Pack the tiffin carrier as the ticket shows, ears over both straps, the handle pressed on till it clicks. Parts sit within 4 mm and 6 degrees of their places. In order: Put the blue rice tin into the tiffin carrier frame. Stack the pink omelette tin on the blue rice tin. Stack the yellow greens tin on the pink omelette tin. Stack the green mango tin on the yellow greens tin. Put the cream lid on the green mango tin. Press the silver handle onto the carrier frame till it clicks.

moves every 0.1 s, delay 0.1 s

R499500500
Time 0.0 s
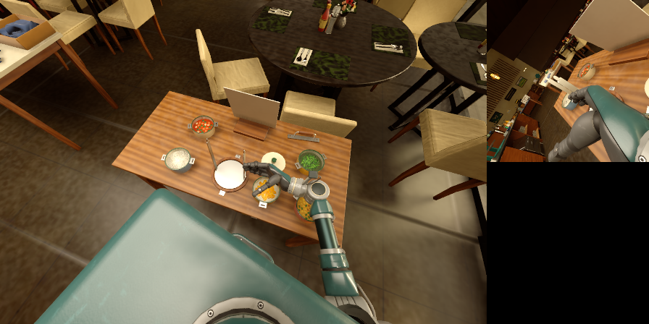C562 R508642308403503476476515596096t515488623i521606624m504606625r487607622l472604602e560632215

R501499501499499500500t500503501i500499500m500499500r500498500l500499501
R506499502497499499500t500511503i500494502m500497501r500495500l500497502
R514498505494498498500t500504501i500496501m500495500
R522496508491496496500t500511502i500491502r500495500l500496502
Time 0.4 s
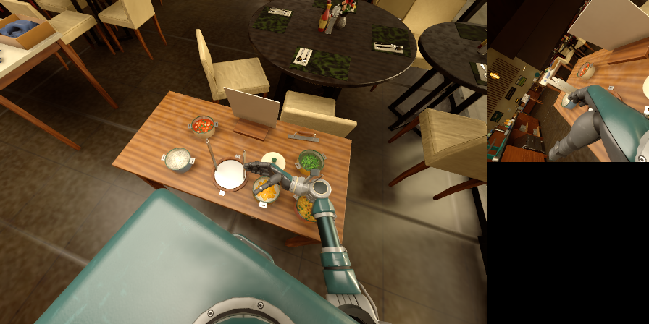C562 R511642309403503474475519595092t515495625i521602626m504603626r488602622l472602604e562631216

R530492514487495494500t500499499i500498500m500499499r500498500l500499501
R537490520483496492500t500499499i500502499m500497500r500498500l500498501
R540488526480497491500t500498499i500506498m500495500r500497500l500498501
R539486531479499489500t500501500i500504498l500497501
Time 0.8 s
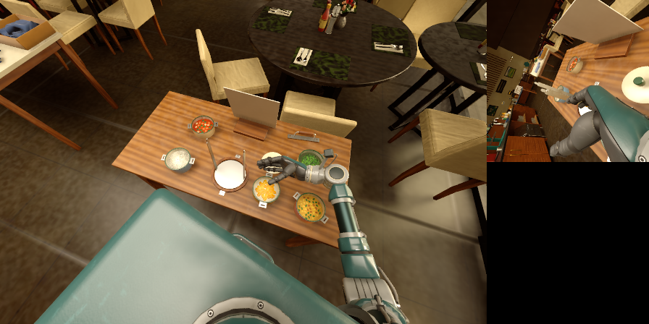C562 R525638317405505468473543586086t515496624i521595627m504599625r488599622l472598606e574624228

R537484535479502486500t500504500i500499498m500495500r500496500l500498501
R534484538479505484500t500511501i500503499m500498500r500498500
R532484540481507483500t501522501i500496501m500495500r500498500
R530484541483509482500t500502500i500502499r500496500l500498501
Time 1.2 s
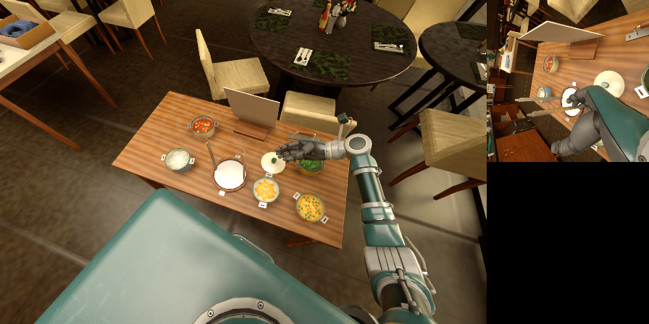C562 R540632332406515471489570570073t515507625i521596627m504594625r488596622l472596607e584612245

R529483542485511481500t500498499i500495499m500495500r500495500l500496502
R528482542487513480500i500498498m500496500r500495500
R528480541489515480500t500500499i500498498m500496500r500495500l500496501
R528479540492515480500t500502500i500495499m500496500r500496500l500497501
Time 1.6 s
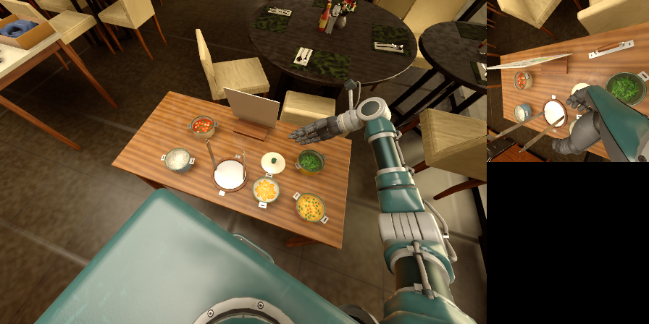C562 R553626349408535483521582554069t515505625i521591626m504589625r488590622l472591609e588597260

R528477538495515479500t500504500i500497500m500496500r500495500l500496501
R528475537497516479500i500497500m500496500r500496500l500496500
R527473534499515480500t500504500i500497500m500496500r500495500l500495500e498462525
R525473531501514482500t500503500m500497500r500497500e497464522
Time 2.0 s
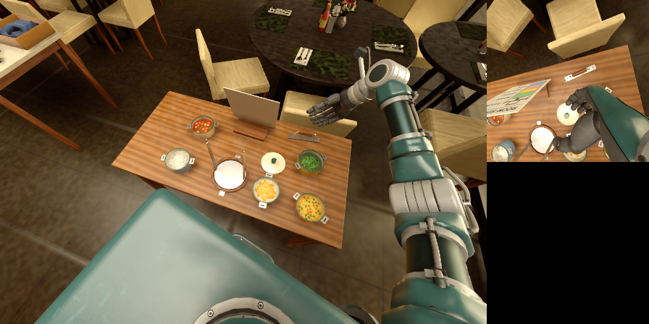C562 R566617365419559499553574541061t515509625i521587626m504584625r488584622l472585609e588582272

R522475525502512485500i500497500l500499500
R517478519502509488500i500497500
R512484513502506491500t500502500i501500500m500499500
R506489508502504494500t500510499i500496499m500497499
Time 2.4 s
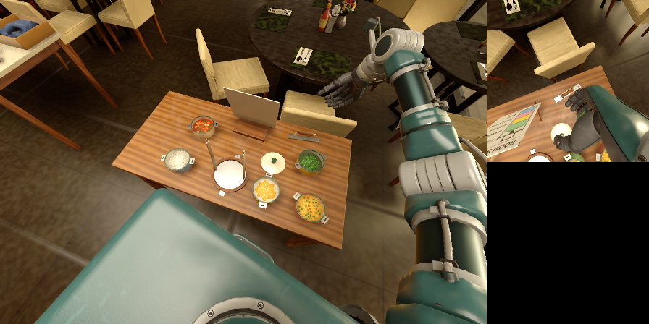C562 R574608374431572511571562534056t515512625i521584626m504582625r488583622l472584609e586572277

R502495503501502497500t500502500i500500499m500499500
Rt500498500i500498500m500501500
hold
Rm500501500
hold
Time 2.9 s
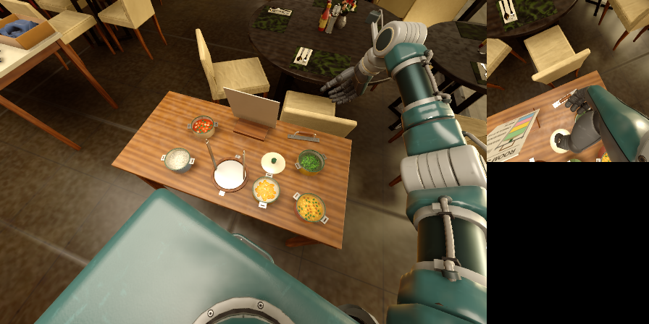C562 R575607376433573513573560533054t515512624i521581626m504582625r488583622l472584609e586571278

hold
R498499499
R497499498
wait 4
B497504500
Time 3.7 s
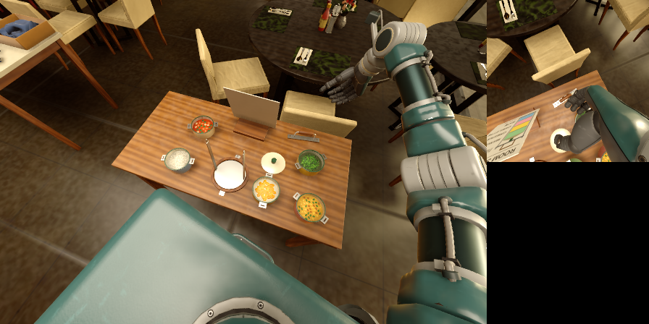C562 R575607375433573513573560533054t515512624i521581626m504582625r488583622l472584609e586571277

B492510500
B486518499
R494498499 B481526499
B476533499
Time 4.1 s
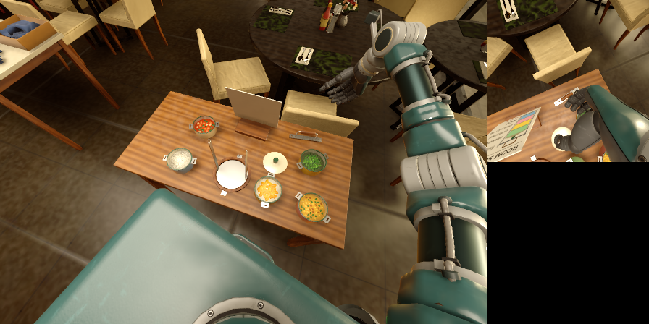C562 R574607375433573513573561533054t515512624i521581626m504582625r488583622l472584609e583571277

B472538500
B468543500
B464548499
B461552498
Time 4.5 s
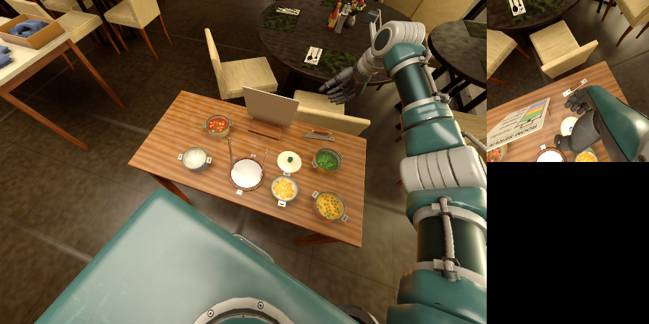C562 R574607375433573512573560533054t515512624i521581626m504582625r488583622l472584609e582571277

B459555498
B457557499
B456559499
B456559499
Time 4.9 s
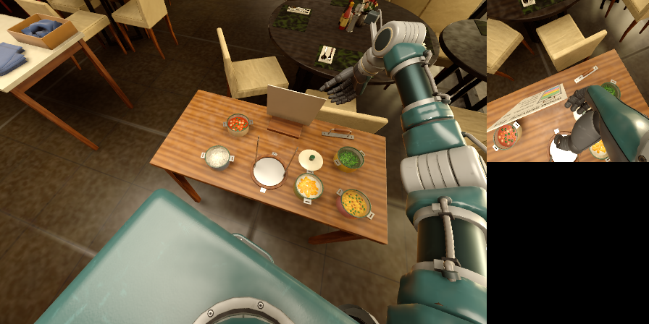C562 R575607375433573513573560533054t515512624i521581626m504582625r488583622l472584609e582571277

B456559499
B457558499
B459556498
B461552498
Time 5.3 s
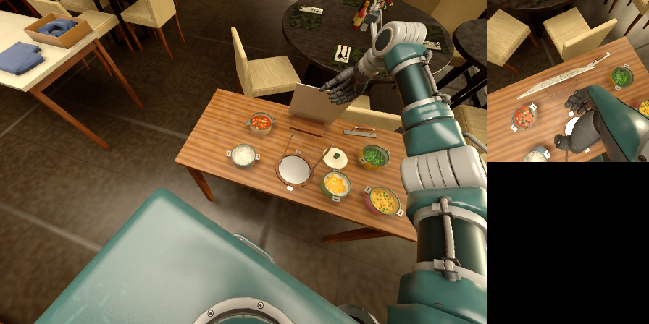C562 R575607375433573513573560533054t515512624i521581626m504582625r488583622l472584609e583571277

B464548499
B467543500
B472538499
B476532499
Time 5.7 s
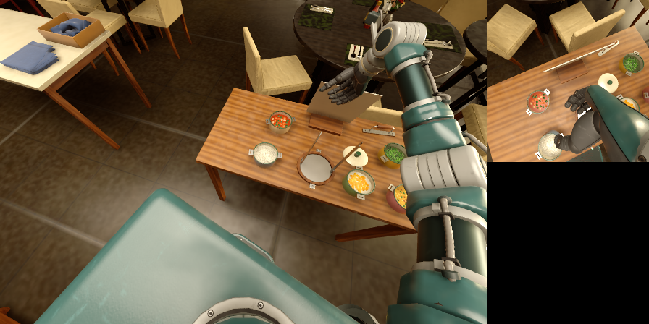C562 R575607375433574513573560533054t515512624i521581626m504582625r488583622l472584609e585571277

B481526499
B486519500
B491511500
hold
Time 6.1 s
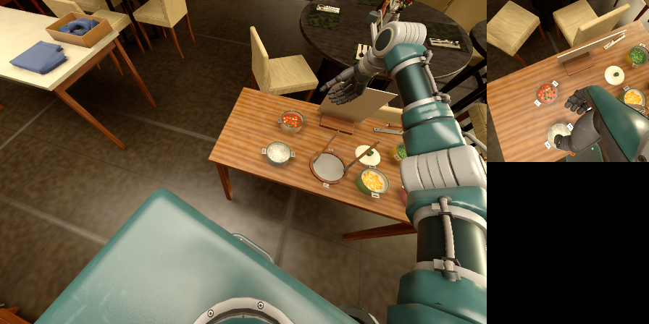C562 R576607376433574513573560533054t515512624i521581626m504582625r488583622l472584609e587571278

hold
hold
hold
hold
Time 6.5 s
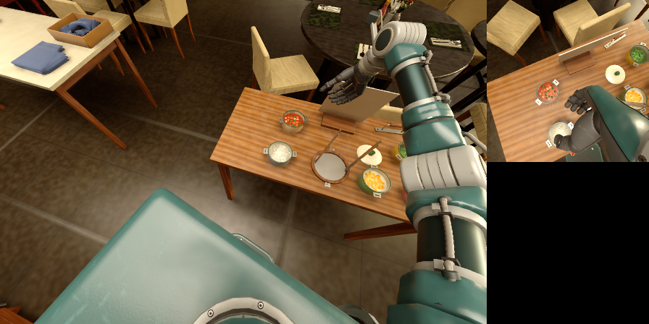C562 R575607375433573513573560533054t515512624i521581626m504582625r488583622l472584609e586571278

Rt500501500l500499500
R494503497500498499500t500503500i500498500m500499500r500498500
R491507495500496497500t500508500i500496500m500498500r500497500l500498500
R485514491500493494500t500502500i500499500m500499500
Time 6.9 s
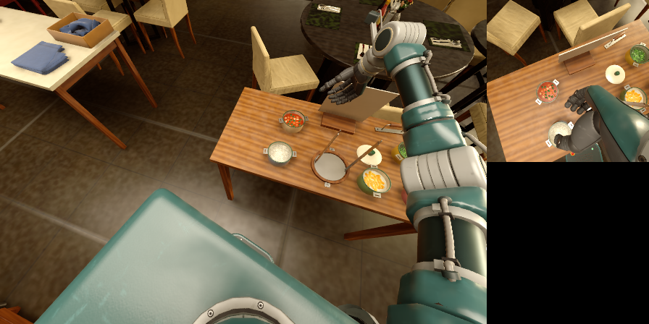C562 R574608375434574511573560534052t515514624i521580626m504582625r488582622l472583609e587572277

R479519488501490492500t500509499i500495500m500497500r500497500l500497500
R472527483502486489500t500499500i500499500m500497500
R468530481504484487500t500499500i500498500r500498500l500497500
R467531480507484486500m500498500
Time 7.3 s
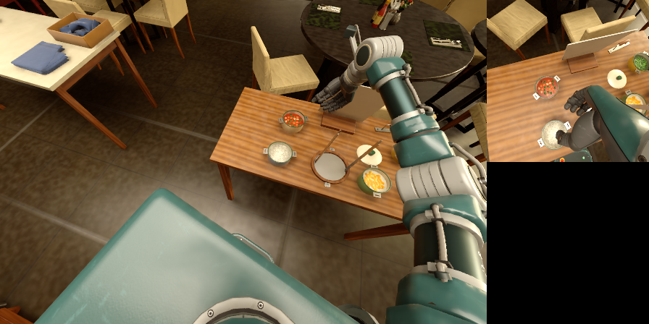C562 R566617369443582503574549547043t515519624i521577626m504578625r488578622l472580609e588580273

R469529481509486486500t500501500i500498500m500498500r500497500l500498500
R474526482511488487500t500503500m500499500r500498500
R477523484512490488500t500511499i500494499m500498500r500497500l500498500e507516482
R481520486513493489500t500501500i500498500m500499500l500498500
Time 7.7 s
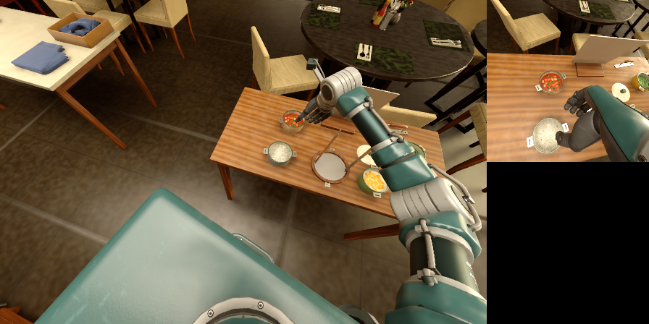C562 R555629362460591506570527566041t515519624i521575626m504577625r488576622l472578609e591588265

R484519487514495489500t500508498i500494499m500497499r500497500l500497500
R488518488514496488500t500497500i500500501m500498500
R491518488513496488500t500502500i500499500m500499500r500497500l500497500
R492518488513497487500t501508499i500496499m500498500
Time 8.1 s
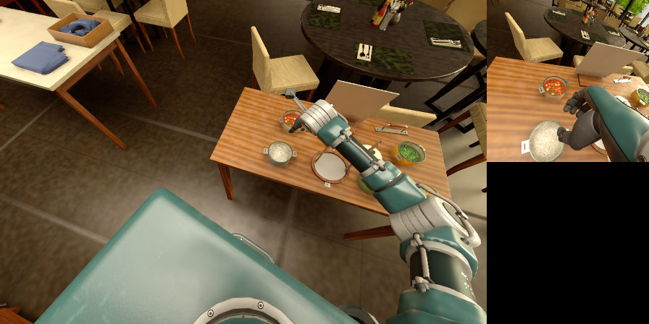C562 R550637358475594522568501574033t515524623i521571625m504574625r488573622l472575609e592595258

R494519487513498486500t500500501i500498500m500496501r500498500l500498500
R493521486512497485500t500502500i500497500m500499500e497515487
R493524486511496484500t500507498i500494499m500497499r500498500l500498500e496514489
R490528485509494482500t500498500i500501500m500499500e493515490
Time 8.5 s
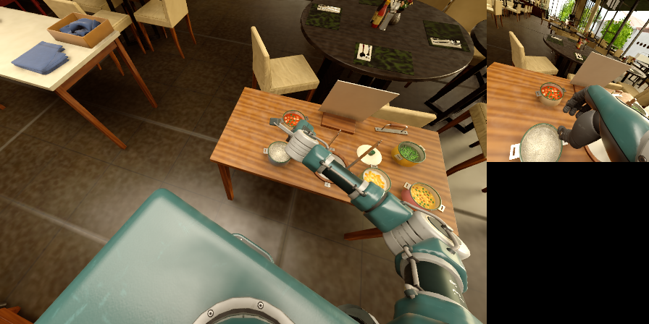C562 R549645353493593537562475574027t515527624i521568625m504571625r488571622l472573609e590601253

R487531483508493482500t500503500i500498500m500498500e490516491
R483532483506491482500t499494502i500503501m500498501
R480533485505490483500
R480529488503490487500
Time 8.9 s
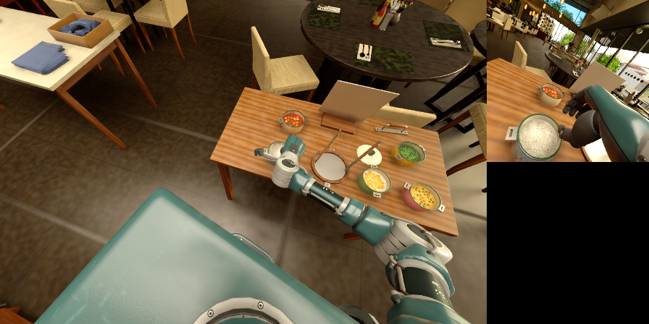C562 R544658347512588547544453577025t515528624i521567625m504569625r488569622l472572609e586608250

R482524490502492490500
R487516493501494493500
R491511496e496502502
R496504499500498499500
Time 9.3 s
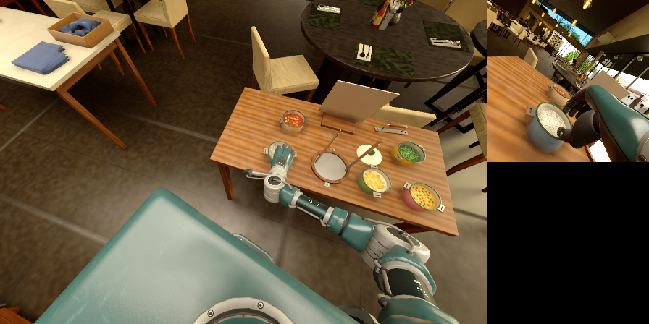C562 R539667344518584550529447579027t515525625i521568625m504568626r488569622l472572609e582611250

R498501500
hold
hold
hold
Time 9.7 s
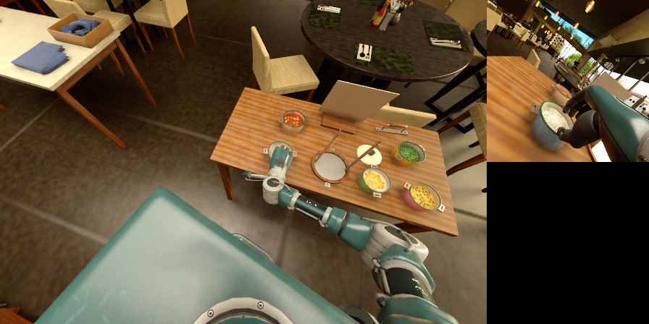C562 R538667344518585550528447580027t515525625i521568625m504568626r488569622l472572609e582611250

hold
R500500500
hold
R500499500
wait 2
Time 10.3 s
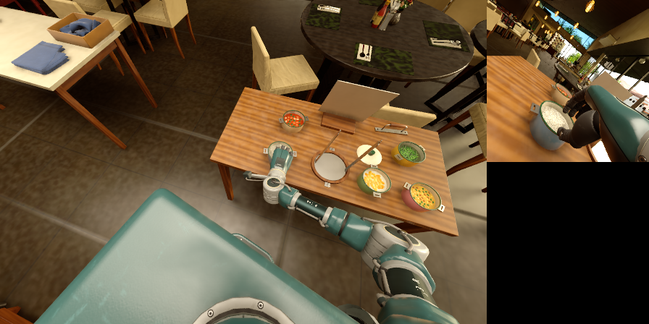C562 R538667344518585550528447580027t515525625i521568625m504568626r488569622l472572609e583611250

hold
R500506500500500499500
R500513501
R499521501
R499524501
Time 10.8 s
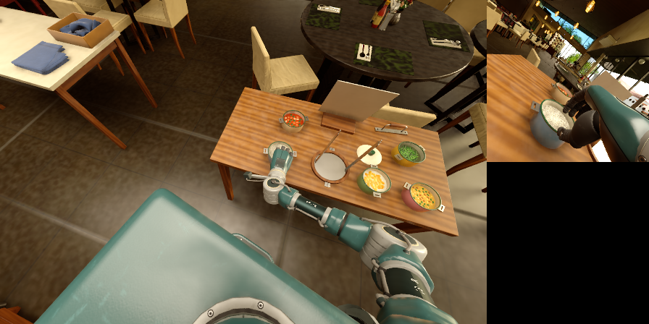C562 R539671344518584550528447580027t515525625i521568625m504568626r488569622l472572609e581612250

R499522500500501499500e489506502
R499517500e492504503
R499509500e496502502
Re499500500
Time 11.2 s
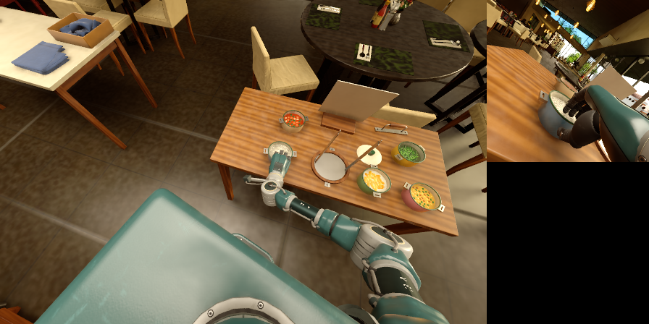C562 R539679345519584550528446579027t515525625i521568625m504568626r488569622l472572609e577615250

hold
Rt500504500i500497500m500497500r500497500l500497500
Rt500506500i500495500m500495500r500495500l500495500
Rt500506500i500495500m500494500r500495500l500495500
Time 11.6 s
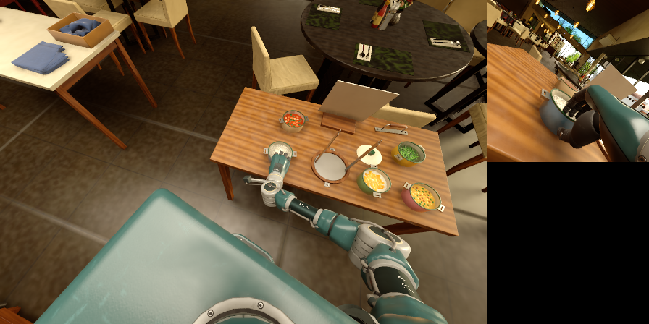C562 R539680345519584550528446579024t515527625i521567625m504567626r488568622l472570609e577615250

Rt500505500i500495500m500494500r500495500l501495500
Rt500505500i500495500m500494500r500495500l501495500
Rt500505500i500494500m500494500r500495500l500495500
Rt500500499i500494500m500494500r500495500l500495500
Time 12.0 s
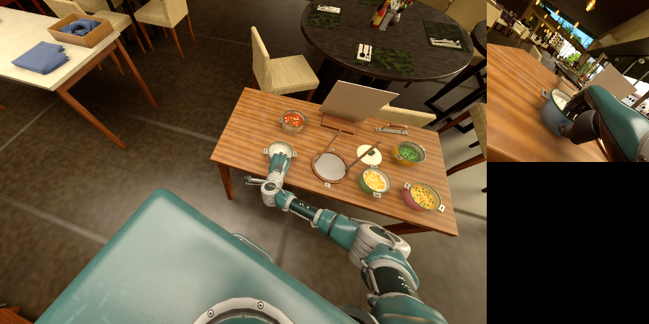C562 R539680345519584550528446579011t515533625i521560626m504559626r488561622l473563609e577615250

Ri500494500m500494500r500499500l500495500
Ri500494500m500494500l500495500
Rt500503499i500498499m500499499r500498499l500493500
Rt501508498i500497498m500500498r500498499l500494500
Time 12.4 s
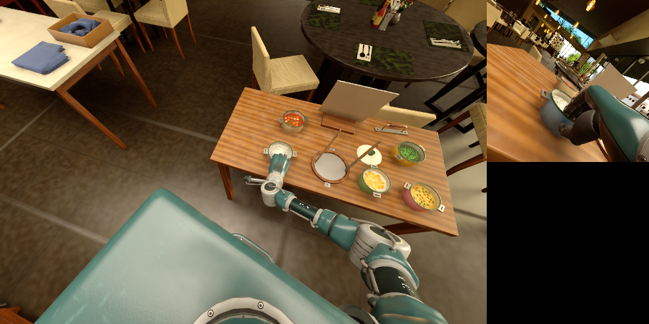C562 R539680345519584550528446579005t515533624i521554626m504552626r488560622l472557609e577614250

Rt501509498
R499499499t501510498i500497499
R499494500t501510497i499496498m500498499r500498499l500499500
R499488500t501510497i499495498
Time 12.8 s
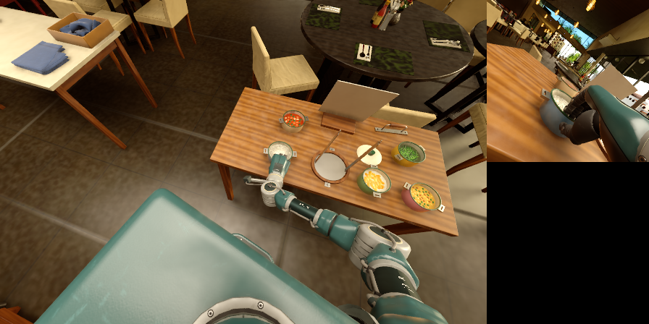C562 R539680344519584550528447580003t515536624i521554625m504554624r488560622l472552609e577614250

R499479500501500500500i499494498m500497499
R498472500
R498467500t500511497i500491497e513489502
R498469499t500512496i500491496m500496498e513489503
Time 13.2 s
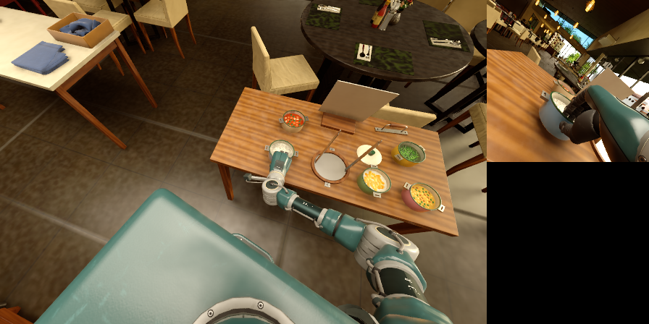C562 R539671345519584550528446579003t516536623i520555626m504553625r488559621l472551609e582612250

R499474500t500514495i500489495
R499484500t499514495m500495497r500498499
R499491500i500491497
hold
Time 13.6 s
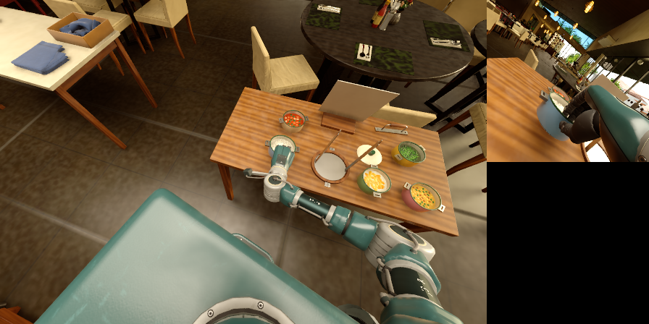C562 R539662345519584550529446579001t516537623i521554625m504553625r487559621l472551609e584609250

hold
hold
R501493499
R504484499501500499500
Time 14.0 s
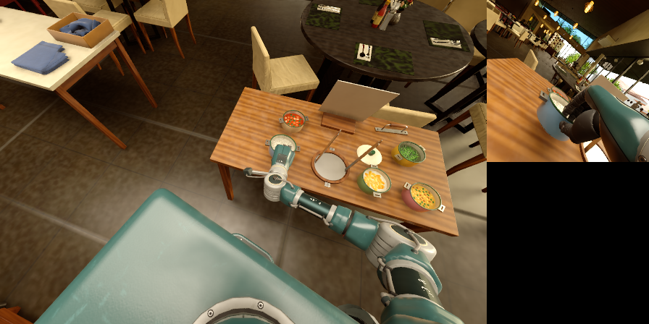C562 R539661344519584550528446579002t516537624i522554625m504553625r487559621l472551609e585609250

R509471499502500498500e514488499
R512462498503500498500e518483499
R516454498503501498500e521480498
R517450498503501497500e521479496
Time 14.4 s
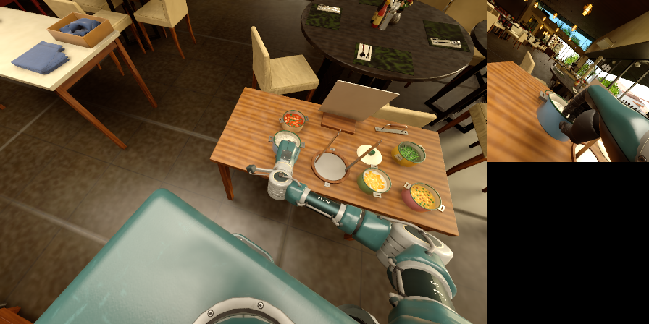C562 R543649344521583552528444578002t516537624i522554625m504553625r487559621l472551609e592603249

R517448498503501497500t498514495e521478496
R517448497503501497500e520477496
R519450497503501498500e521476494
R523452496503501498500e521475491
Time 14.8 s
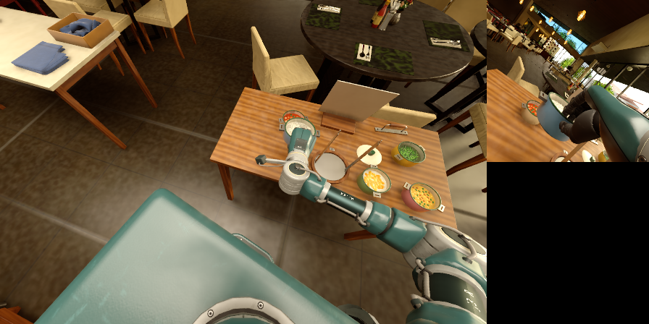C562 R551628343524580555527440575002t516537624i522554625m504553625r487559621l472551609e600593247

R530457494503502497500e522475485
R537463491502503498500e523475478
R543473489502503498500e523476470
R547482487501503499500e520479465
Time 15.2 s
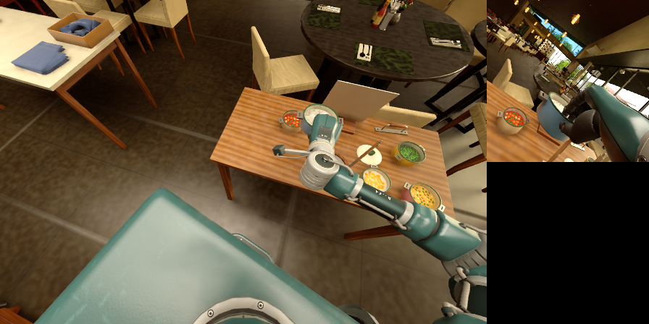C562 R565611340528578556527437573002t516537624i522554625m504553625r487559621l472551609e609583238

R549491486501504499500t497514495m501494497e518481462
R550497486501504500500
R547504487501504500500
R541512488500503499500
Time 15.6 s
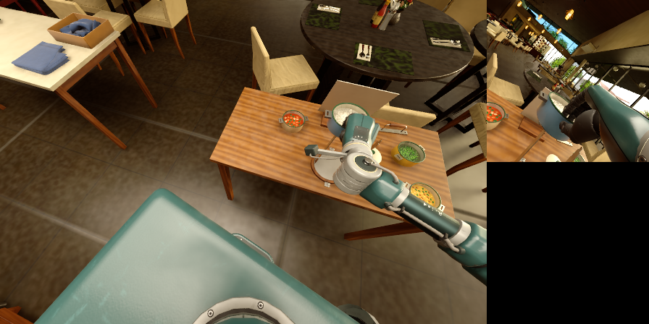C562 R586608335531577556531437571002t516537624i522554625m504553625r487559621l472551609e615577223

R527522491500502499500
R515529495e498506492
R505527498501501500500
R500519499
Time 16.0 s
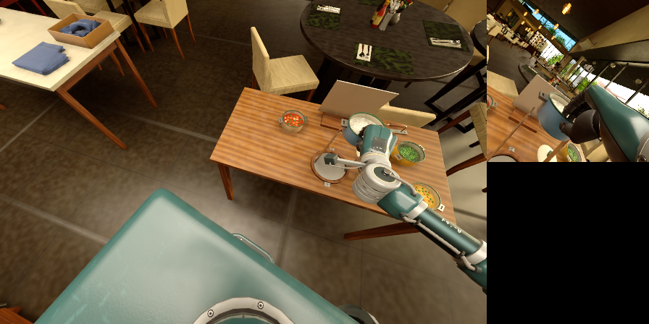C562 R597618332533577555532437570002t515536624i522554625m504553625r487560621l472551609e615579218

R498510499
hold
hold
hold
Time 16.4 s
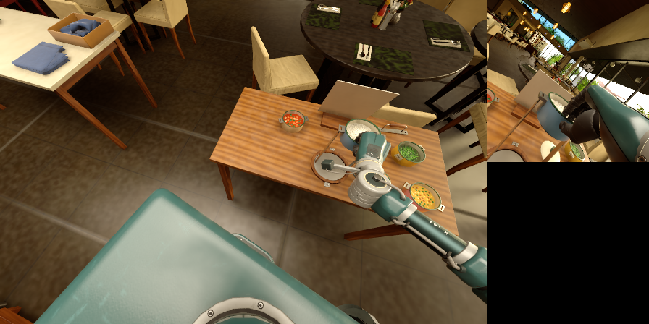C562 R597622331533577555533436570001t515536624i522554625m504553625r487560621l472551609e614580218

hold
hold
R498498500
hold
hold
R498498499
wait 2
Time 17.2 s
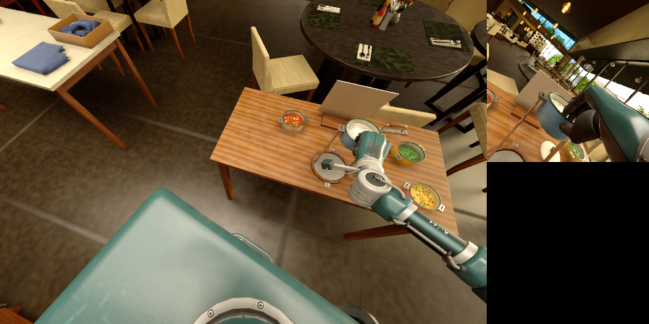C562 R597622331533577555533436570001t515536624i522554625m504553625r487560621l472551609e614580218

R498499500
R498500500501501500500
R498502500501502500500t496514495i499492497r501499500
R499503499501502500500
R499505499
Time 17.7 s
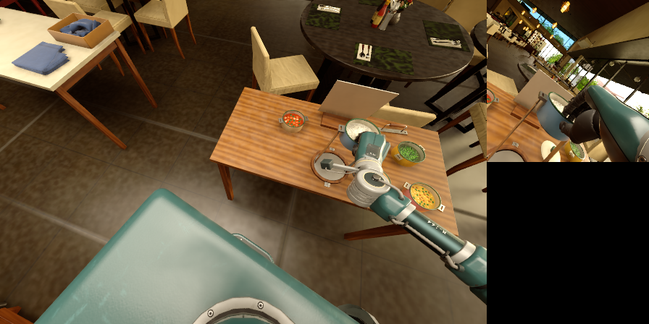C562 R597623332533577555534436569002t515536624i522554625m504553625r488560621l472551609e614581219

R498507499
R498509500
R498508500
R498507500
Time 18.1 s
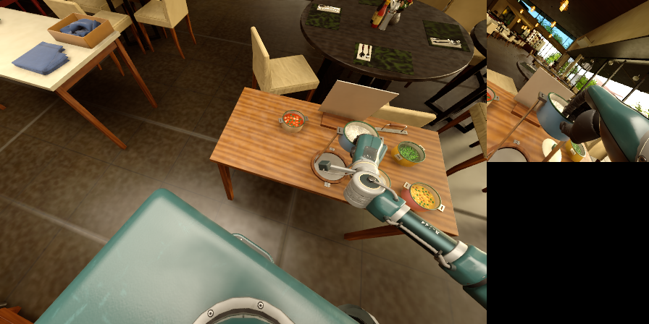C562 R597626332533577555535436569002t515536624i521554625m504553625r488560622l472551609e613583219

R498506499
R498504499
hold
Rt497514495m500493496
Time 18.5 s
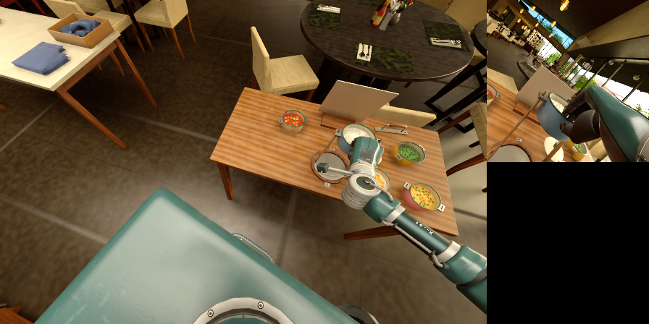C562 R597629332533577555535436569002t515537624i521554625m504553625r488560622l472551609e612584219

hold
R498500500
R499507500
R499516499e497506503
R498528499501500500500e494511504
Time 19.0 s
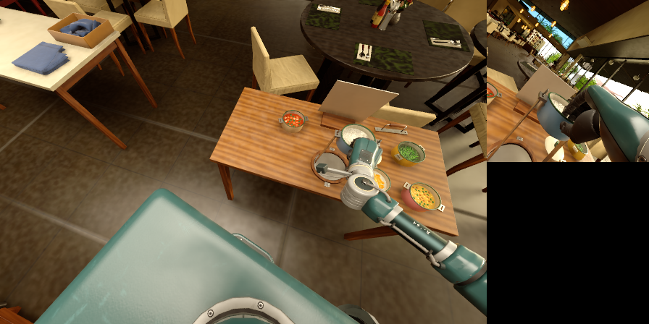C562 R597632332534577555535436569001t515537624i521554625m504553625r488560622l472551609e612586220

R498538499e491517505
R498544499e489520505
R499544499501500500500e488521506
R499544499e486521507
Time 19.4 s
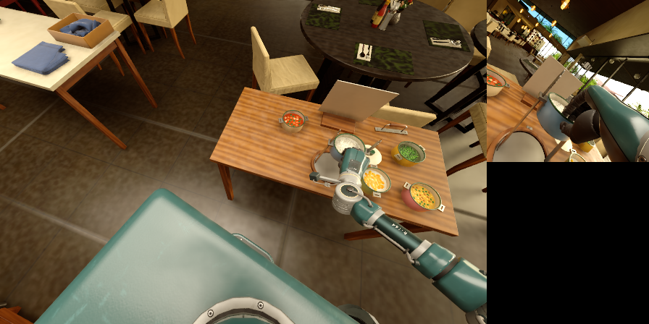C562 R597650332533577555535436568001t515537624i521554625m504553625r488560622l472551609e608593222

R498544499e485521508
R498544500e484521509
R498542500501501500500e484520510
R499534499
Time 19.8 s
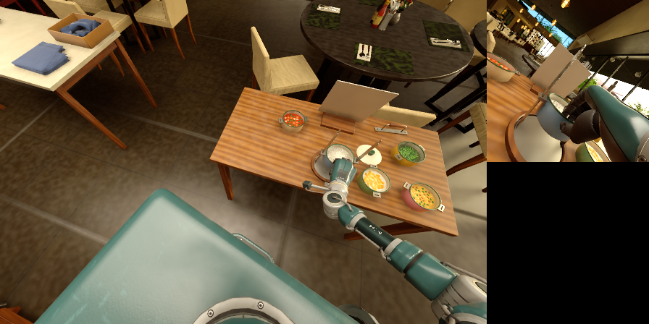C562 R597668332533576555536436568001t514536624i521554625m504553625r488560622l472551609e601602226

R499524499
R499516499500500500500
R499510499
hold
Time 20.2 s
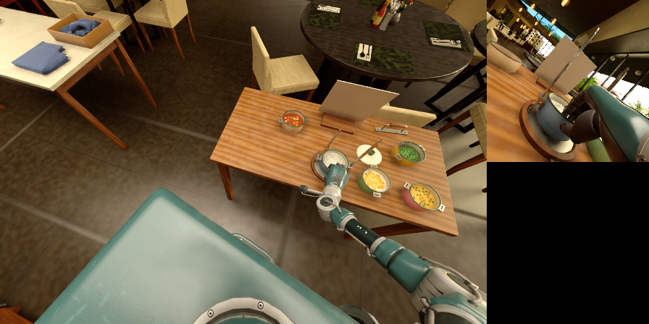C562 R597677332533577555536436568001t514536624i521554625m504553625r488560622l472551609e598606227

R498501500
Rt499514495i499493497m501492495
hold
Rt499511497i499495498m501494497
Rt499504499i500498499m500498499r500499500
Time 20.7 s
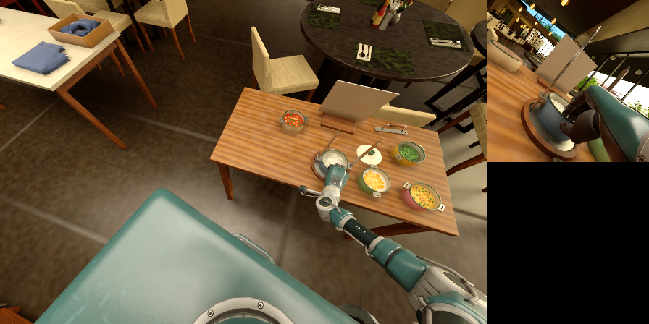C562 R597677332533577555536436568001t515537623i521554625m504553624r488560622l472551609e598606228

Rt500499500i501500500m499500500r500501500l500501500
Rt500498500i501501500m499501500r500502500l500502500
Rt500498500i500501500m500502500r500502500l500503500
Rt499497500i500502500m500502500r500503500l500503500
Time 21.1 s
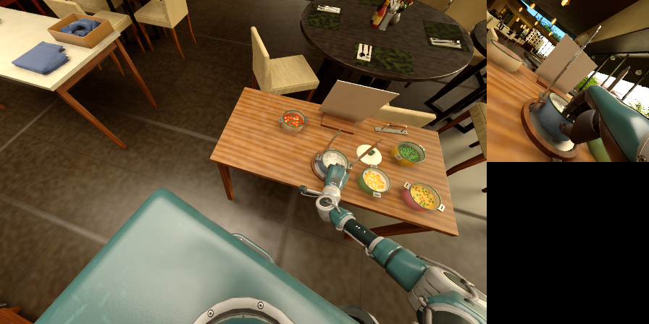C562 R597677332533577555536436567005t515535624i522556626m504555625r488562622l472553609e598606228

Rt500494500i500507500m500507500r500506500l500506500
Rt500490500i500511499m500510500r500507500l500511500
Rt500494500i500508499r500504500
Rt500498500i500504500r499500500l500508500
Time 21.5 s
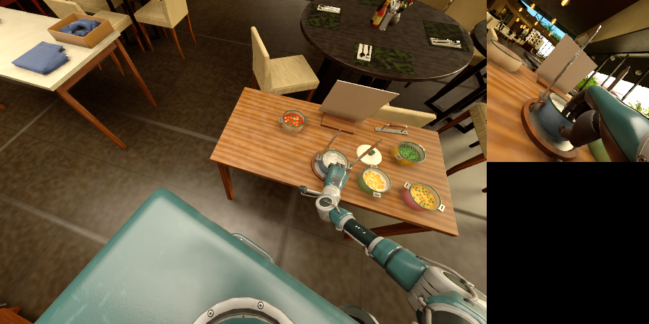C562 R597677332533576555536436567021t515527624i521564625m504563625r488568622l472562609e597606228

Rr499498500l500505500
Rm500501500
Rr500499500
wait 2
R499492499
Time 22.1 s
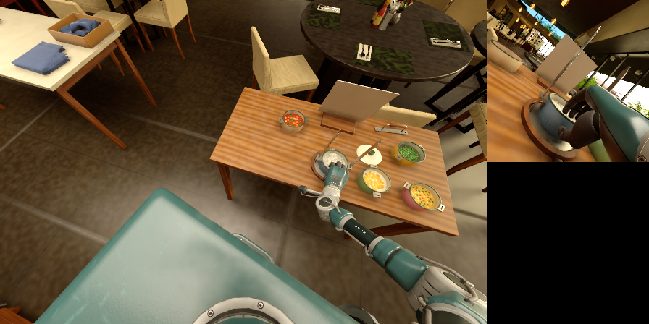C562 R597677332533576555536436567024t515527624i521566625m504566625r487567622l472568609e597606228

R497484497
R493473489
R490468479m500501500r500501500l500501500e516484479
R497470469499502500500e517481474
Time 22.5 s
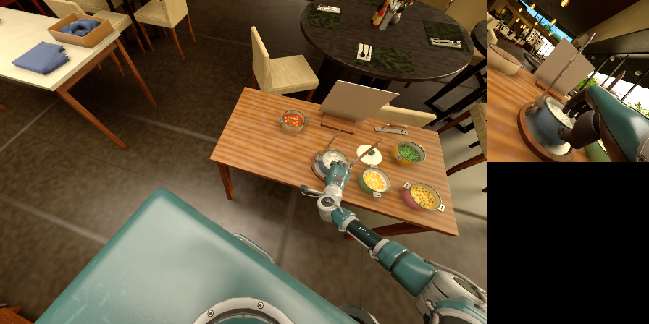C562 R596669329533576555536435567024t515527624i521566625m504566625r487567622l472568609e602602222

R509479465499504501500t500498501i500502500m500502500r500502500l500503500e515482471
R528490471499506501500e512484475
R543498480499508501500e510486483
R552503486498509501500e508487488
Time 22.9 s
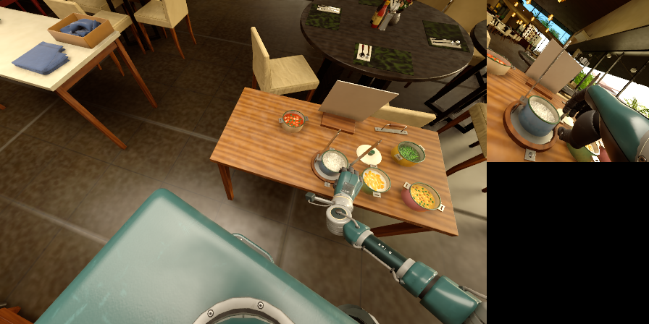C562 R603662317536577552541437566027t515525625i521568625m504568625r487569622l472571609e607595213

R552503487498509502500e506489490
R553502486499509502500e506489491
R552502485499509502500e505490493
R552502486498509501500e504491495
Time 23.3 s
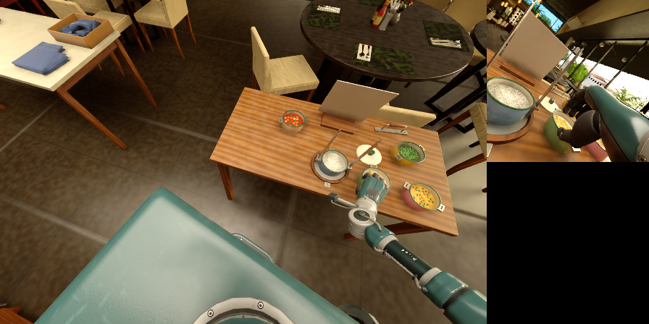C562 R625664311539580546551439561028t515525625i521568625m504568625r487569622l472571609e609590209

R552502487498509501500e503493497
R552503486498509501500e503494499
R552502486499509502500e503495500
R552501486499509502500e502497503
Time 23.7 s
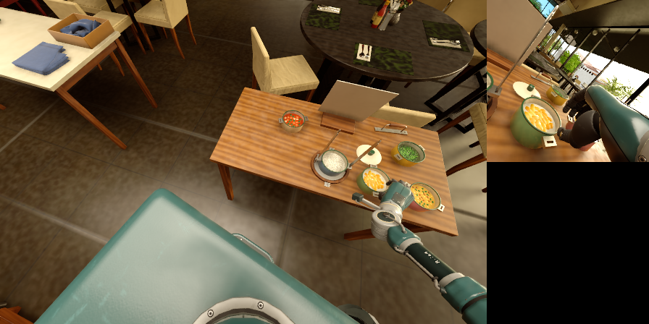C562 R647666305543582538560442556028t515525625i521568625m504568625r487569622l472571609e611588208

R552502486499509501500e500499504
R549502487498508501500e500500508
R544502488498507501500e500501510
R533500491499506501500e500501509
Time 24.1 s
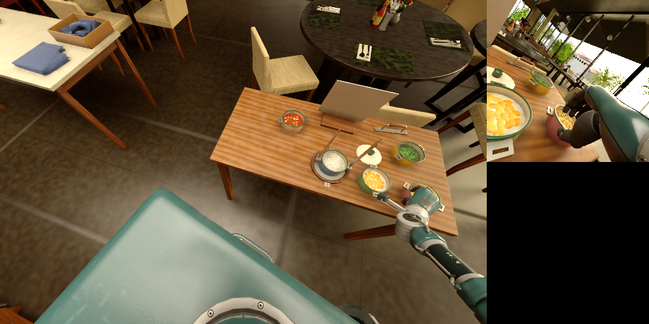C562 R668667299545584532568445549028t515525625i521568625m504568625r487569622l472571609e611588211

R521500494500504500500e499502507
R509499497500502500500
hold
hold
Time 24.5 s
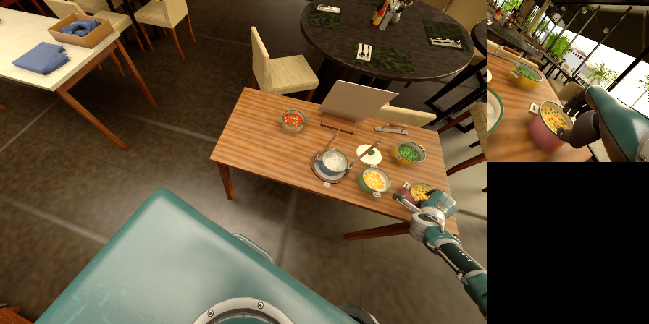C562 R677667296545584529570446546028t515525625i521568625m504568625r487569622l472571609e611588212

R498505500
R498511500
R498519500
R499522500
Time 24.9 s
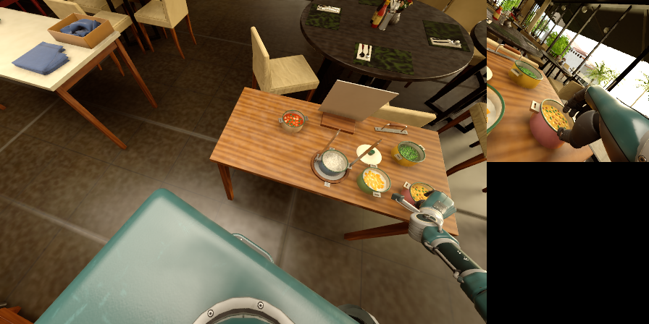C562 R677670296545584529570446546028t515525625i521568625m504568625r487569622l472571609e609591215

R498521499
R498515499
R498508499
hold
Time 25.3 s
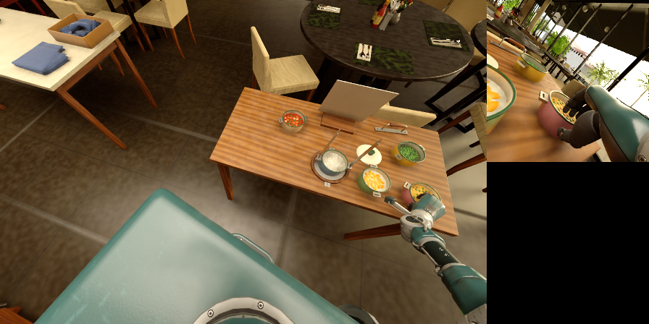C562 R677679296545584529570446546028t515525625i521568625m504568625r487569622l472571609e606596218

hold
Rt500505500i500497500m500497500r500497500l500497500
Rt500507500i500495500m500495500r500495500l500495500
Rt500507500i500495500r500495500l500495500
Rt500506500i500495500m500495500r500495500l500495500
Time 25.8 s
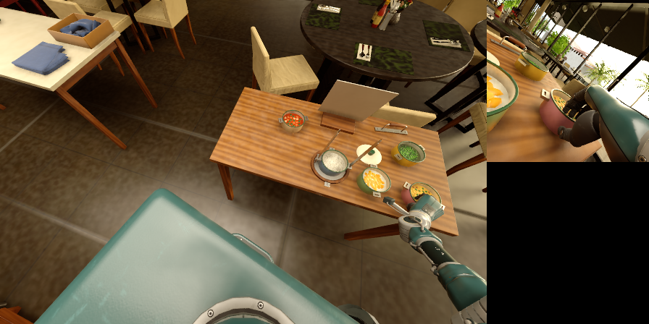C562 R677679296545584529570446546019t515530625i521565625m504565625r487565622l472568609e606596218

Rt500506500i500495500m500495500r500495500l500495500
Rt500505500i500495500m500495500r500495500l500494500
Rt500501499i500494500m500495500r500494500l501494500
Ri500494500m500495500r500500499l501494500
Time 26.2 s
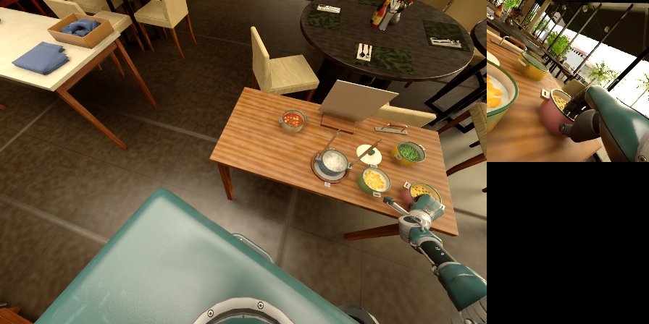C562 R677679296545584529570446546009t515534625i521559626m504559625r487561622l472561609e606596218

Ri500494500m500495500l500494500
Ri500494500m500495500l500495500
Ri499498499m501500500l500495500
Rt501508498i499494497m500500499
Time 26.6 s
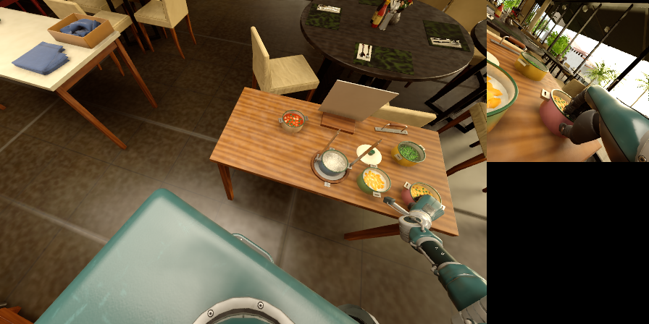C562 R677679296545584529570446546006t515533624i522555627m504553625r487561621l472554609e606596218

Rt502515495i499491495m500499498r500499500
Rt502520493i499491495m500497498l500499500
R499498500i499493496r501498499
R499493500t502517495i499493497m500496499r501496499l500498500
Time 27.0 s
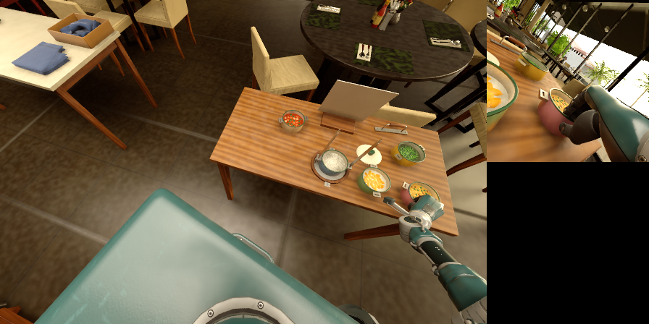C562 R677679296545584529571446546001t515536623i521552625m504553624r487562622l472551609e606596218

R499486500t502515495i500491497
R498477500m500495498r500497499
R498470500t501515495e511480488
R498466499
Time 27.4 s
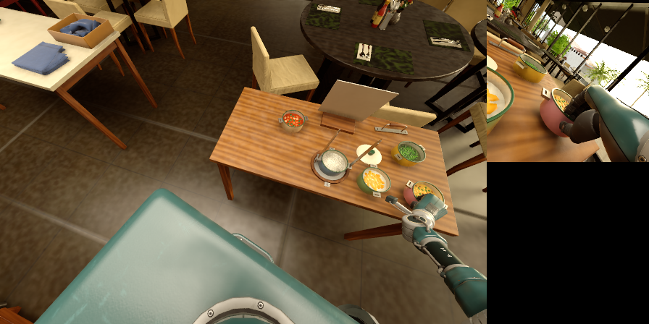C562 R676673296545584529571446546001t516537624i522553626m504553625r488560621l472550609e609591214

R499467499
R498474500
R498482500
R498491500
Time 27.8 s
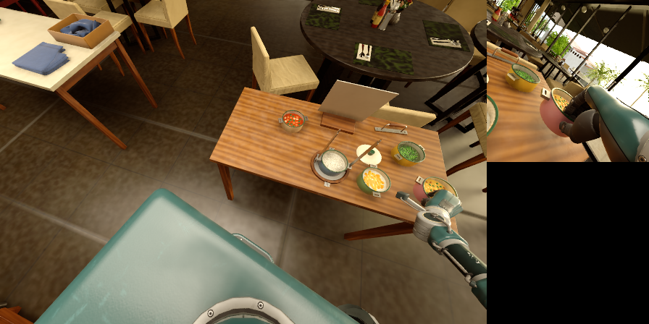C562 R676662296545584529571446546001t515536624i522553626m504552624r488560621l472549609e612584209

hold
R499498500
hold
R498497500
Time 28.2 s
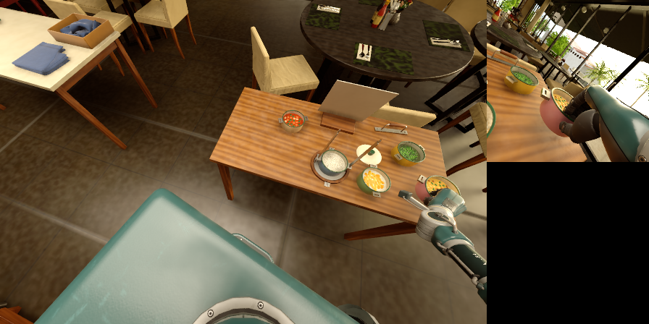C562 R676661296545584529571446546001t515536624i522553626m504552624r488560621l472549609e612584209

R494492502500499499500
R489485504500497499500
R480475508500494499500
R473466512500491500500
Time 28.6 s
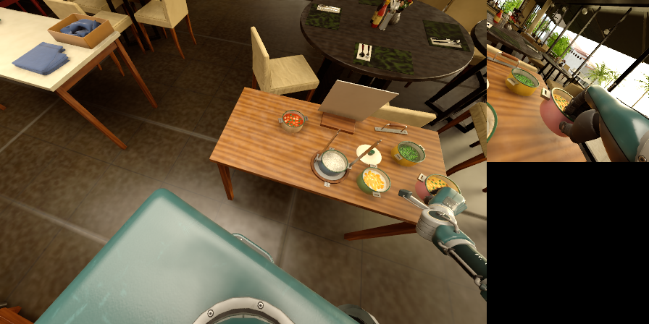C562 R674658298545584530569446548001t515536624i522553626m504552624r488560621l472549609e613581206

R468460514500490500500e507476487
R466457515499489500500
R465456516499488500500t499515495
R465456517500488500500
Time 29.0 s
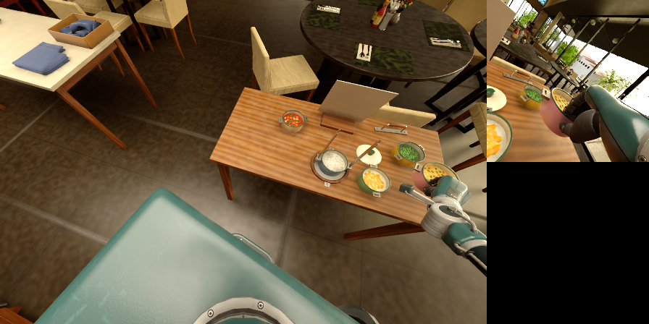C562 R661642304540585535561447559001t515536624i522553626m504552624r488560621l472549609e616571200

R465456517500489500500
R465456517500489500500
R464457517500489500500
R461460517500490500500
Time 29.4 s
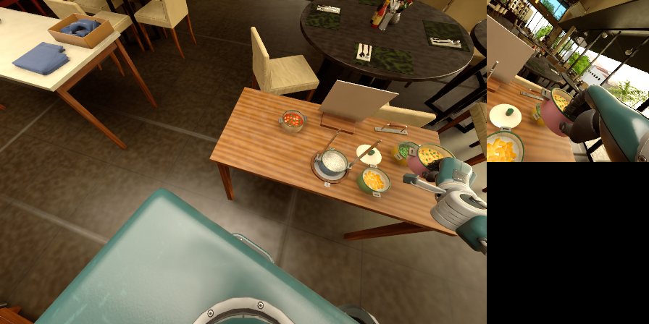C562 R647624311534585540551448568001t515536624i522553625m504552624r488560621l472549609e617564197

R458465518500491500500e503487506
R454470520500493500500
R450478521500495500500
R447485521
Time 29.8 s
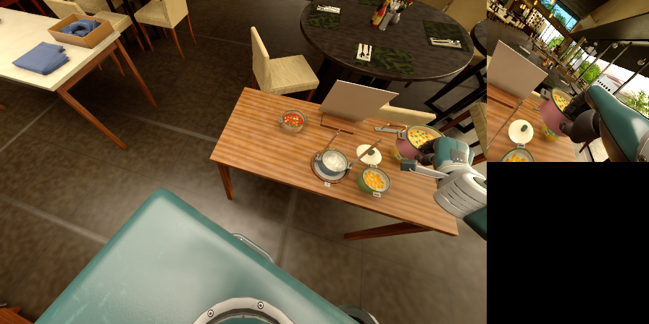C562 R630611319529586543544448574001t515536624i522553625m504552624r488560621l472549609e618561202

R446491520
R446496520e500509536
R448504519500501499500e498512540
R454511517e495516539
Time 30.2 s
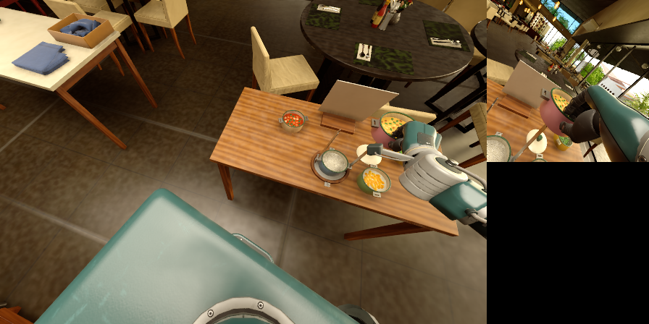C562 R608609328528586543543449574001t515536624i522553625m504552624r488560621l472549609e618565216

R466522512500501500500i499492497m501495498e494519528
R480529506e493519518
R491527502
R496521500
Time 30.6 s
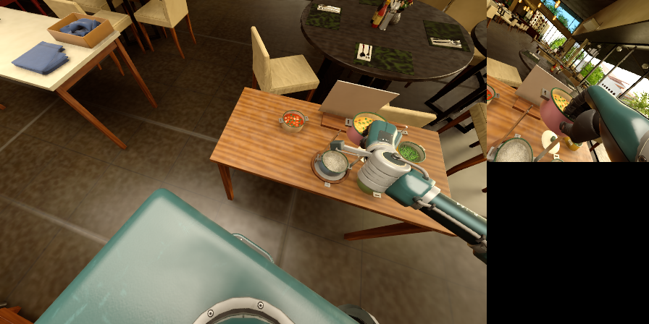C562 R597618332528586542544449574001t515536624i522553626m504552625r488560621l472549609e616572224

R498510499
hold
hold
hold
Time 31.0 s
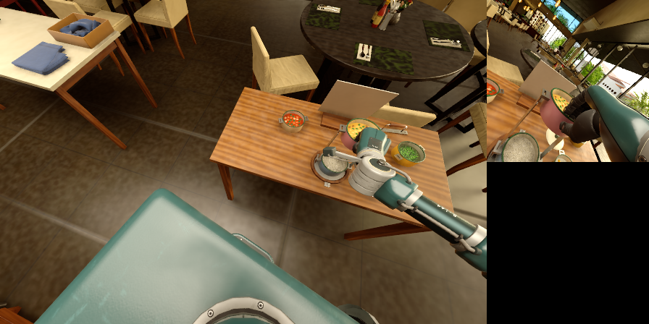C562 R596623332528586543544449574001t515536624i522553626m504552625r488560621l472549609e616574225

R499500501501501500500
R499502501
R498504501501501501500
R498505501501501501500
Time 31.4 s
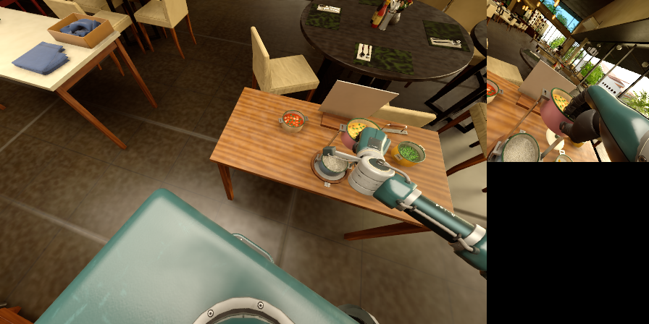C562 R597623332528586543545449573001t515536624i522553626m504552625r488560621l472549609e615575225

R498507500
R498508499
R498508499
R498508500
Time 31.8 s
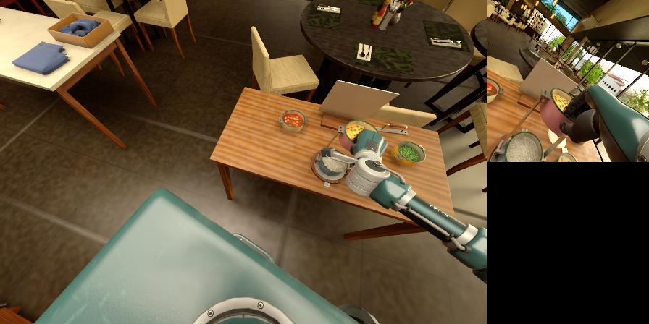C562 R597627333528586543546449573001t515536624i522553626m504552625r488560621l472549609e615577225

R498507500
R498506500
R499503499m500495497
hold
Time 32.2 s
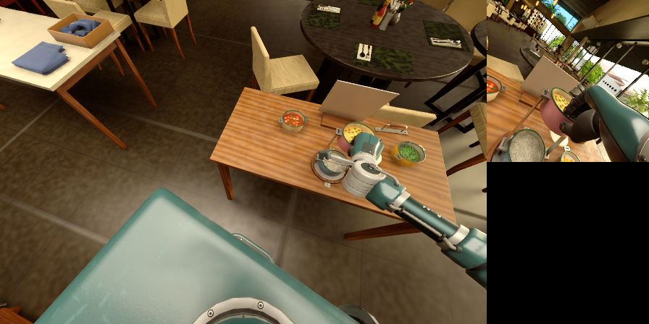C562 R596630333528586543546449573001t515536624i521553626m504552625r488560621l472549609e614579226

hold
hold
R498506500e499500504
R498514500
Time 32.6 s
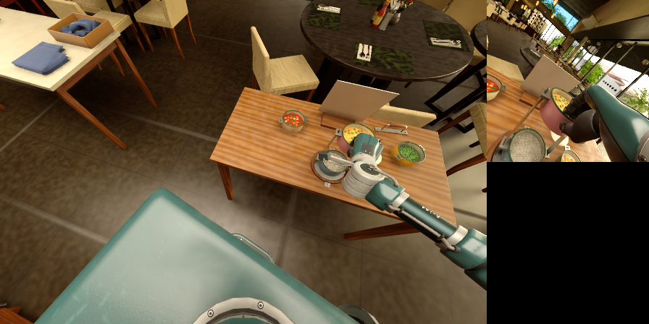C562 R597630333528586543546449573001t515536624i521553626m504552624r488560621l472549609e614579226

R498526500
R499534500500501500500
R499540499
R499541500e490519506
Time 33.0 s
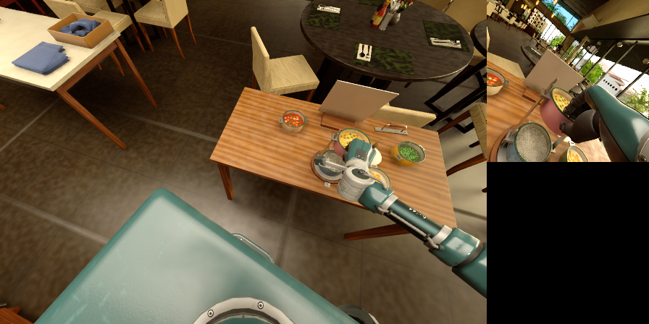C562 R597643333528586542547449573001t515536624i521552625m504552624r488560621l472549609e611585227

R498541499e490517507
R498539500
R498532499
R499523499
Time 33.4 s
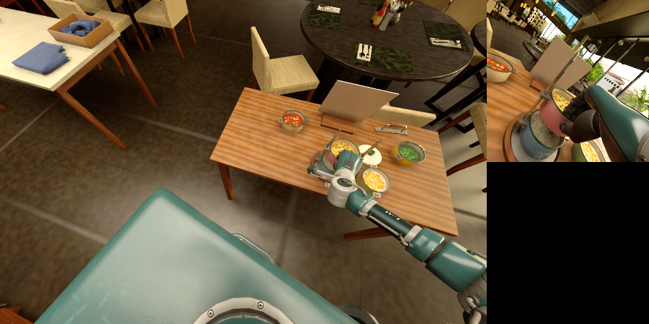C562 R597660333528586542547449573001t515536624i521552625m504552624r488560621l472549609e607593230

R499514499500500500500
R499509500
R498504500
Ri499493497m501494496
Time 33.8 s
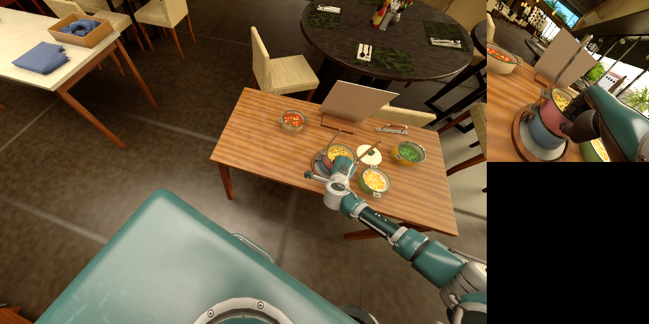C562 R597666333527586542547450573001t514536624i521552625m504552624r488560621l472549609e605595230

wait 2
Rt500508498i500496499m500497499r500499500
Rt500499500i501500500m499500500r500499500
Ri500501500m499501500r500501500l500501500
R499501500t500498500i500501500m500501500r500502500l500502500
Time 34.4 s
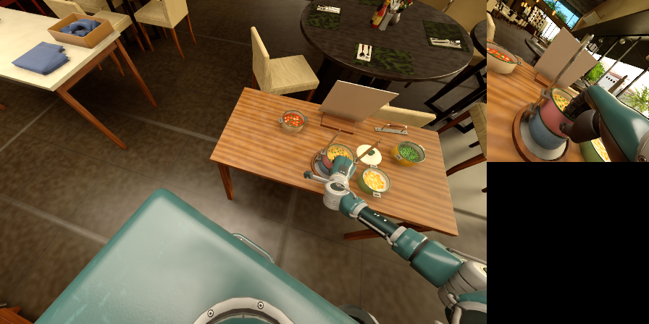C562 R597666333527586542547450573004t514535624i522554626m504553625r488561621l472550609e605595231

Rt500498500i500502500m500502500r500503500l500503500
Rt500497500i500503500m500503500r500503500l500504500
Rt500492499i500511499m500510500r500508500l500510500
Rt501493500m500510501l500514500
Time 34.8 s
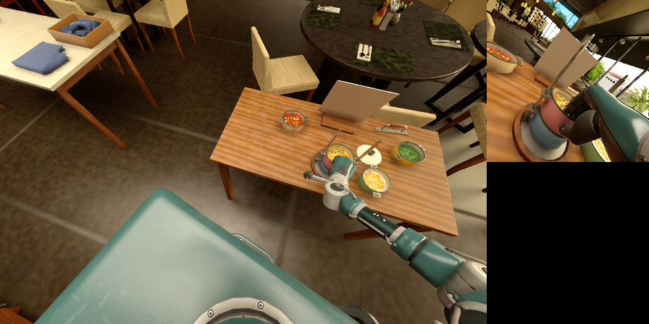C562 R597666333527586542547450573012t514531624i522558625m504558625r488565621l472555609e605595231

Rt501496500r500504500l500511500
Rt501500500m500504500r500499500l501509500
R498495500t500501500r500497500l501506500
R498489499m500501500
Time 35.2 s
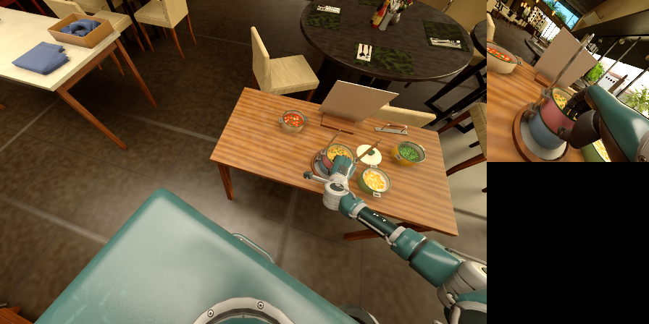C562 R597666333527586542547450573023t515527624i522566625m504566625r488568621l472567609e605595230

R496480494l500502500e508489495
R491471487e511485490
R487473478500498500500i499501500m500501500e512485481
R486484470501494500500e511488474
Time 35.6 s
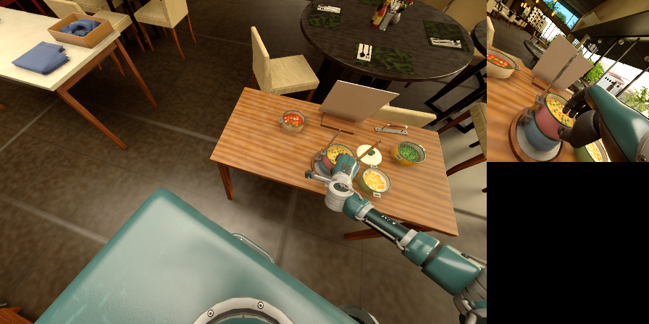C562 R594656328527586543546449573023t515527624i521566625m504566625r488567621l472569609e609590226

R491501471501490500500t500498500i500502500m500502500r500502500l500502500
R501516481502487499500
R507521492502488499500
R507519496501491499500
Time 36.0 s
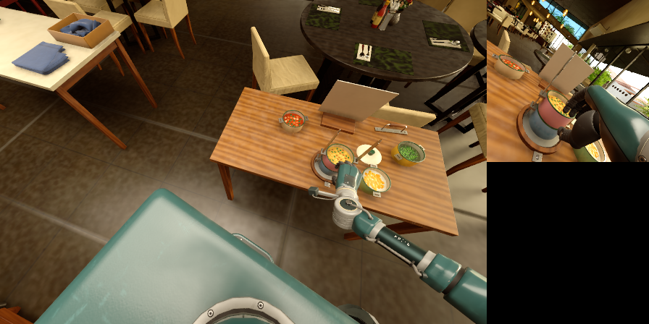C562 R593660321521585548534447578027t515526624i521568625m504568625r488569621l472571609e611588217

R503511498501494500500
hold
hold
hold
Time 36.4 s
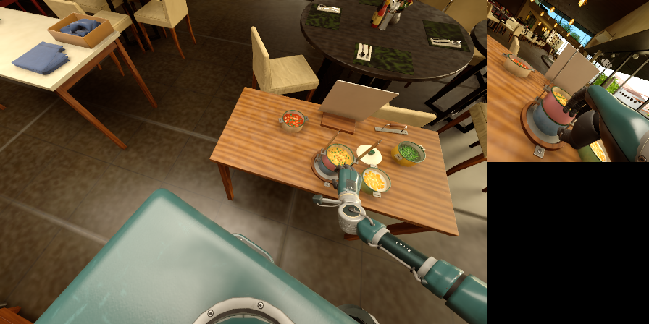C562 R594663320519584550530446579027t515525624i521568625m504568625r488569621l472571609e611589216

B500499500
B501497501
B501493503
B502489505
B502486507
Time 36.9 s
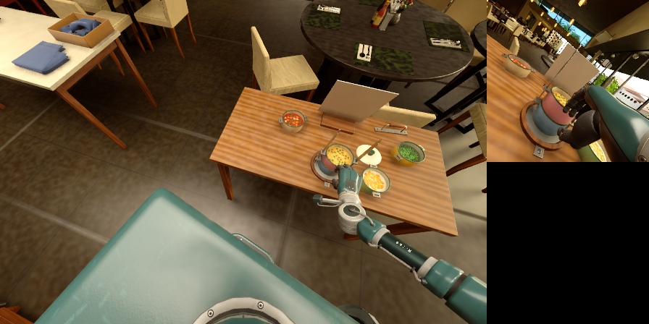C562 R595663320519584550530446579027t515525624i521568625m504568625r488569621l472571609e612589215

B503483508
B503479510
B503475511
B504472513
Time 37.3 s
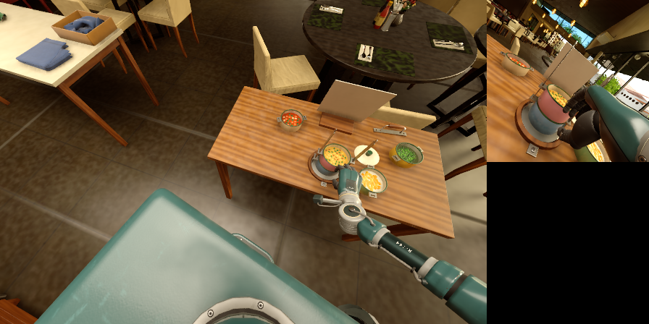C562 R595663320519584550530446579027t515525624i521568625m504568625r488569621l472571609e612589215

B505470514
B506467516
B506464517
B506461519
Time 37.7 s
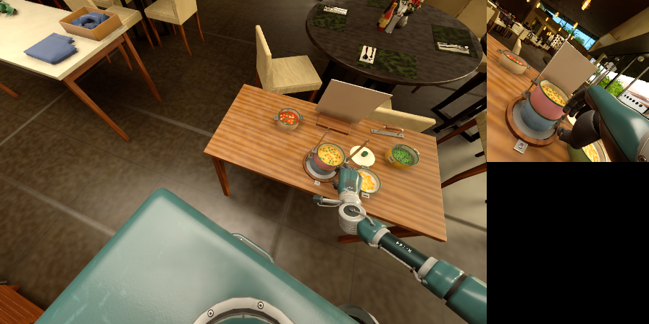C562 R595663320519584550530446579027t515525624i521568625m504568625r488569621l472571609e613589216

B506458520
B507456521
B507454522
R499500500 B508452523
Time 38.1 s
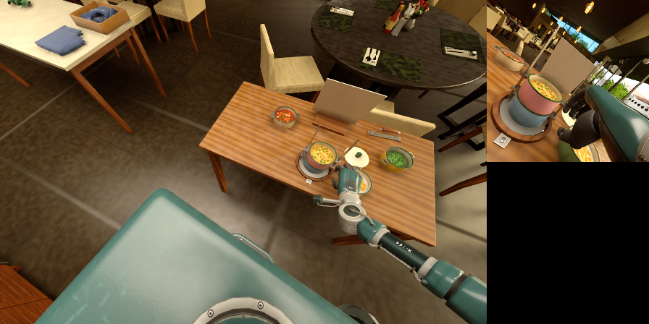C562 R595663320519584550530446579027t515525624i521568625m504568625r488569621l472571609e613589216

B508449524
B509448524
B509446525
B509445526
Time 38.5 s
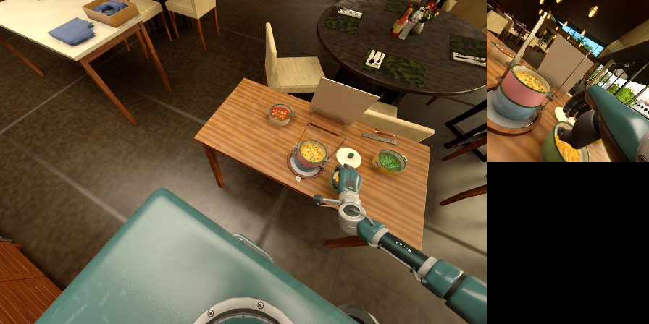C562 R595663320519584550530446579027t515525624i521568625m504568625r488569621l472571609e613589216

B509444527
B509444527
B510443527
B510442527
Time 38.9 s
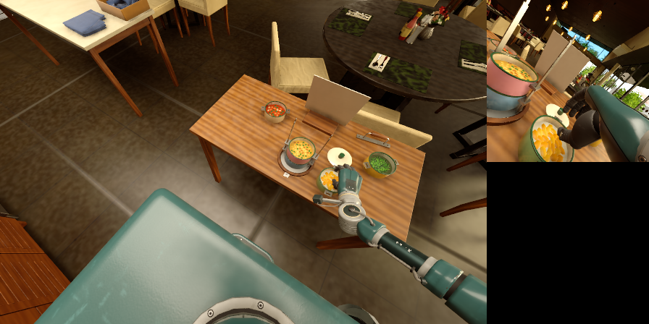C562 R595663320519584550530446579027t515525624i521568625m504568625r488569621l472571609e613589216

B510441527
B509442528
B509442528
B509443527
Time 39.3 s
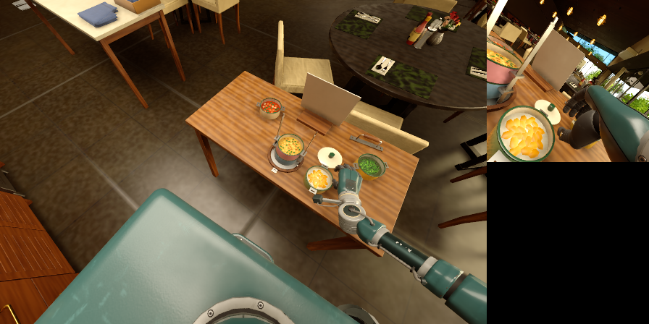C562 R594663320519584550530446579027t515525624i521568625m504568625r488569621l472571609e613589216

B510443526
B510444526
B509445526
B508447526
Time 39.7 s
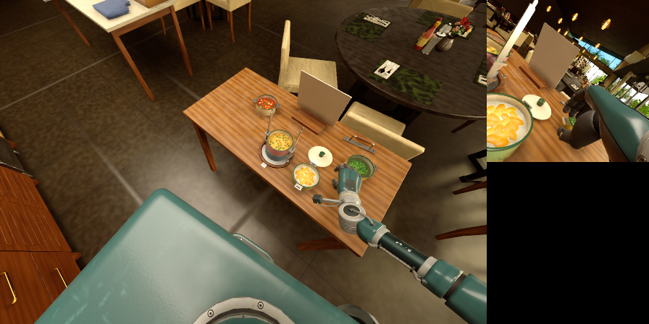C562 R594663320519584550530446579027t515525624i521568625m504568625r488569621l472571609e613589216

B508448525
B508450524
B508452523
B508454522
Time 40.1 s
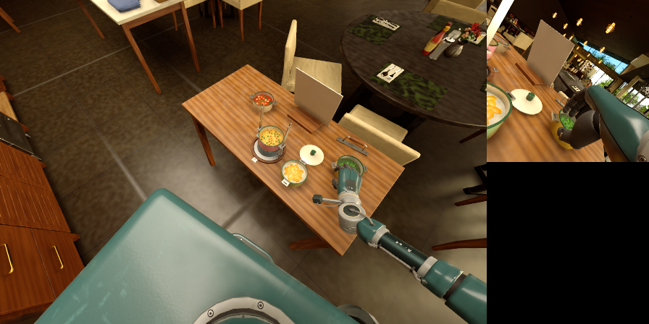C562 R594663320519584550530446579027t515525624i521568625m504568625r488569621l472571609e613589216

B507456520
B507458519
B506461518
B506464517
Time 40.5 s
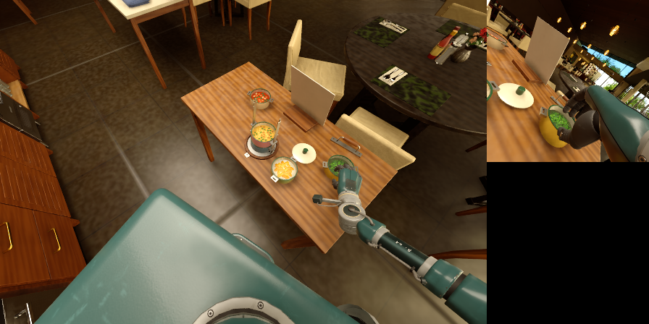C562 R594663320519584550530446579027t515525624i521568625m504568625r488569621l472571609e612589216

B505467516
B505470515
B504473513
B503476511
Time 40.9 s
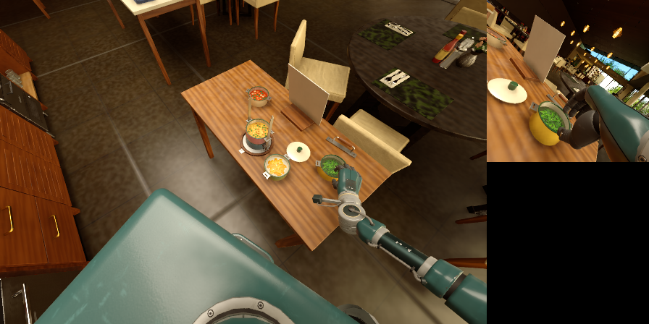C562 R594663320519584550530446579027t515525624i521568625m504568625r488569621l472571609e611589216

B503480509
B502483508
B502487506
B501490505
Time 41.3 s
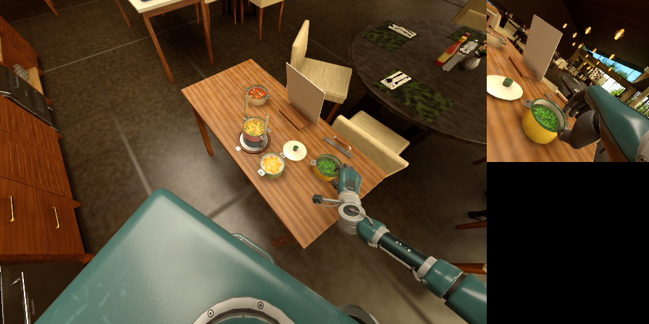C562 R594663320519584550530446579027t515525624i521568625m504568625r488569621l472571609e611589216

B501494503
hold
hold
hold
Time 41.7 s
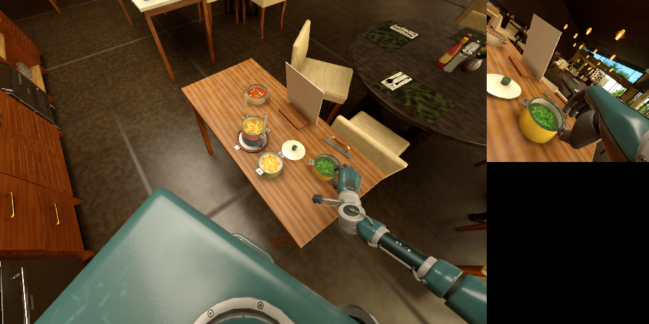C562 R594663320519584550530446579027t515525624i521568625m504568625r488569621l472571609e610589216

R498501502500498500500
R498504505500495500500
R497507509500491499500
R496509512500489499500
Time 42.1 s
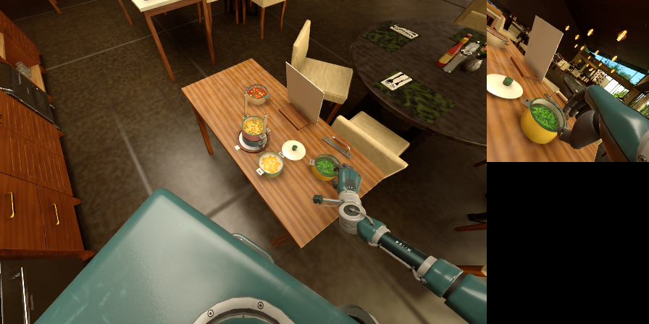C562 R594664322516584551526446580027t515525624i521568625m504568625r488569621l472571609e610589217

R496508511500490499500
R497506508500493500500
R498502503500496500500
hold
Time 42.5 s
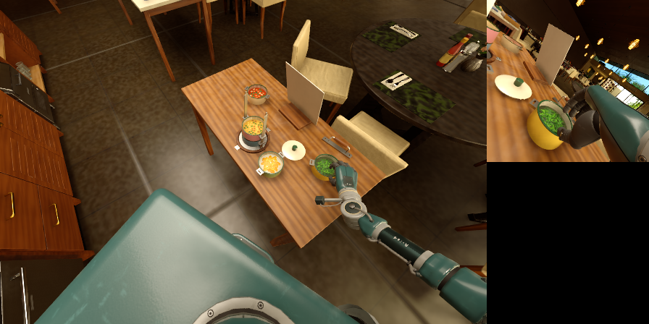C562 R593667326511584552515446583027t515525624i521568625m504568625r488569621l472571609e610590219

hold
R498499500
R498501500
R498506501
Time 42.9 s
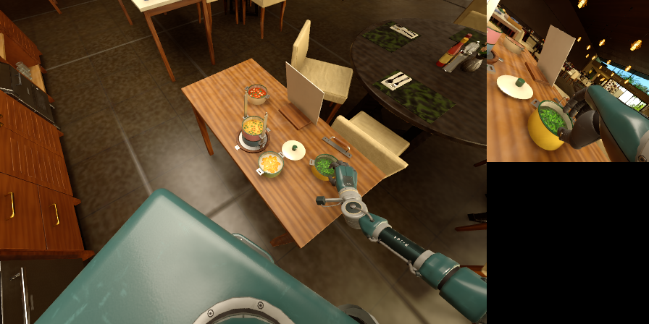C562 R593667326510584553514446583027t515525624i521568625m504568625r488569621l472571609e610590219

R498512500501500500500
R497519500e493511506
R497523500e492512508
R498521500
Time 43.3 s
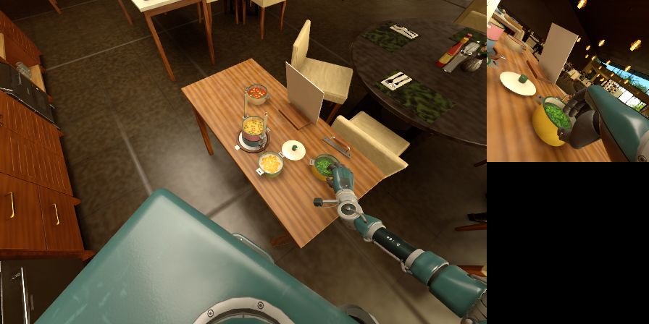C562 R592675326510584553514446583027t515525624i521568625m504568625r488569621l472571609e607595221

R499516500
R499508500
R498503499
hold
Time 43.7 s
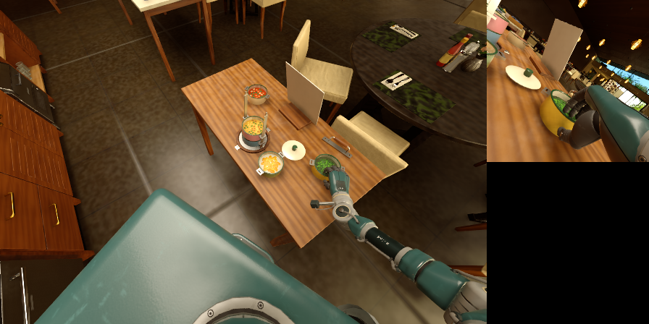C562 R592679326510584553515446583027t515525624i521568625m504568625r488569621l472571609e605597222

Rt500503500i500499500m500497500r500498500l500497500
Rt500505500i500497500m500495500r500495500l500495500
Rm500495500l500495500
Rt500504500i500497500m500495500r500495500l500495500
R499499500t500503500i500497500m500495500r500495500l500495500
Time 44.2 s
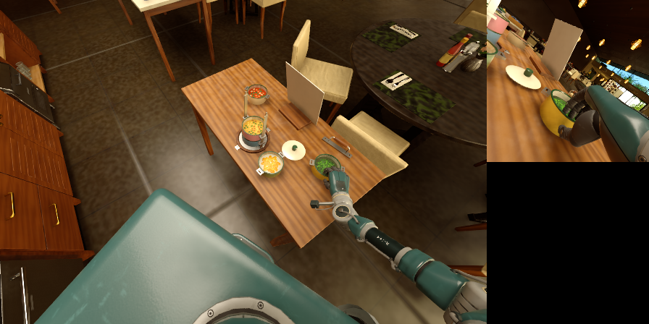C562 R592679326510584553515446583018t515530624i521565625m504563625r488564621l472565609e605597222

Rt500503500i500497500m500495500r500495500l500495500
Rt500504500i500497500m500495500r500495500l500495500
Rt500504500i500497500m500495500r500495500l500495500
Rt500499500i500497501m500495500r500500499l500495500
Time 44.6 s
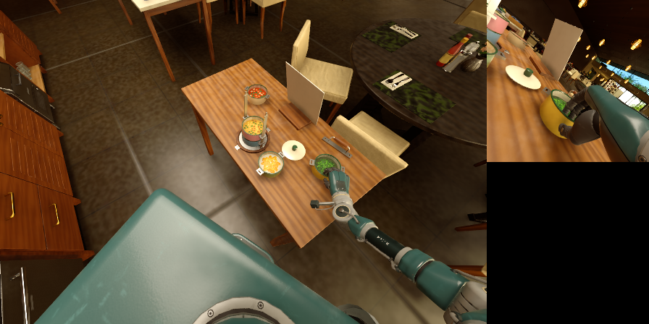C562 R592679326510584553515446583011t515533625i521561625m504556626r487559622l472559609e605597222

Ri500497501m500494500r500501500l500495500
Ri500496500l501496500
Ri500493500
Rm500499499
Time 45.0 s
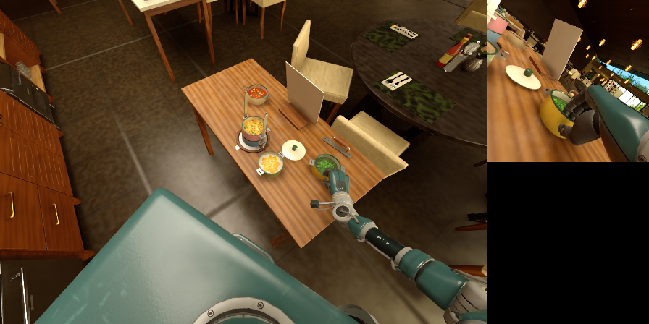C562 R593679326510584553515446583008t515531624i521557626m504552626r487560622l473554609e605597222

Ri500494500
Rt500507498i499497498m500497498r500498499l500496500
Rt501514496i499494496m501495498
Rt502519494i499492495m501494498r500497499
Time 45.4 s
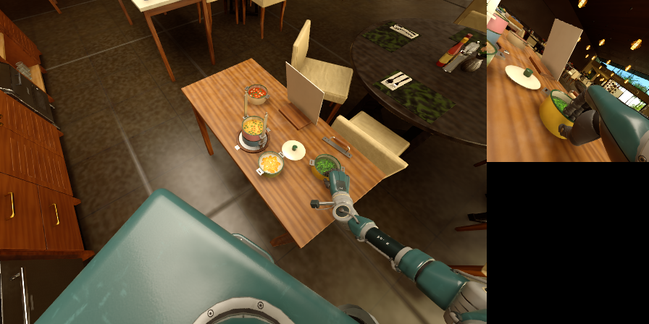C562 R593679326510584553515446583004t515533624i521553625m504551625r487559621l472550609e605597222

R499494500
R499488500t501513496i500494498
R499478500t500510497i500494498
R498471500t500512496
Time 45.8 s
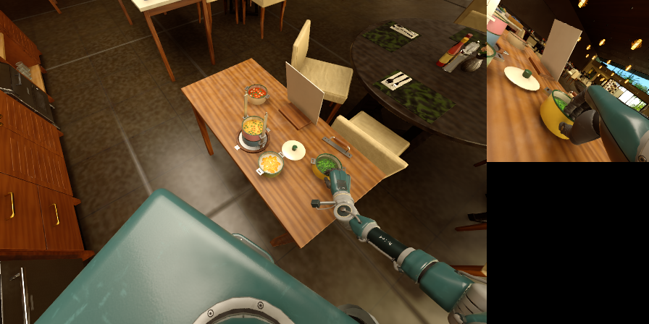C562 R592675326510584553515446583003t516534624i521554625m504551626r487558621l473549609e606595221

R499466500t500513496i499492497e512481493
R499467500t500515495i499491497e511481495
R499475500m500494497e508485496
R498483500r500498499
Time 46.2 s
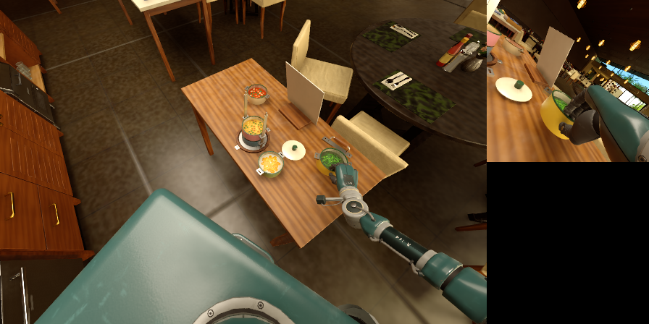C562 R592663326510584553515446583002t516534624i521554625m504550626r487558621l473549609e611588218

R498491499i499492497
hold
hold
hold
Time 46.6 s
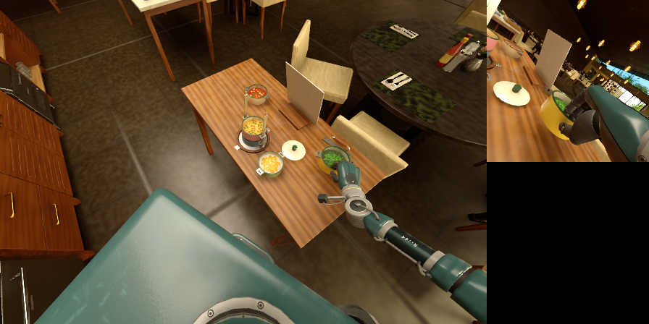C562 R592661326510584553515446583002t516534624i520554625m504550626r487557621l473549609e611587218

R495494503501501499500
R490487507501503499500
R482476514501506499500
R475469518501508499500
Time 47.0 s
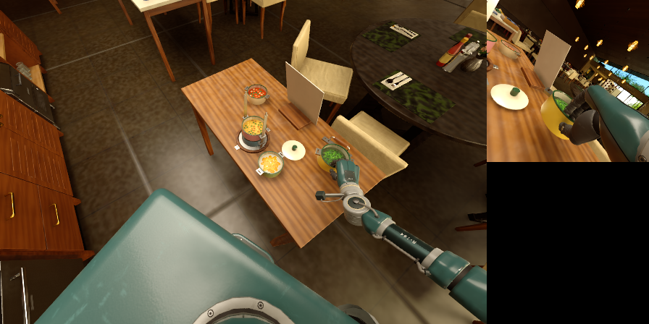C562 R589656329513584553518445582002t516534624i520554625m504550626r487557621l473549609e611586221

R470463522501510499500e498496528
R469461523500511499500e496496534
R468458524500511499500e493497537
R468458524500511499500e489500538
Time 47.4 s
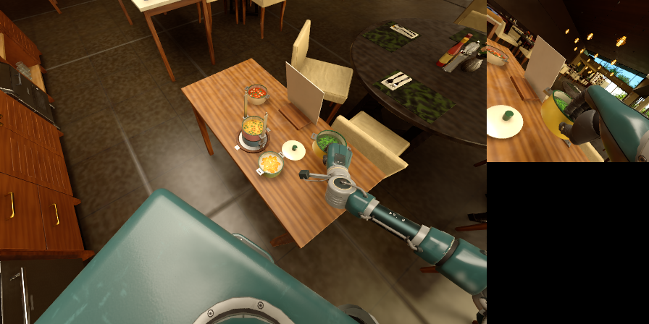C562 R578641338521584550530445578002t516534624i520554625m504550626r487557621l473549609e610585233

R468458524501511499500e485500542
R468459524501511499500e482500544
R468459524501511499500e478499545
R468459524501511499500t499515495e474497546
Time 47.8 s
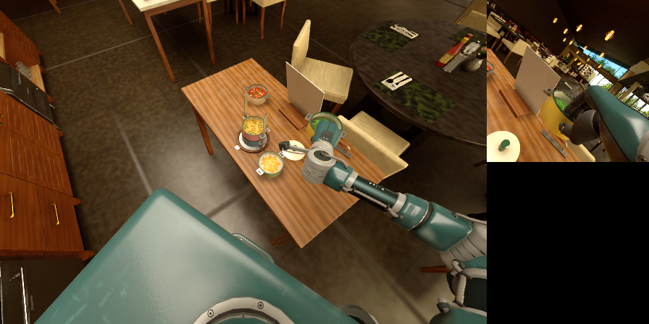C562 R565624347529583547542445572002t516534624i520554625m504550626r487557621l473549609e602585251

R470461523501510499500
R472465520501509499500
R479473515500507499500
R486481509500505499500
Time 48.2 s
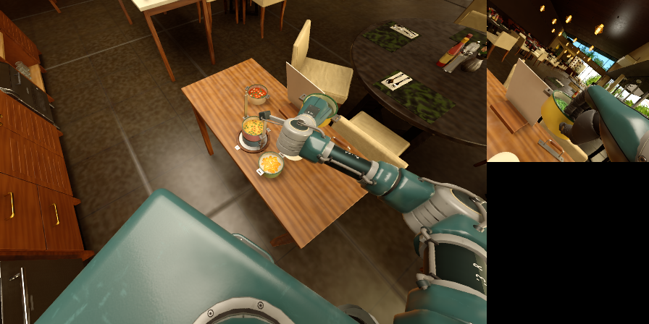C562 R555611355535583543550445567002t515534624i520554625m504550626r487557621l473549609e592584267

R493490504
R497496501501501499500
hold
hold
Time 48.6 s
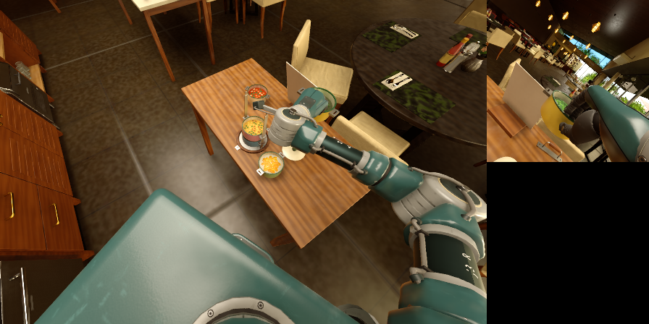C562 R554608357536583542552444565002t515534624i520554625m504550626r487557621l473549609e590583269

hold
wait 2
R498500499
hold
hold
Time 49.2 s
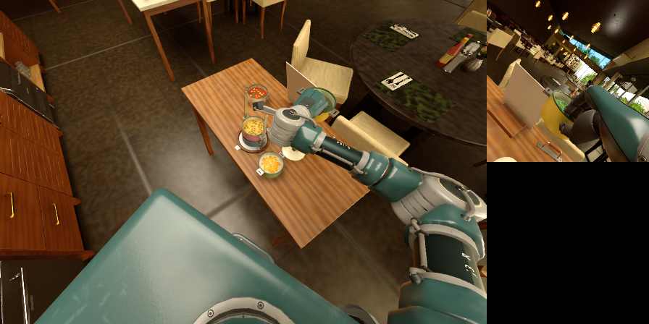C562 R554609357536583542552444565002t515534624i520554625m504550626r487557621l473549609e590584269

hold
B499502500
B498509498
B495520495
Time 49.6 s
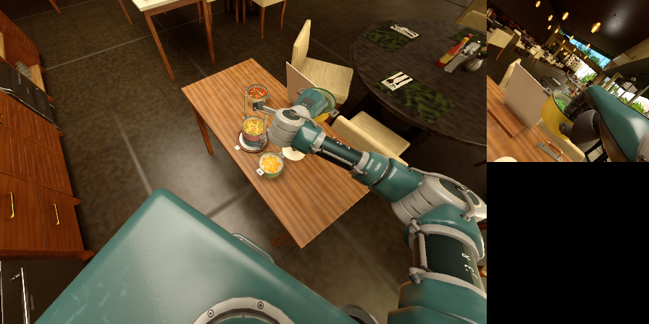C562 R554609357536583542552444565002t515534624i520554625m504550626r487557621l473549609e589584269

B493532491
B490543489
B488551487
Rt498515495i500493497m501494496r501500500 B487557485
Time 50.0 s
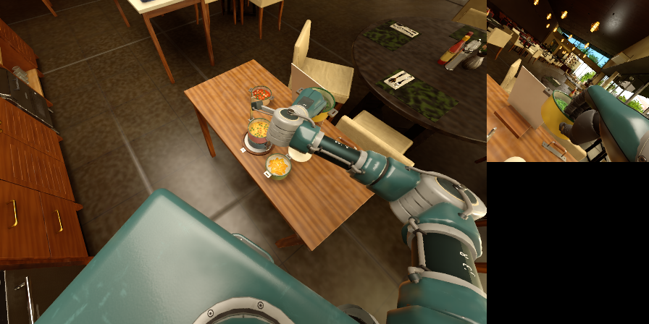C562 R553609357536583542551444565002t515534624i520554625m504550626r487557621l473549609e588584270

B486561484
B486564483
B485564483
B486563483
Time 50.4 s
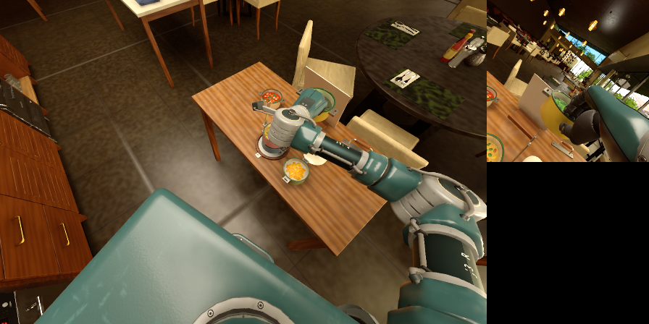C562 R554609357536583542552444565002t515535624i521554625m504550625r488558621l473549609e590584269

B486559484
B488554486
B489546488
B491538490
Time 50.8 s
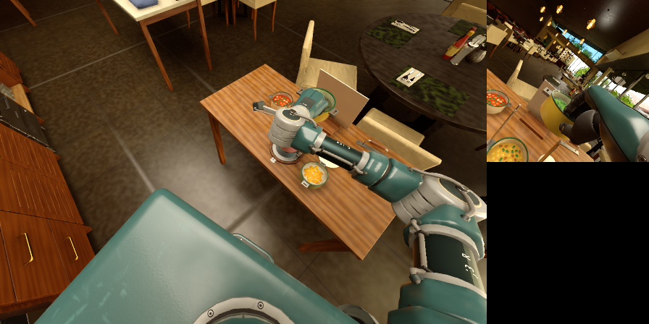C562 R554609357537583542551444565002t515535624i521554625m504551625r488558621l473549609e591584269

B494527493
B496516496
hold
hold
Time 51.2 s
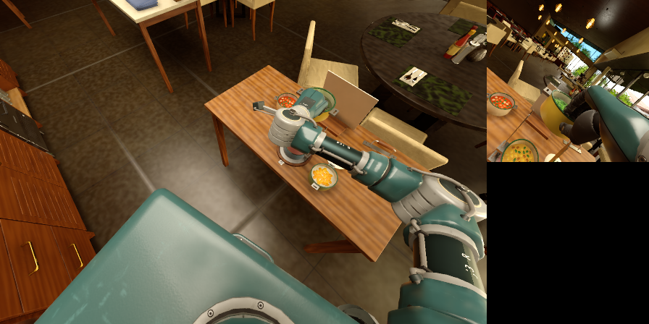C563 R555609356537583542551444565002t515535624i521554625m504551625r488558621l473549609e591584268

hold
hold
hold
Rt500515495i500494498m500493496
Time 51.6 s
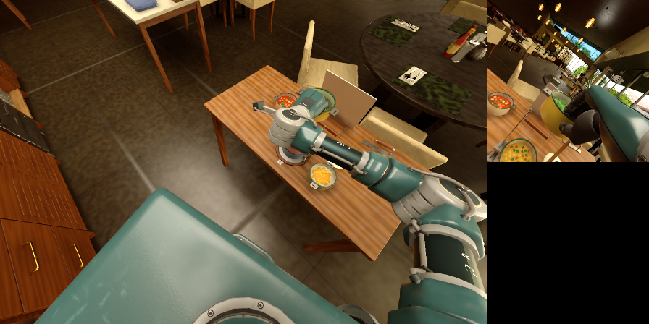C562 R554609357536583542552444565002t515535624i521554625m504551625r488558621l473549609e590584269

hold
hold
hold
R499506499
R498514499
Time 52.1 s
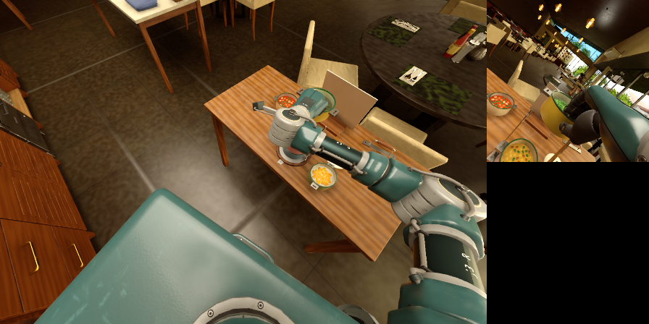C562 R554609357536583542552444565002t515535624i521554625m504551625r488558621l473549609e590584269

R499524499501501500500
R499528500502502500500
R499527500e495511497
R499519500e497506498
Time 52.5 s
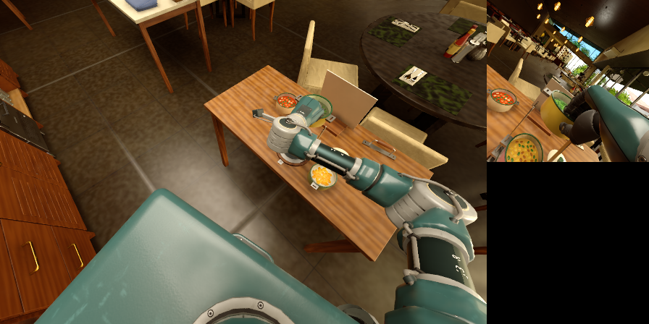C562 R554619357537583543553444564002t515535624i521554625m504551625r488558621l473549609e588589267

R499509499501500500500e499503499
hold
hold
hold
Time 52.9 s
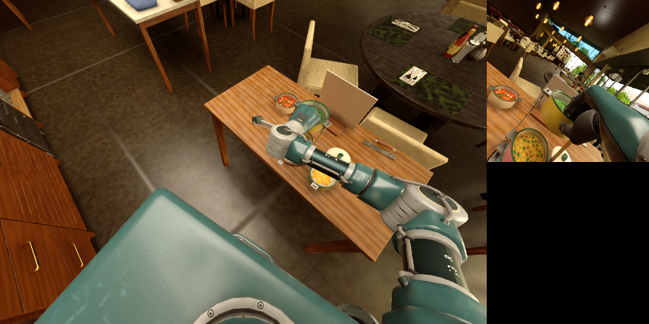C562 R554623357536583543553444563002t515535624i521555625m504551625r488558621l473549609e588590267

hold
hold
R499502500
R499505501
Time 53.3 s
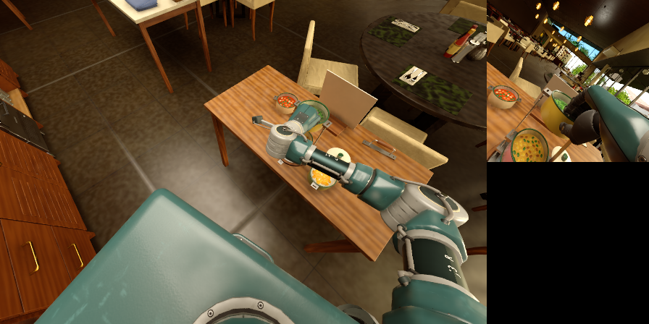C562 R554623357536583543553444563002t515535624i521554625m504551625r488558621l473549609e588590267

R498508501500499500500
R498508500
R499509499
R499509499
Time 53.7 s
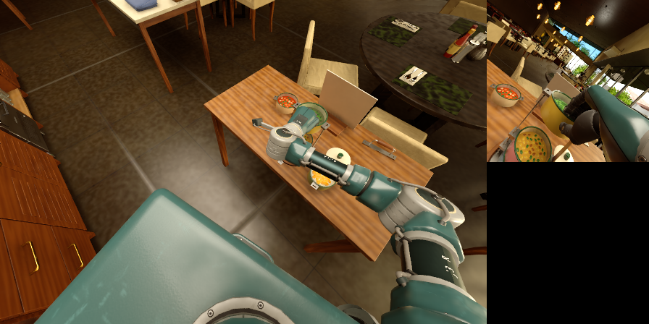C562 R554627357536583543553444564002t515535624i521554625m504551625r488558621l473549609e587592266

R498509499
R498507499t501514495i500493497r499499499
R498504500
hold
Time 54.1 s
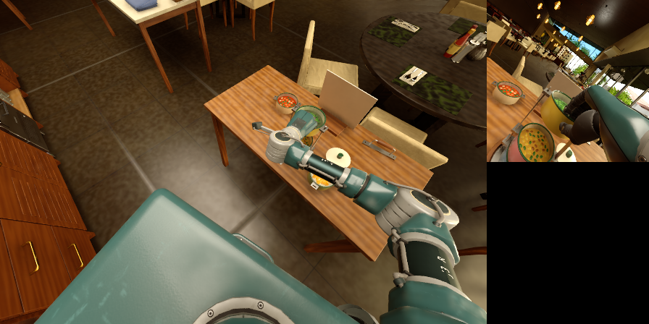C562 R555631357536583543553444564002t515535624i522554625m504550625r487558621l473549609e586594265

hold
hold
R498505499
R498512499e497503500
R498523499e495507499
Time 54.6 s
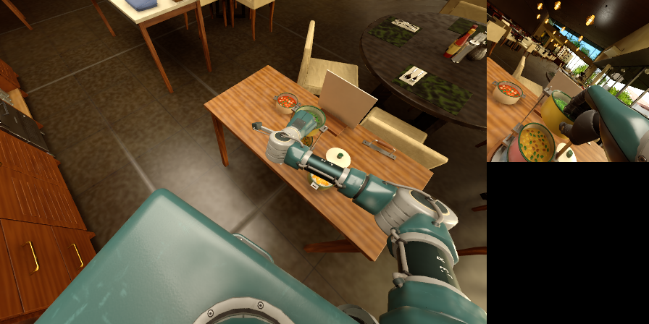C562 R554632357536583543553444564002t515535624i522554625m504550625r487558621l473549609e586594265

R499530500e492510498
R499535499500501500500e490513497
R498533499e489513498
R498526499e491511498
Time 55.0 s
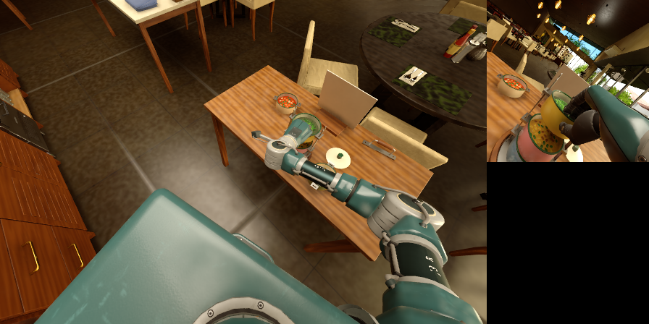C562 R555645357536583543553444564002t515535624i522554625m504550625r487558621l473549609e582599264

R499518500e494507499
R499511500
R498508499
R498504499
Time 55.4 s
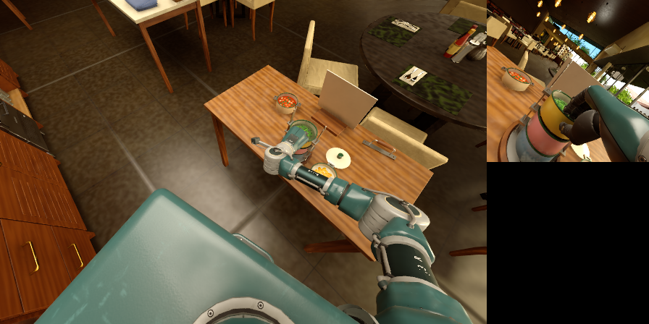C562 R555653357536583543554444564002t515535624i522554625m504550625r487558621l473549609e580602264

R499501499
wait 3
R499500500500500500500t500511497i499495499m501495498
Rt500504499i500498499m500498499r500499500
Rt500499500i500501500m500501500r500501500
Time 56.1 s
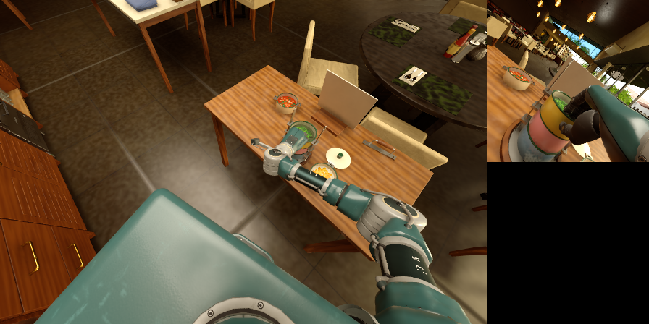C562 R554653357535583542554445564003t515535624i521555626m504551625r487558621l473549609e580602264

Rt500499500r500502500l500502500
Rt500498500i500502500m500502500r500503500l500503500
Rt500498500i500502500m500502500r500503500l500504500
Rt500494500i500507500m500507500r500506500l500507500
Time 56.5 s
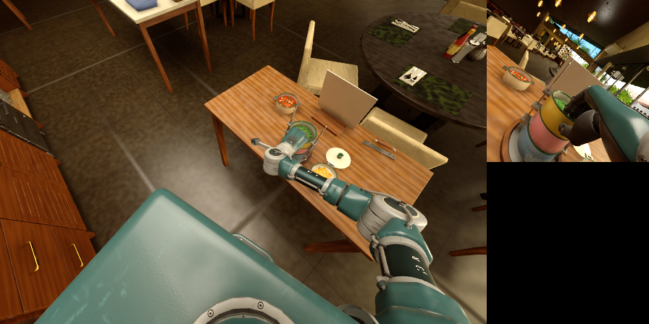C562 R555653357536583543554444564008t515532624i522557625m504553626r487561621l473552609e580602264

Rt500491500i500509500m500513500r500507500l500511500
Rt500494500r500504501l500516500
Rt500499500l500515500
R499498500t500503501
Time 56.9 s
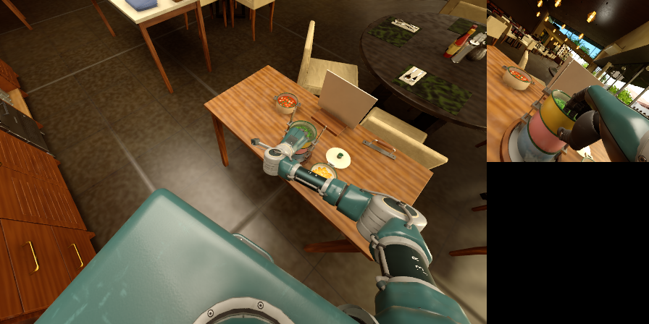C562 R555653357536583543554444563025t515525624i522565625m504565626r487567622l472567609e580602264

R498493499i499500500l500502500
R497486497t500502500
R493476492
R487470485500499500500i500501500e510491499
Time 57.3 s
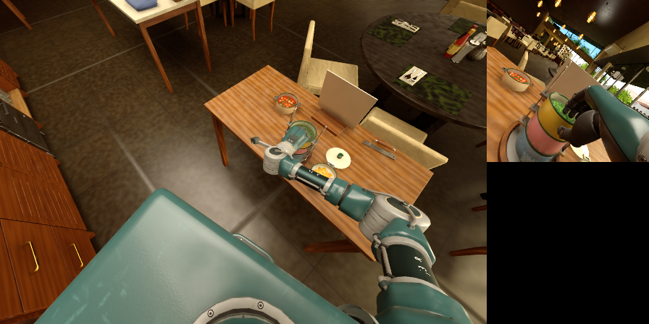C562 R554648356536583543554444564022t515528624i521566625m504566626r487567622l472569609e581601264

R483475473500497500500t500499500e513493494
R485487463500494500500t500498500i500502500m500502500r500501500l500501500e517497485
R497506461499489500500i500501500e525499474
R510521465499485500500t500498500i500501500r500502500e532496466
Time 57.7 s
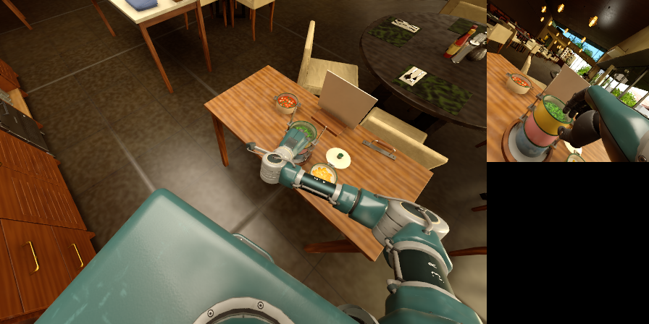C562 R549642343532583546548444568025t515526624i521567625m504567626r487567622l472570609e589599258

R517528471499484500500i500501500l500501500e532493464
R516526475499485500500e527491467
R511519482499488500500e519492475
R506513488500492500500e512495483
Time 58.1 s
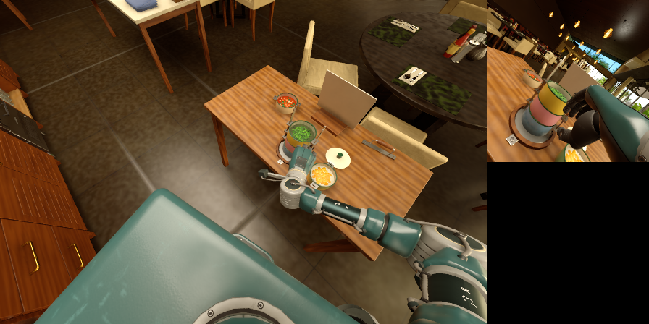C562 R555653334522584550532445577027t515525624i521568625m504568626r487569622l472570609e599596245

R502506494e506497492
hold
hold
B500499500
B502493502
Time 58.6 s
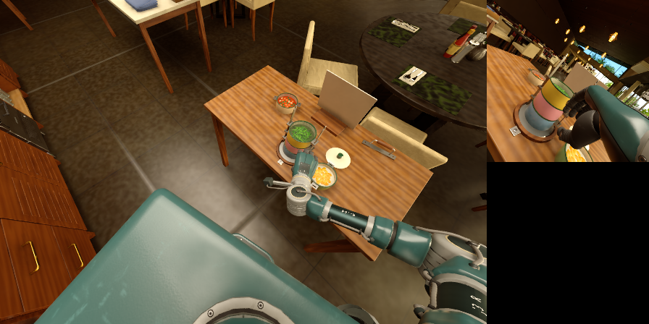C562 R556654332520583551530445578027t515525624i521568625m504568626r487569622l472571609e601596243

B504483505
R501500499 B507470509
B510460512
B512454513
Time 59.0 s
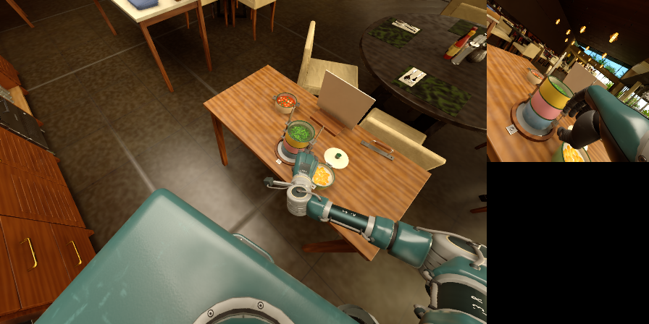C562 R557654332521583551530445578027t515525624i521568625m504568626r487569622l472571609e604595242

B512453513
B511455513
B510462512
B508472509
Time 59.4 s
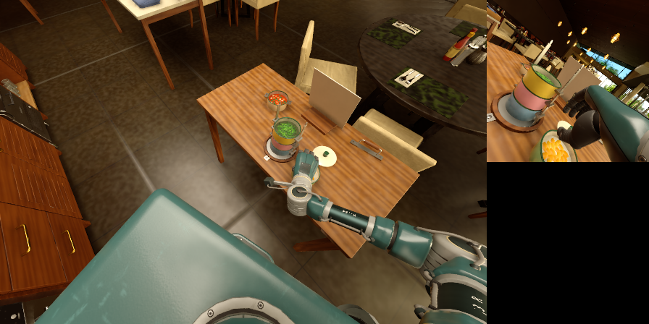C562 R556654332520583551530445578027t515525624i521568625m504568626r487569622l472571609e602596243

B504484505
hold
hold
hold
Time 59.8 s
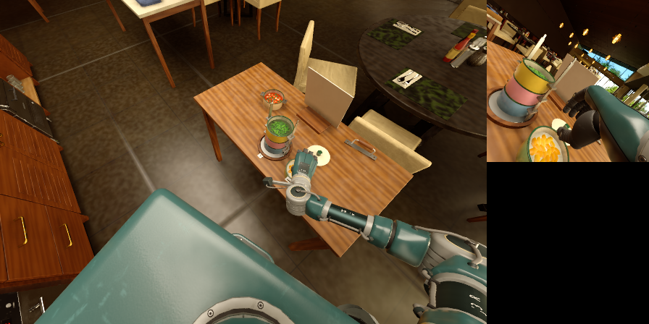C562 R555654332520583551530445578027t515525624i521568625m504568626r487569622l472571609e599596244

hold
hold
hold
hold
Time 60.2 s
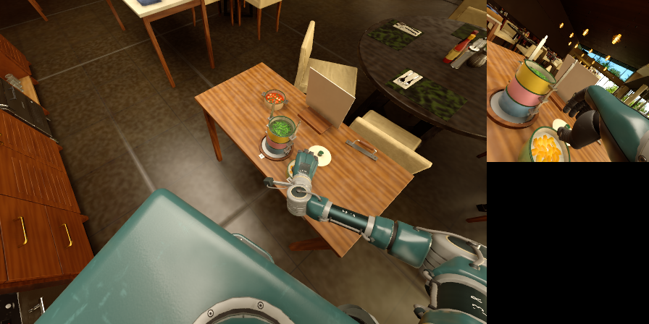C562 R556654332520583551530445578027t515525624i521568625m504568626r487569622l472571609e601596243

hold
R500501498500498500500
R502504495500495500500
R506508492500492500500
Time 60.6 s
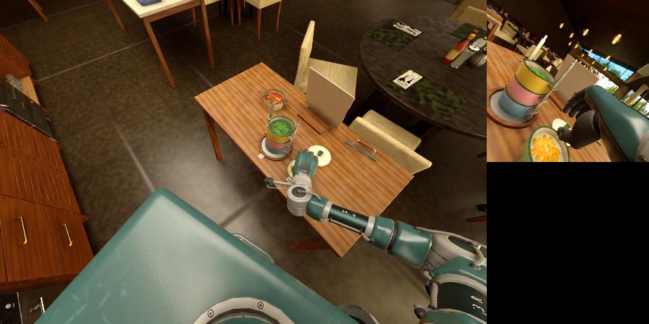C562 R556655332520583551529445578027t515525624i521568625m504568626r487569622l472571609e602595242

R508510489500488500500
R509513487500485500500
R510514485500484500500e515485481
R510515484499483500500
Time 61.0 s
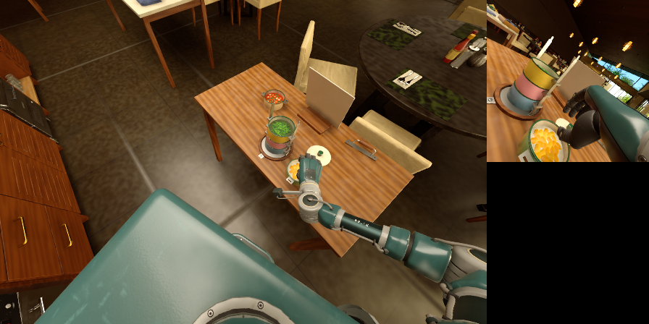C562 R559659327510583554514445582027t515525624i521568625m504568626r487569622l472571609e607591234

R511514485499483500500
R510514486499484500500
R509512488500486500500
R506509491500490500500
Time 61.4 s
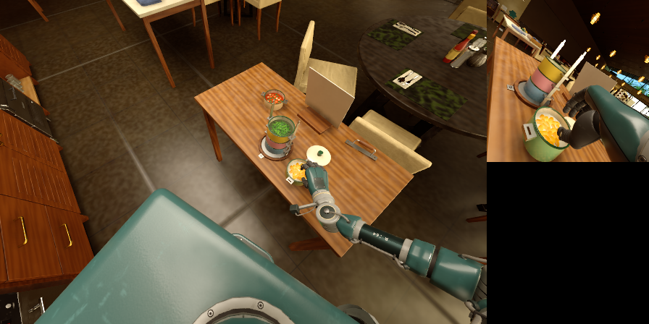C562 R563665322498584554495446584027t515525624i521568625m504568626r487569622l472571609e610587227

R503505494500493500500
R500502497
hold
hold
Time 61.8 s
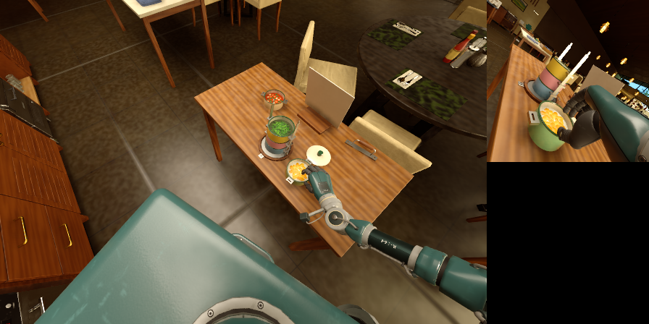C562 R565668320494584554487446583027t515525624i521568625m504568626r487569622l472571609e611587226

hold
R499505500499500500500
R498512500
R498520500e494510507
R497523499e492512508
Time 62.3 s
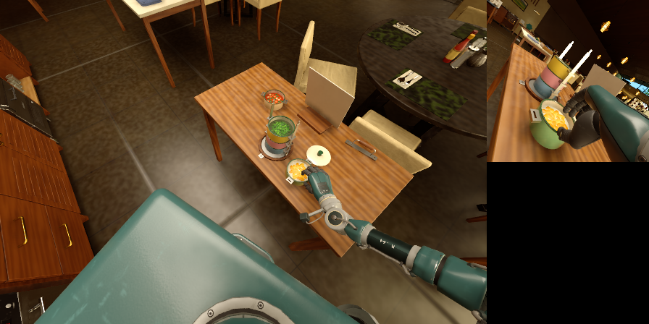C562 R565671320493584553488446584027t515525624i521568625m504568626r487569622l472571609e609589227

R499521499
R498517499
R499509500
hold
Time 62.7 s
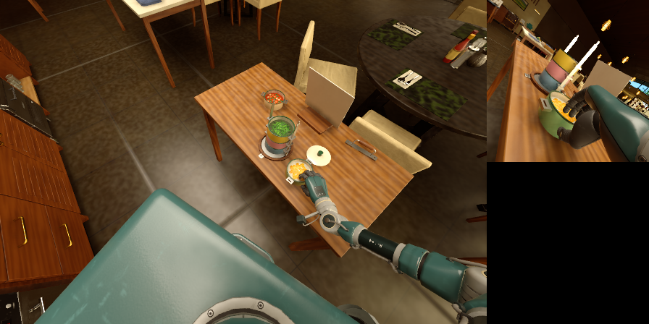C562 R565679319493584553487446583027t515525624i521568625m504568626r487569622l472571609e607593229

hold
Rt500502500i500498500m500496500r500497500l500497500
Rt500505500i500495500m500494500r500495500l500495500
Rr500495500l500495500
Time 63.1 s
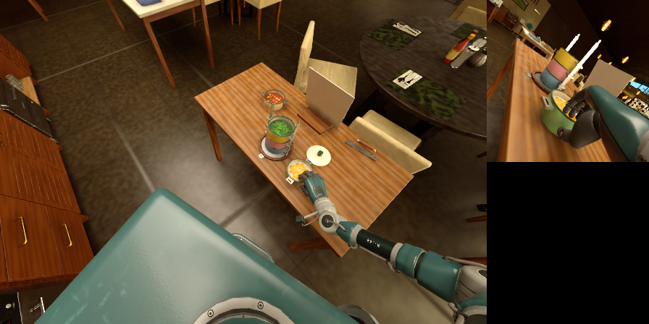C562 R565679320493584553487446583023t515527624i521566625m504565626r487566622l472568609e607593229

Rt500504500i500495500m500494499r500494500l500495500
Rt500503500i500495500m500494500r500494500l500495500
Rt500503500i500495500m500495500r500494500l500495500
Rt500504500i500495500m500495500r500494500l500495500
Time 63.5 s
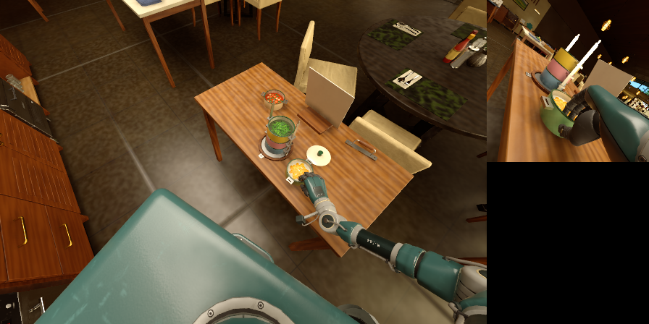C562 R565679320493584553487446583012t515532624i521560625m504558626r487560622l472562609e607593229

Rt500504500i500495500m500494500r501499499l500495500
Rt500499500i500495500l500495500
Ri500494500m500496500l501495500
Rt500502500i500497500m500499500l501495500
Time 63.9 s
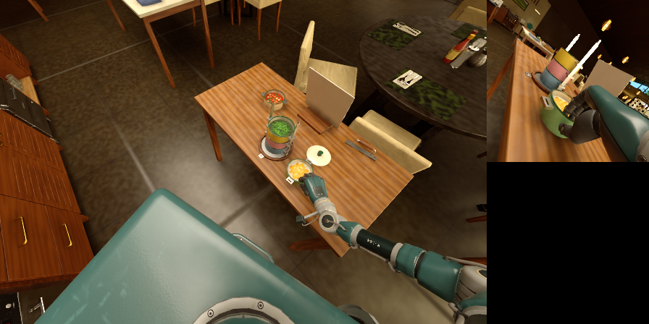C562 R565679320493584553487446584006t515532624i521554626m504552626r488559622l472555609e607593229

Rt500509498i500497498m500498498l500495500
Rt501514496i500495497m501497498l500496500
Rr500499500
Rt501512496i499495498m500496498l500498500
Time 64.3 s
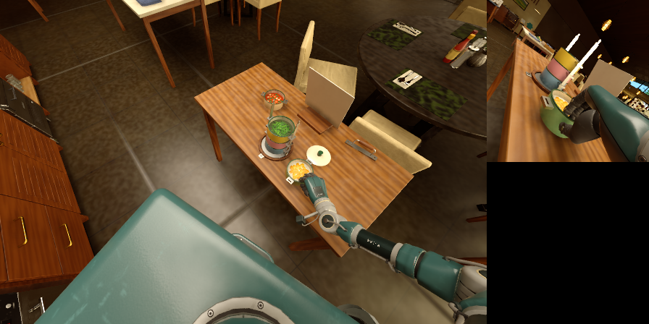C562 R565680319493585553487447584002t516535624i521553625m504552625r488560621l472550609e607593229

R499494500i499494498r500498499
R499488500r500497499
R499478500
R498471500i500492497m501496498r500498499e510484494
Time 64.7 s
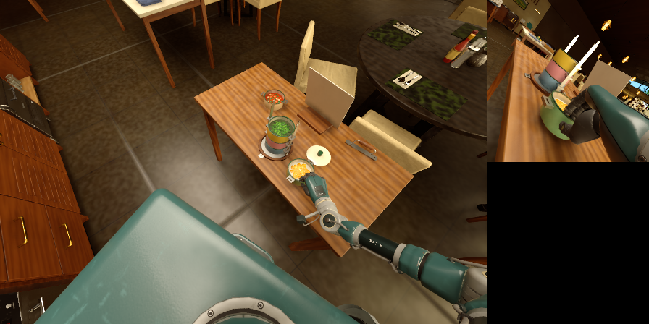C562 R565676319493585553487447584002t516535624i521554625m503551625r488558621l472549609e608591227

R499467500t500514496i500491497e511481494
R498468500t501515495i500491496m501495498e510482494
R498475500t501516495e507486494
R498483499e505490496
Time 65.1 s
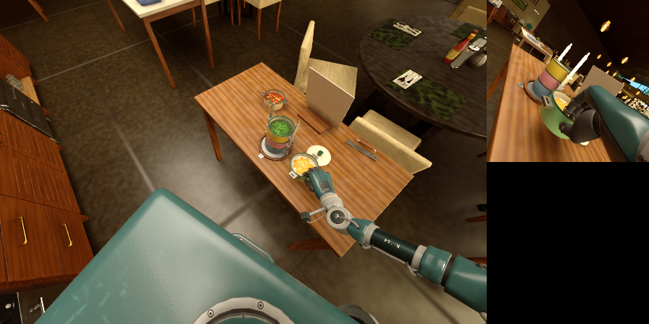C562 R565663319494585553487447584001t516536624i521553625m504551625r488558621l472549609e612584225

R499491499i499493497
hold
hold
R498499500501500500500
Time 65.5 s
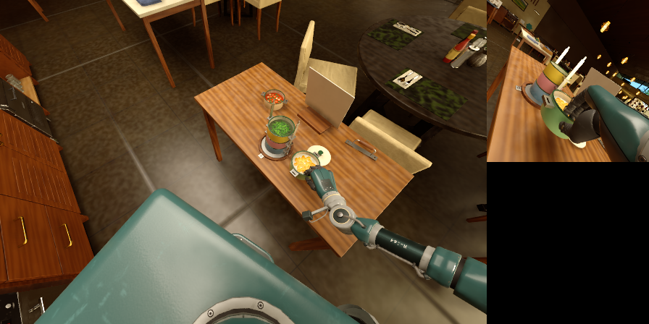C562 R565661319493585553487447584001t516536624i521554625m504551625r488558621l472549609e613582225

hold
hold
R499493501501503500500
R500485502501506500500
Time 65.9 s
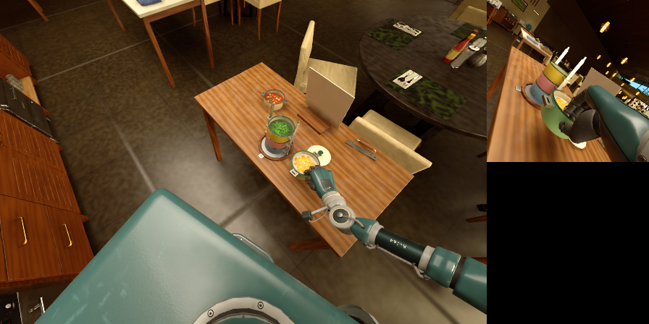C562 R565661319494584553489446584001t516536624i521554625m504551625r488558621l472549609e613582225

R502472504501510499500t499516494i499491497
R503463505500513499500e505484503
R503456507500516499500e505482507
R503453508500518499500e504483510
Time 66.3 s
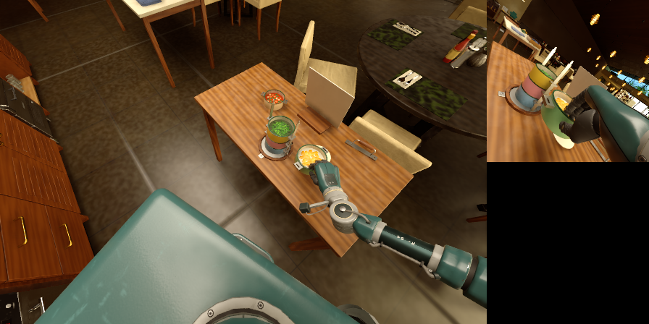C562 R567647322504584554503446584001t516536624i520554625m504551625r488558621l472549609e615577226

R503451508501518499500e502486511
R503451507501518499500e501487513
R504451507501519499500e500487517
R504451508500519499500
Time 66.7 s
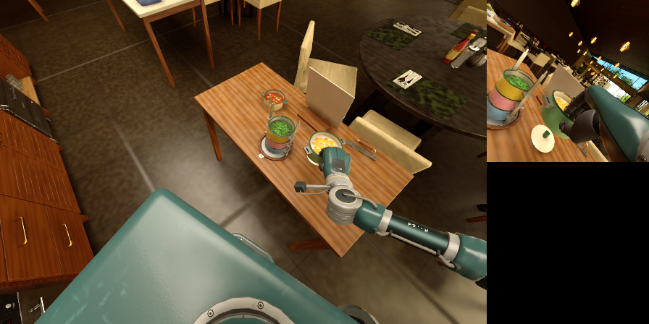C562 R569628324518584551525446580001t516536624i520554625m504551625r488558621l472549609e615571231

R503453509500517498500
R502458508500515498500
R502468505501512499500e496491518
R501478503501508499500
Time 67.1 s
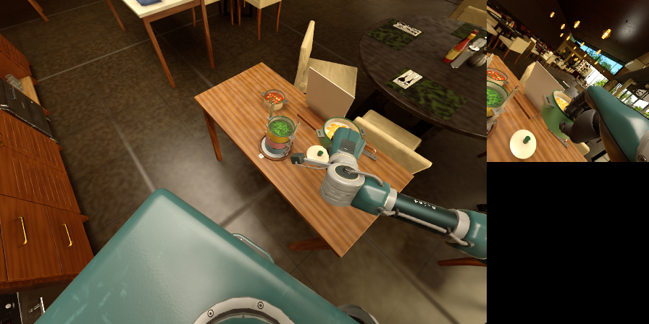C562 R572611326529584545541446574001t516536624i520554625m504551625r488558621l472549609e614567239

R499489501501504499500
hold
hold
R499499500
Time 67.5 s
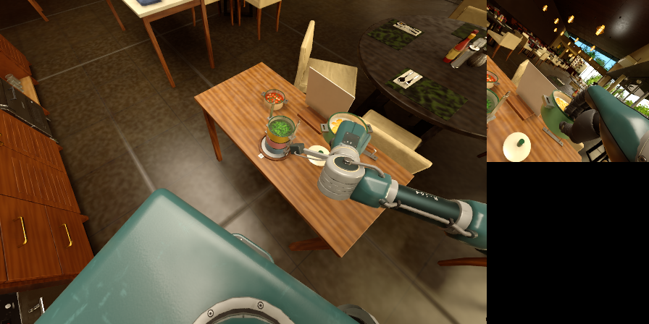C562 R572608327531584545543446572001t516536624i520554625m504551625r488558621l472549609e614566241

hold
B500504497
B500509493
B500517488
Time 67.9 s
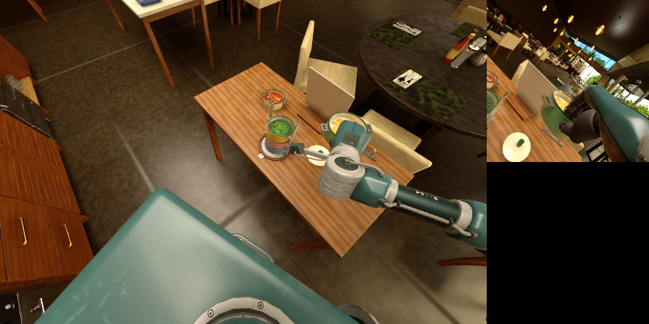C562 R572609327531584545543446572001t516536624i520554625m504551625r488558621l472549609e613566242

B500523483
B500530478
B500536473
B500543469
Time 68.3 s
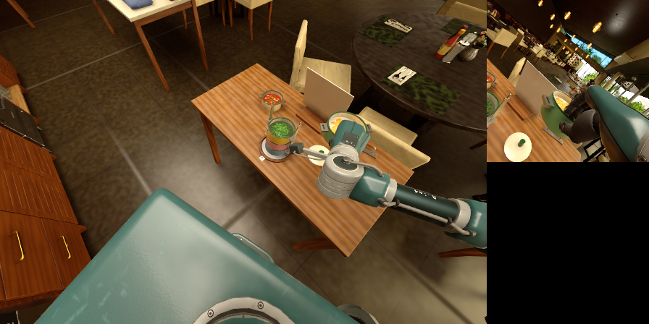C562 R571609327531584545543446572001t516536624i520554625m504551625r488558621l472549609e613566242

B500548464
B501553460
B501557457
B501561454
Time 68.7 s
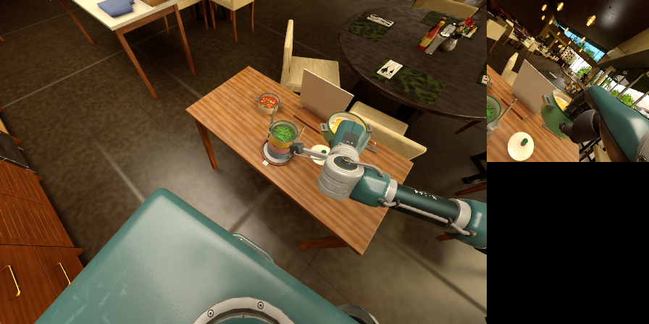C562 R572608327531584545543446572001t516536624i520554625m504551625r488558621l472549609e613566242

B502565451
B502569448
B502572447
B502573446
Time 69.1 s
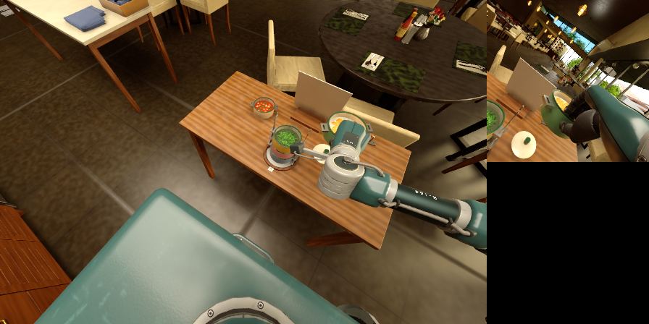C562 R572609327531584545543446572001t516536624i520554625m504551625r488558621l472549609e613566242

B503574444
B503575443
B503575443
B502575444
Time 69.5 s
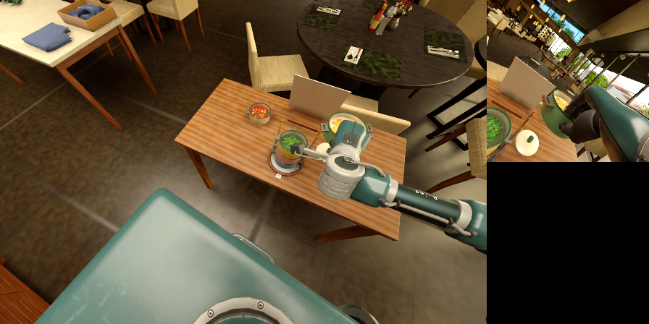C562 R572609327531584545543446572001t516536624i520554625m504551625r488558621l472549609e614566242

B502573445
B502572447
B502569449
B502566450
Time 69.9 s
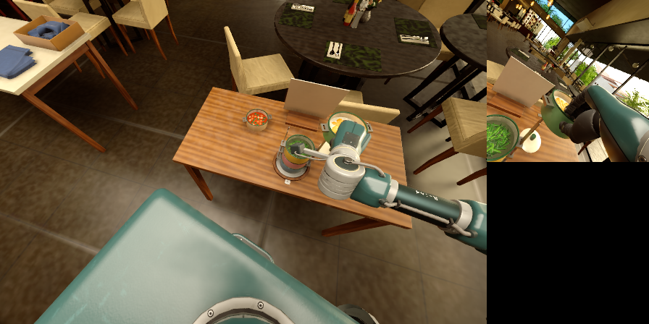C562 R572608327531584545543446572001t516536624i520554625m504551625r488558621l472549609e614566241

B501562453
B501558456
B501554460
B501549463
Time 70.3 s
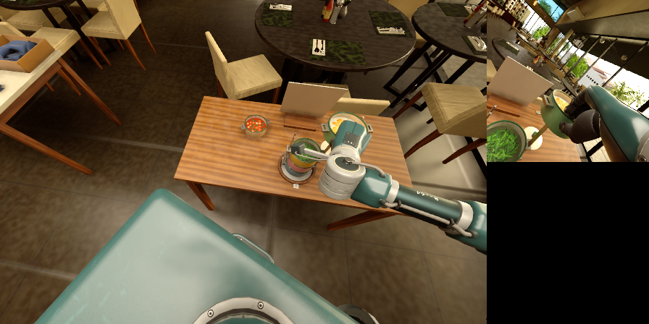C562 R572608327531584545543446572001t516536624i520554625m504551625r488558621l472549609e614566241

Rt498515495i500492497m500494497 B500543468
B500537472
B500530477
B500524482
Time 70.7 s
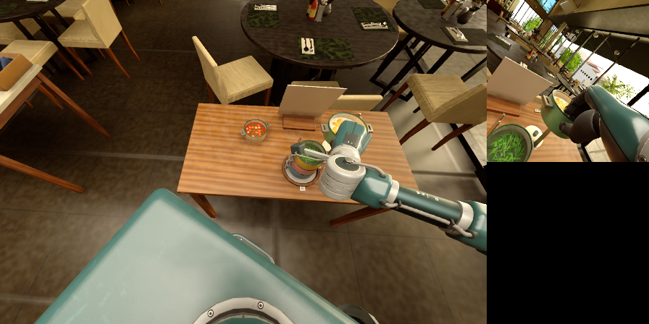C562 R572608327531584545543446572001t515536624i521554625m503551625r488558621l472549609e615566241

B500517487
B500511492
hold
hold
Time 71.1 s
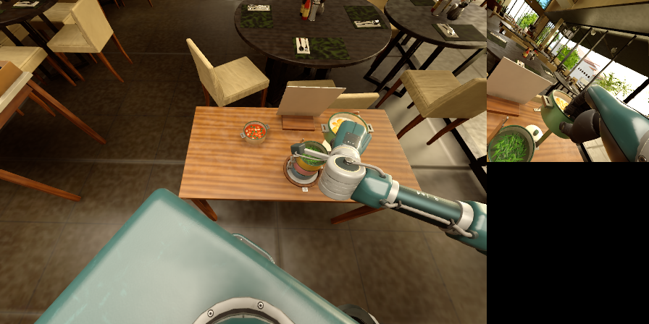C562 R572609327531584545543446572001t515536624i521554625m503551625r488558621l472549609e614566241

hold
hold
hold
hold
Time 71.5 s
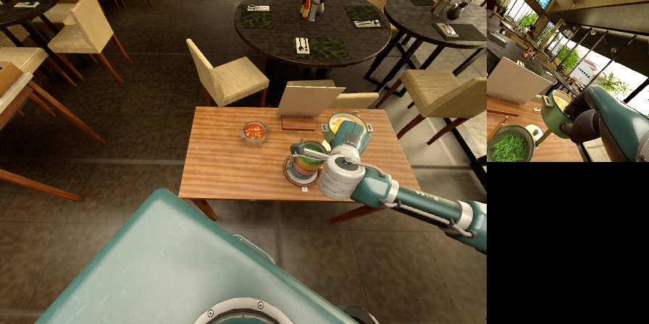C562 R572609327531584545543446572001t515536624i521554625m503551625r488558621l472549609e614566241

hold
hold
R497499499
R492499500
R485501502501500500500
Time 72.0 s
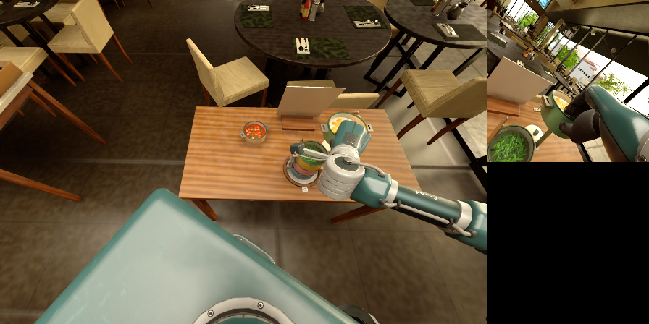C562 R572609327531584545543446572001t515536624i521554625m503551625r488558621l472549609e613566242

R477507504501501501500
R474515504502501501500
R478523503e487517517
R487528501501501500500e490516510
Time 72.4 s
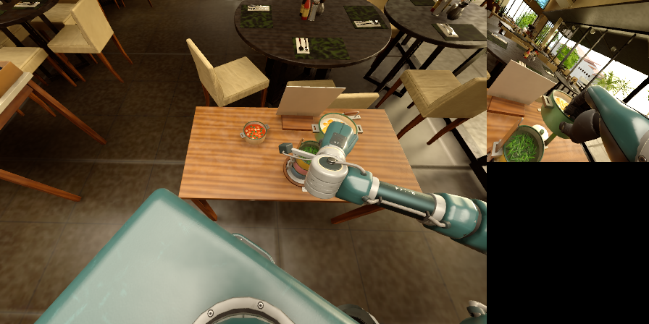C562 R563613328530584546545445571001t515536624i521554625m503551625r488558621l472549609e609573250

R494525500t499516494m501495497r500499500
R497518499
R498508499
R498502499
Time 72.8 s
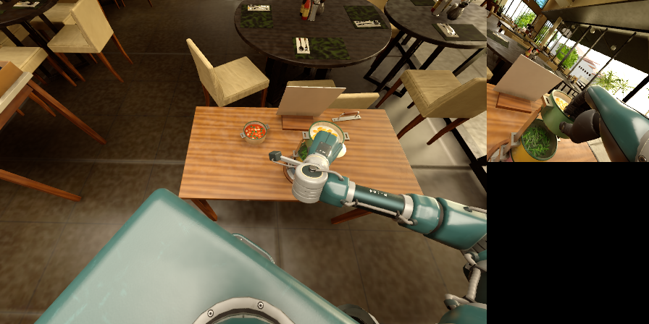C562 R561623329530584545546445570001t515536624i521554625m504551625r488559621l472549609e606577251

hold
hold
R499502500
R498505500
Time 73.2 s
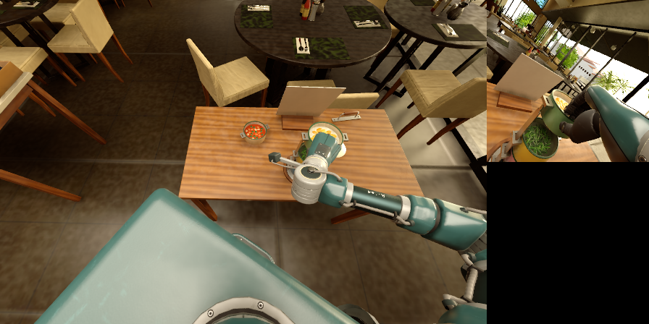C562 R561623329530584546546445570001t515536624i521554625m504551625r488559621l472549609e606578251

R498508500500501499500
R498508500
R498509500
R498509499
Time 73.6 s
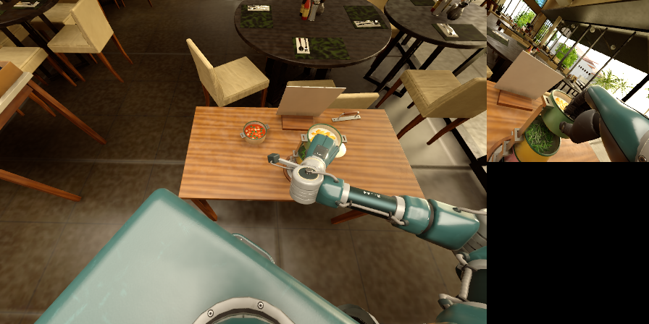C562 R561626329531584545546445570001t515536624i521554625m504551625r488559621l472549609e605580251

R498508499e500501500
R499507499
hold
R498501500
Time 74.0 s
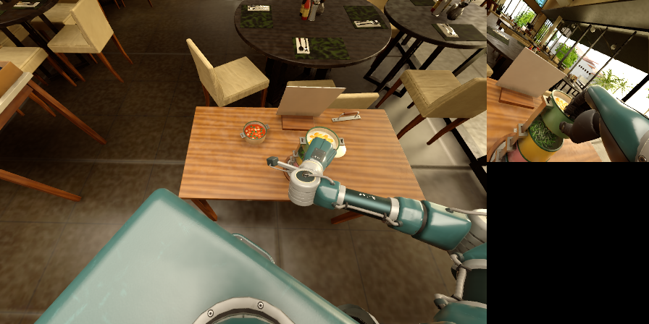C562 R561630329531584545546445570001t515536624i521554625m504551625r488559621l472549609e605581251

hold
hold
R499506499i500493497r501497499
R498514499
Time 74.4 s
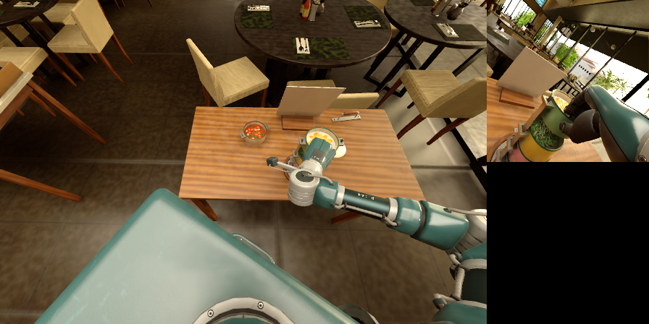C562 R561630329531584545546445570001t515536624i521554625m504551625r488559621l472549609e605582251

R498520499
R498520500501499500500e497507499
R498516499
R498510499
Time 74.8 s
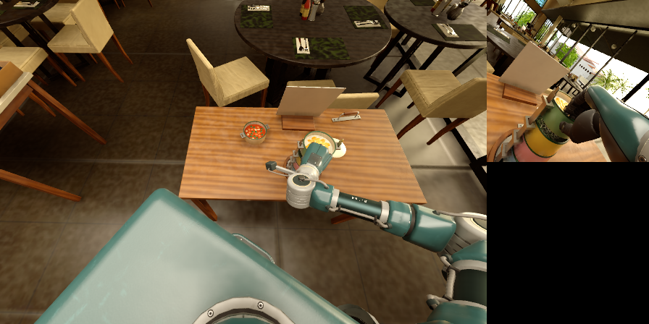C562 R561639329530584545546445570001t515536624i521554625m504551625r488558621l472549609e603585251

R499505499
hold
R498499500
hold
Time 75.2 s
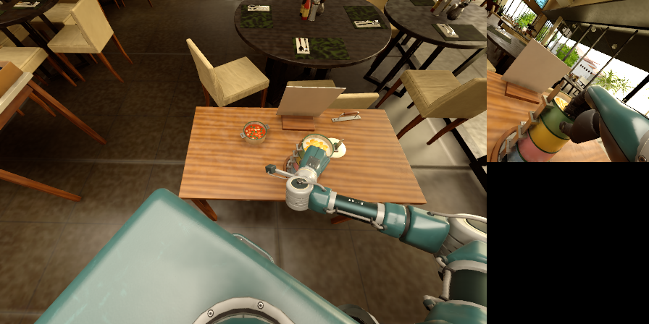C562 R561641329530584546546445570001t515536624i521554625m504551625r488558621l472549609e603586250

R499500500t500512496i500494498m500496498r500499500
Rt500504499i500498499m500499499
Rt500499500i500501500m500501500r500501500
Rt500499500i500501500m500501500r500501500l500502500
Rt499498500i500502500m500502500r500502500l500503500
Rt500498500i500502500m500502500r500503500l500504500
Rt500494500i500506500m500507500r500506500l500506500
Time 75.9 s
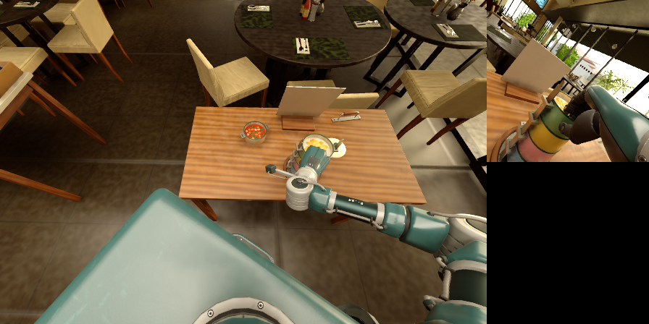C562 R561641329530584546546445570007t515534624i521557625m504554625r488561622l472552609e603586250

Rt500490500i500509500m500512500r500508500l500512500
Rt500493500r499505500l500514500
R498499500t500498500r499501500l501513500
Rt500502500
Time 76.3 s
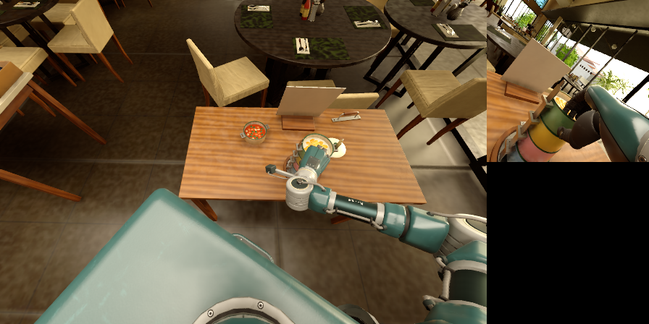C562 R561641329530584546546445570024t515526624i521566625m504566625r488567622l472566609e603586250

hold
R498498499
R498493499
R497486498
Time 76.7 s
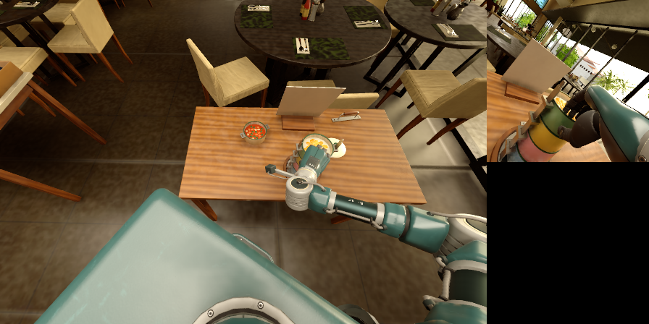C562 R561640329530584546546445570023t515528624i521566625m504566625r487566621l473569609e603586250

R494476492e505490501
R490469484499500500500t500498500i500502500m500502500r500502500l500502500e506488500
R488464477498500499500e507487499
R491463476497500499500t500497500i500502500m500502500r500503500l500502500e508486497
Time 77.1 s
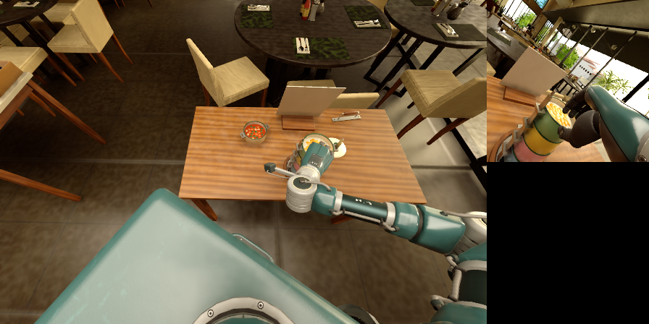C562 R558628323530584545545446571025t515527624i521567625m504567625r487568622l473570609e605581250

R503464488495499498500t500494500i500505500m500505500r500505500l500505500e512478494
R516468501493499497500t500497500i500503500m500502500r500503500l500502500e514472492
R519476507494499498500t500495500i500505500m500505500r500505500l500505500e513473491
R512484506496499499500e509482493
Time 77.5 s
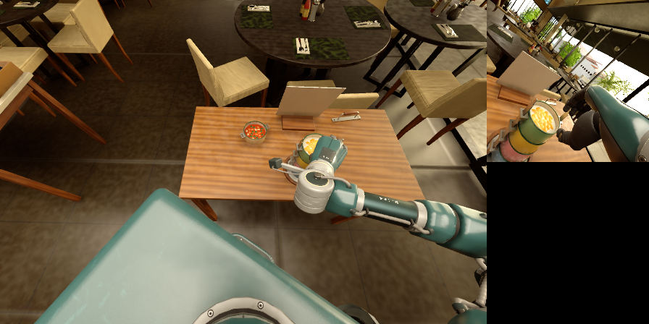C562 R563616321532587539543450575034t515522624i521571625m504571625r487572622l473574609e610572248

R505491503
R500496501499500499500
hold
hold
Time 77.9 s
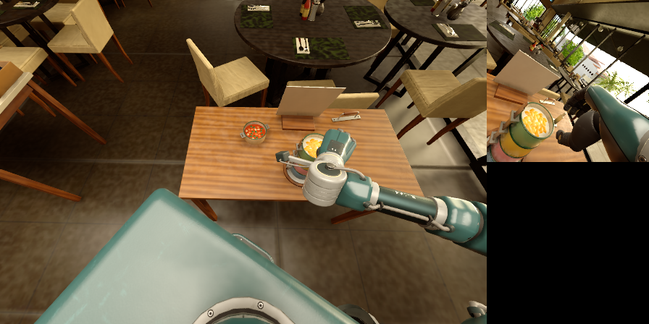C562 R564613322532587537542452577039t515520624i521574625m504574625r487575622l473576609e611570247

hold
B501496503
B503491508
B505483514
B507476519
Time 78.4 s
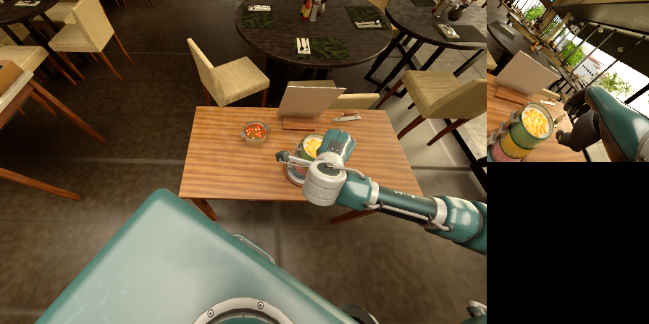C562 R565613322533587537542452577039t515520624i521574625m504574625r487575622l473576609e613570247

B510470525
B512464530
B514459535
B515455538
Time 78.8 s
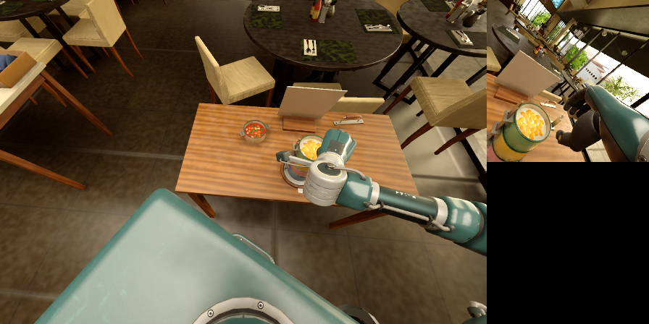C562 R565613322533587537542452577039t515520624i521574625m504574625r487575622l473576609e613570248

B517451541
B518448544
B519446546
B519445547
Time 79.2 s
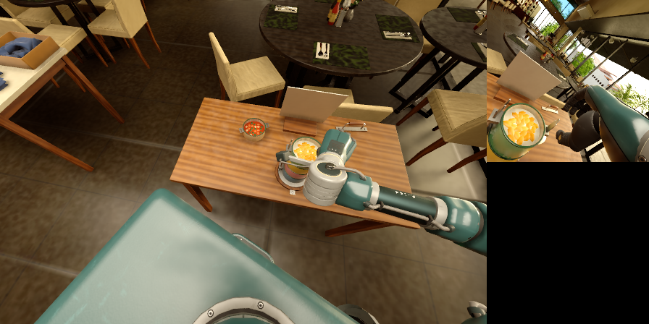C562 R565613322532587537542452577039t515520624i521574625m504574625r487575622l473576609e613570248

R498500500 B520444548
B520444548
B519445546
B518448544
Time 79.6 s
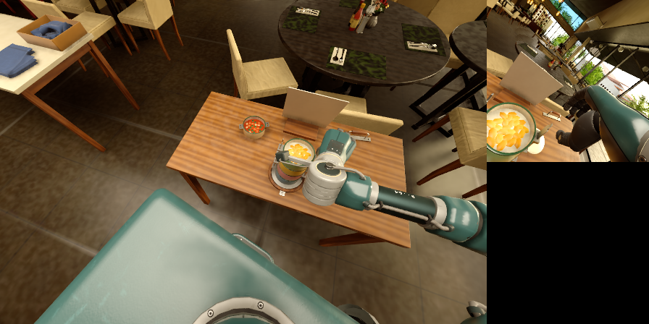C562 R564613322532587537542452577039t515520624i521574625m504574625r487575622l473576609e613570249

B517451542
B516454539
B514458535
B512464531
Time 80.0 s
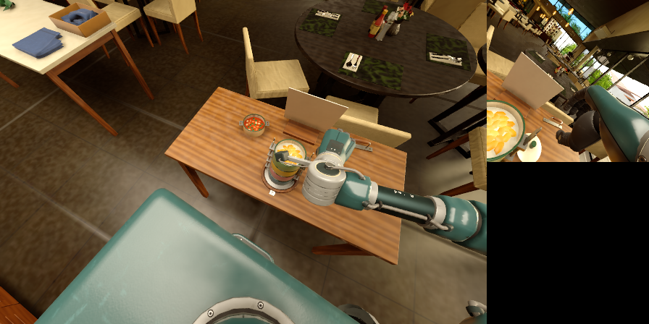C562 R564613322532587537542452577039t515520624i521574625m504574625r487575622l473576609e612570249

B509470526
B507476521
B505482515
B504489509
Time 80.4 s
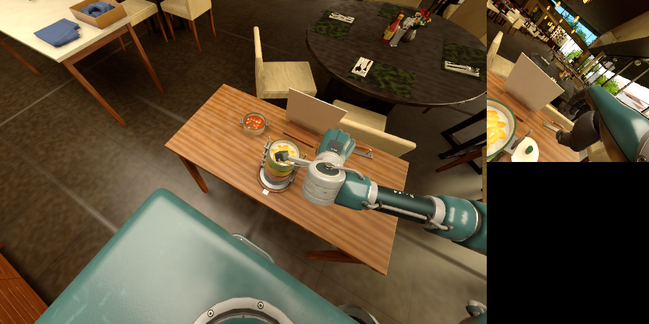C562 R564613322532587537542452577039t515520624i521574625m504574625r487575622l473576609e610570248

hold
hold
hold
hold
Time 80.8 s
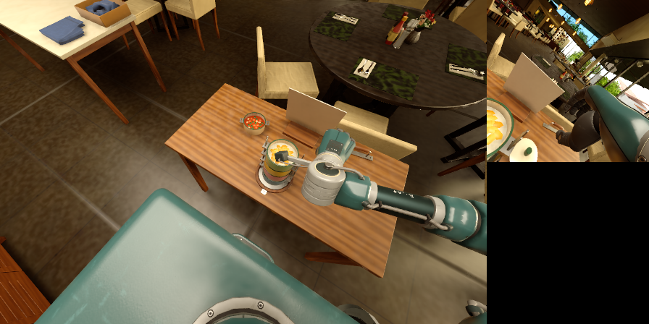C562 R564613322533587537542452577039t515520624i521574625m504574625r487575622l473576609e610570248

hold
hold
hold
hold
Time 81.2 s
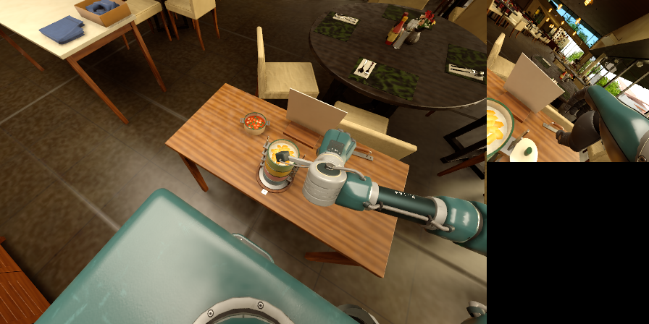C562 R564613322532587537542452577039t515520624i521574625m504574625r487575622l473576609e611570247

R499501500
R502507501499498499500
R506515503497496497500
R511527506495492495500
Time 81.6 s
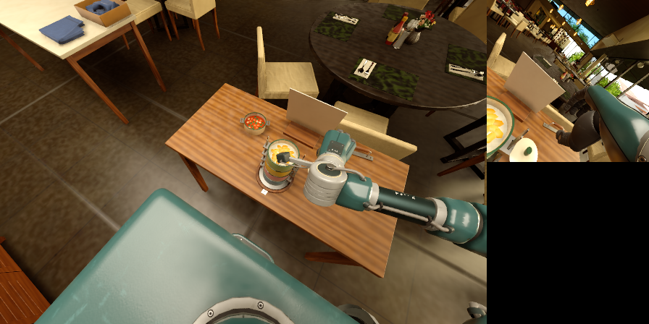C562 R566616323533587536540452578039t515520624i521574625m504574625r487575622l473576609e611570246

R516538509493489493500e504499490
R520546511491487492500e503500491
R522549512490486491500e502499495
R522551512490486491500e500503498
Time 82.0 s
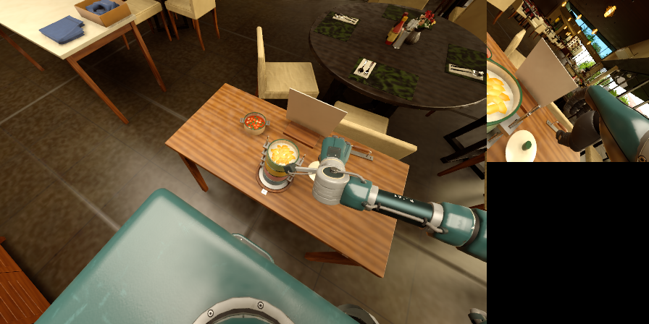C562 R574634327537587531520459589039t515520624i521574625m504574625r487575622l473576609e612570243

R522551512491486491500e498505502
R522551512491486491500e496507505
R522550512491485491500e494507509
R521548511491486492500e492509512
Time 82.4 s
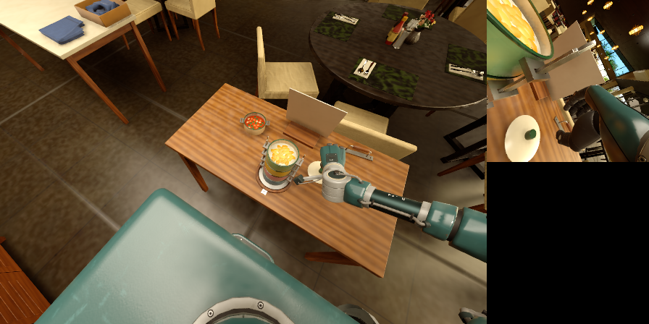C562 R584655332543586528497471596039t515520624i521574625m504574625r487575622l473576609e611573245

R518544510492488492500e491510513
R514533508494491494500
R508522505496493496500
R503510501
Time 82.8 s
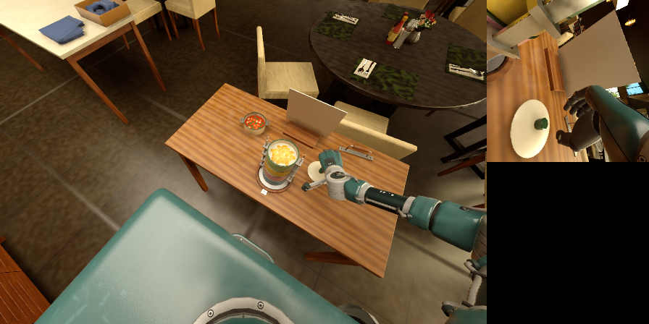C562 R591670336547585526481481596039t515520624i521574625m504574625r487575622l473576609e607576249

R500503500
hold
R499499500
R498500500
R499505500
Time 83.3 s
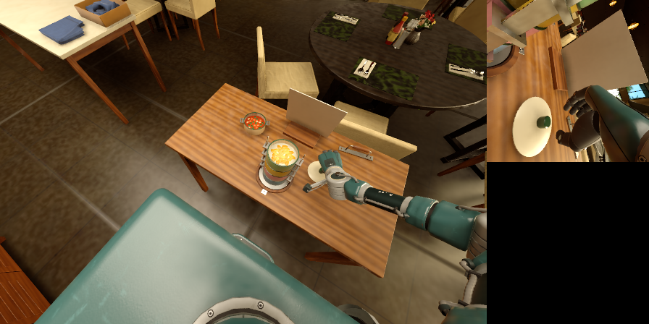C562 R591671336547585526480481596039t515520624i521574625m504574625r487575622l473576609e607577250

R499512500499500500500
R498520499
R498523500e490517505
R498522499e490517505
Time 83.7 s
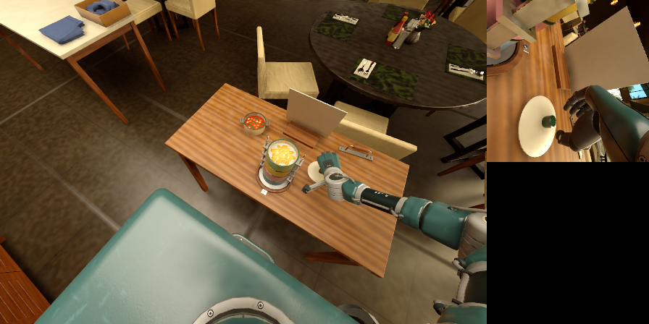C562 R591677336547585525481482596039t515520624i521574625m504574625r487575622l473576609e604582251

R499516500
R499510499
hold
hold
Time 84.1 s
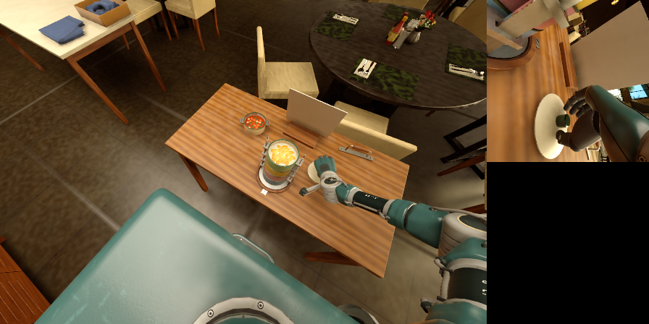C562 R591683336547585525480482596039t515520624i521574625m504574625r487575622l473576609e603585251

Rt500503500i500497500m500497500r500497500l500497500
Rt500505500i500495500m500495500r500495500l500494500
Rm500495500r500495500
Rt501504500i500495500m500495500r500495500l500495500
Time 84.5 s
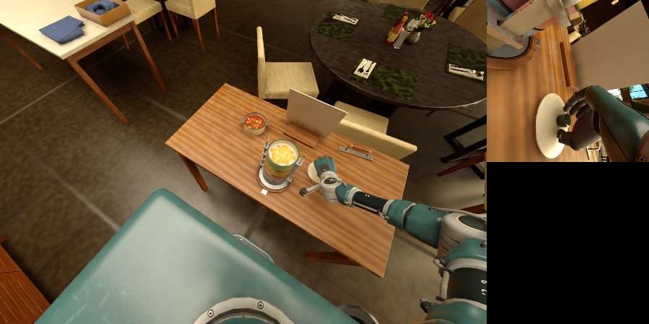C562 R591683336547585525481482596031t514524624i521570625m504570625r487570622l473571609e603585251

Rt501504500i500495500m500495500r500495500l500495500
Ri500495500m500495500r500495500l500495500
Rt501504500i500495500m500494500r500495500l500495500
Rt500504500i500495500m500494500r500495500l500495500
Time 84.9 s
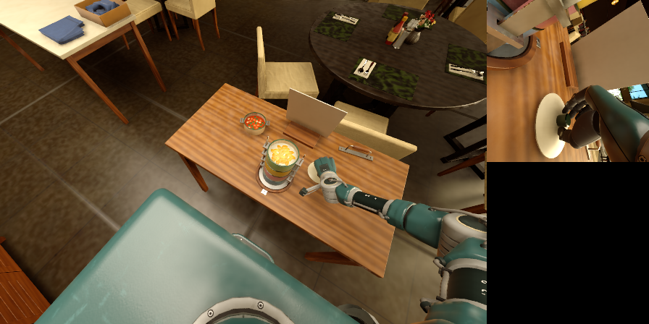C562 R591683336547585525481482596022t515527624i521564626m504563626r487564622l472566609e603585251

Rt500499500i500499500m500494500r500495500l500495500
Rm500494500r500495500l500495500
Rt501506499i499496499m500499499r500494500l500495500
Rt502516496i499492498m501498498
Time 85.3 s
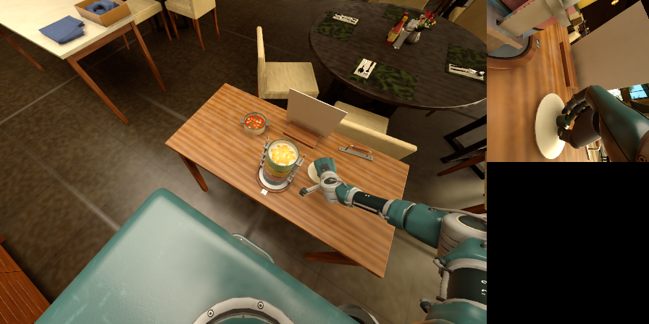C562 R591683336546585525481482596019t514526624i521563626m504559626r487558622l472559609e603585251

Rt502519495i499491497
Rt502516496m500496498
R498498500i500489497m500495498r500499500l500499500
R498494500t502515496
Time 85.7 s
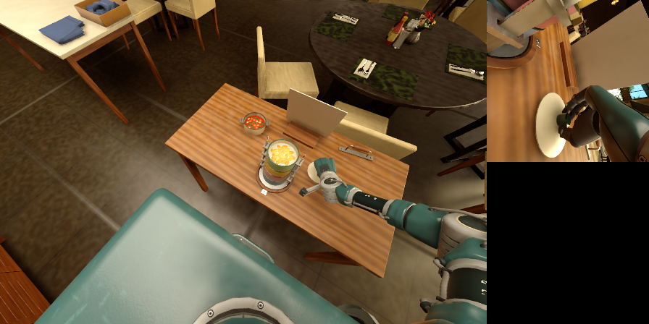C562 R591683336546585525481482596017t515529624i521563626m504560625r487555622l472557609e603585251

R499488500t502516496
R500479500t502516495i499488496
R499471500e510480499
R499468500t502518494i499487495m500495498e511476498
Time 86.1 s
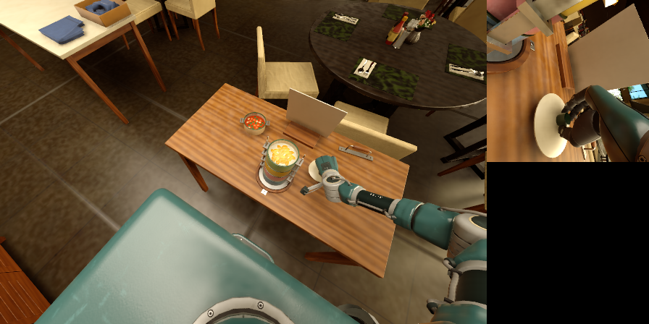C562 R591675336547585525481482596016t515530624i522563626m504559625r487555622l472557609e606580250

R498469500t502520493i499486495e510481495
R499476500e508490491
R499483500e505495493
Ri498485495e502499496
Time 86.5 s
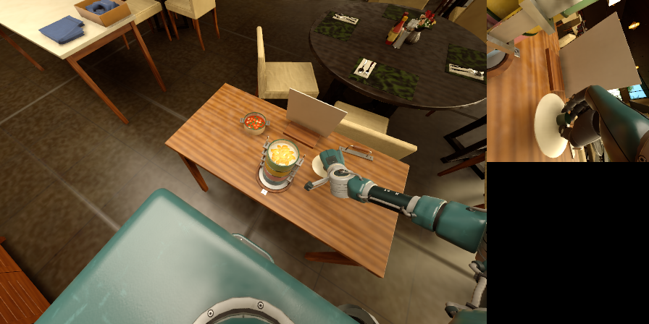C562 R591665336547585525481482596015t514530624i522563626m503559625r487555622l472557609e609575247

R498497500
hold
hold
hold
R495492500
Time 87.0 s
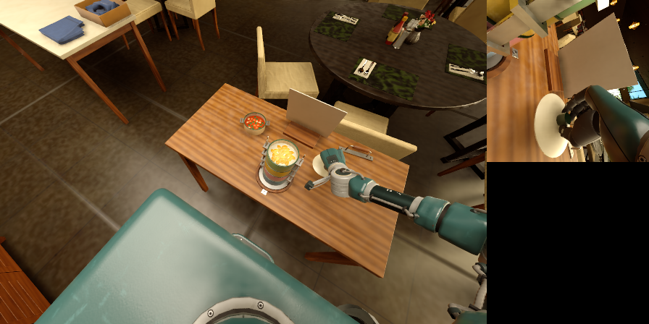C562 R591665336547585525480482596015t514530624i521563626m503559625r487555622l472557609e609575247

R491483501
R485470503500499501500
R480461504500499502500e505475504
R476453505500499503500e504469507
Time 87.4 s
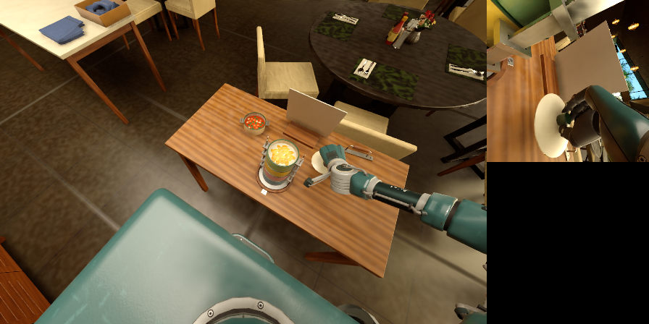C562 R586654337545586526480482596015t514530624i521563626m503559625r487555622l472557609e610568248

R474450505500499503500t504519494e502468508
R473449505500499502500e501469507
R473449505499498502500e499468508
R473449505499498503500e498467508
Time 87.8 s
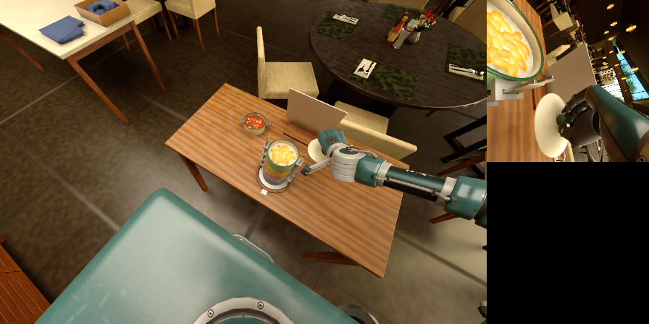C562 R575634339541587527479481596015t515530624i521563626m503558625r487555622l472557609e611555251

R471450505500499503500
R465455501500500503500
R458463497500502502500e488479519
R451475491500504501500e483486527
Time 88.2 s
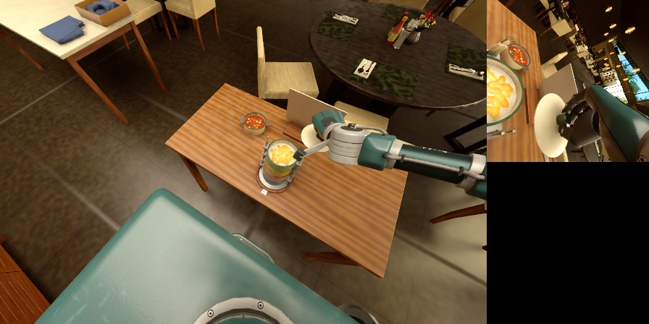C562 R562616340537589527479480596015t515530624i521563626m503558625r487555622l472557609e608544256

R447487487500506500500
R448501485500506500500
R455513486499505500500
R469525490499504500500e478521526
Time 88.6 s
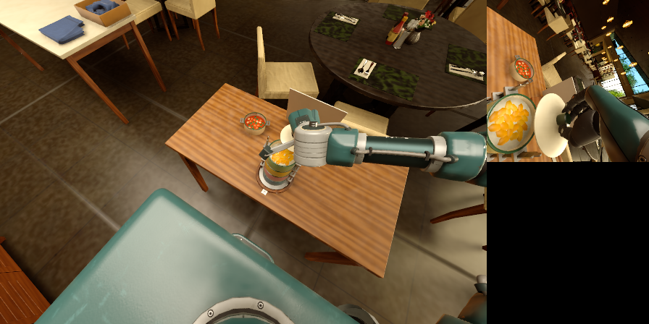C562 R542615334539589523487480597015t515530624i521563626m503558625r487555622l472557609e599547270

R482531494e484523516
R492529497e491520508
R497522498e495517503
R499512499e498507501
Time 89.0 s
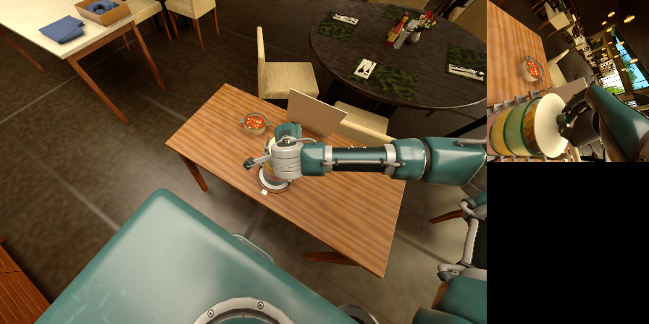C562 R538626332539589522489481598015t515530624i521563626m503558625r487555622l472557609e594555274

Re499503500
hold
hold
R498504501
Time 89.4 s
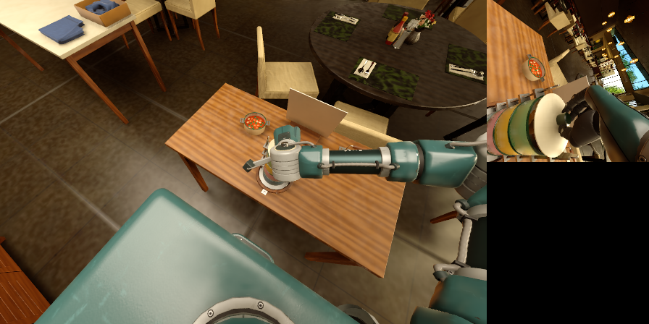C562 R538627332539589522489481598015t515530624i521563626m503558625r487555622l472557609e594556274

R498510502499500499500
R498512501
R498509500
R499505500
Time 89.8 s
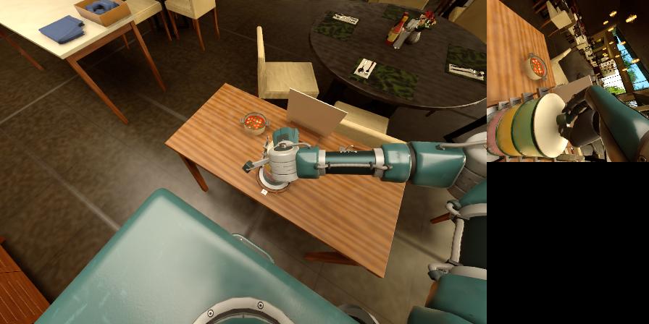C562 R537632333540589521489482598015t515530624i521563626m503558625r487555622l472557609e593559275

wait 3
Rt501510497i499492497m500498499
Rt501500500i500499500m500499500
Rt500499500i500501500m500501500r500501500l500501500
Rt500499500i500502500m500502500r500502500l500502500
Rt500499500i500502500m500503500r500503500l500503500
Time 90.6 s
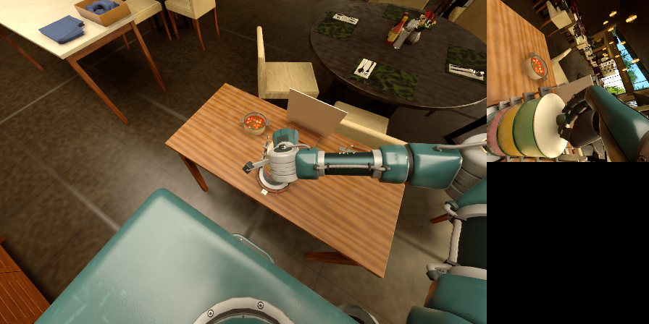C562 R538632333540589521489482598019t515528624i521566626m503560625r487556622l472558609e593559275

Rt500498500i500502500m500503500r500504500l500504500
Rt500492500i500507500m500511500r500509500l500511500
Rt500493500i500506500r500514500l500511501
Rt500496500m501508500r500512500l500510500
Rt501499500i500501499l500507500
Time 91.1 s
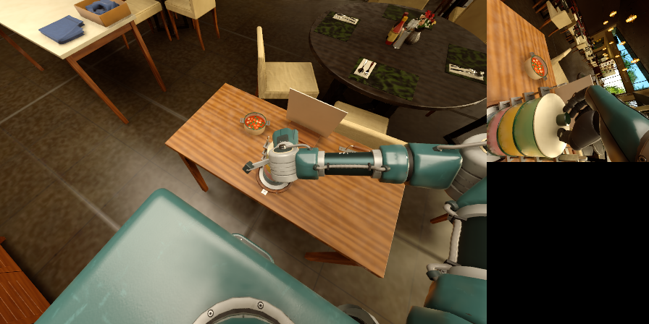C562 R538632333540589521489482598034t514522624i521572626m503570625r487567622l472569610e593559275

hold
hold
R498497499t501500501
R498490499
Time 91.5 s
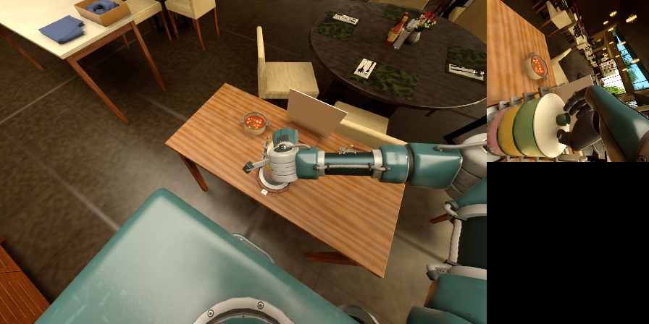C562 R537632333540589521489482598035t515522624i521572625m504572625r487572622l472574609e593559275

R499479500e503484499
R499469500e505476498
R499469502t500498500i500502501m500502500r500503500l501502500
R499479507501500501500
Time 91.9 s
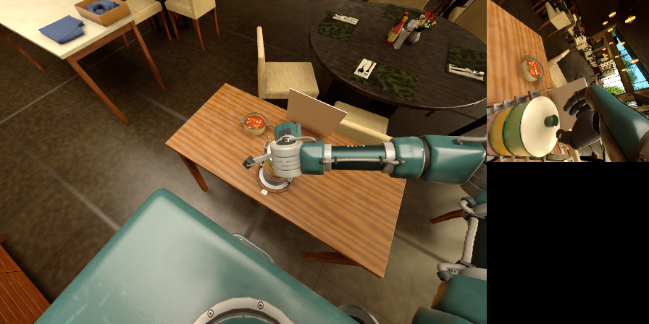C562 R538621333540589522489481598036t515521625i521573625m504572625r487572622l472575609e595551274

R500490508501500502500i500501500
R500496505l500501500
hold
R498499500
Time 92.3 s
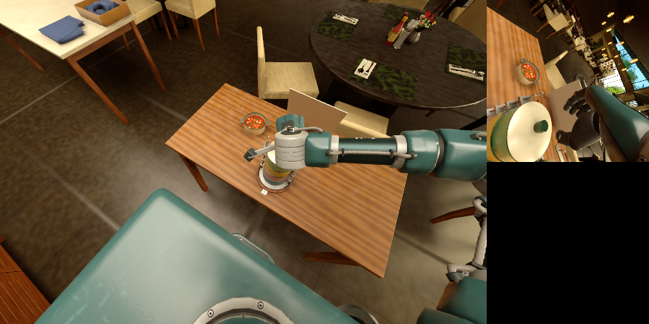C562 R538619336538590522489480597039t515520625i521574625m504574625r487575622l473576609e595550274

hold
B502500498
B509498492
B518495484
B528492476
B537490469
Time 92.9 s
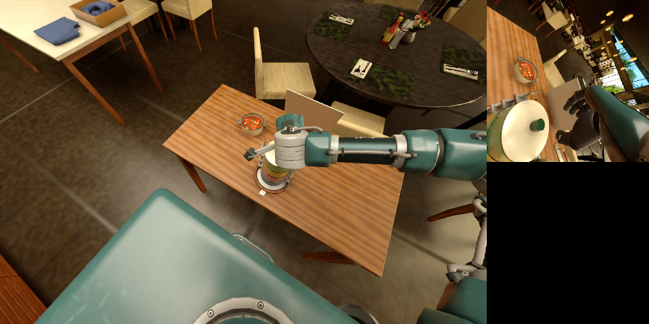C562 R538618336538590522489480597039t515520625i521574625m504574625r487575622l473576609e598550275

B543488463
B547487459
B549486458
B549486458
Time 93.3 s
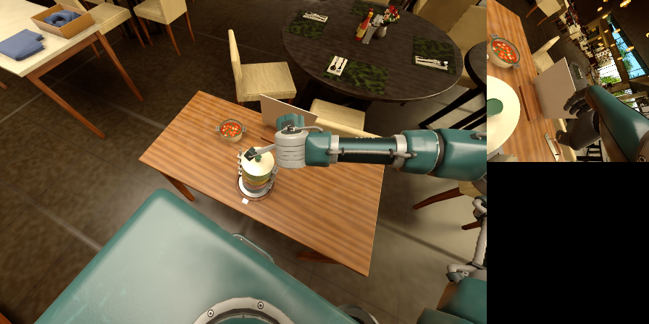C562 R538619336538590522489481597039t515520625i521574625m504574625r487575622l473576609e598550274

B546486459
B542488462
B536490468
B529492475
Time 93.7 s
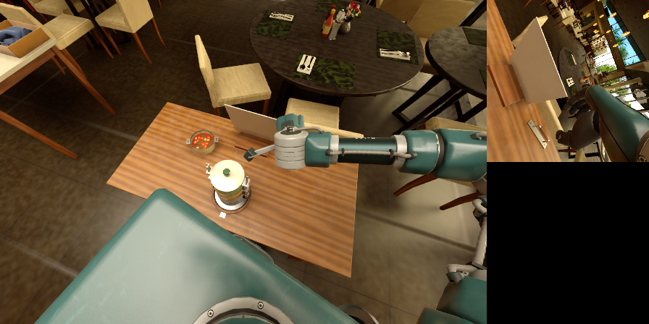C562 R538619335538590522489480597039t515520625i521574625m504574625r487575622l473576609e596550273

B519494483
B510497492
hold
hold
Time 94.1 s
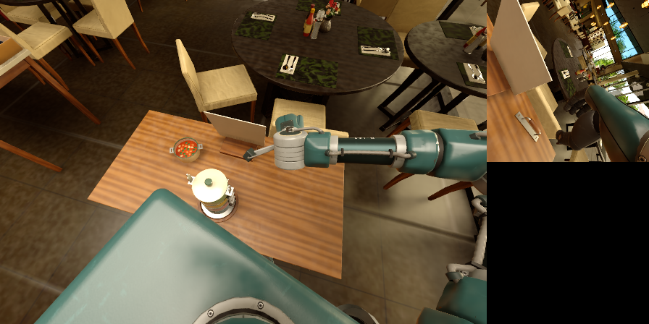C562 R537619335538590522489480597039t515520625i521574625m504574625r487575622l473576609e594550273

hold
hold
hold
hold
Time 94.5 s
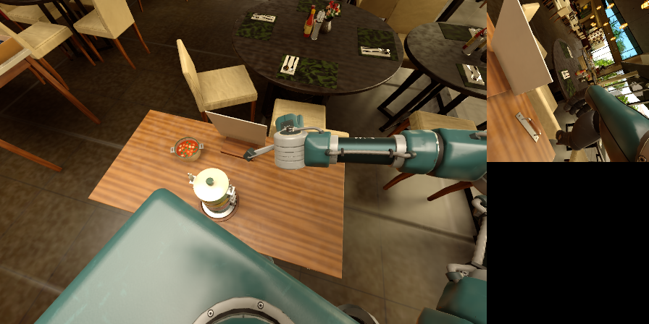C562 R538619336538590522489480597039t515520625i521574625m504574625r487575622l473576609e596550274

hold
hold
R501505502501500501500
R506512505503500503500
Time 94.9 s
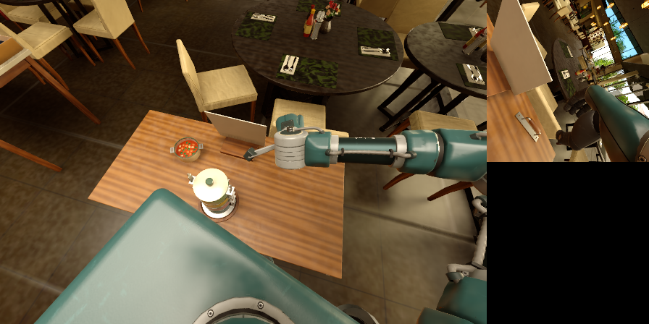C562 R538619336538590523489480597039t515520625i521574625m504574625r487575622l473576609e596551273

R513522510505500505500
R517530514507499508500
R520537517508499510500e513531480
R522541518509499510500e511531480
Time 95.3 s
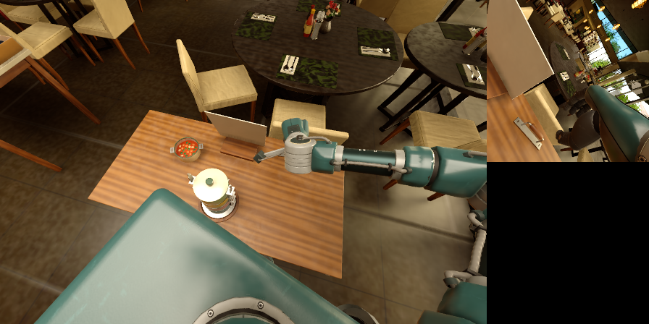C562 R545631342528591531491471595039t515520625i521574625m504574625r487575622l473577609e600561267

R523542518509499510500e508535479
R523543518510499511500e506539477
R523543519510500511500e501541479
R523543519510500511500e497542480
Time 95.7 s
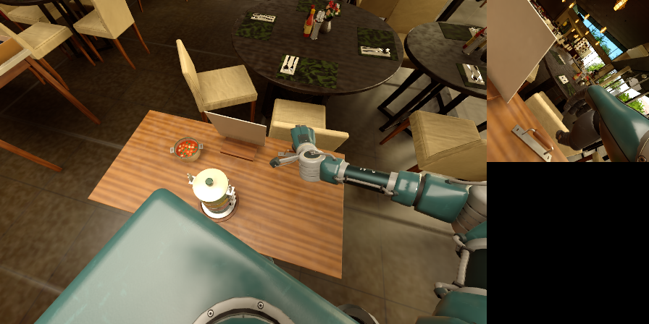C562 R554648350515589543496457590039t515520625i521574625m504574625r487575622l473577609e602576259

R521539518509499510500e493541483
R519535516508499509500e490538485
R514526512506500507500e489530489
R509518507504500504500e491521493
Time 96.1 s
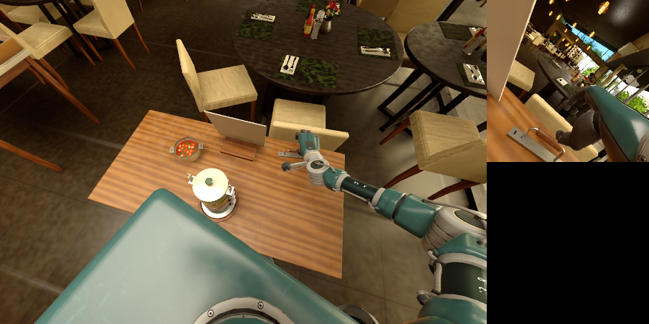C562 R562663357504585552501448586039t515520625i521574625m504574625r487575622l473577609e599590253

R503508504503500502500e495511497
hold
hold
hold
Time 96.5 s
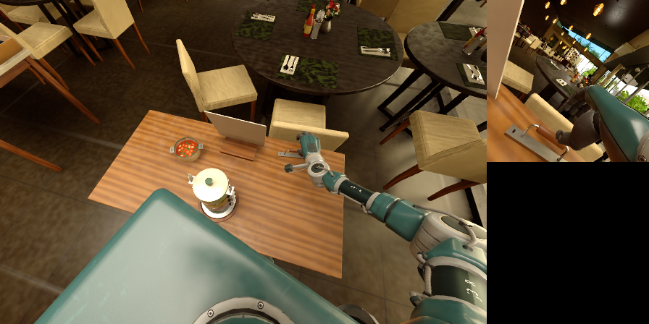C562 R564665358502584554502446584039t515520625i521574625m504574625r487575622l473577609e598593252

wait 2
R498506500
R498513500
R498520499
R499523499
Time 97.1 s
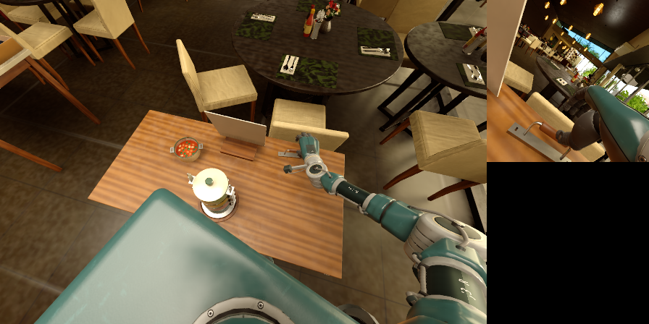C562 R564669359502584554502446584039t515520625i521574625m504574625r487575622l473577609e595596252

R499522499
R499516500e490509503
R499509500
hold
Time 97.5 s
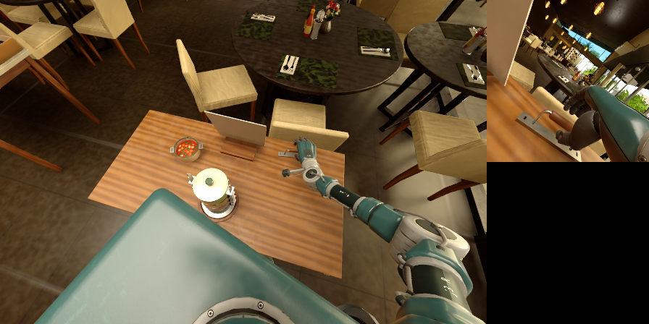C562 R564677359502584554502446584039t515520625i521574625m504574625r487575622l473577609e591600252

R498500499
Rt500505500i500498500m500497500r500497500l500498500
Rt500507500i500496500m500495500r500495500l500496500
Ri500496500m500495500r500495500l500496500
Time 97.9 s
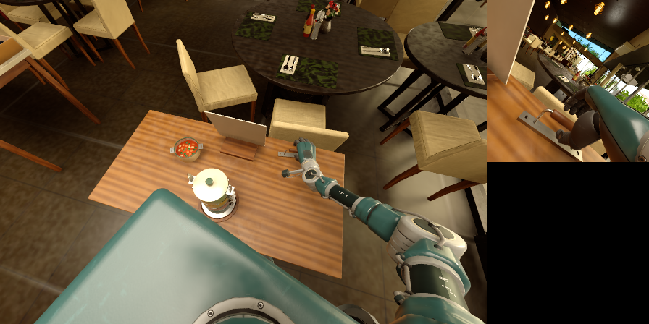C562 R564677358502584554502446584033t515523625i521572625m504571625r487572622l473575609e591601252

Rt500506500i500495500m500495500r500495500l500496500
Rt500506500i500496500m500495500r500495500l500495500
Rt500505500i500496500m500495500r500495500l500495500
Rt500505500i500495500m500495500r500495500l500495500
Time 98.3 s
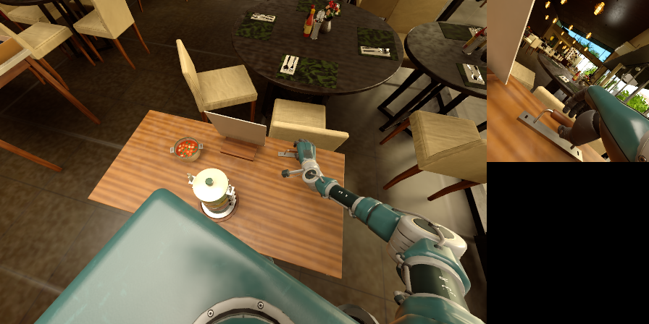C562 R564677358502584554502446584020t515530625i521566625m504565626r487566622l472569609e591601252

Rt500506500m500495500r500495500l500495500
Rt500506499i500495500m500495500r500495500l500495500
Rt500501499i500497500m500499499r500495500l500495500
Rt501512496i499495498m500497498r500496500l500495500
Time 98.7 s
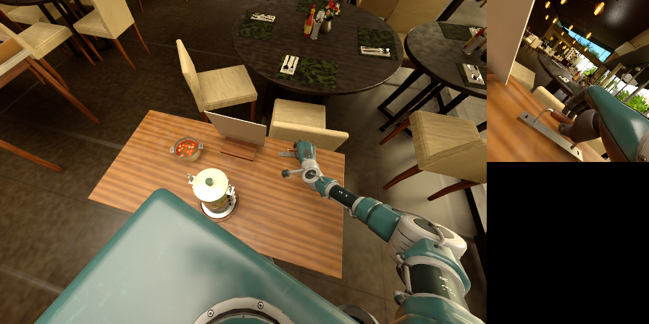C562 R564677359502584554502446584014t515532625i521563626m504561626r487560622l472563609e591601252

Rt502523491i499491496m500495497
R499499500t503531487i499487495m500493497r501496498
R498494500t503528488m500492497r501495498
R498488499i500486495
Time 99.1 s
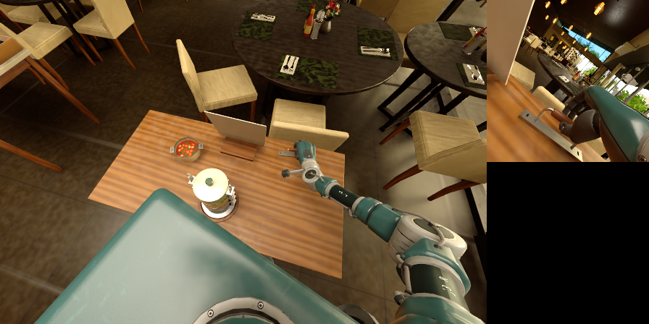C562 R563676358502584554502446584011t516536624i521563625m504561625r488558621l472559609e592600252

R499479499t502526489r500496499
R499472500
R500467501i499485495e515479501
R499469500e514478502
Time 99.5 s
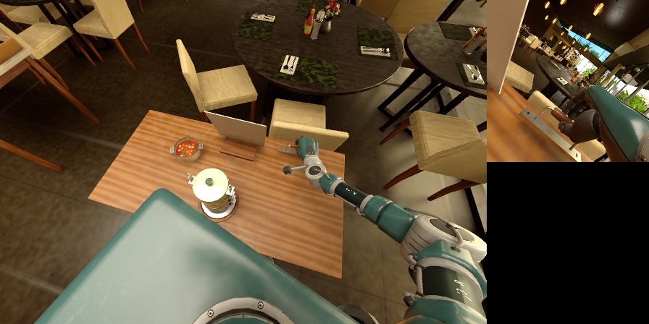C562 R563666358502584554502446584011t517536624i521563625m504560625r487557622l472559609e597594252

R499475500e511483501
R498484499e506489501
R498492499t500526488r501496499
R499496500
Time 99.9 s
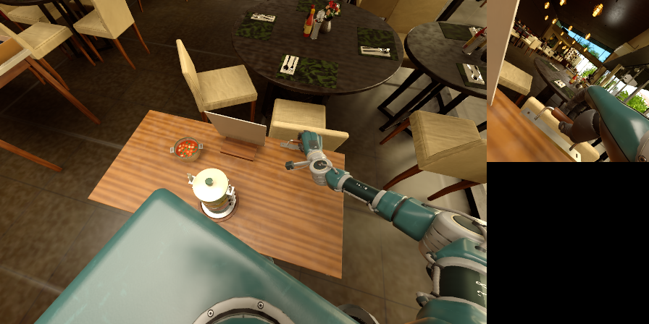C562 R563659358502584554502446584011t517536624i521563625m504560625r487557622l472559609e600589252

hold
hold
hold
R495494496500501500500
R491488493500502500500t499526489m501493497r500497499
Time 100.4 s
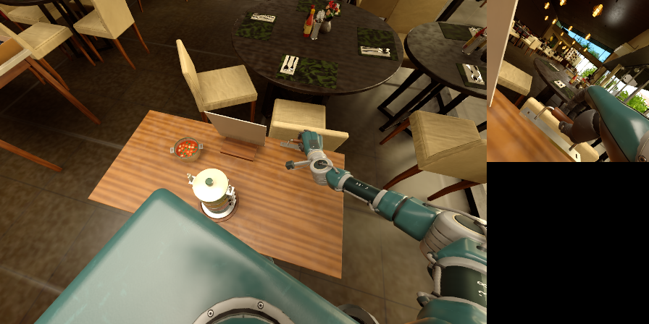C562 R563659358502584554502446584011t517536624i521563625m504561625r488557622l472559609e600589252

R486478488501504499500
R482471483501505499500
R478465478500506499500e508486499
R476462476500507499500e507486501
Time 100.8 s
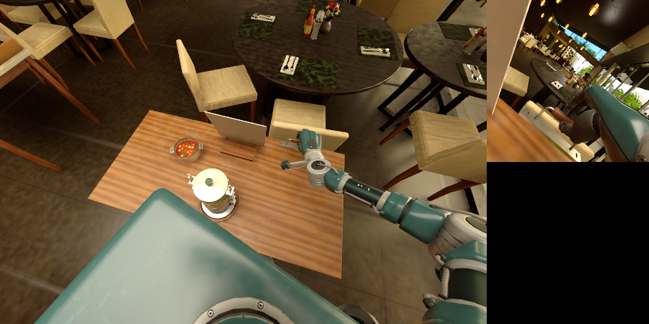C562 R558649353506584555507445583011t516536624i521563625m504561625r487557622l472559609e603585250

R475460476500508498500e504488504
R475459476500508498500e501492505
R474459477501507498500e498494508
R474459476501507499500e496496510
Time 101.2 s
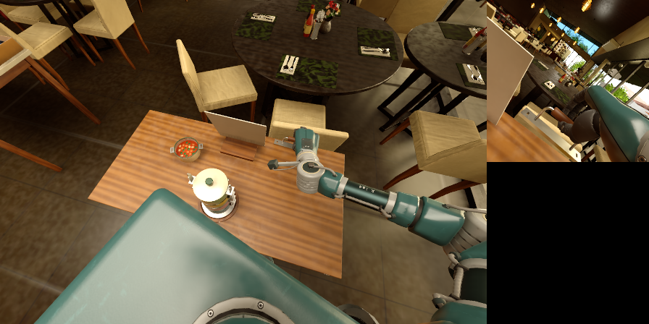C562 R549633343513583554515445582011t516536624i521563625m504561625r487557622l472559609e604581252

R474459476501507499500t498526489e493497514
R474459477500507498500e489498518
R476462479500507498500e486500520
R478466481501507499500e485500521
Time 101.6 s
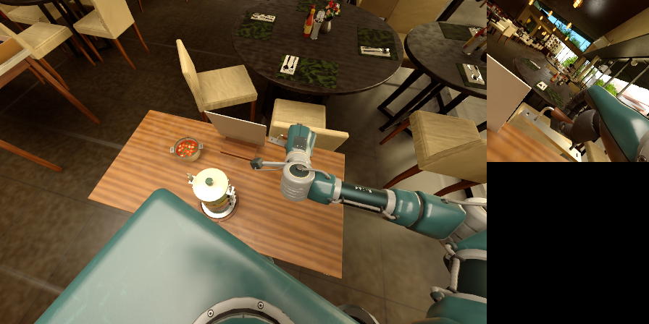C562 R539616333520583553521444580011t515535624i521562625m504561625r487558622l472559609e600580259

R483475485501505499500
R488483491500503499500
R494492496
hold
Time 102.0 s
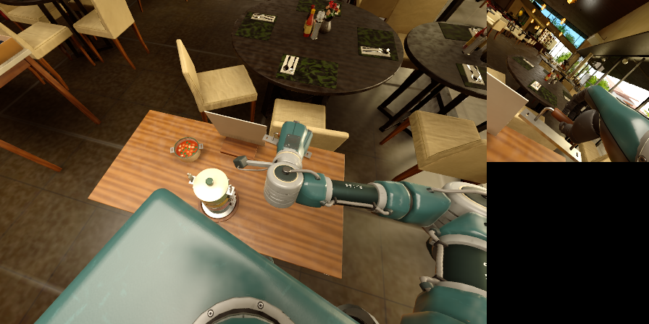C562 R534607327524582552526443578011t515535624i521562625m504561625r487558622l472559609e597580264

R498499500
hold
hold
hold
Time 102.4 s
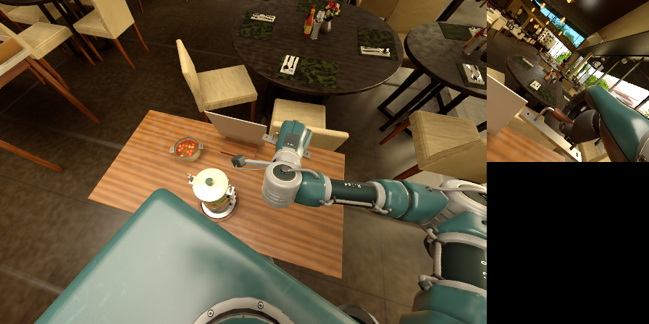C562 R534607327524582552526443578011t515535624i521562625m504561625r487558622l472559609e596580264

B497502502
Rt499526489r501496498 B488506506
B475512512
B461518519
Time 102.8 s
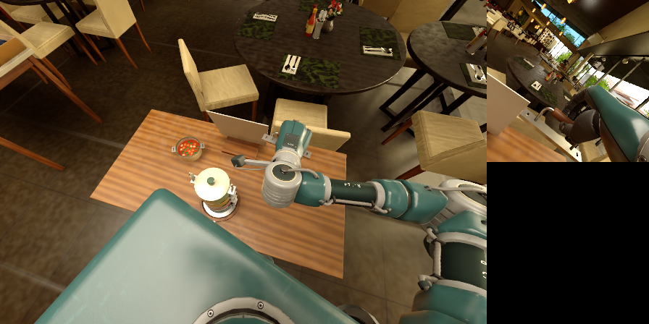C563 R533607327524582551526444578011t515535624i521562625m504561625r488558622l472559609e594580264

Rr501494497 B451523524
B444526528
B442527529
Rm500494498r500496498 B443527529
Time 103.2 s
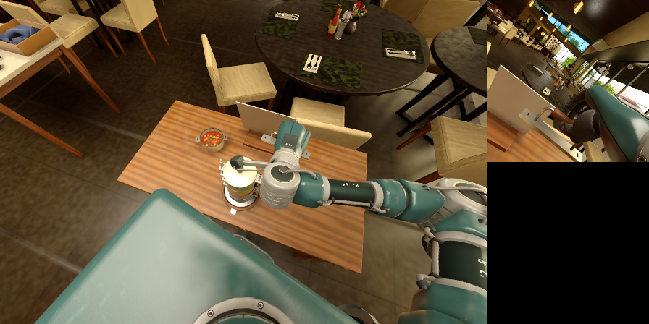C562 R533607327524582552526443578011t515535624i521562625m504561625r488557621l472559609e596580265

B447525526
B455521523
B466516517
B479510511
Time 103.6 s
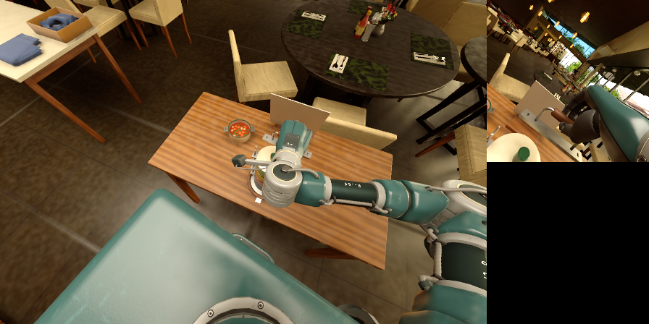C562 R534607328524582552526443578011t515535624i521562625m504561625r487558621l472559609e598580265

hold
hold
hold
hold
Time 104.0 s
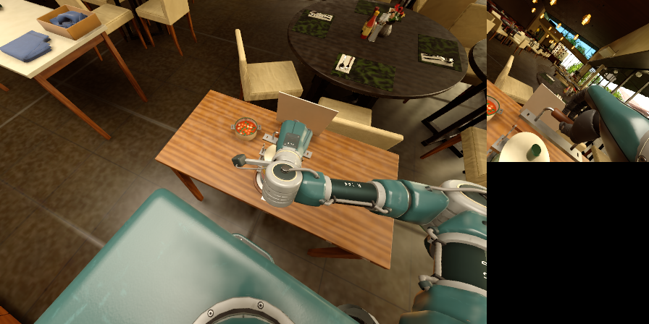C562 R534607328524582552526443578011t515535624i521562625m504561625r487558621l472559609e596580264

hold
hold
Rt498525489m501493497
hold
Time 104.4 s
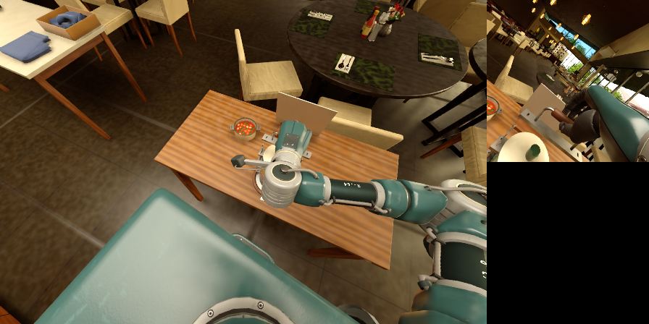C562 R533607327524582552526443578011t515535624i521562625m504561625r487558621l472559609e597580265

hold
hold
hold
R496500498500498501500
R495502496500496503500
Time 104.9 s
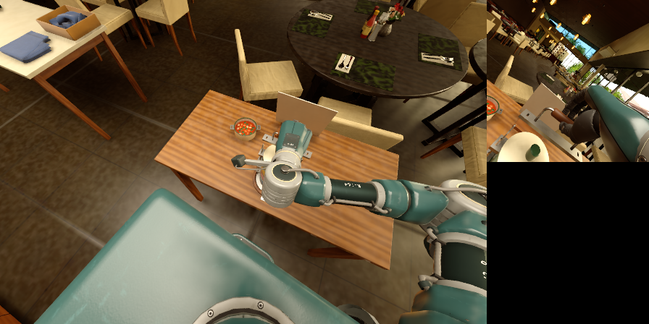C562 R533607327524582552526443578011t515535624i521562625m505561625r487558621l472559609e597580264

R496508496500496503500
R497513497501497502500
R497510499
hold
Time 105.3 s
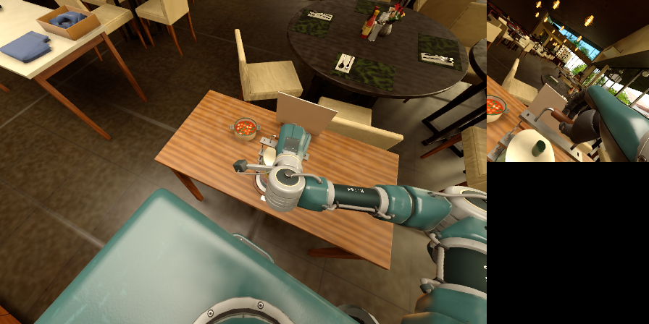C562 R532611326518583553524444579011t515535624i521562625m505561625r487558621l472559609e598582261

hold
hold
R499500499
R499502499
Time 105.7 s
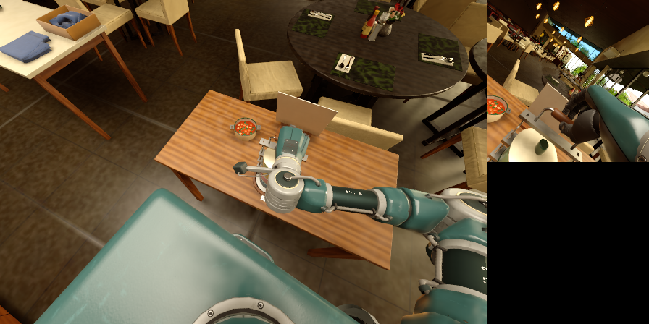C562 R532611326518583553524444579011t515535624i521562625m505561625r487558621l472559609e598582261

R499504499499501500500
R499506499
R498506500
R498506500
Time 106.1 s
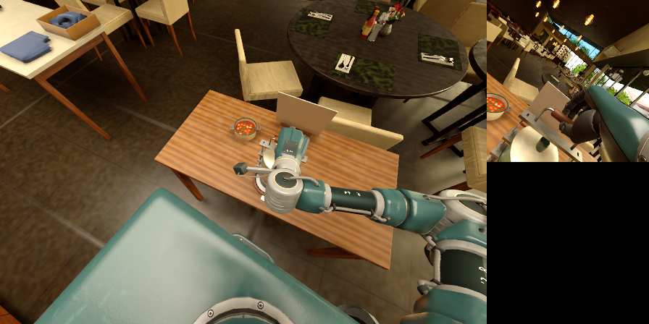C562 R532613326518583552525444579011t515535624i521562625m505561625r487558621l472559609e598584261

R498505500e501499500
R499505499
R499505499
R498506499
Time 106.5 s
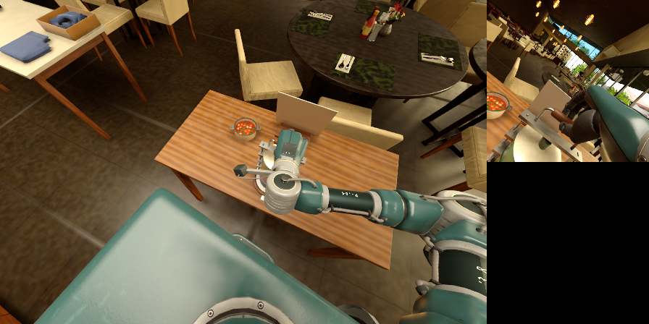C562 R532616326518583553525444579011t515535624i521562625m505561625r487558621l472559609e598584260

R498504500
R498499499
R499499500
hold
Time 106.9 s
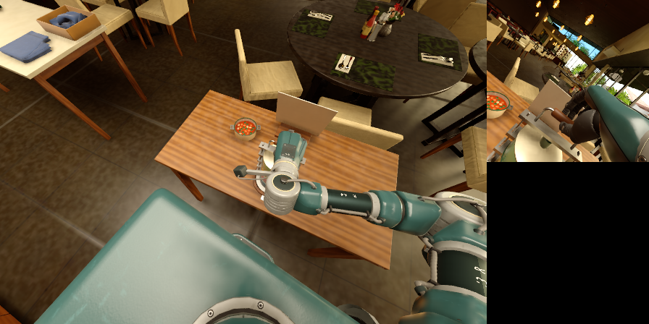C562 R532616326518583553525444579011t515535624i521562625m505561625r487558621l472559609e597584260

hold
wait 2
R498503499
R498507499t499528487i500483493m500492496
R499509499t500529487
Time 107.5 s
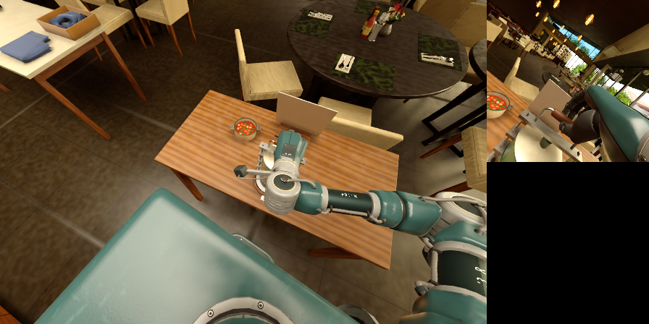C562 R532616326519583553525444579011t515536624i521562625m505561625r487558621l472559609e597585260

R499511499i499482493m500491496
R498513500
R498514500t504531485i498483494r501496499
R499515500
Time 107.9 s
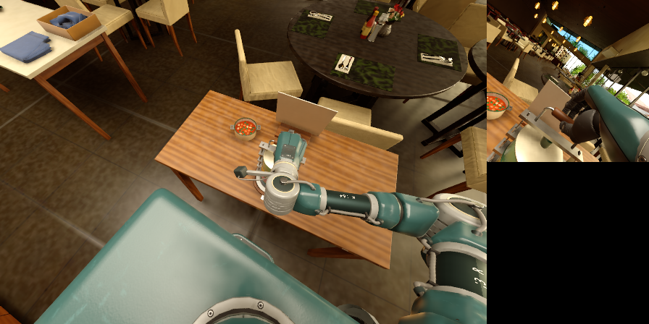C562 R532617327519582554525443578011t515537624i521564625m504562625r487560621l472559609e597586261

hold
hold
hold
R500510501
R500505501
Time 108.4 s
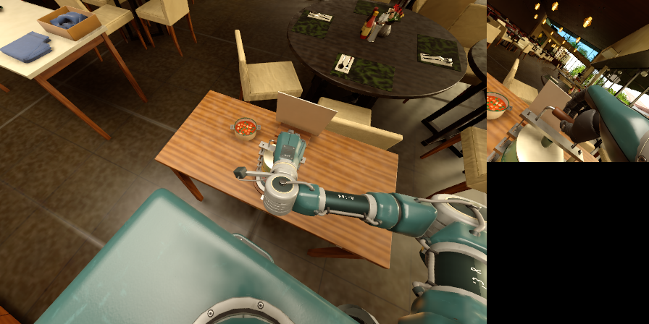C562 R532617327519582555524442578011t515538623i520565625m504563625r487561622l472559609e597586261

R500501501
R499497501e502495501
R499495501e502494502
R499494500500500501500
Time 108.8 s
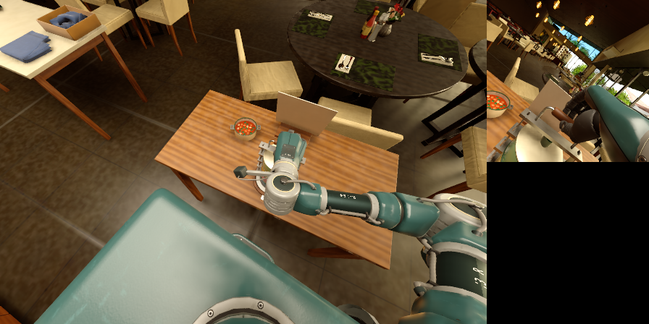C562 R532617326519583552524444579010t516537624i520563625m504562625r488559622l472559609e597585260

R499494500
Rt503532484m500492497r500497499
hold
hold
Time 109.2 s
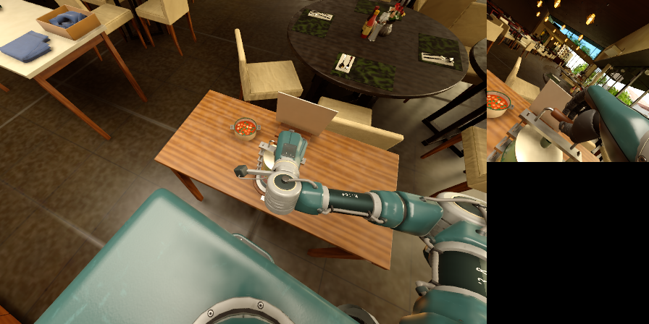C562 R532616326518583552525445580010t516536624i520562625m504561625r488558621l472559609e598584260

hold
hold
R498498499t503533483i500486495
R498501499t502526489i500489497m501495498
Rt500509497i500496499m500498499r500499500
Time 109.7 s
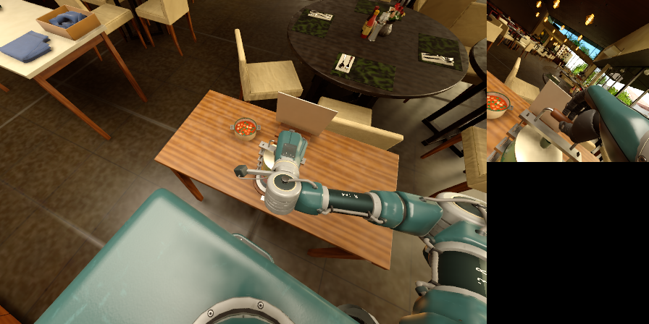C562 R532616326518583553525444579010t516536624i520562625m504560625r488558621l472559609e598585260

Rt500499500i499500500m500501500r500501500l500501500
Rt500498500i500501500r500502500l500502500
R499501499t500499500i500502500m500502500r500503500l500503500
Rt500499500i500502500m500503500r500503500l500503500
Rt500494500i500506500m500506500r500507500l500507500
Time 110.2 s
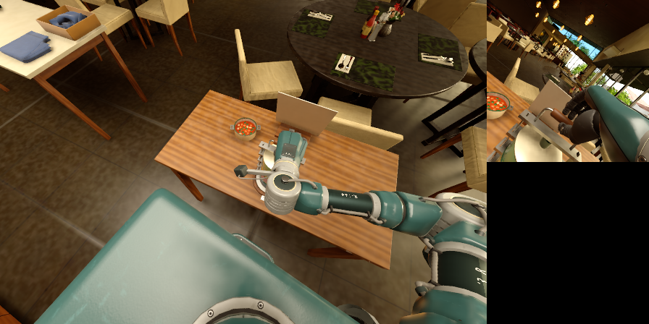C562 R532616326518583553525444579015t516533624i520565625m504563625r487561621l472562609e598585260

Rt499486500i500510500m500509500r500510500l500512500
Rt499489500i501508500r500510500
Rt499494500i501503500
Ri501499500
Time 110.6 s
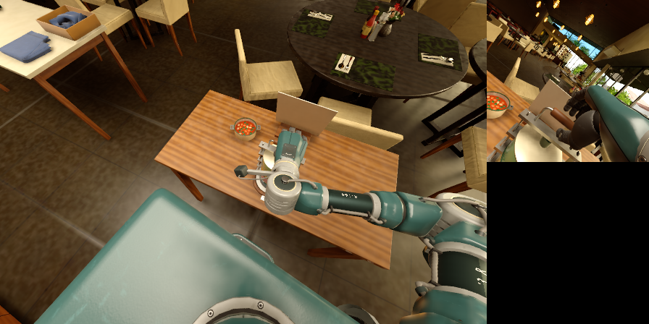C562 R532616326518583553525444579036t515522625i521573625m504572625r487572621l472574609e598585260

hold
R498499499t500499500i500501500m500502500r500502500l500502500
R498494499i500501500
R498487498t500498500i500502500m500502500r500502500l500503500
R498477498t500495500i500504500m500504500r500504500l500505500e502489505
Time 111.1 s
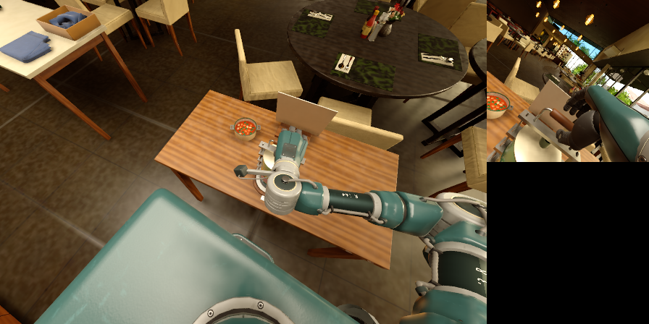C562 R532614326518583553525444579037t515521625i521573625m504574625r487574622l472576609e598584260

R498467497t500498500i500502500m500502500r500502500l500502500e502484507
R498459499t500493500i500507500m500507500r500507500l500506500e502480509
R498454500t500498500i500502500m500502500r500502500l500501500e502478510
R498456501t500493500i500506500m501506500r500506500l500506500e501478510
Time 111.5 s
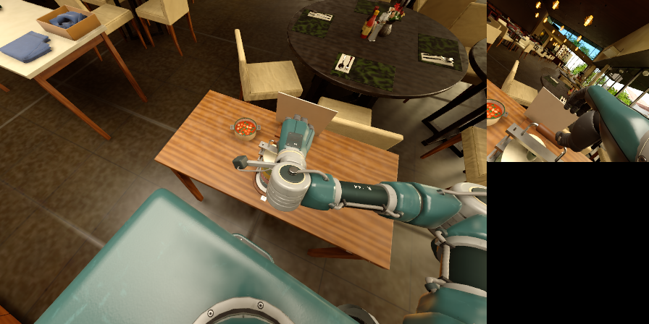C562 R532598325518583553525444579049t515515625i521579625m503579625r487580622l472581610e599576264

R499462502t500498500i500501500m501501500r500501500l500502500e501480508
R499472502t500493500i500507500m500506500r500507500l501507500e501486505
R499481501m500505500r500505500e500490503
R498490500
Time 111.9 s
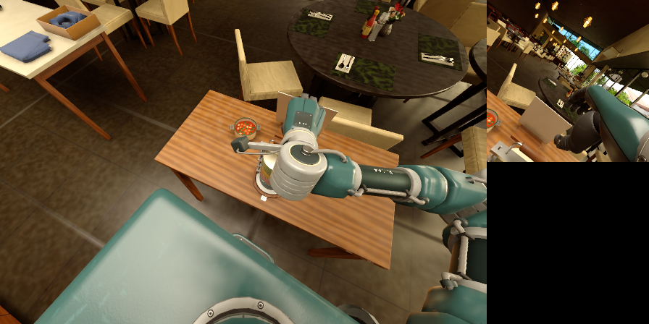C562 R532586326518583552525445579060t515509625i521585626m504584625r487585622l472588609e599570267

hold
Rl500501500
Rl499500500
hold
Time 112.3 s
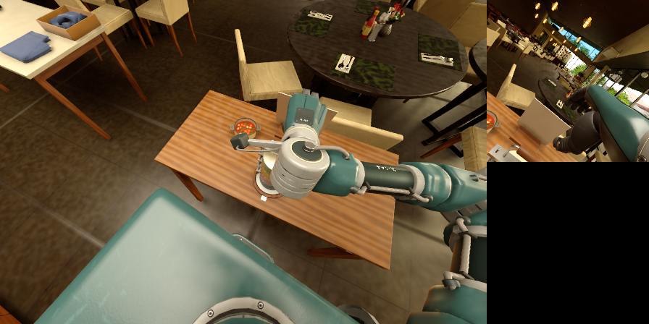C562 R532585326518583553525444579063t515508625i521586626m504586625r487586622l473588609e599570267

hold
Rl500501499
hold
hold
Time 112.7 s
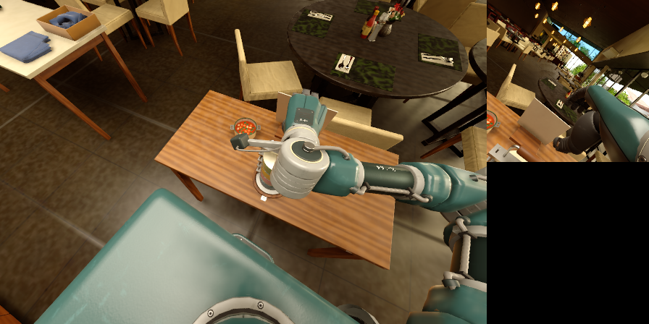C562 R532585326518583553525444579063t515508625i521586626m504586625r487586622l473586610e599570267

Rl500502499
Rl500502499
Rl500502499
Rl500502499
Rl499502499
Rl499502499
done
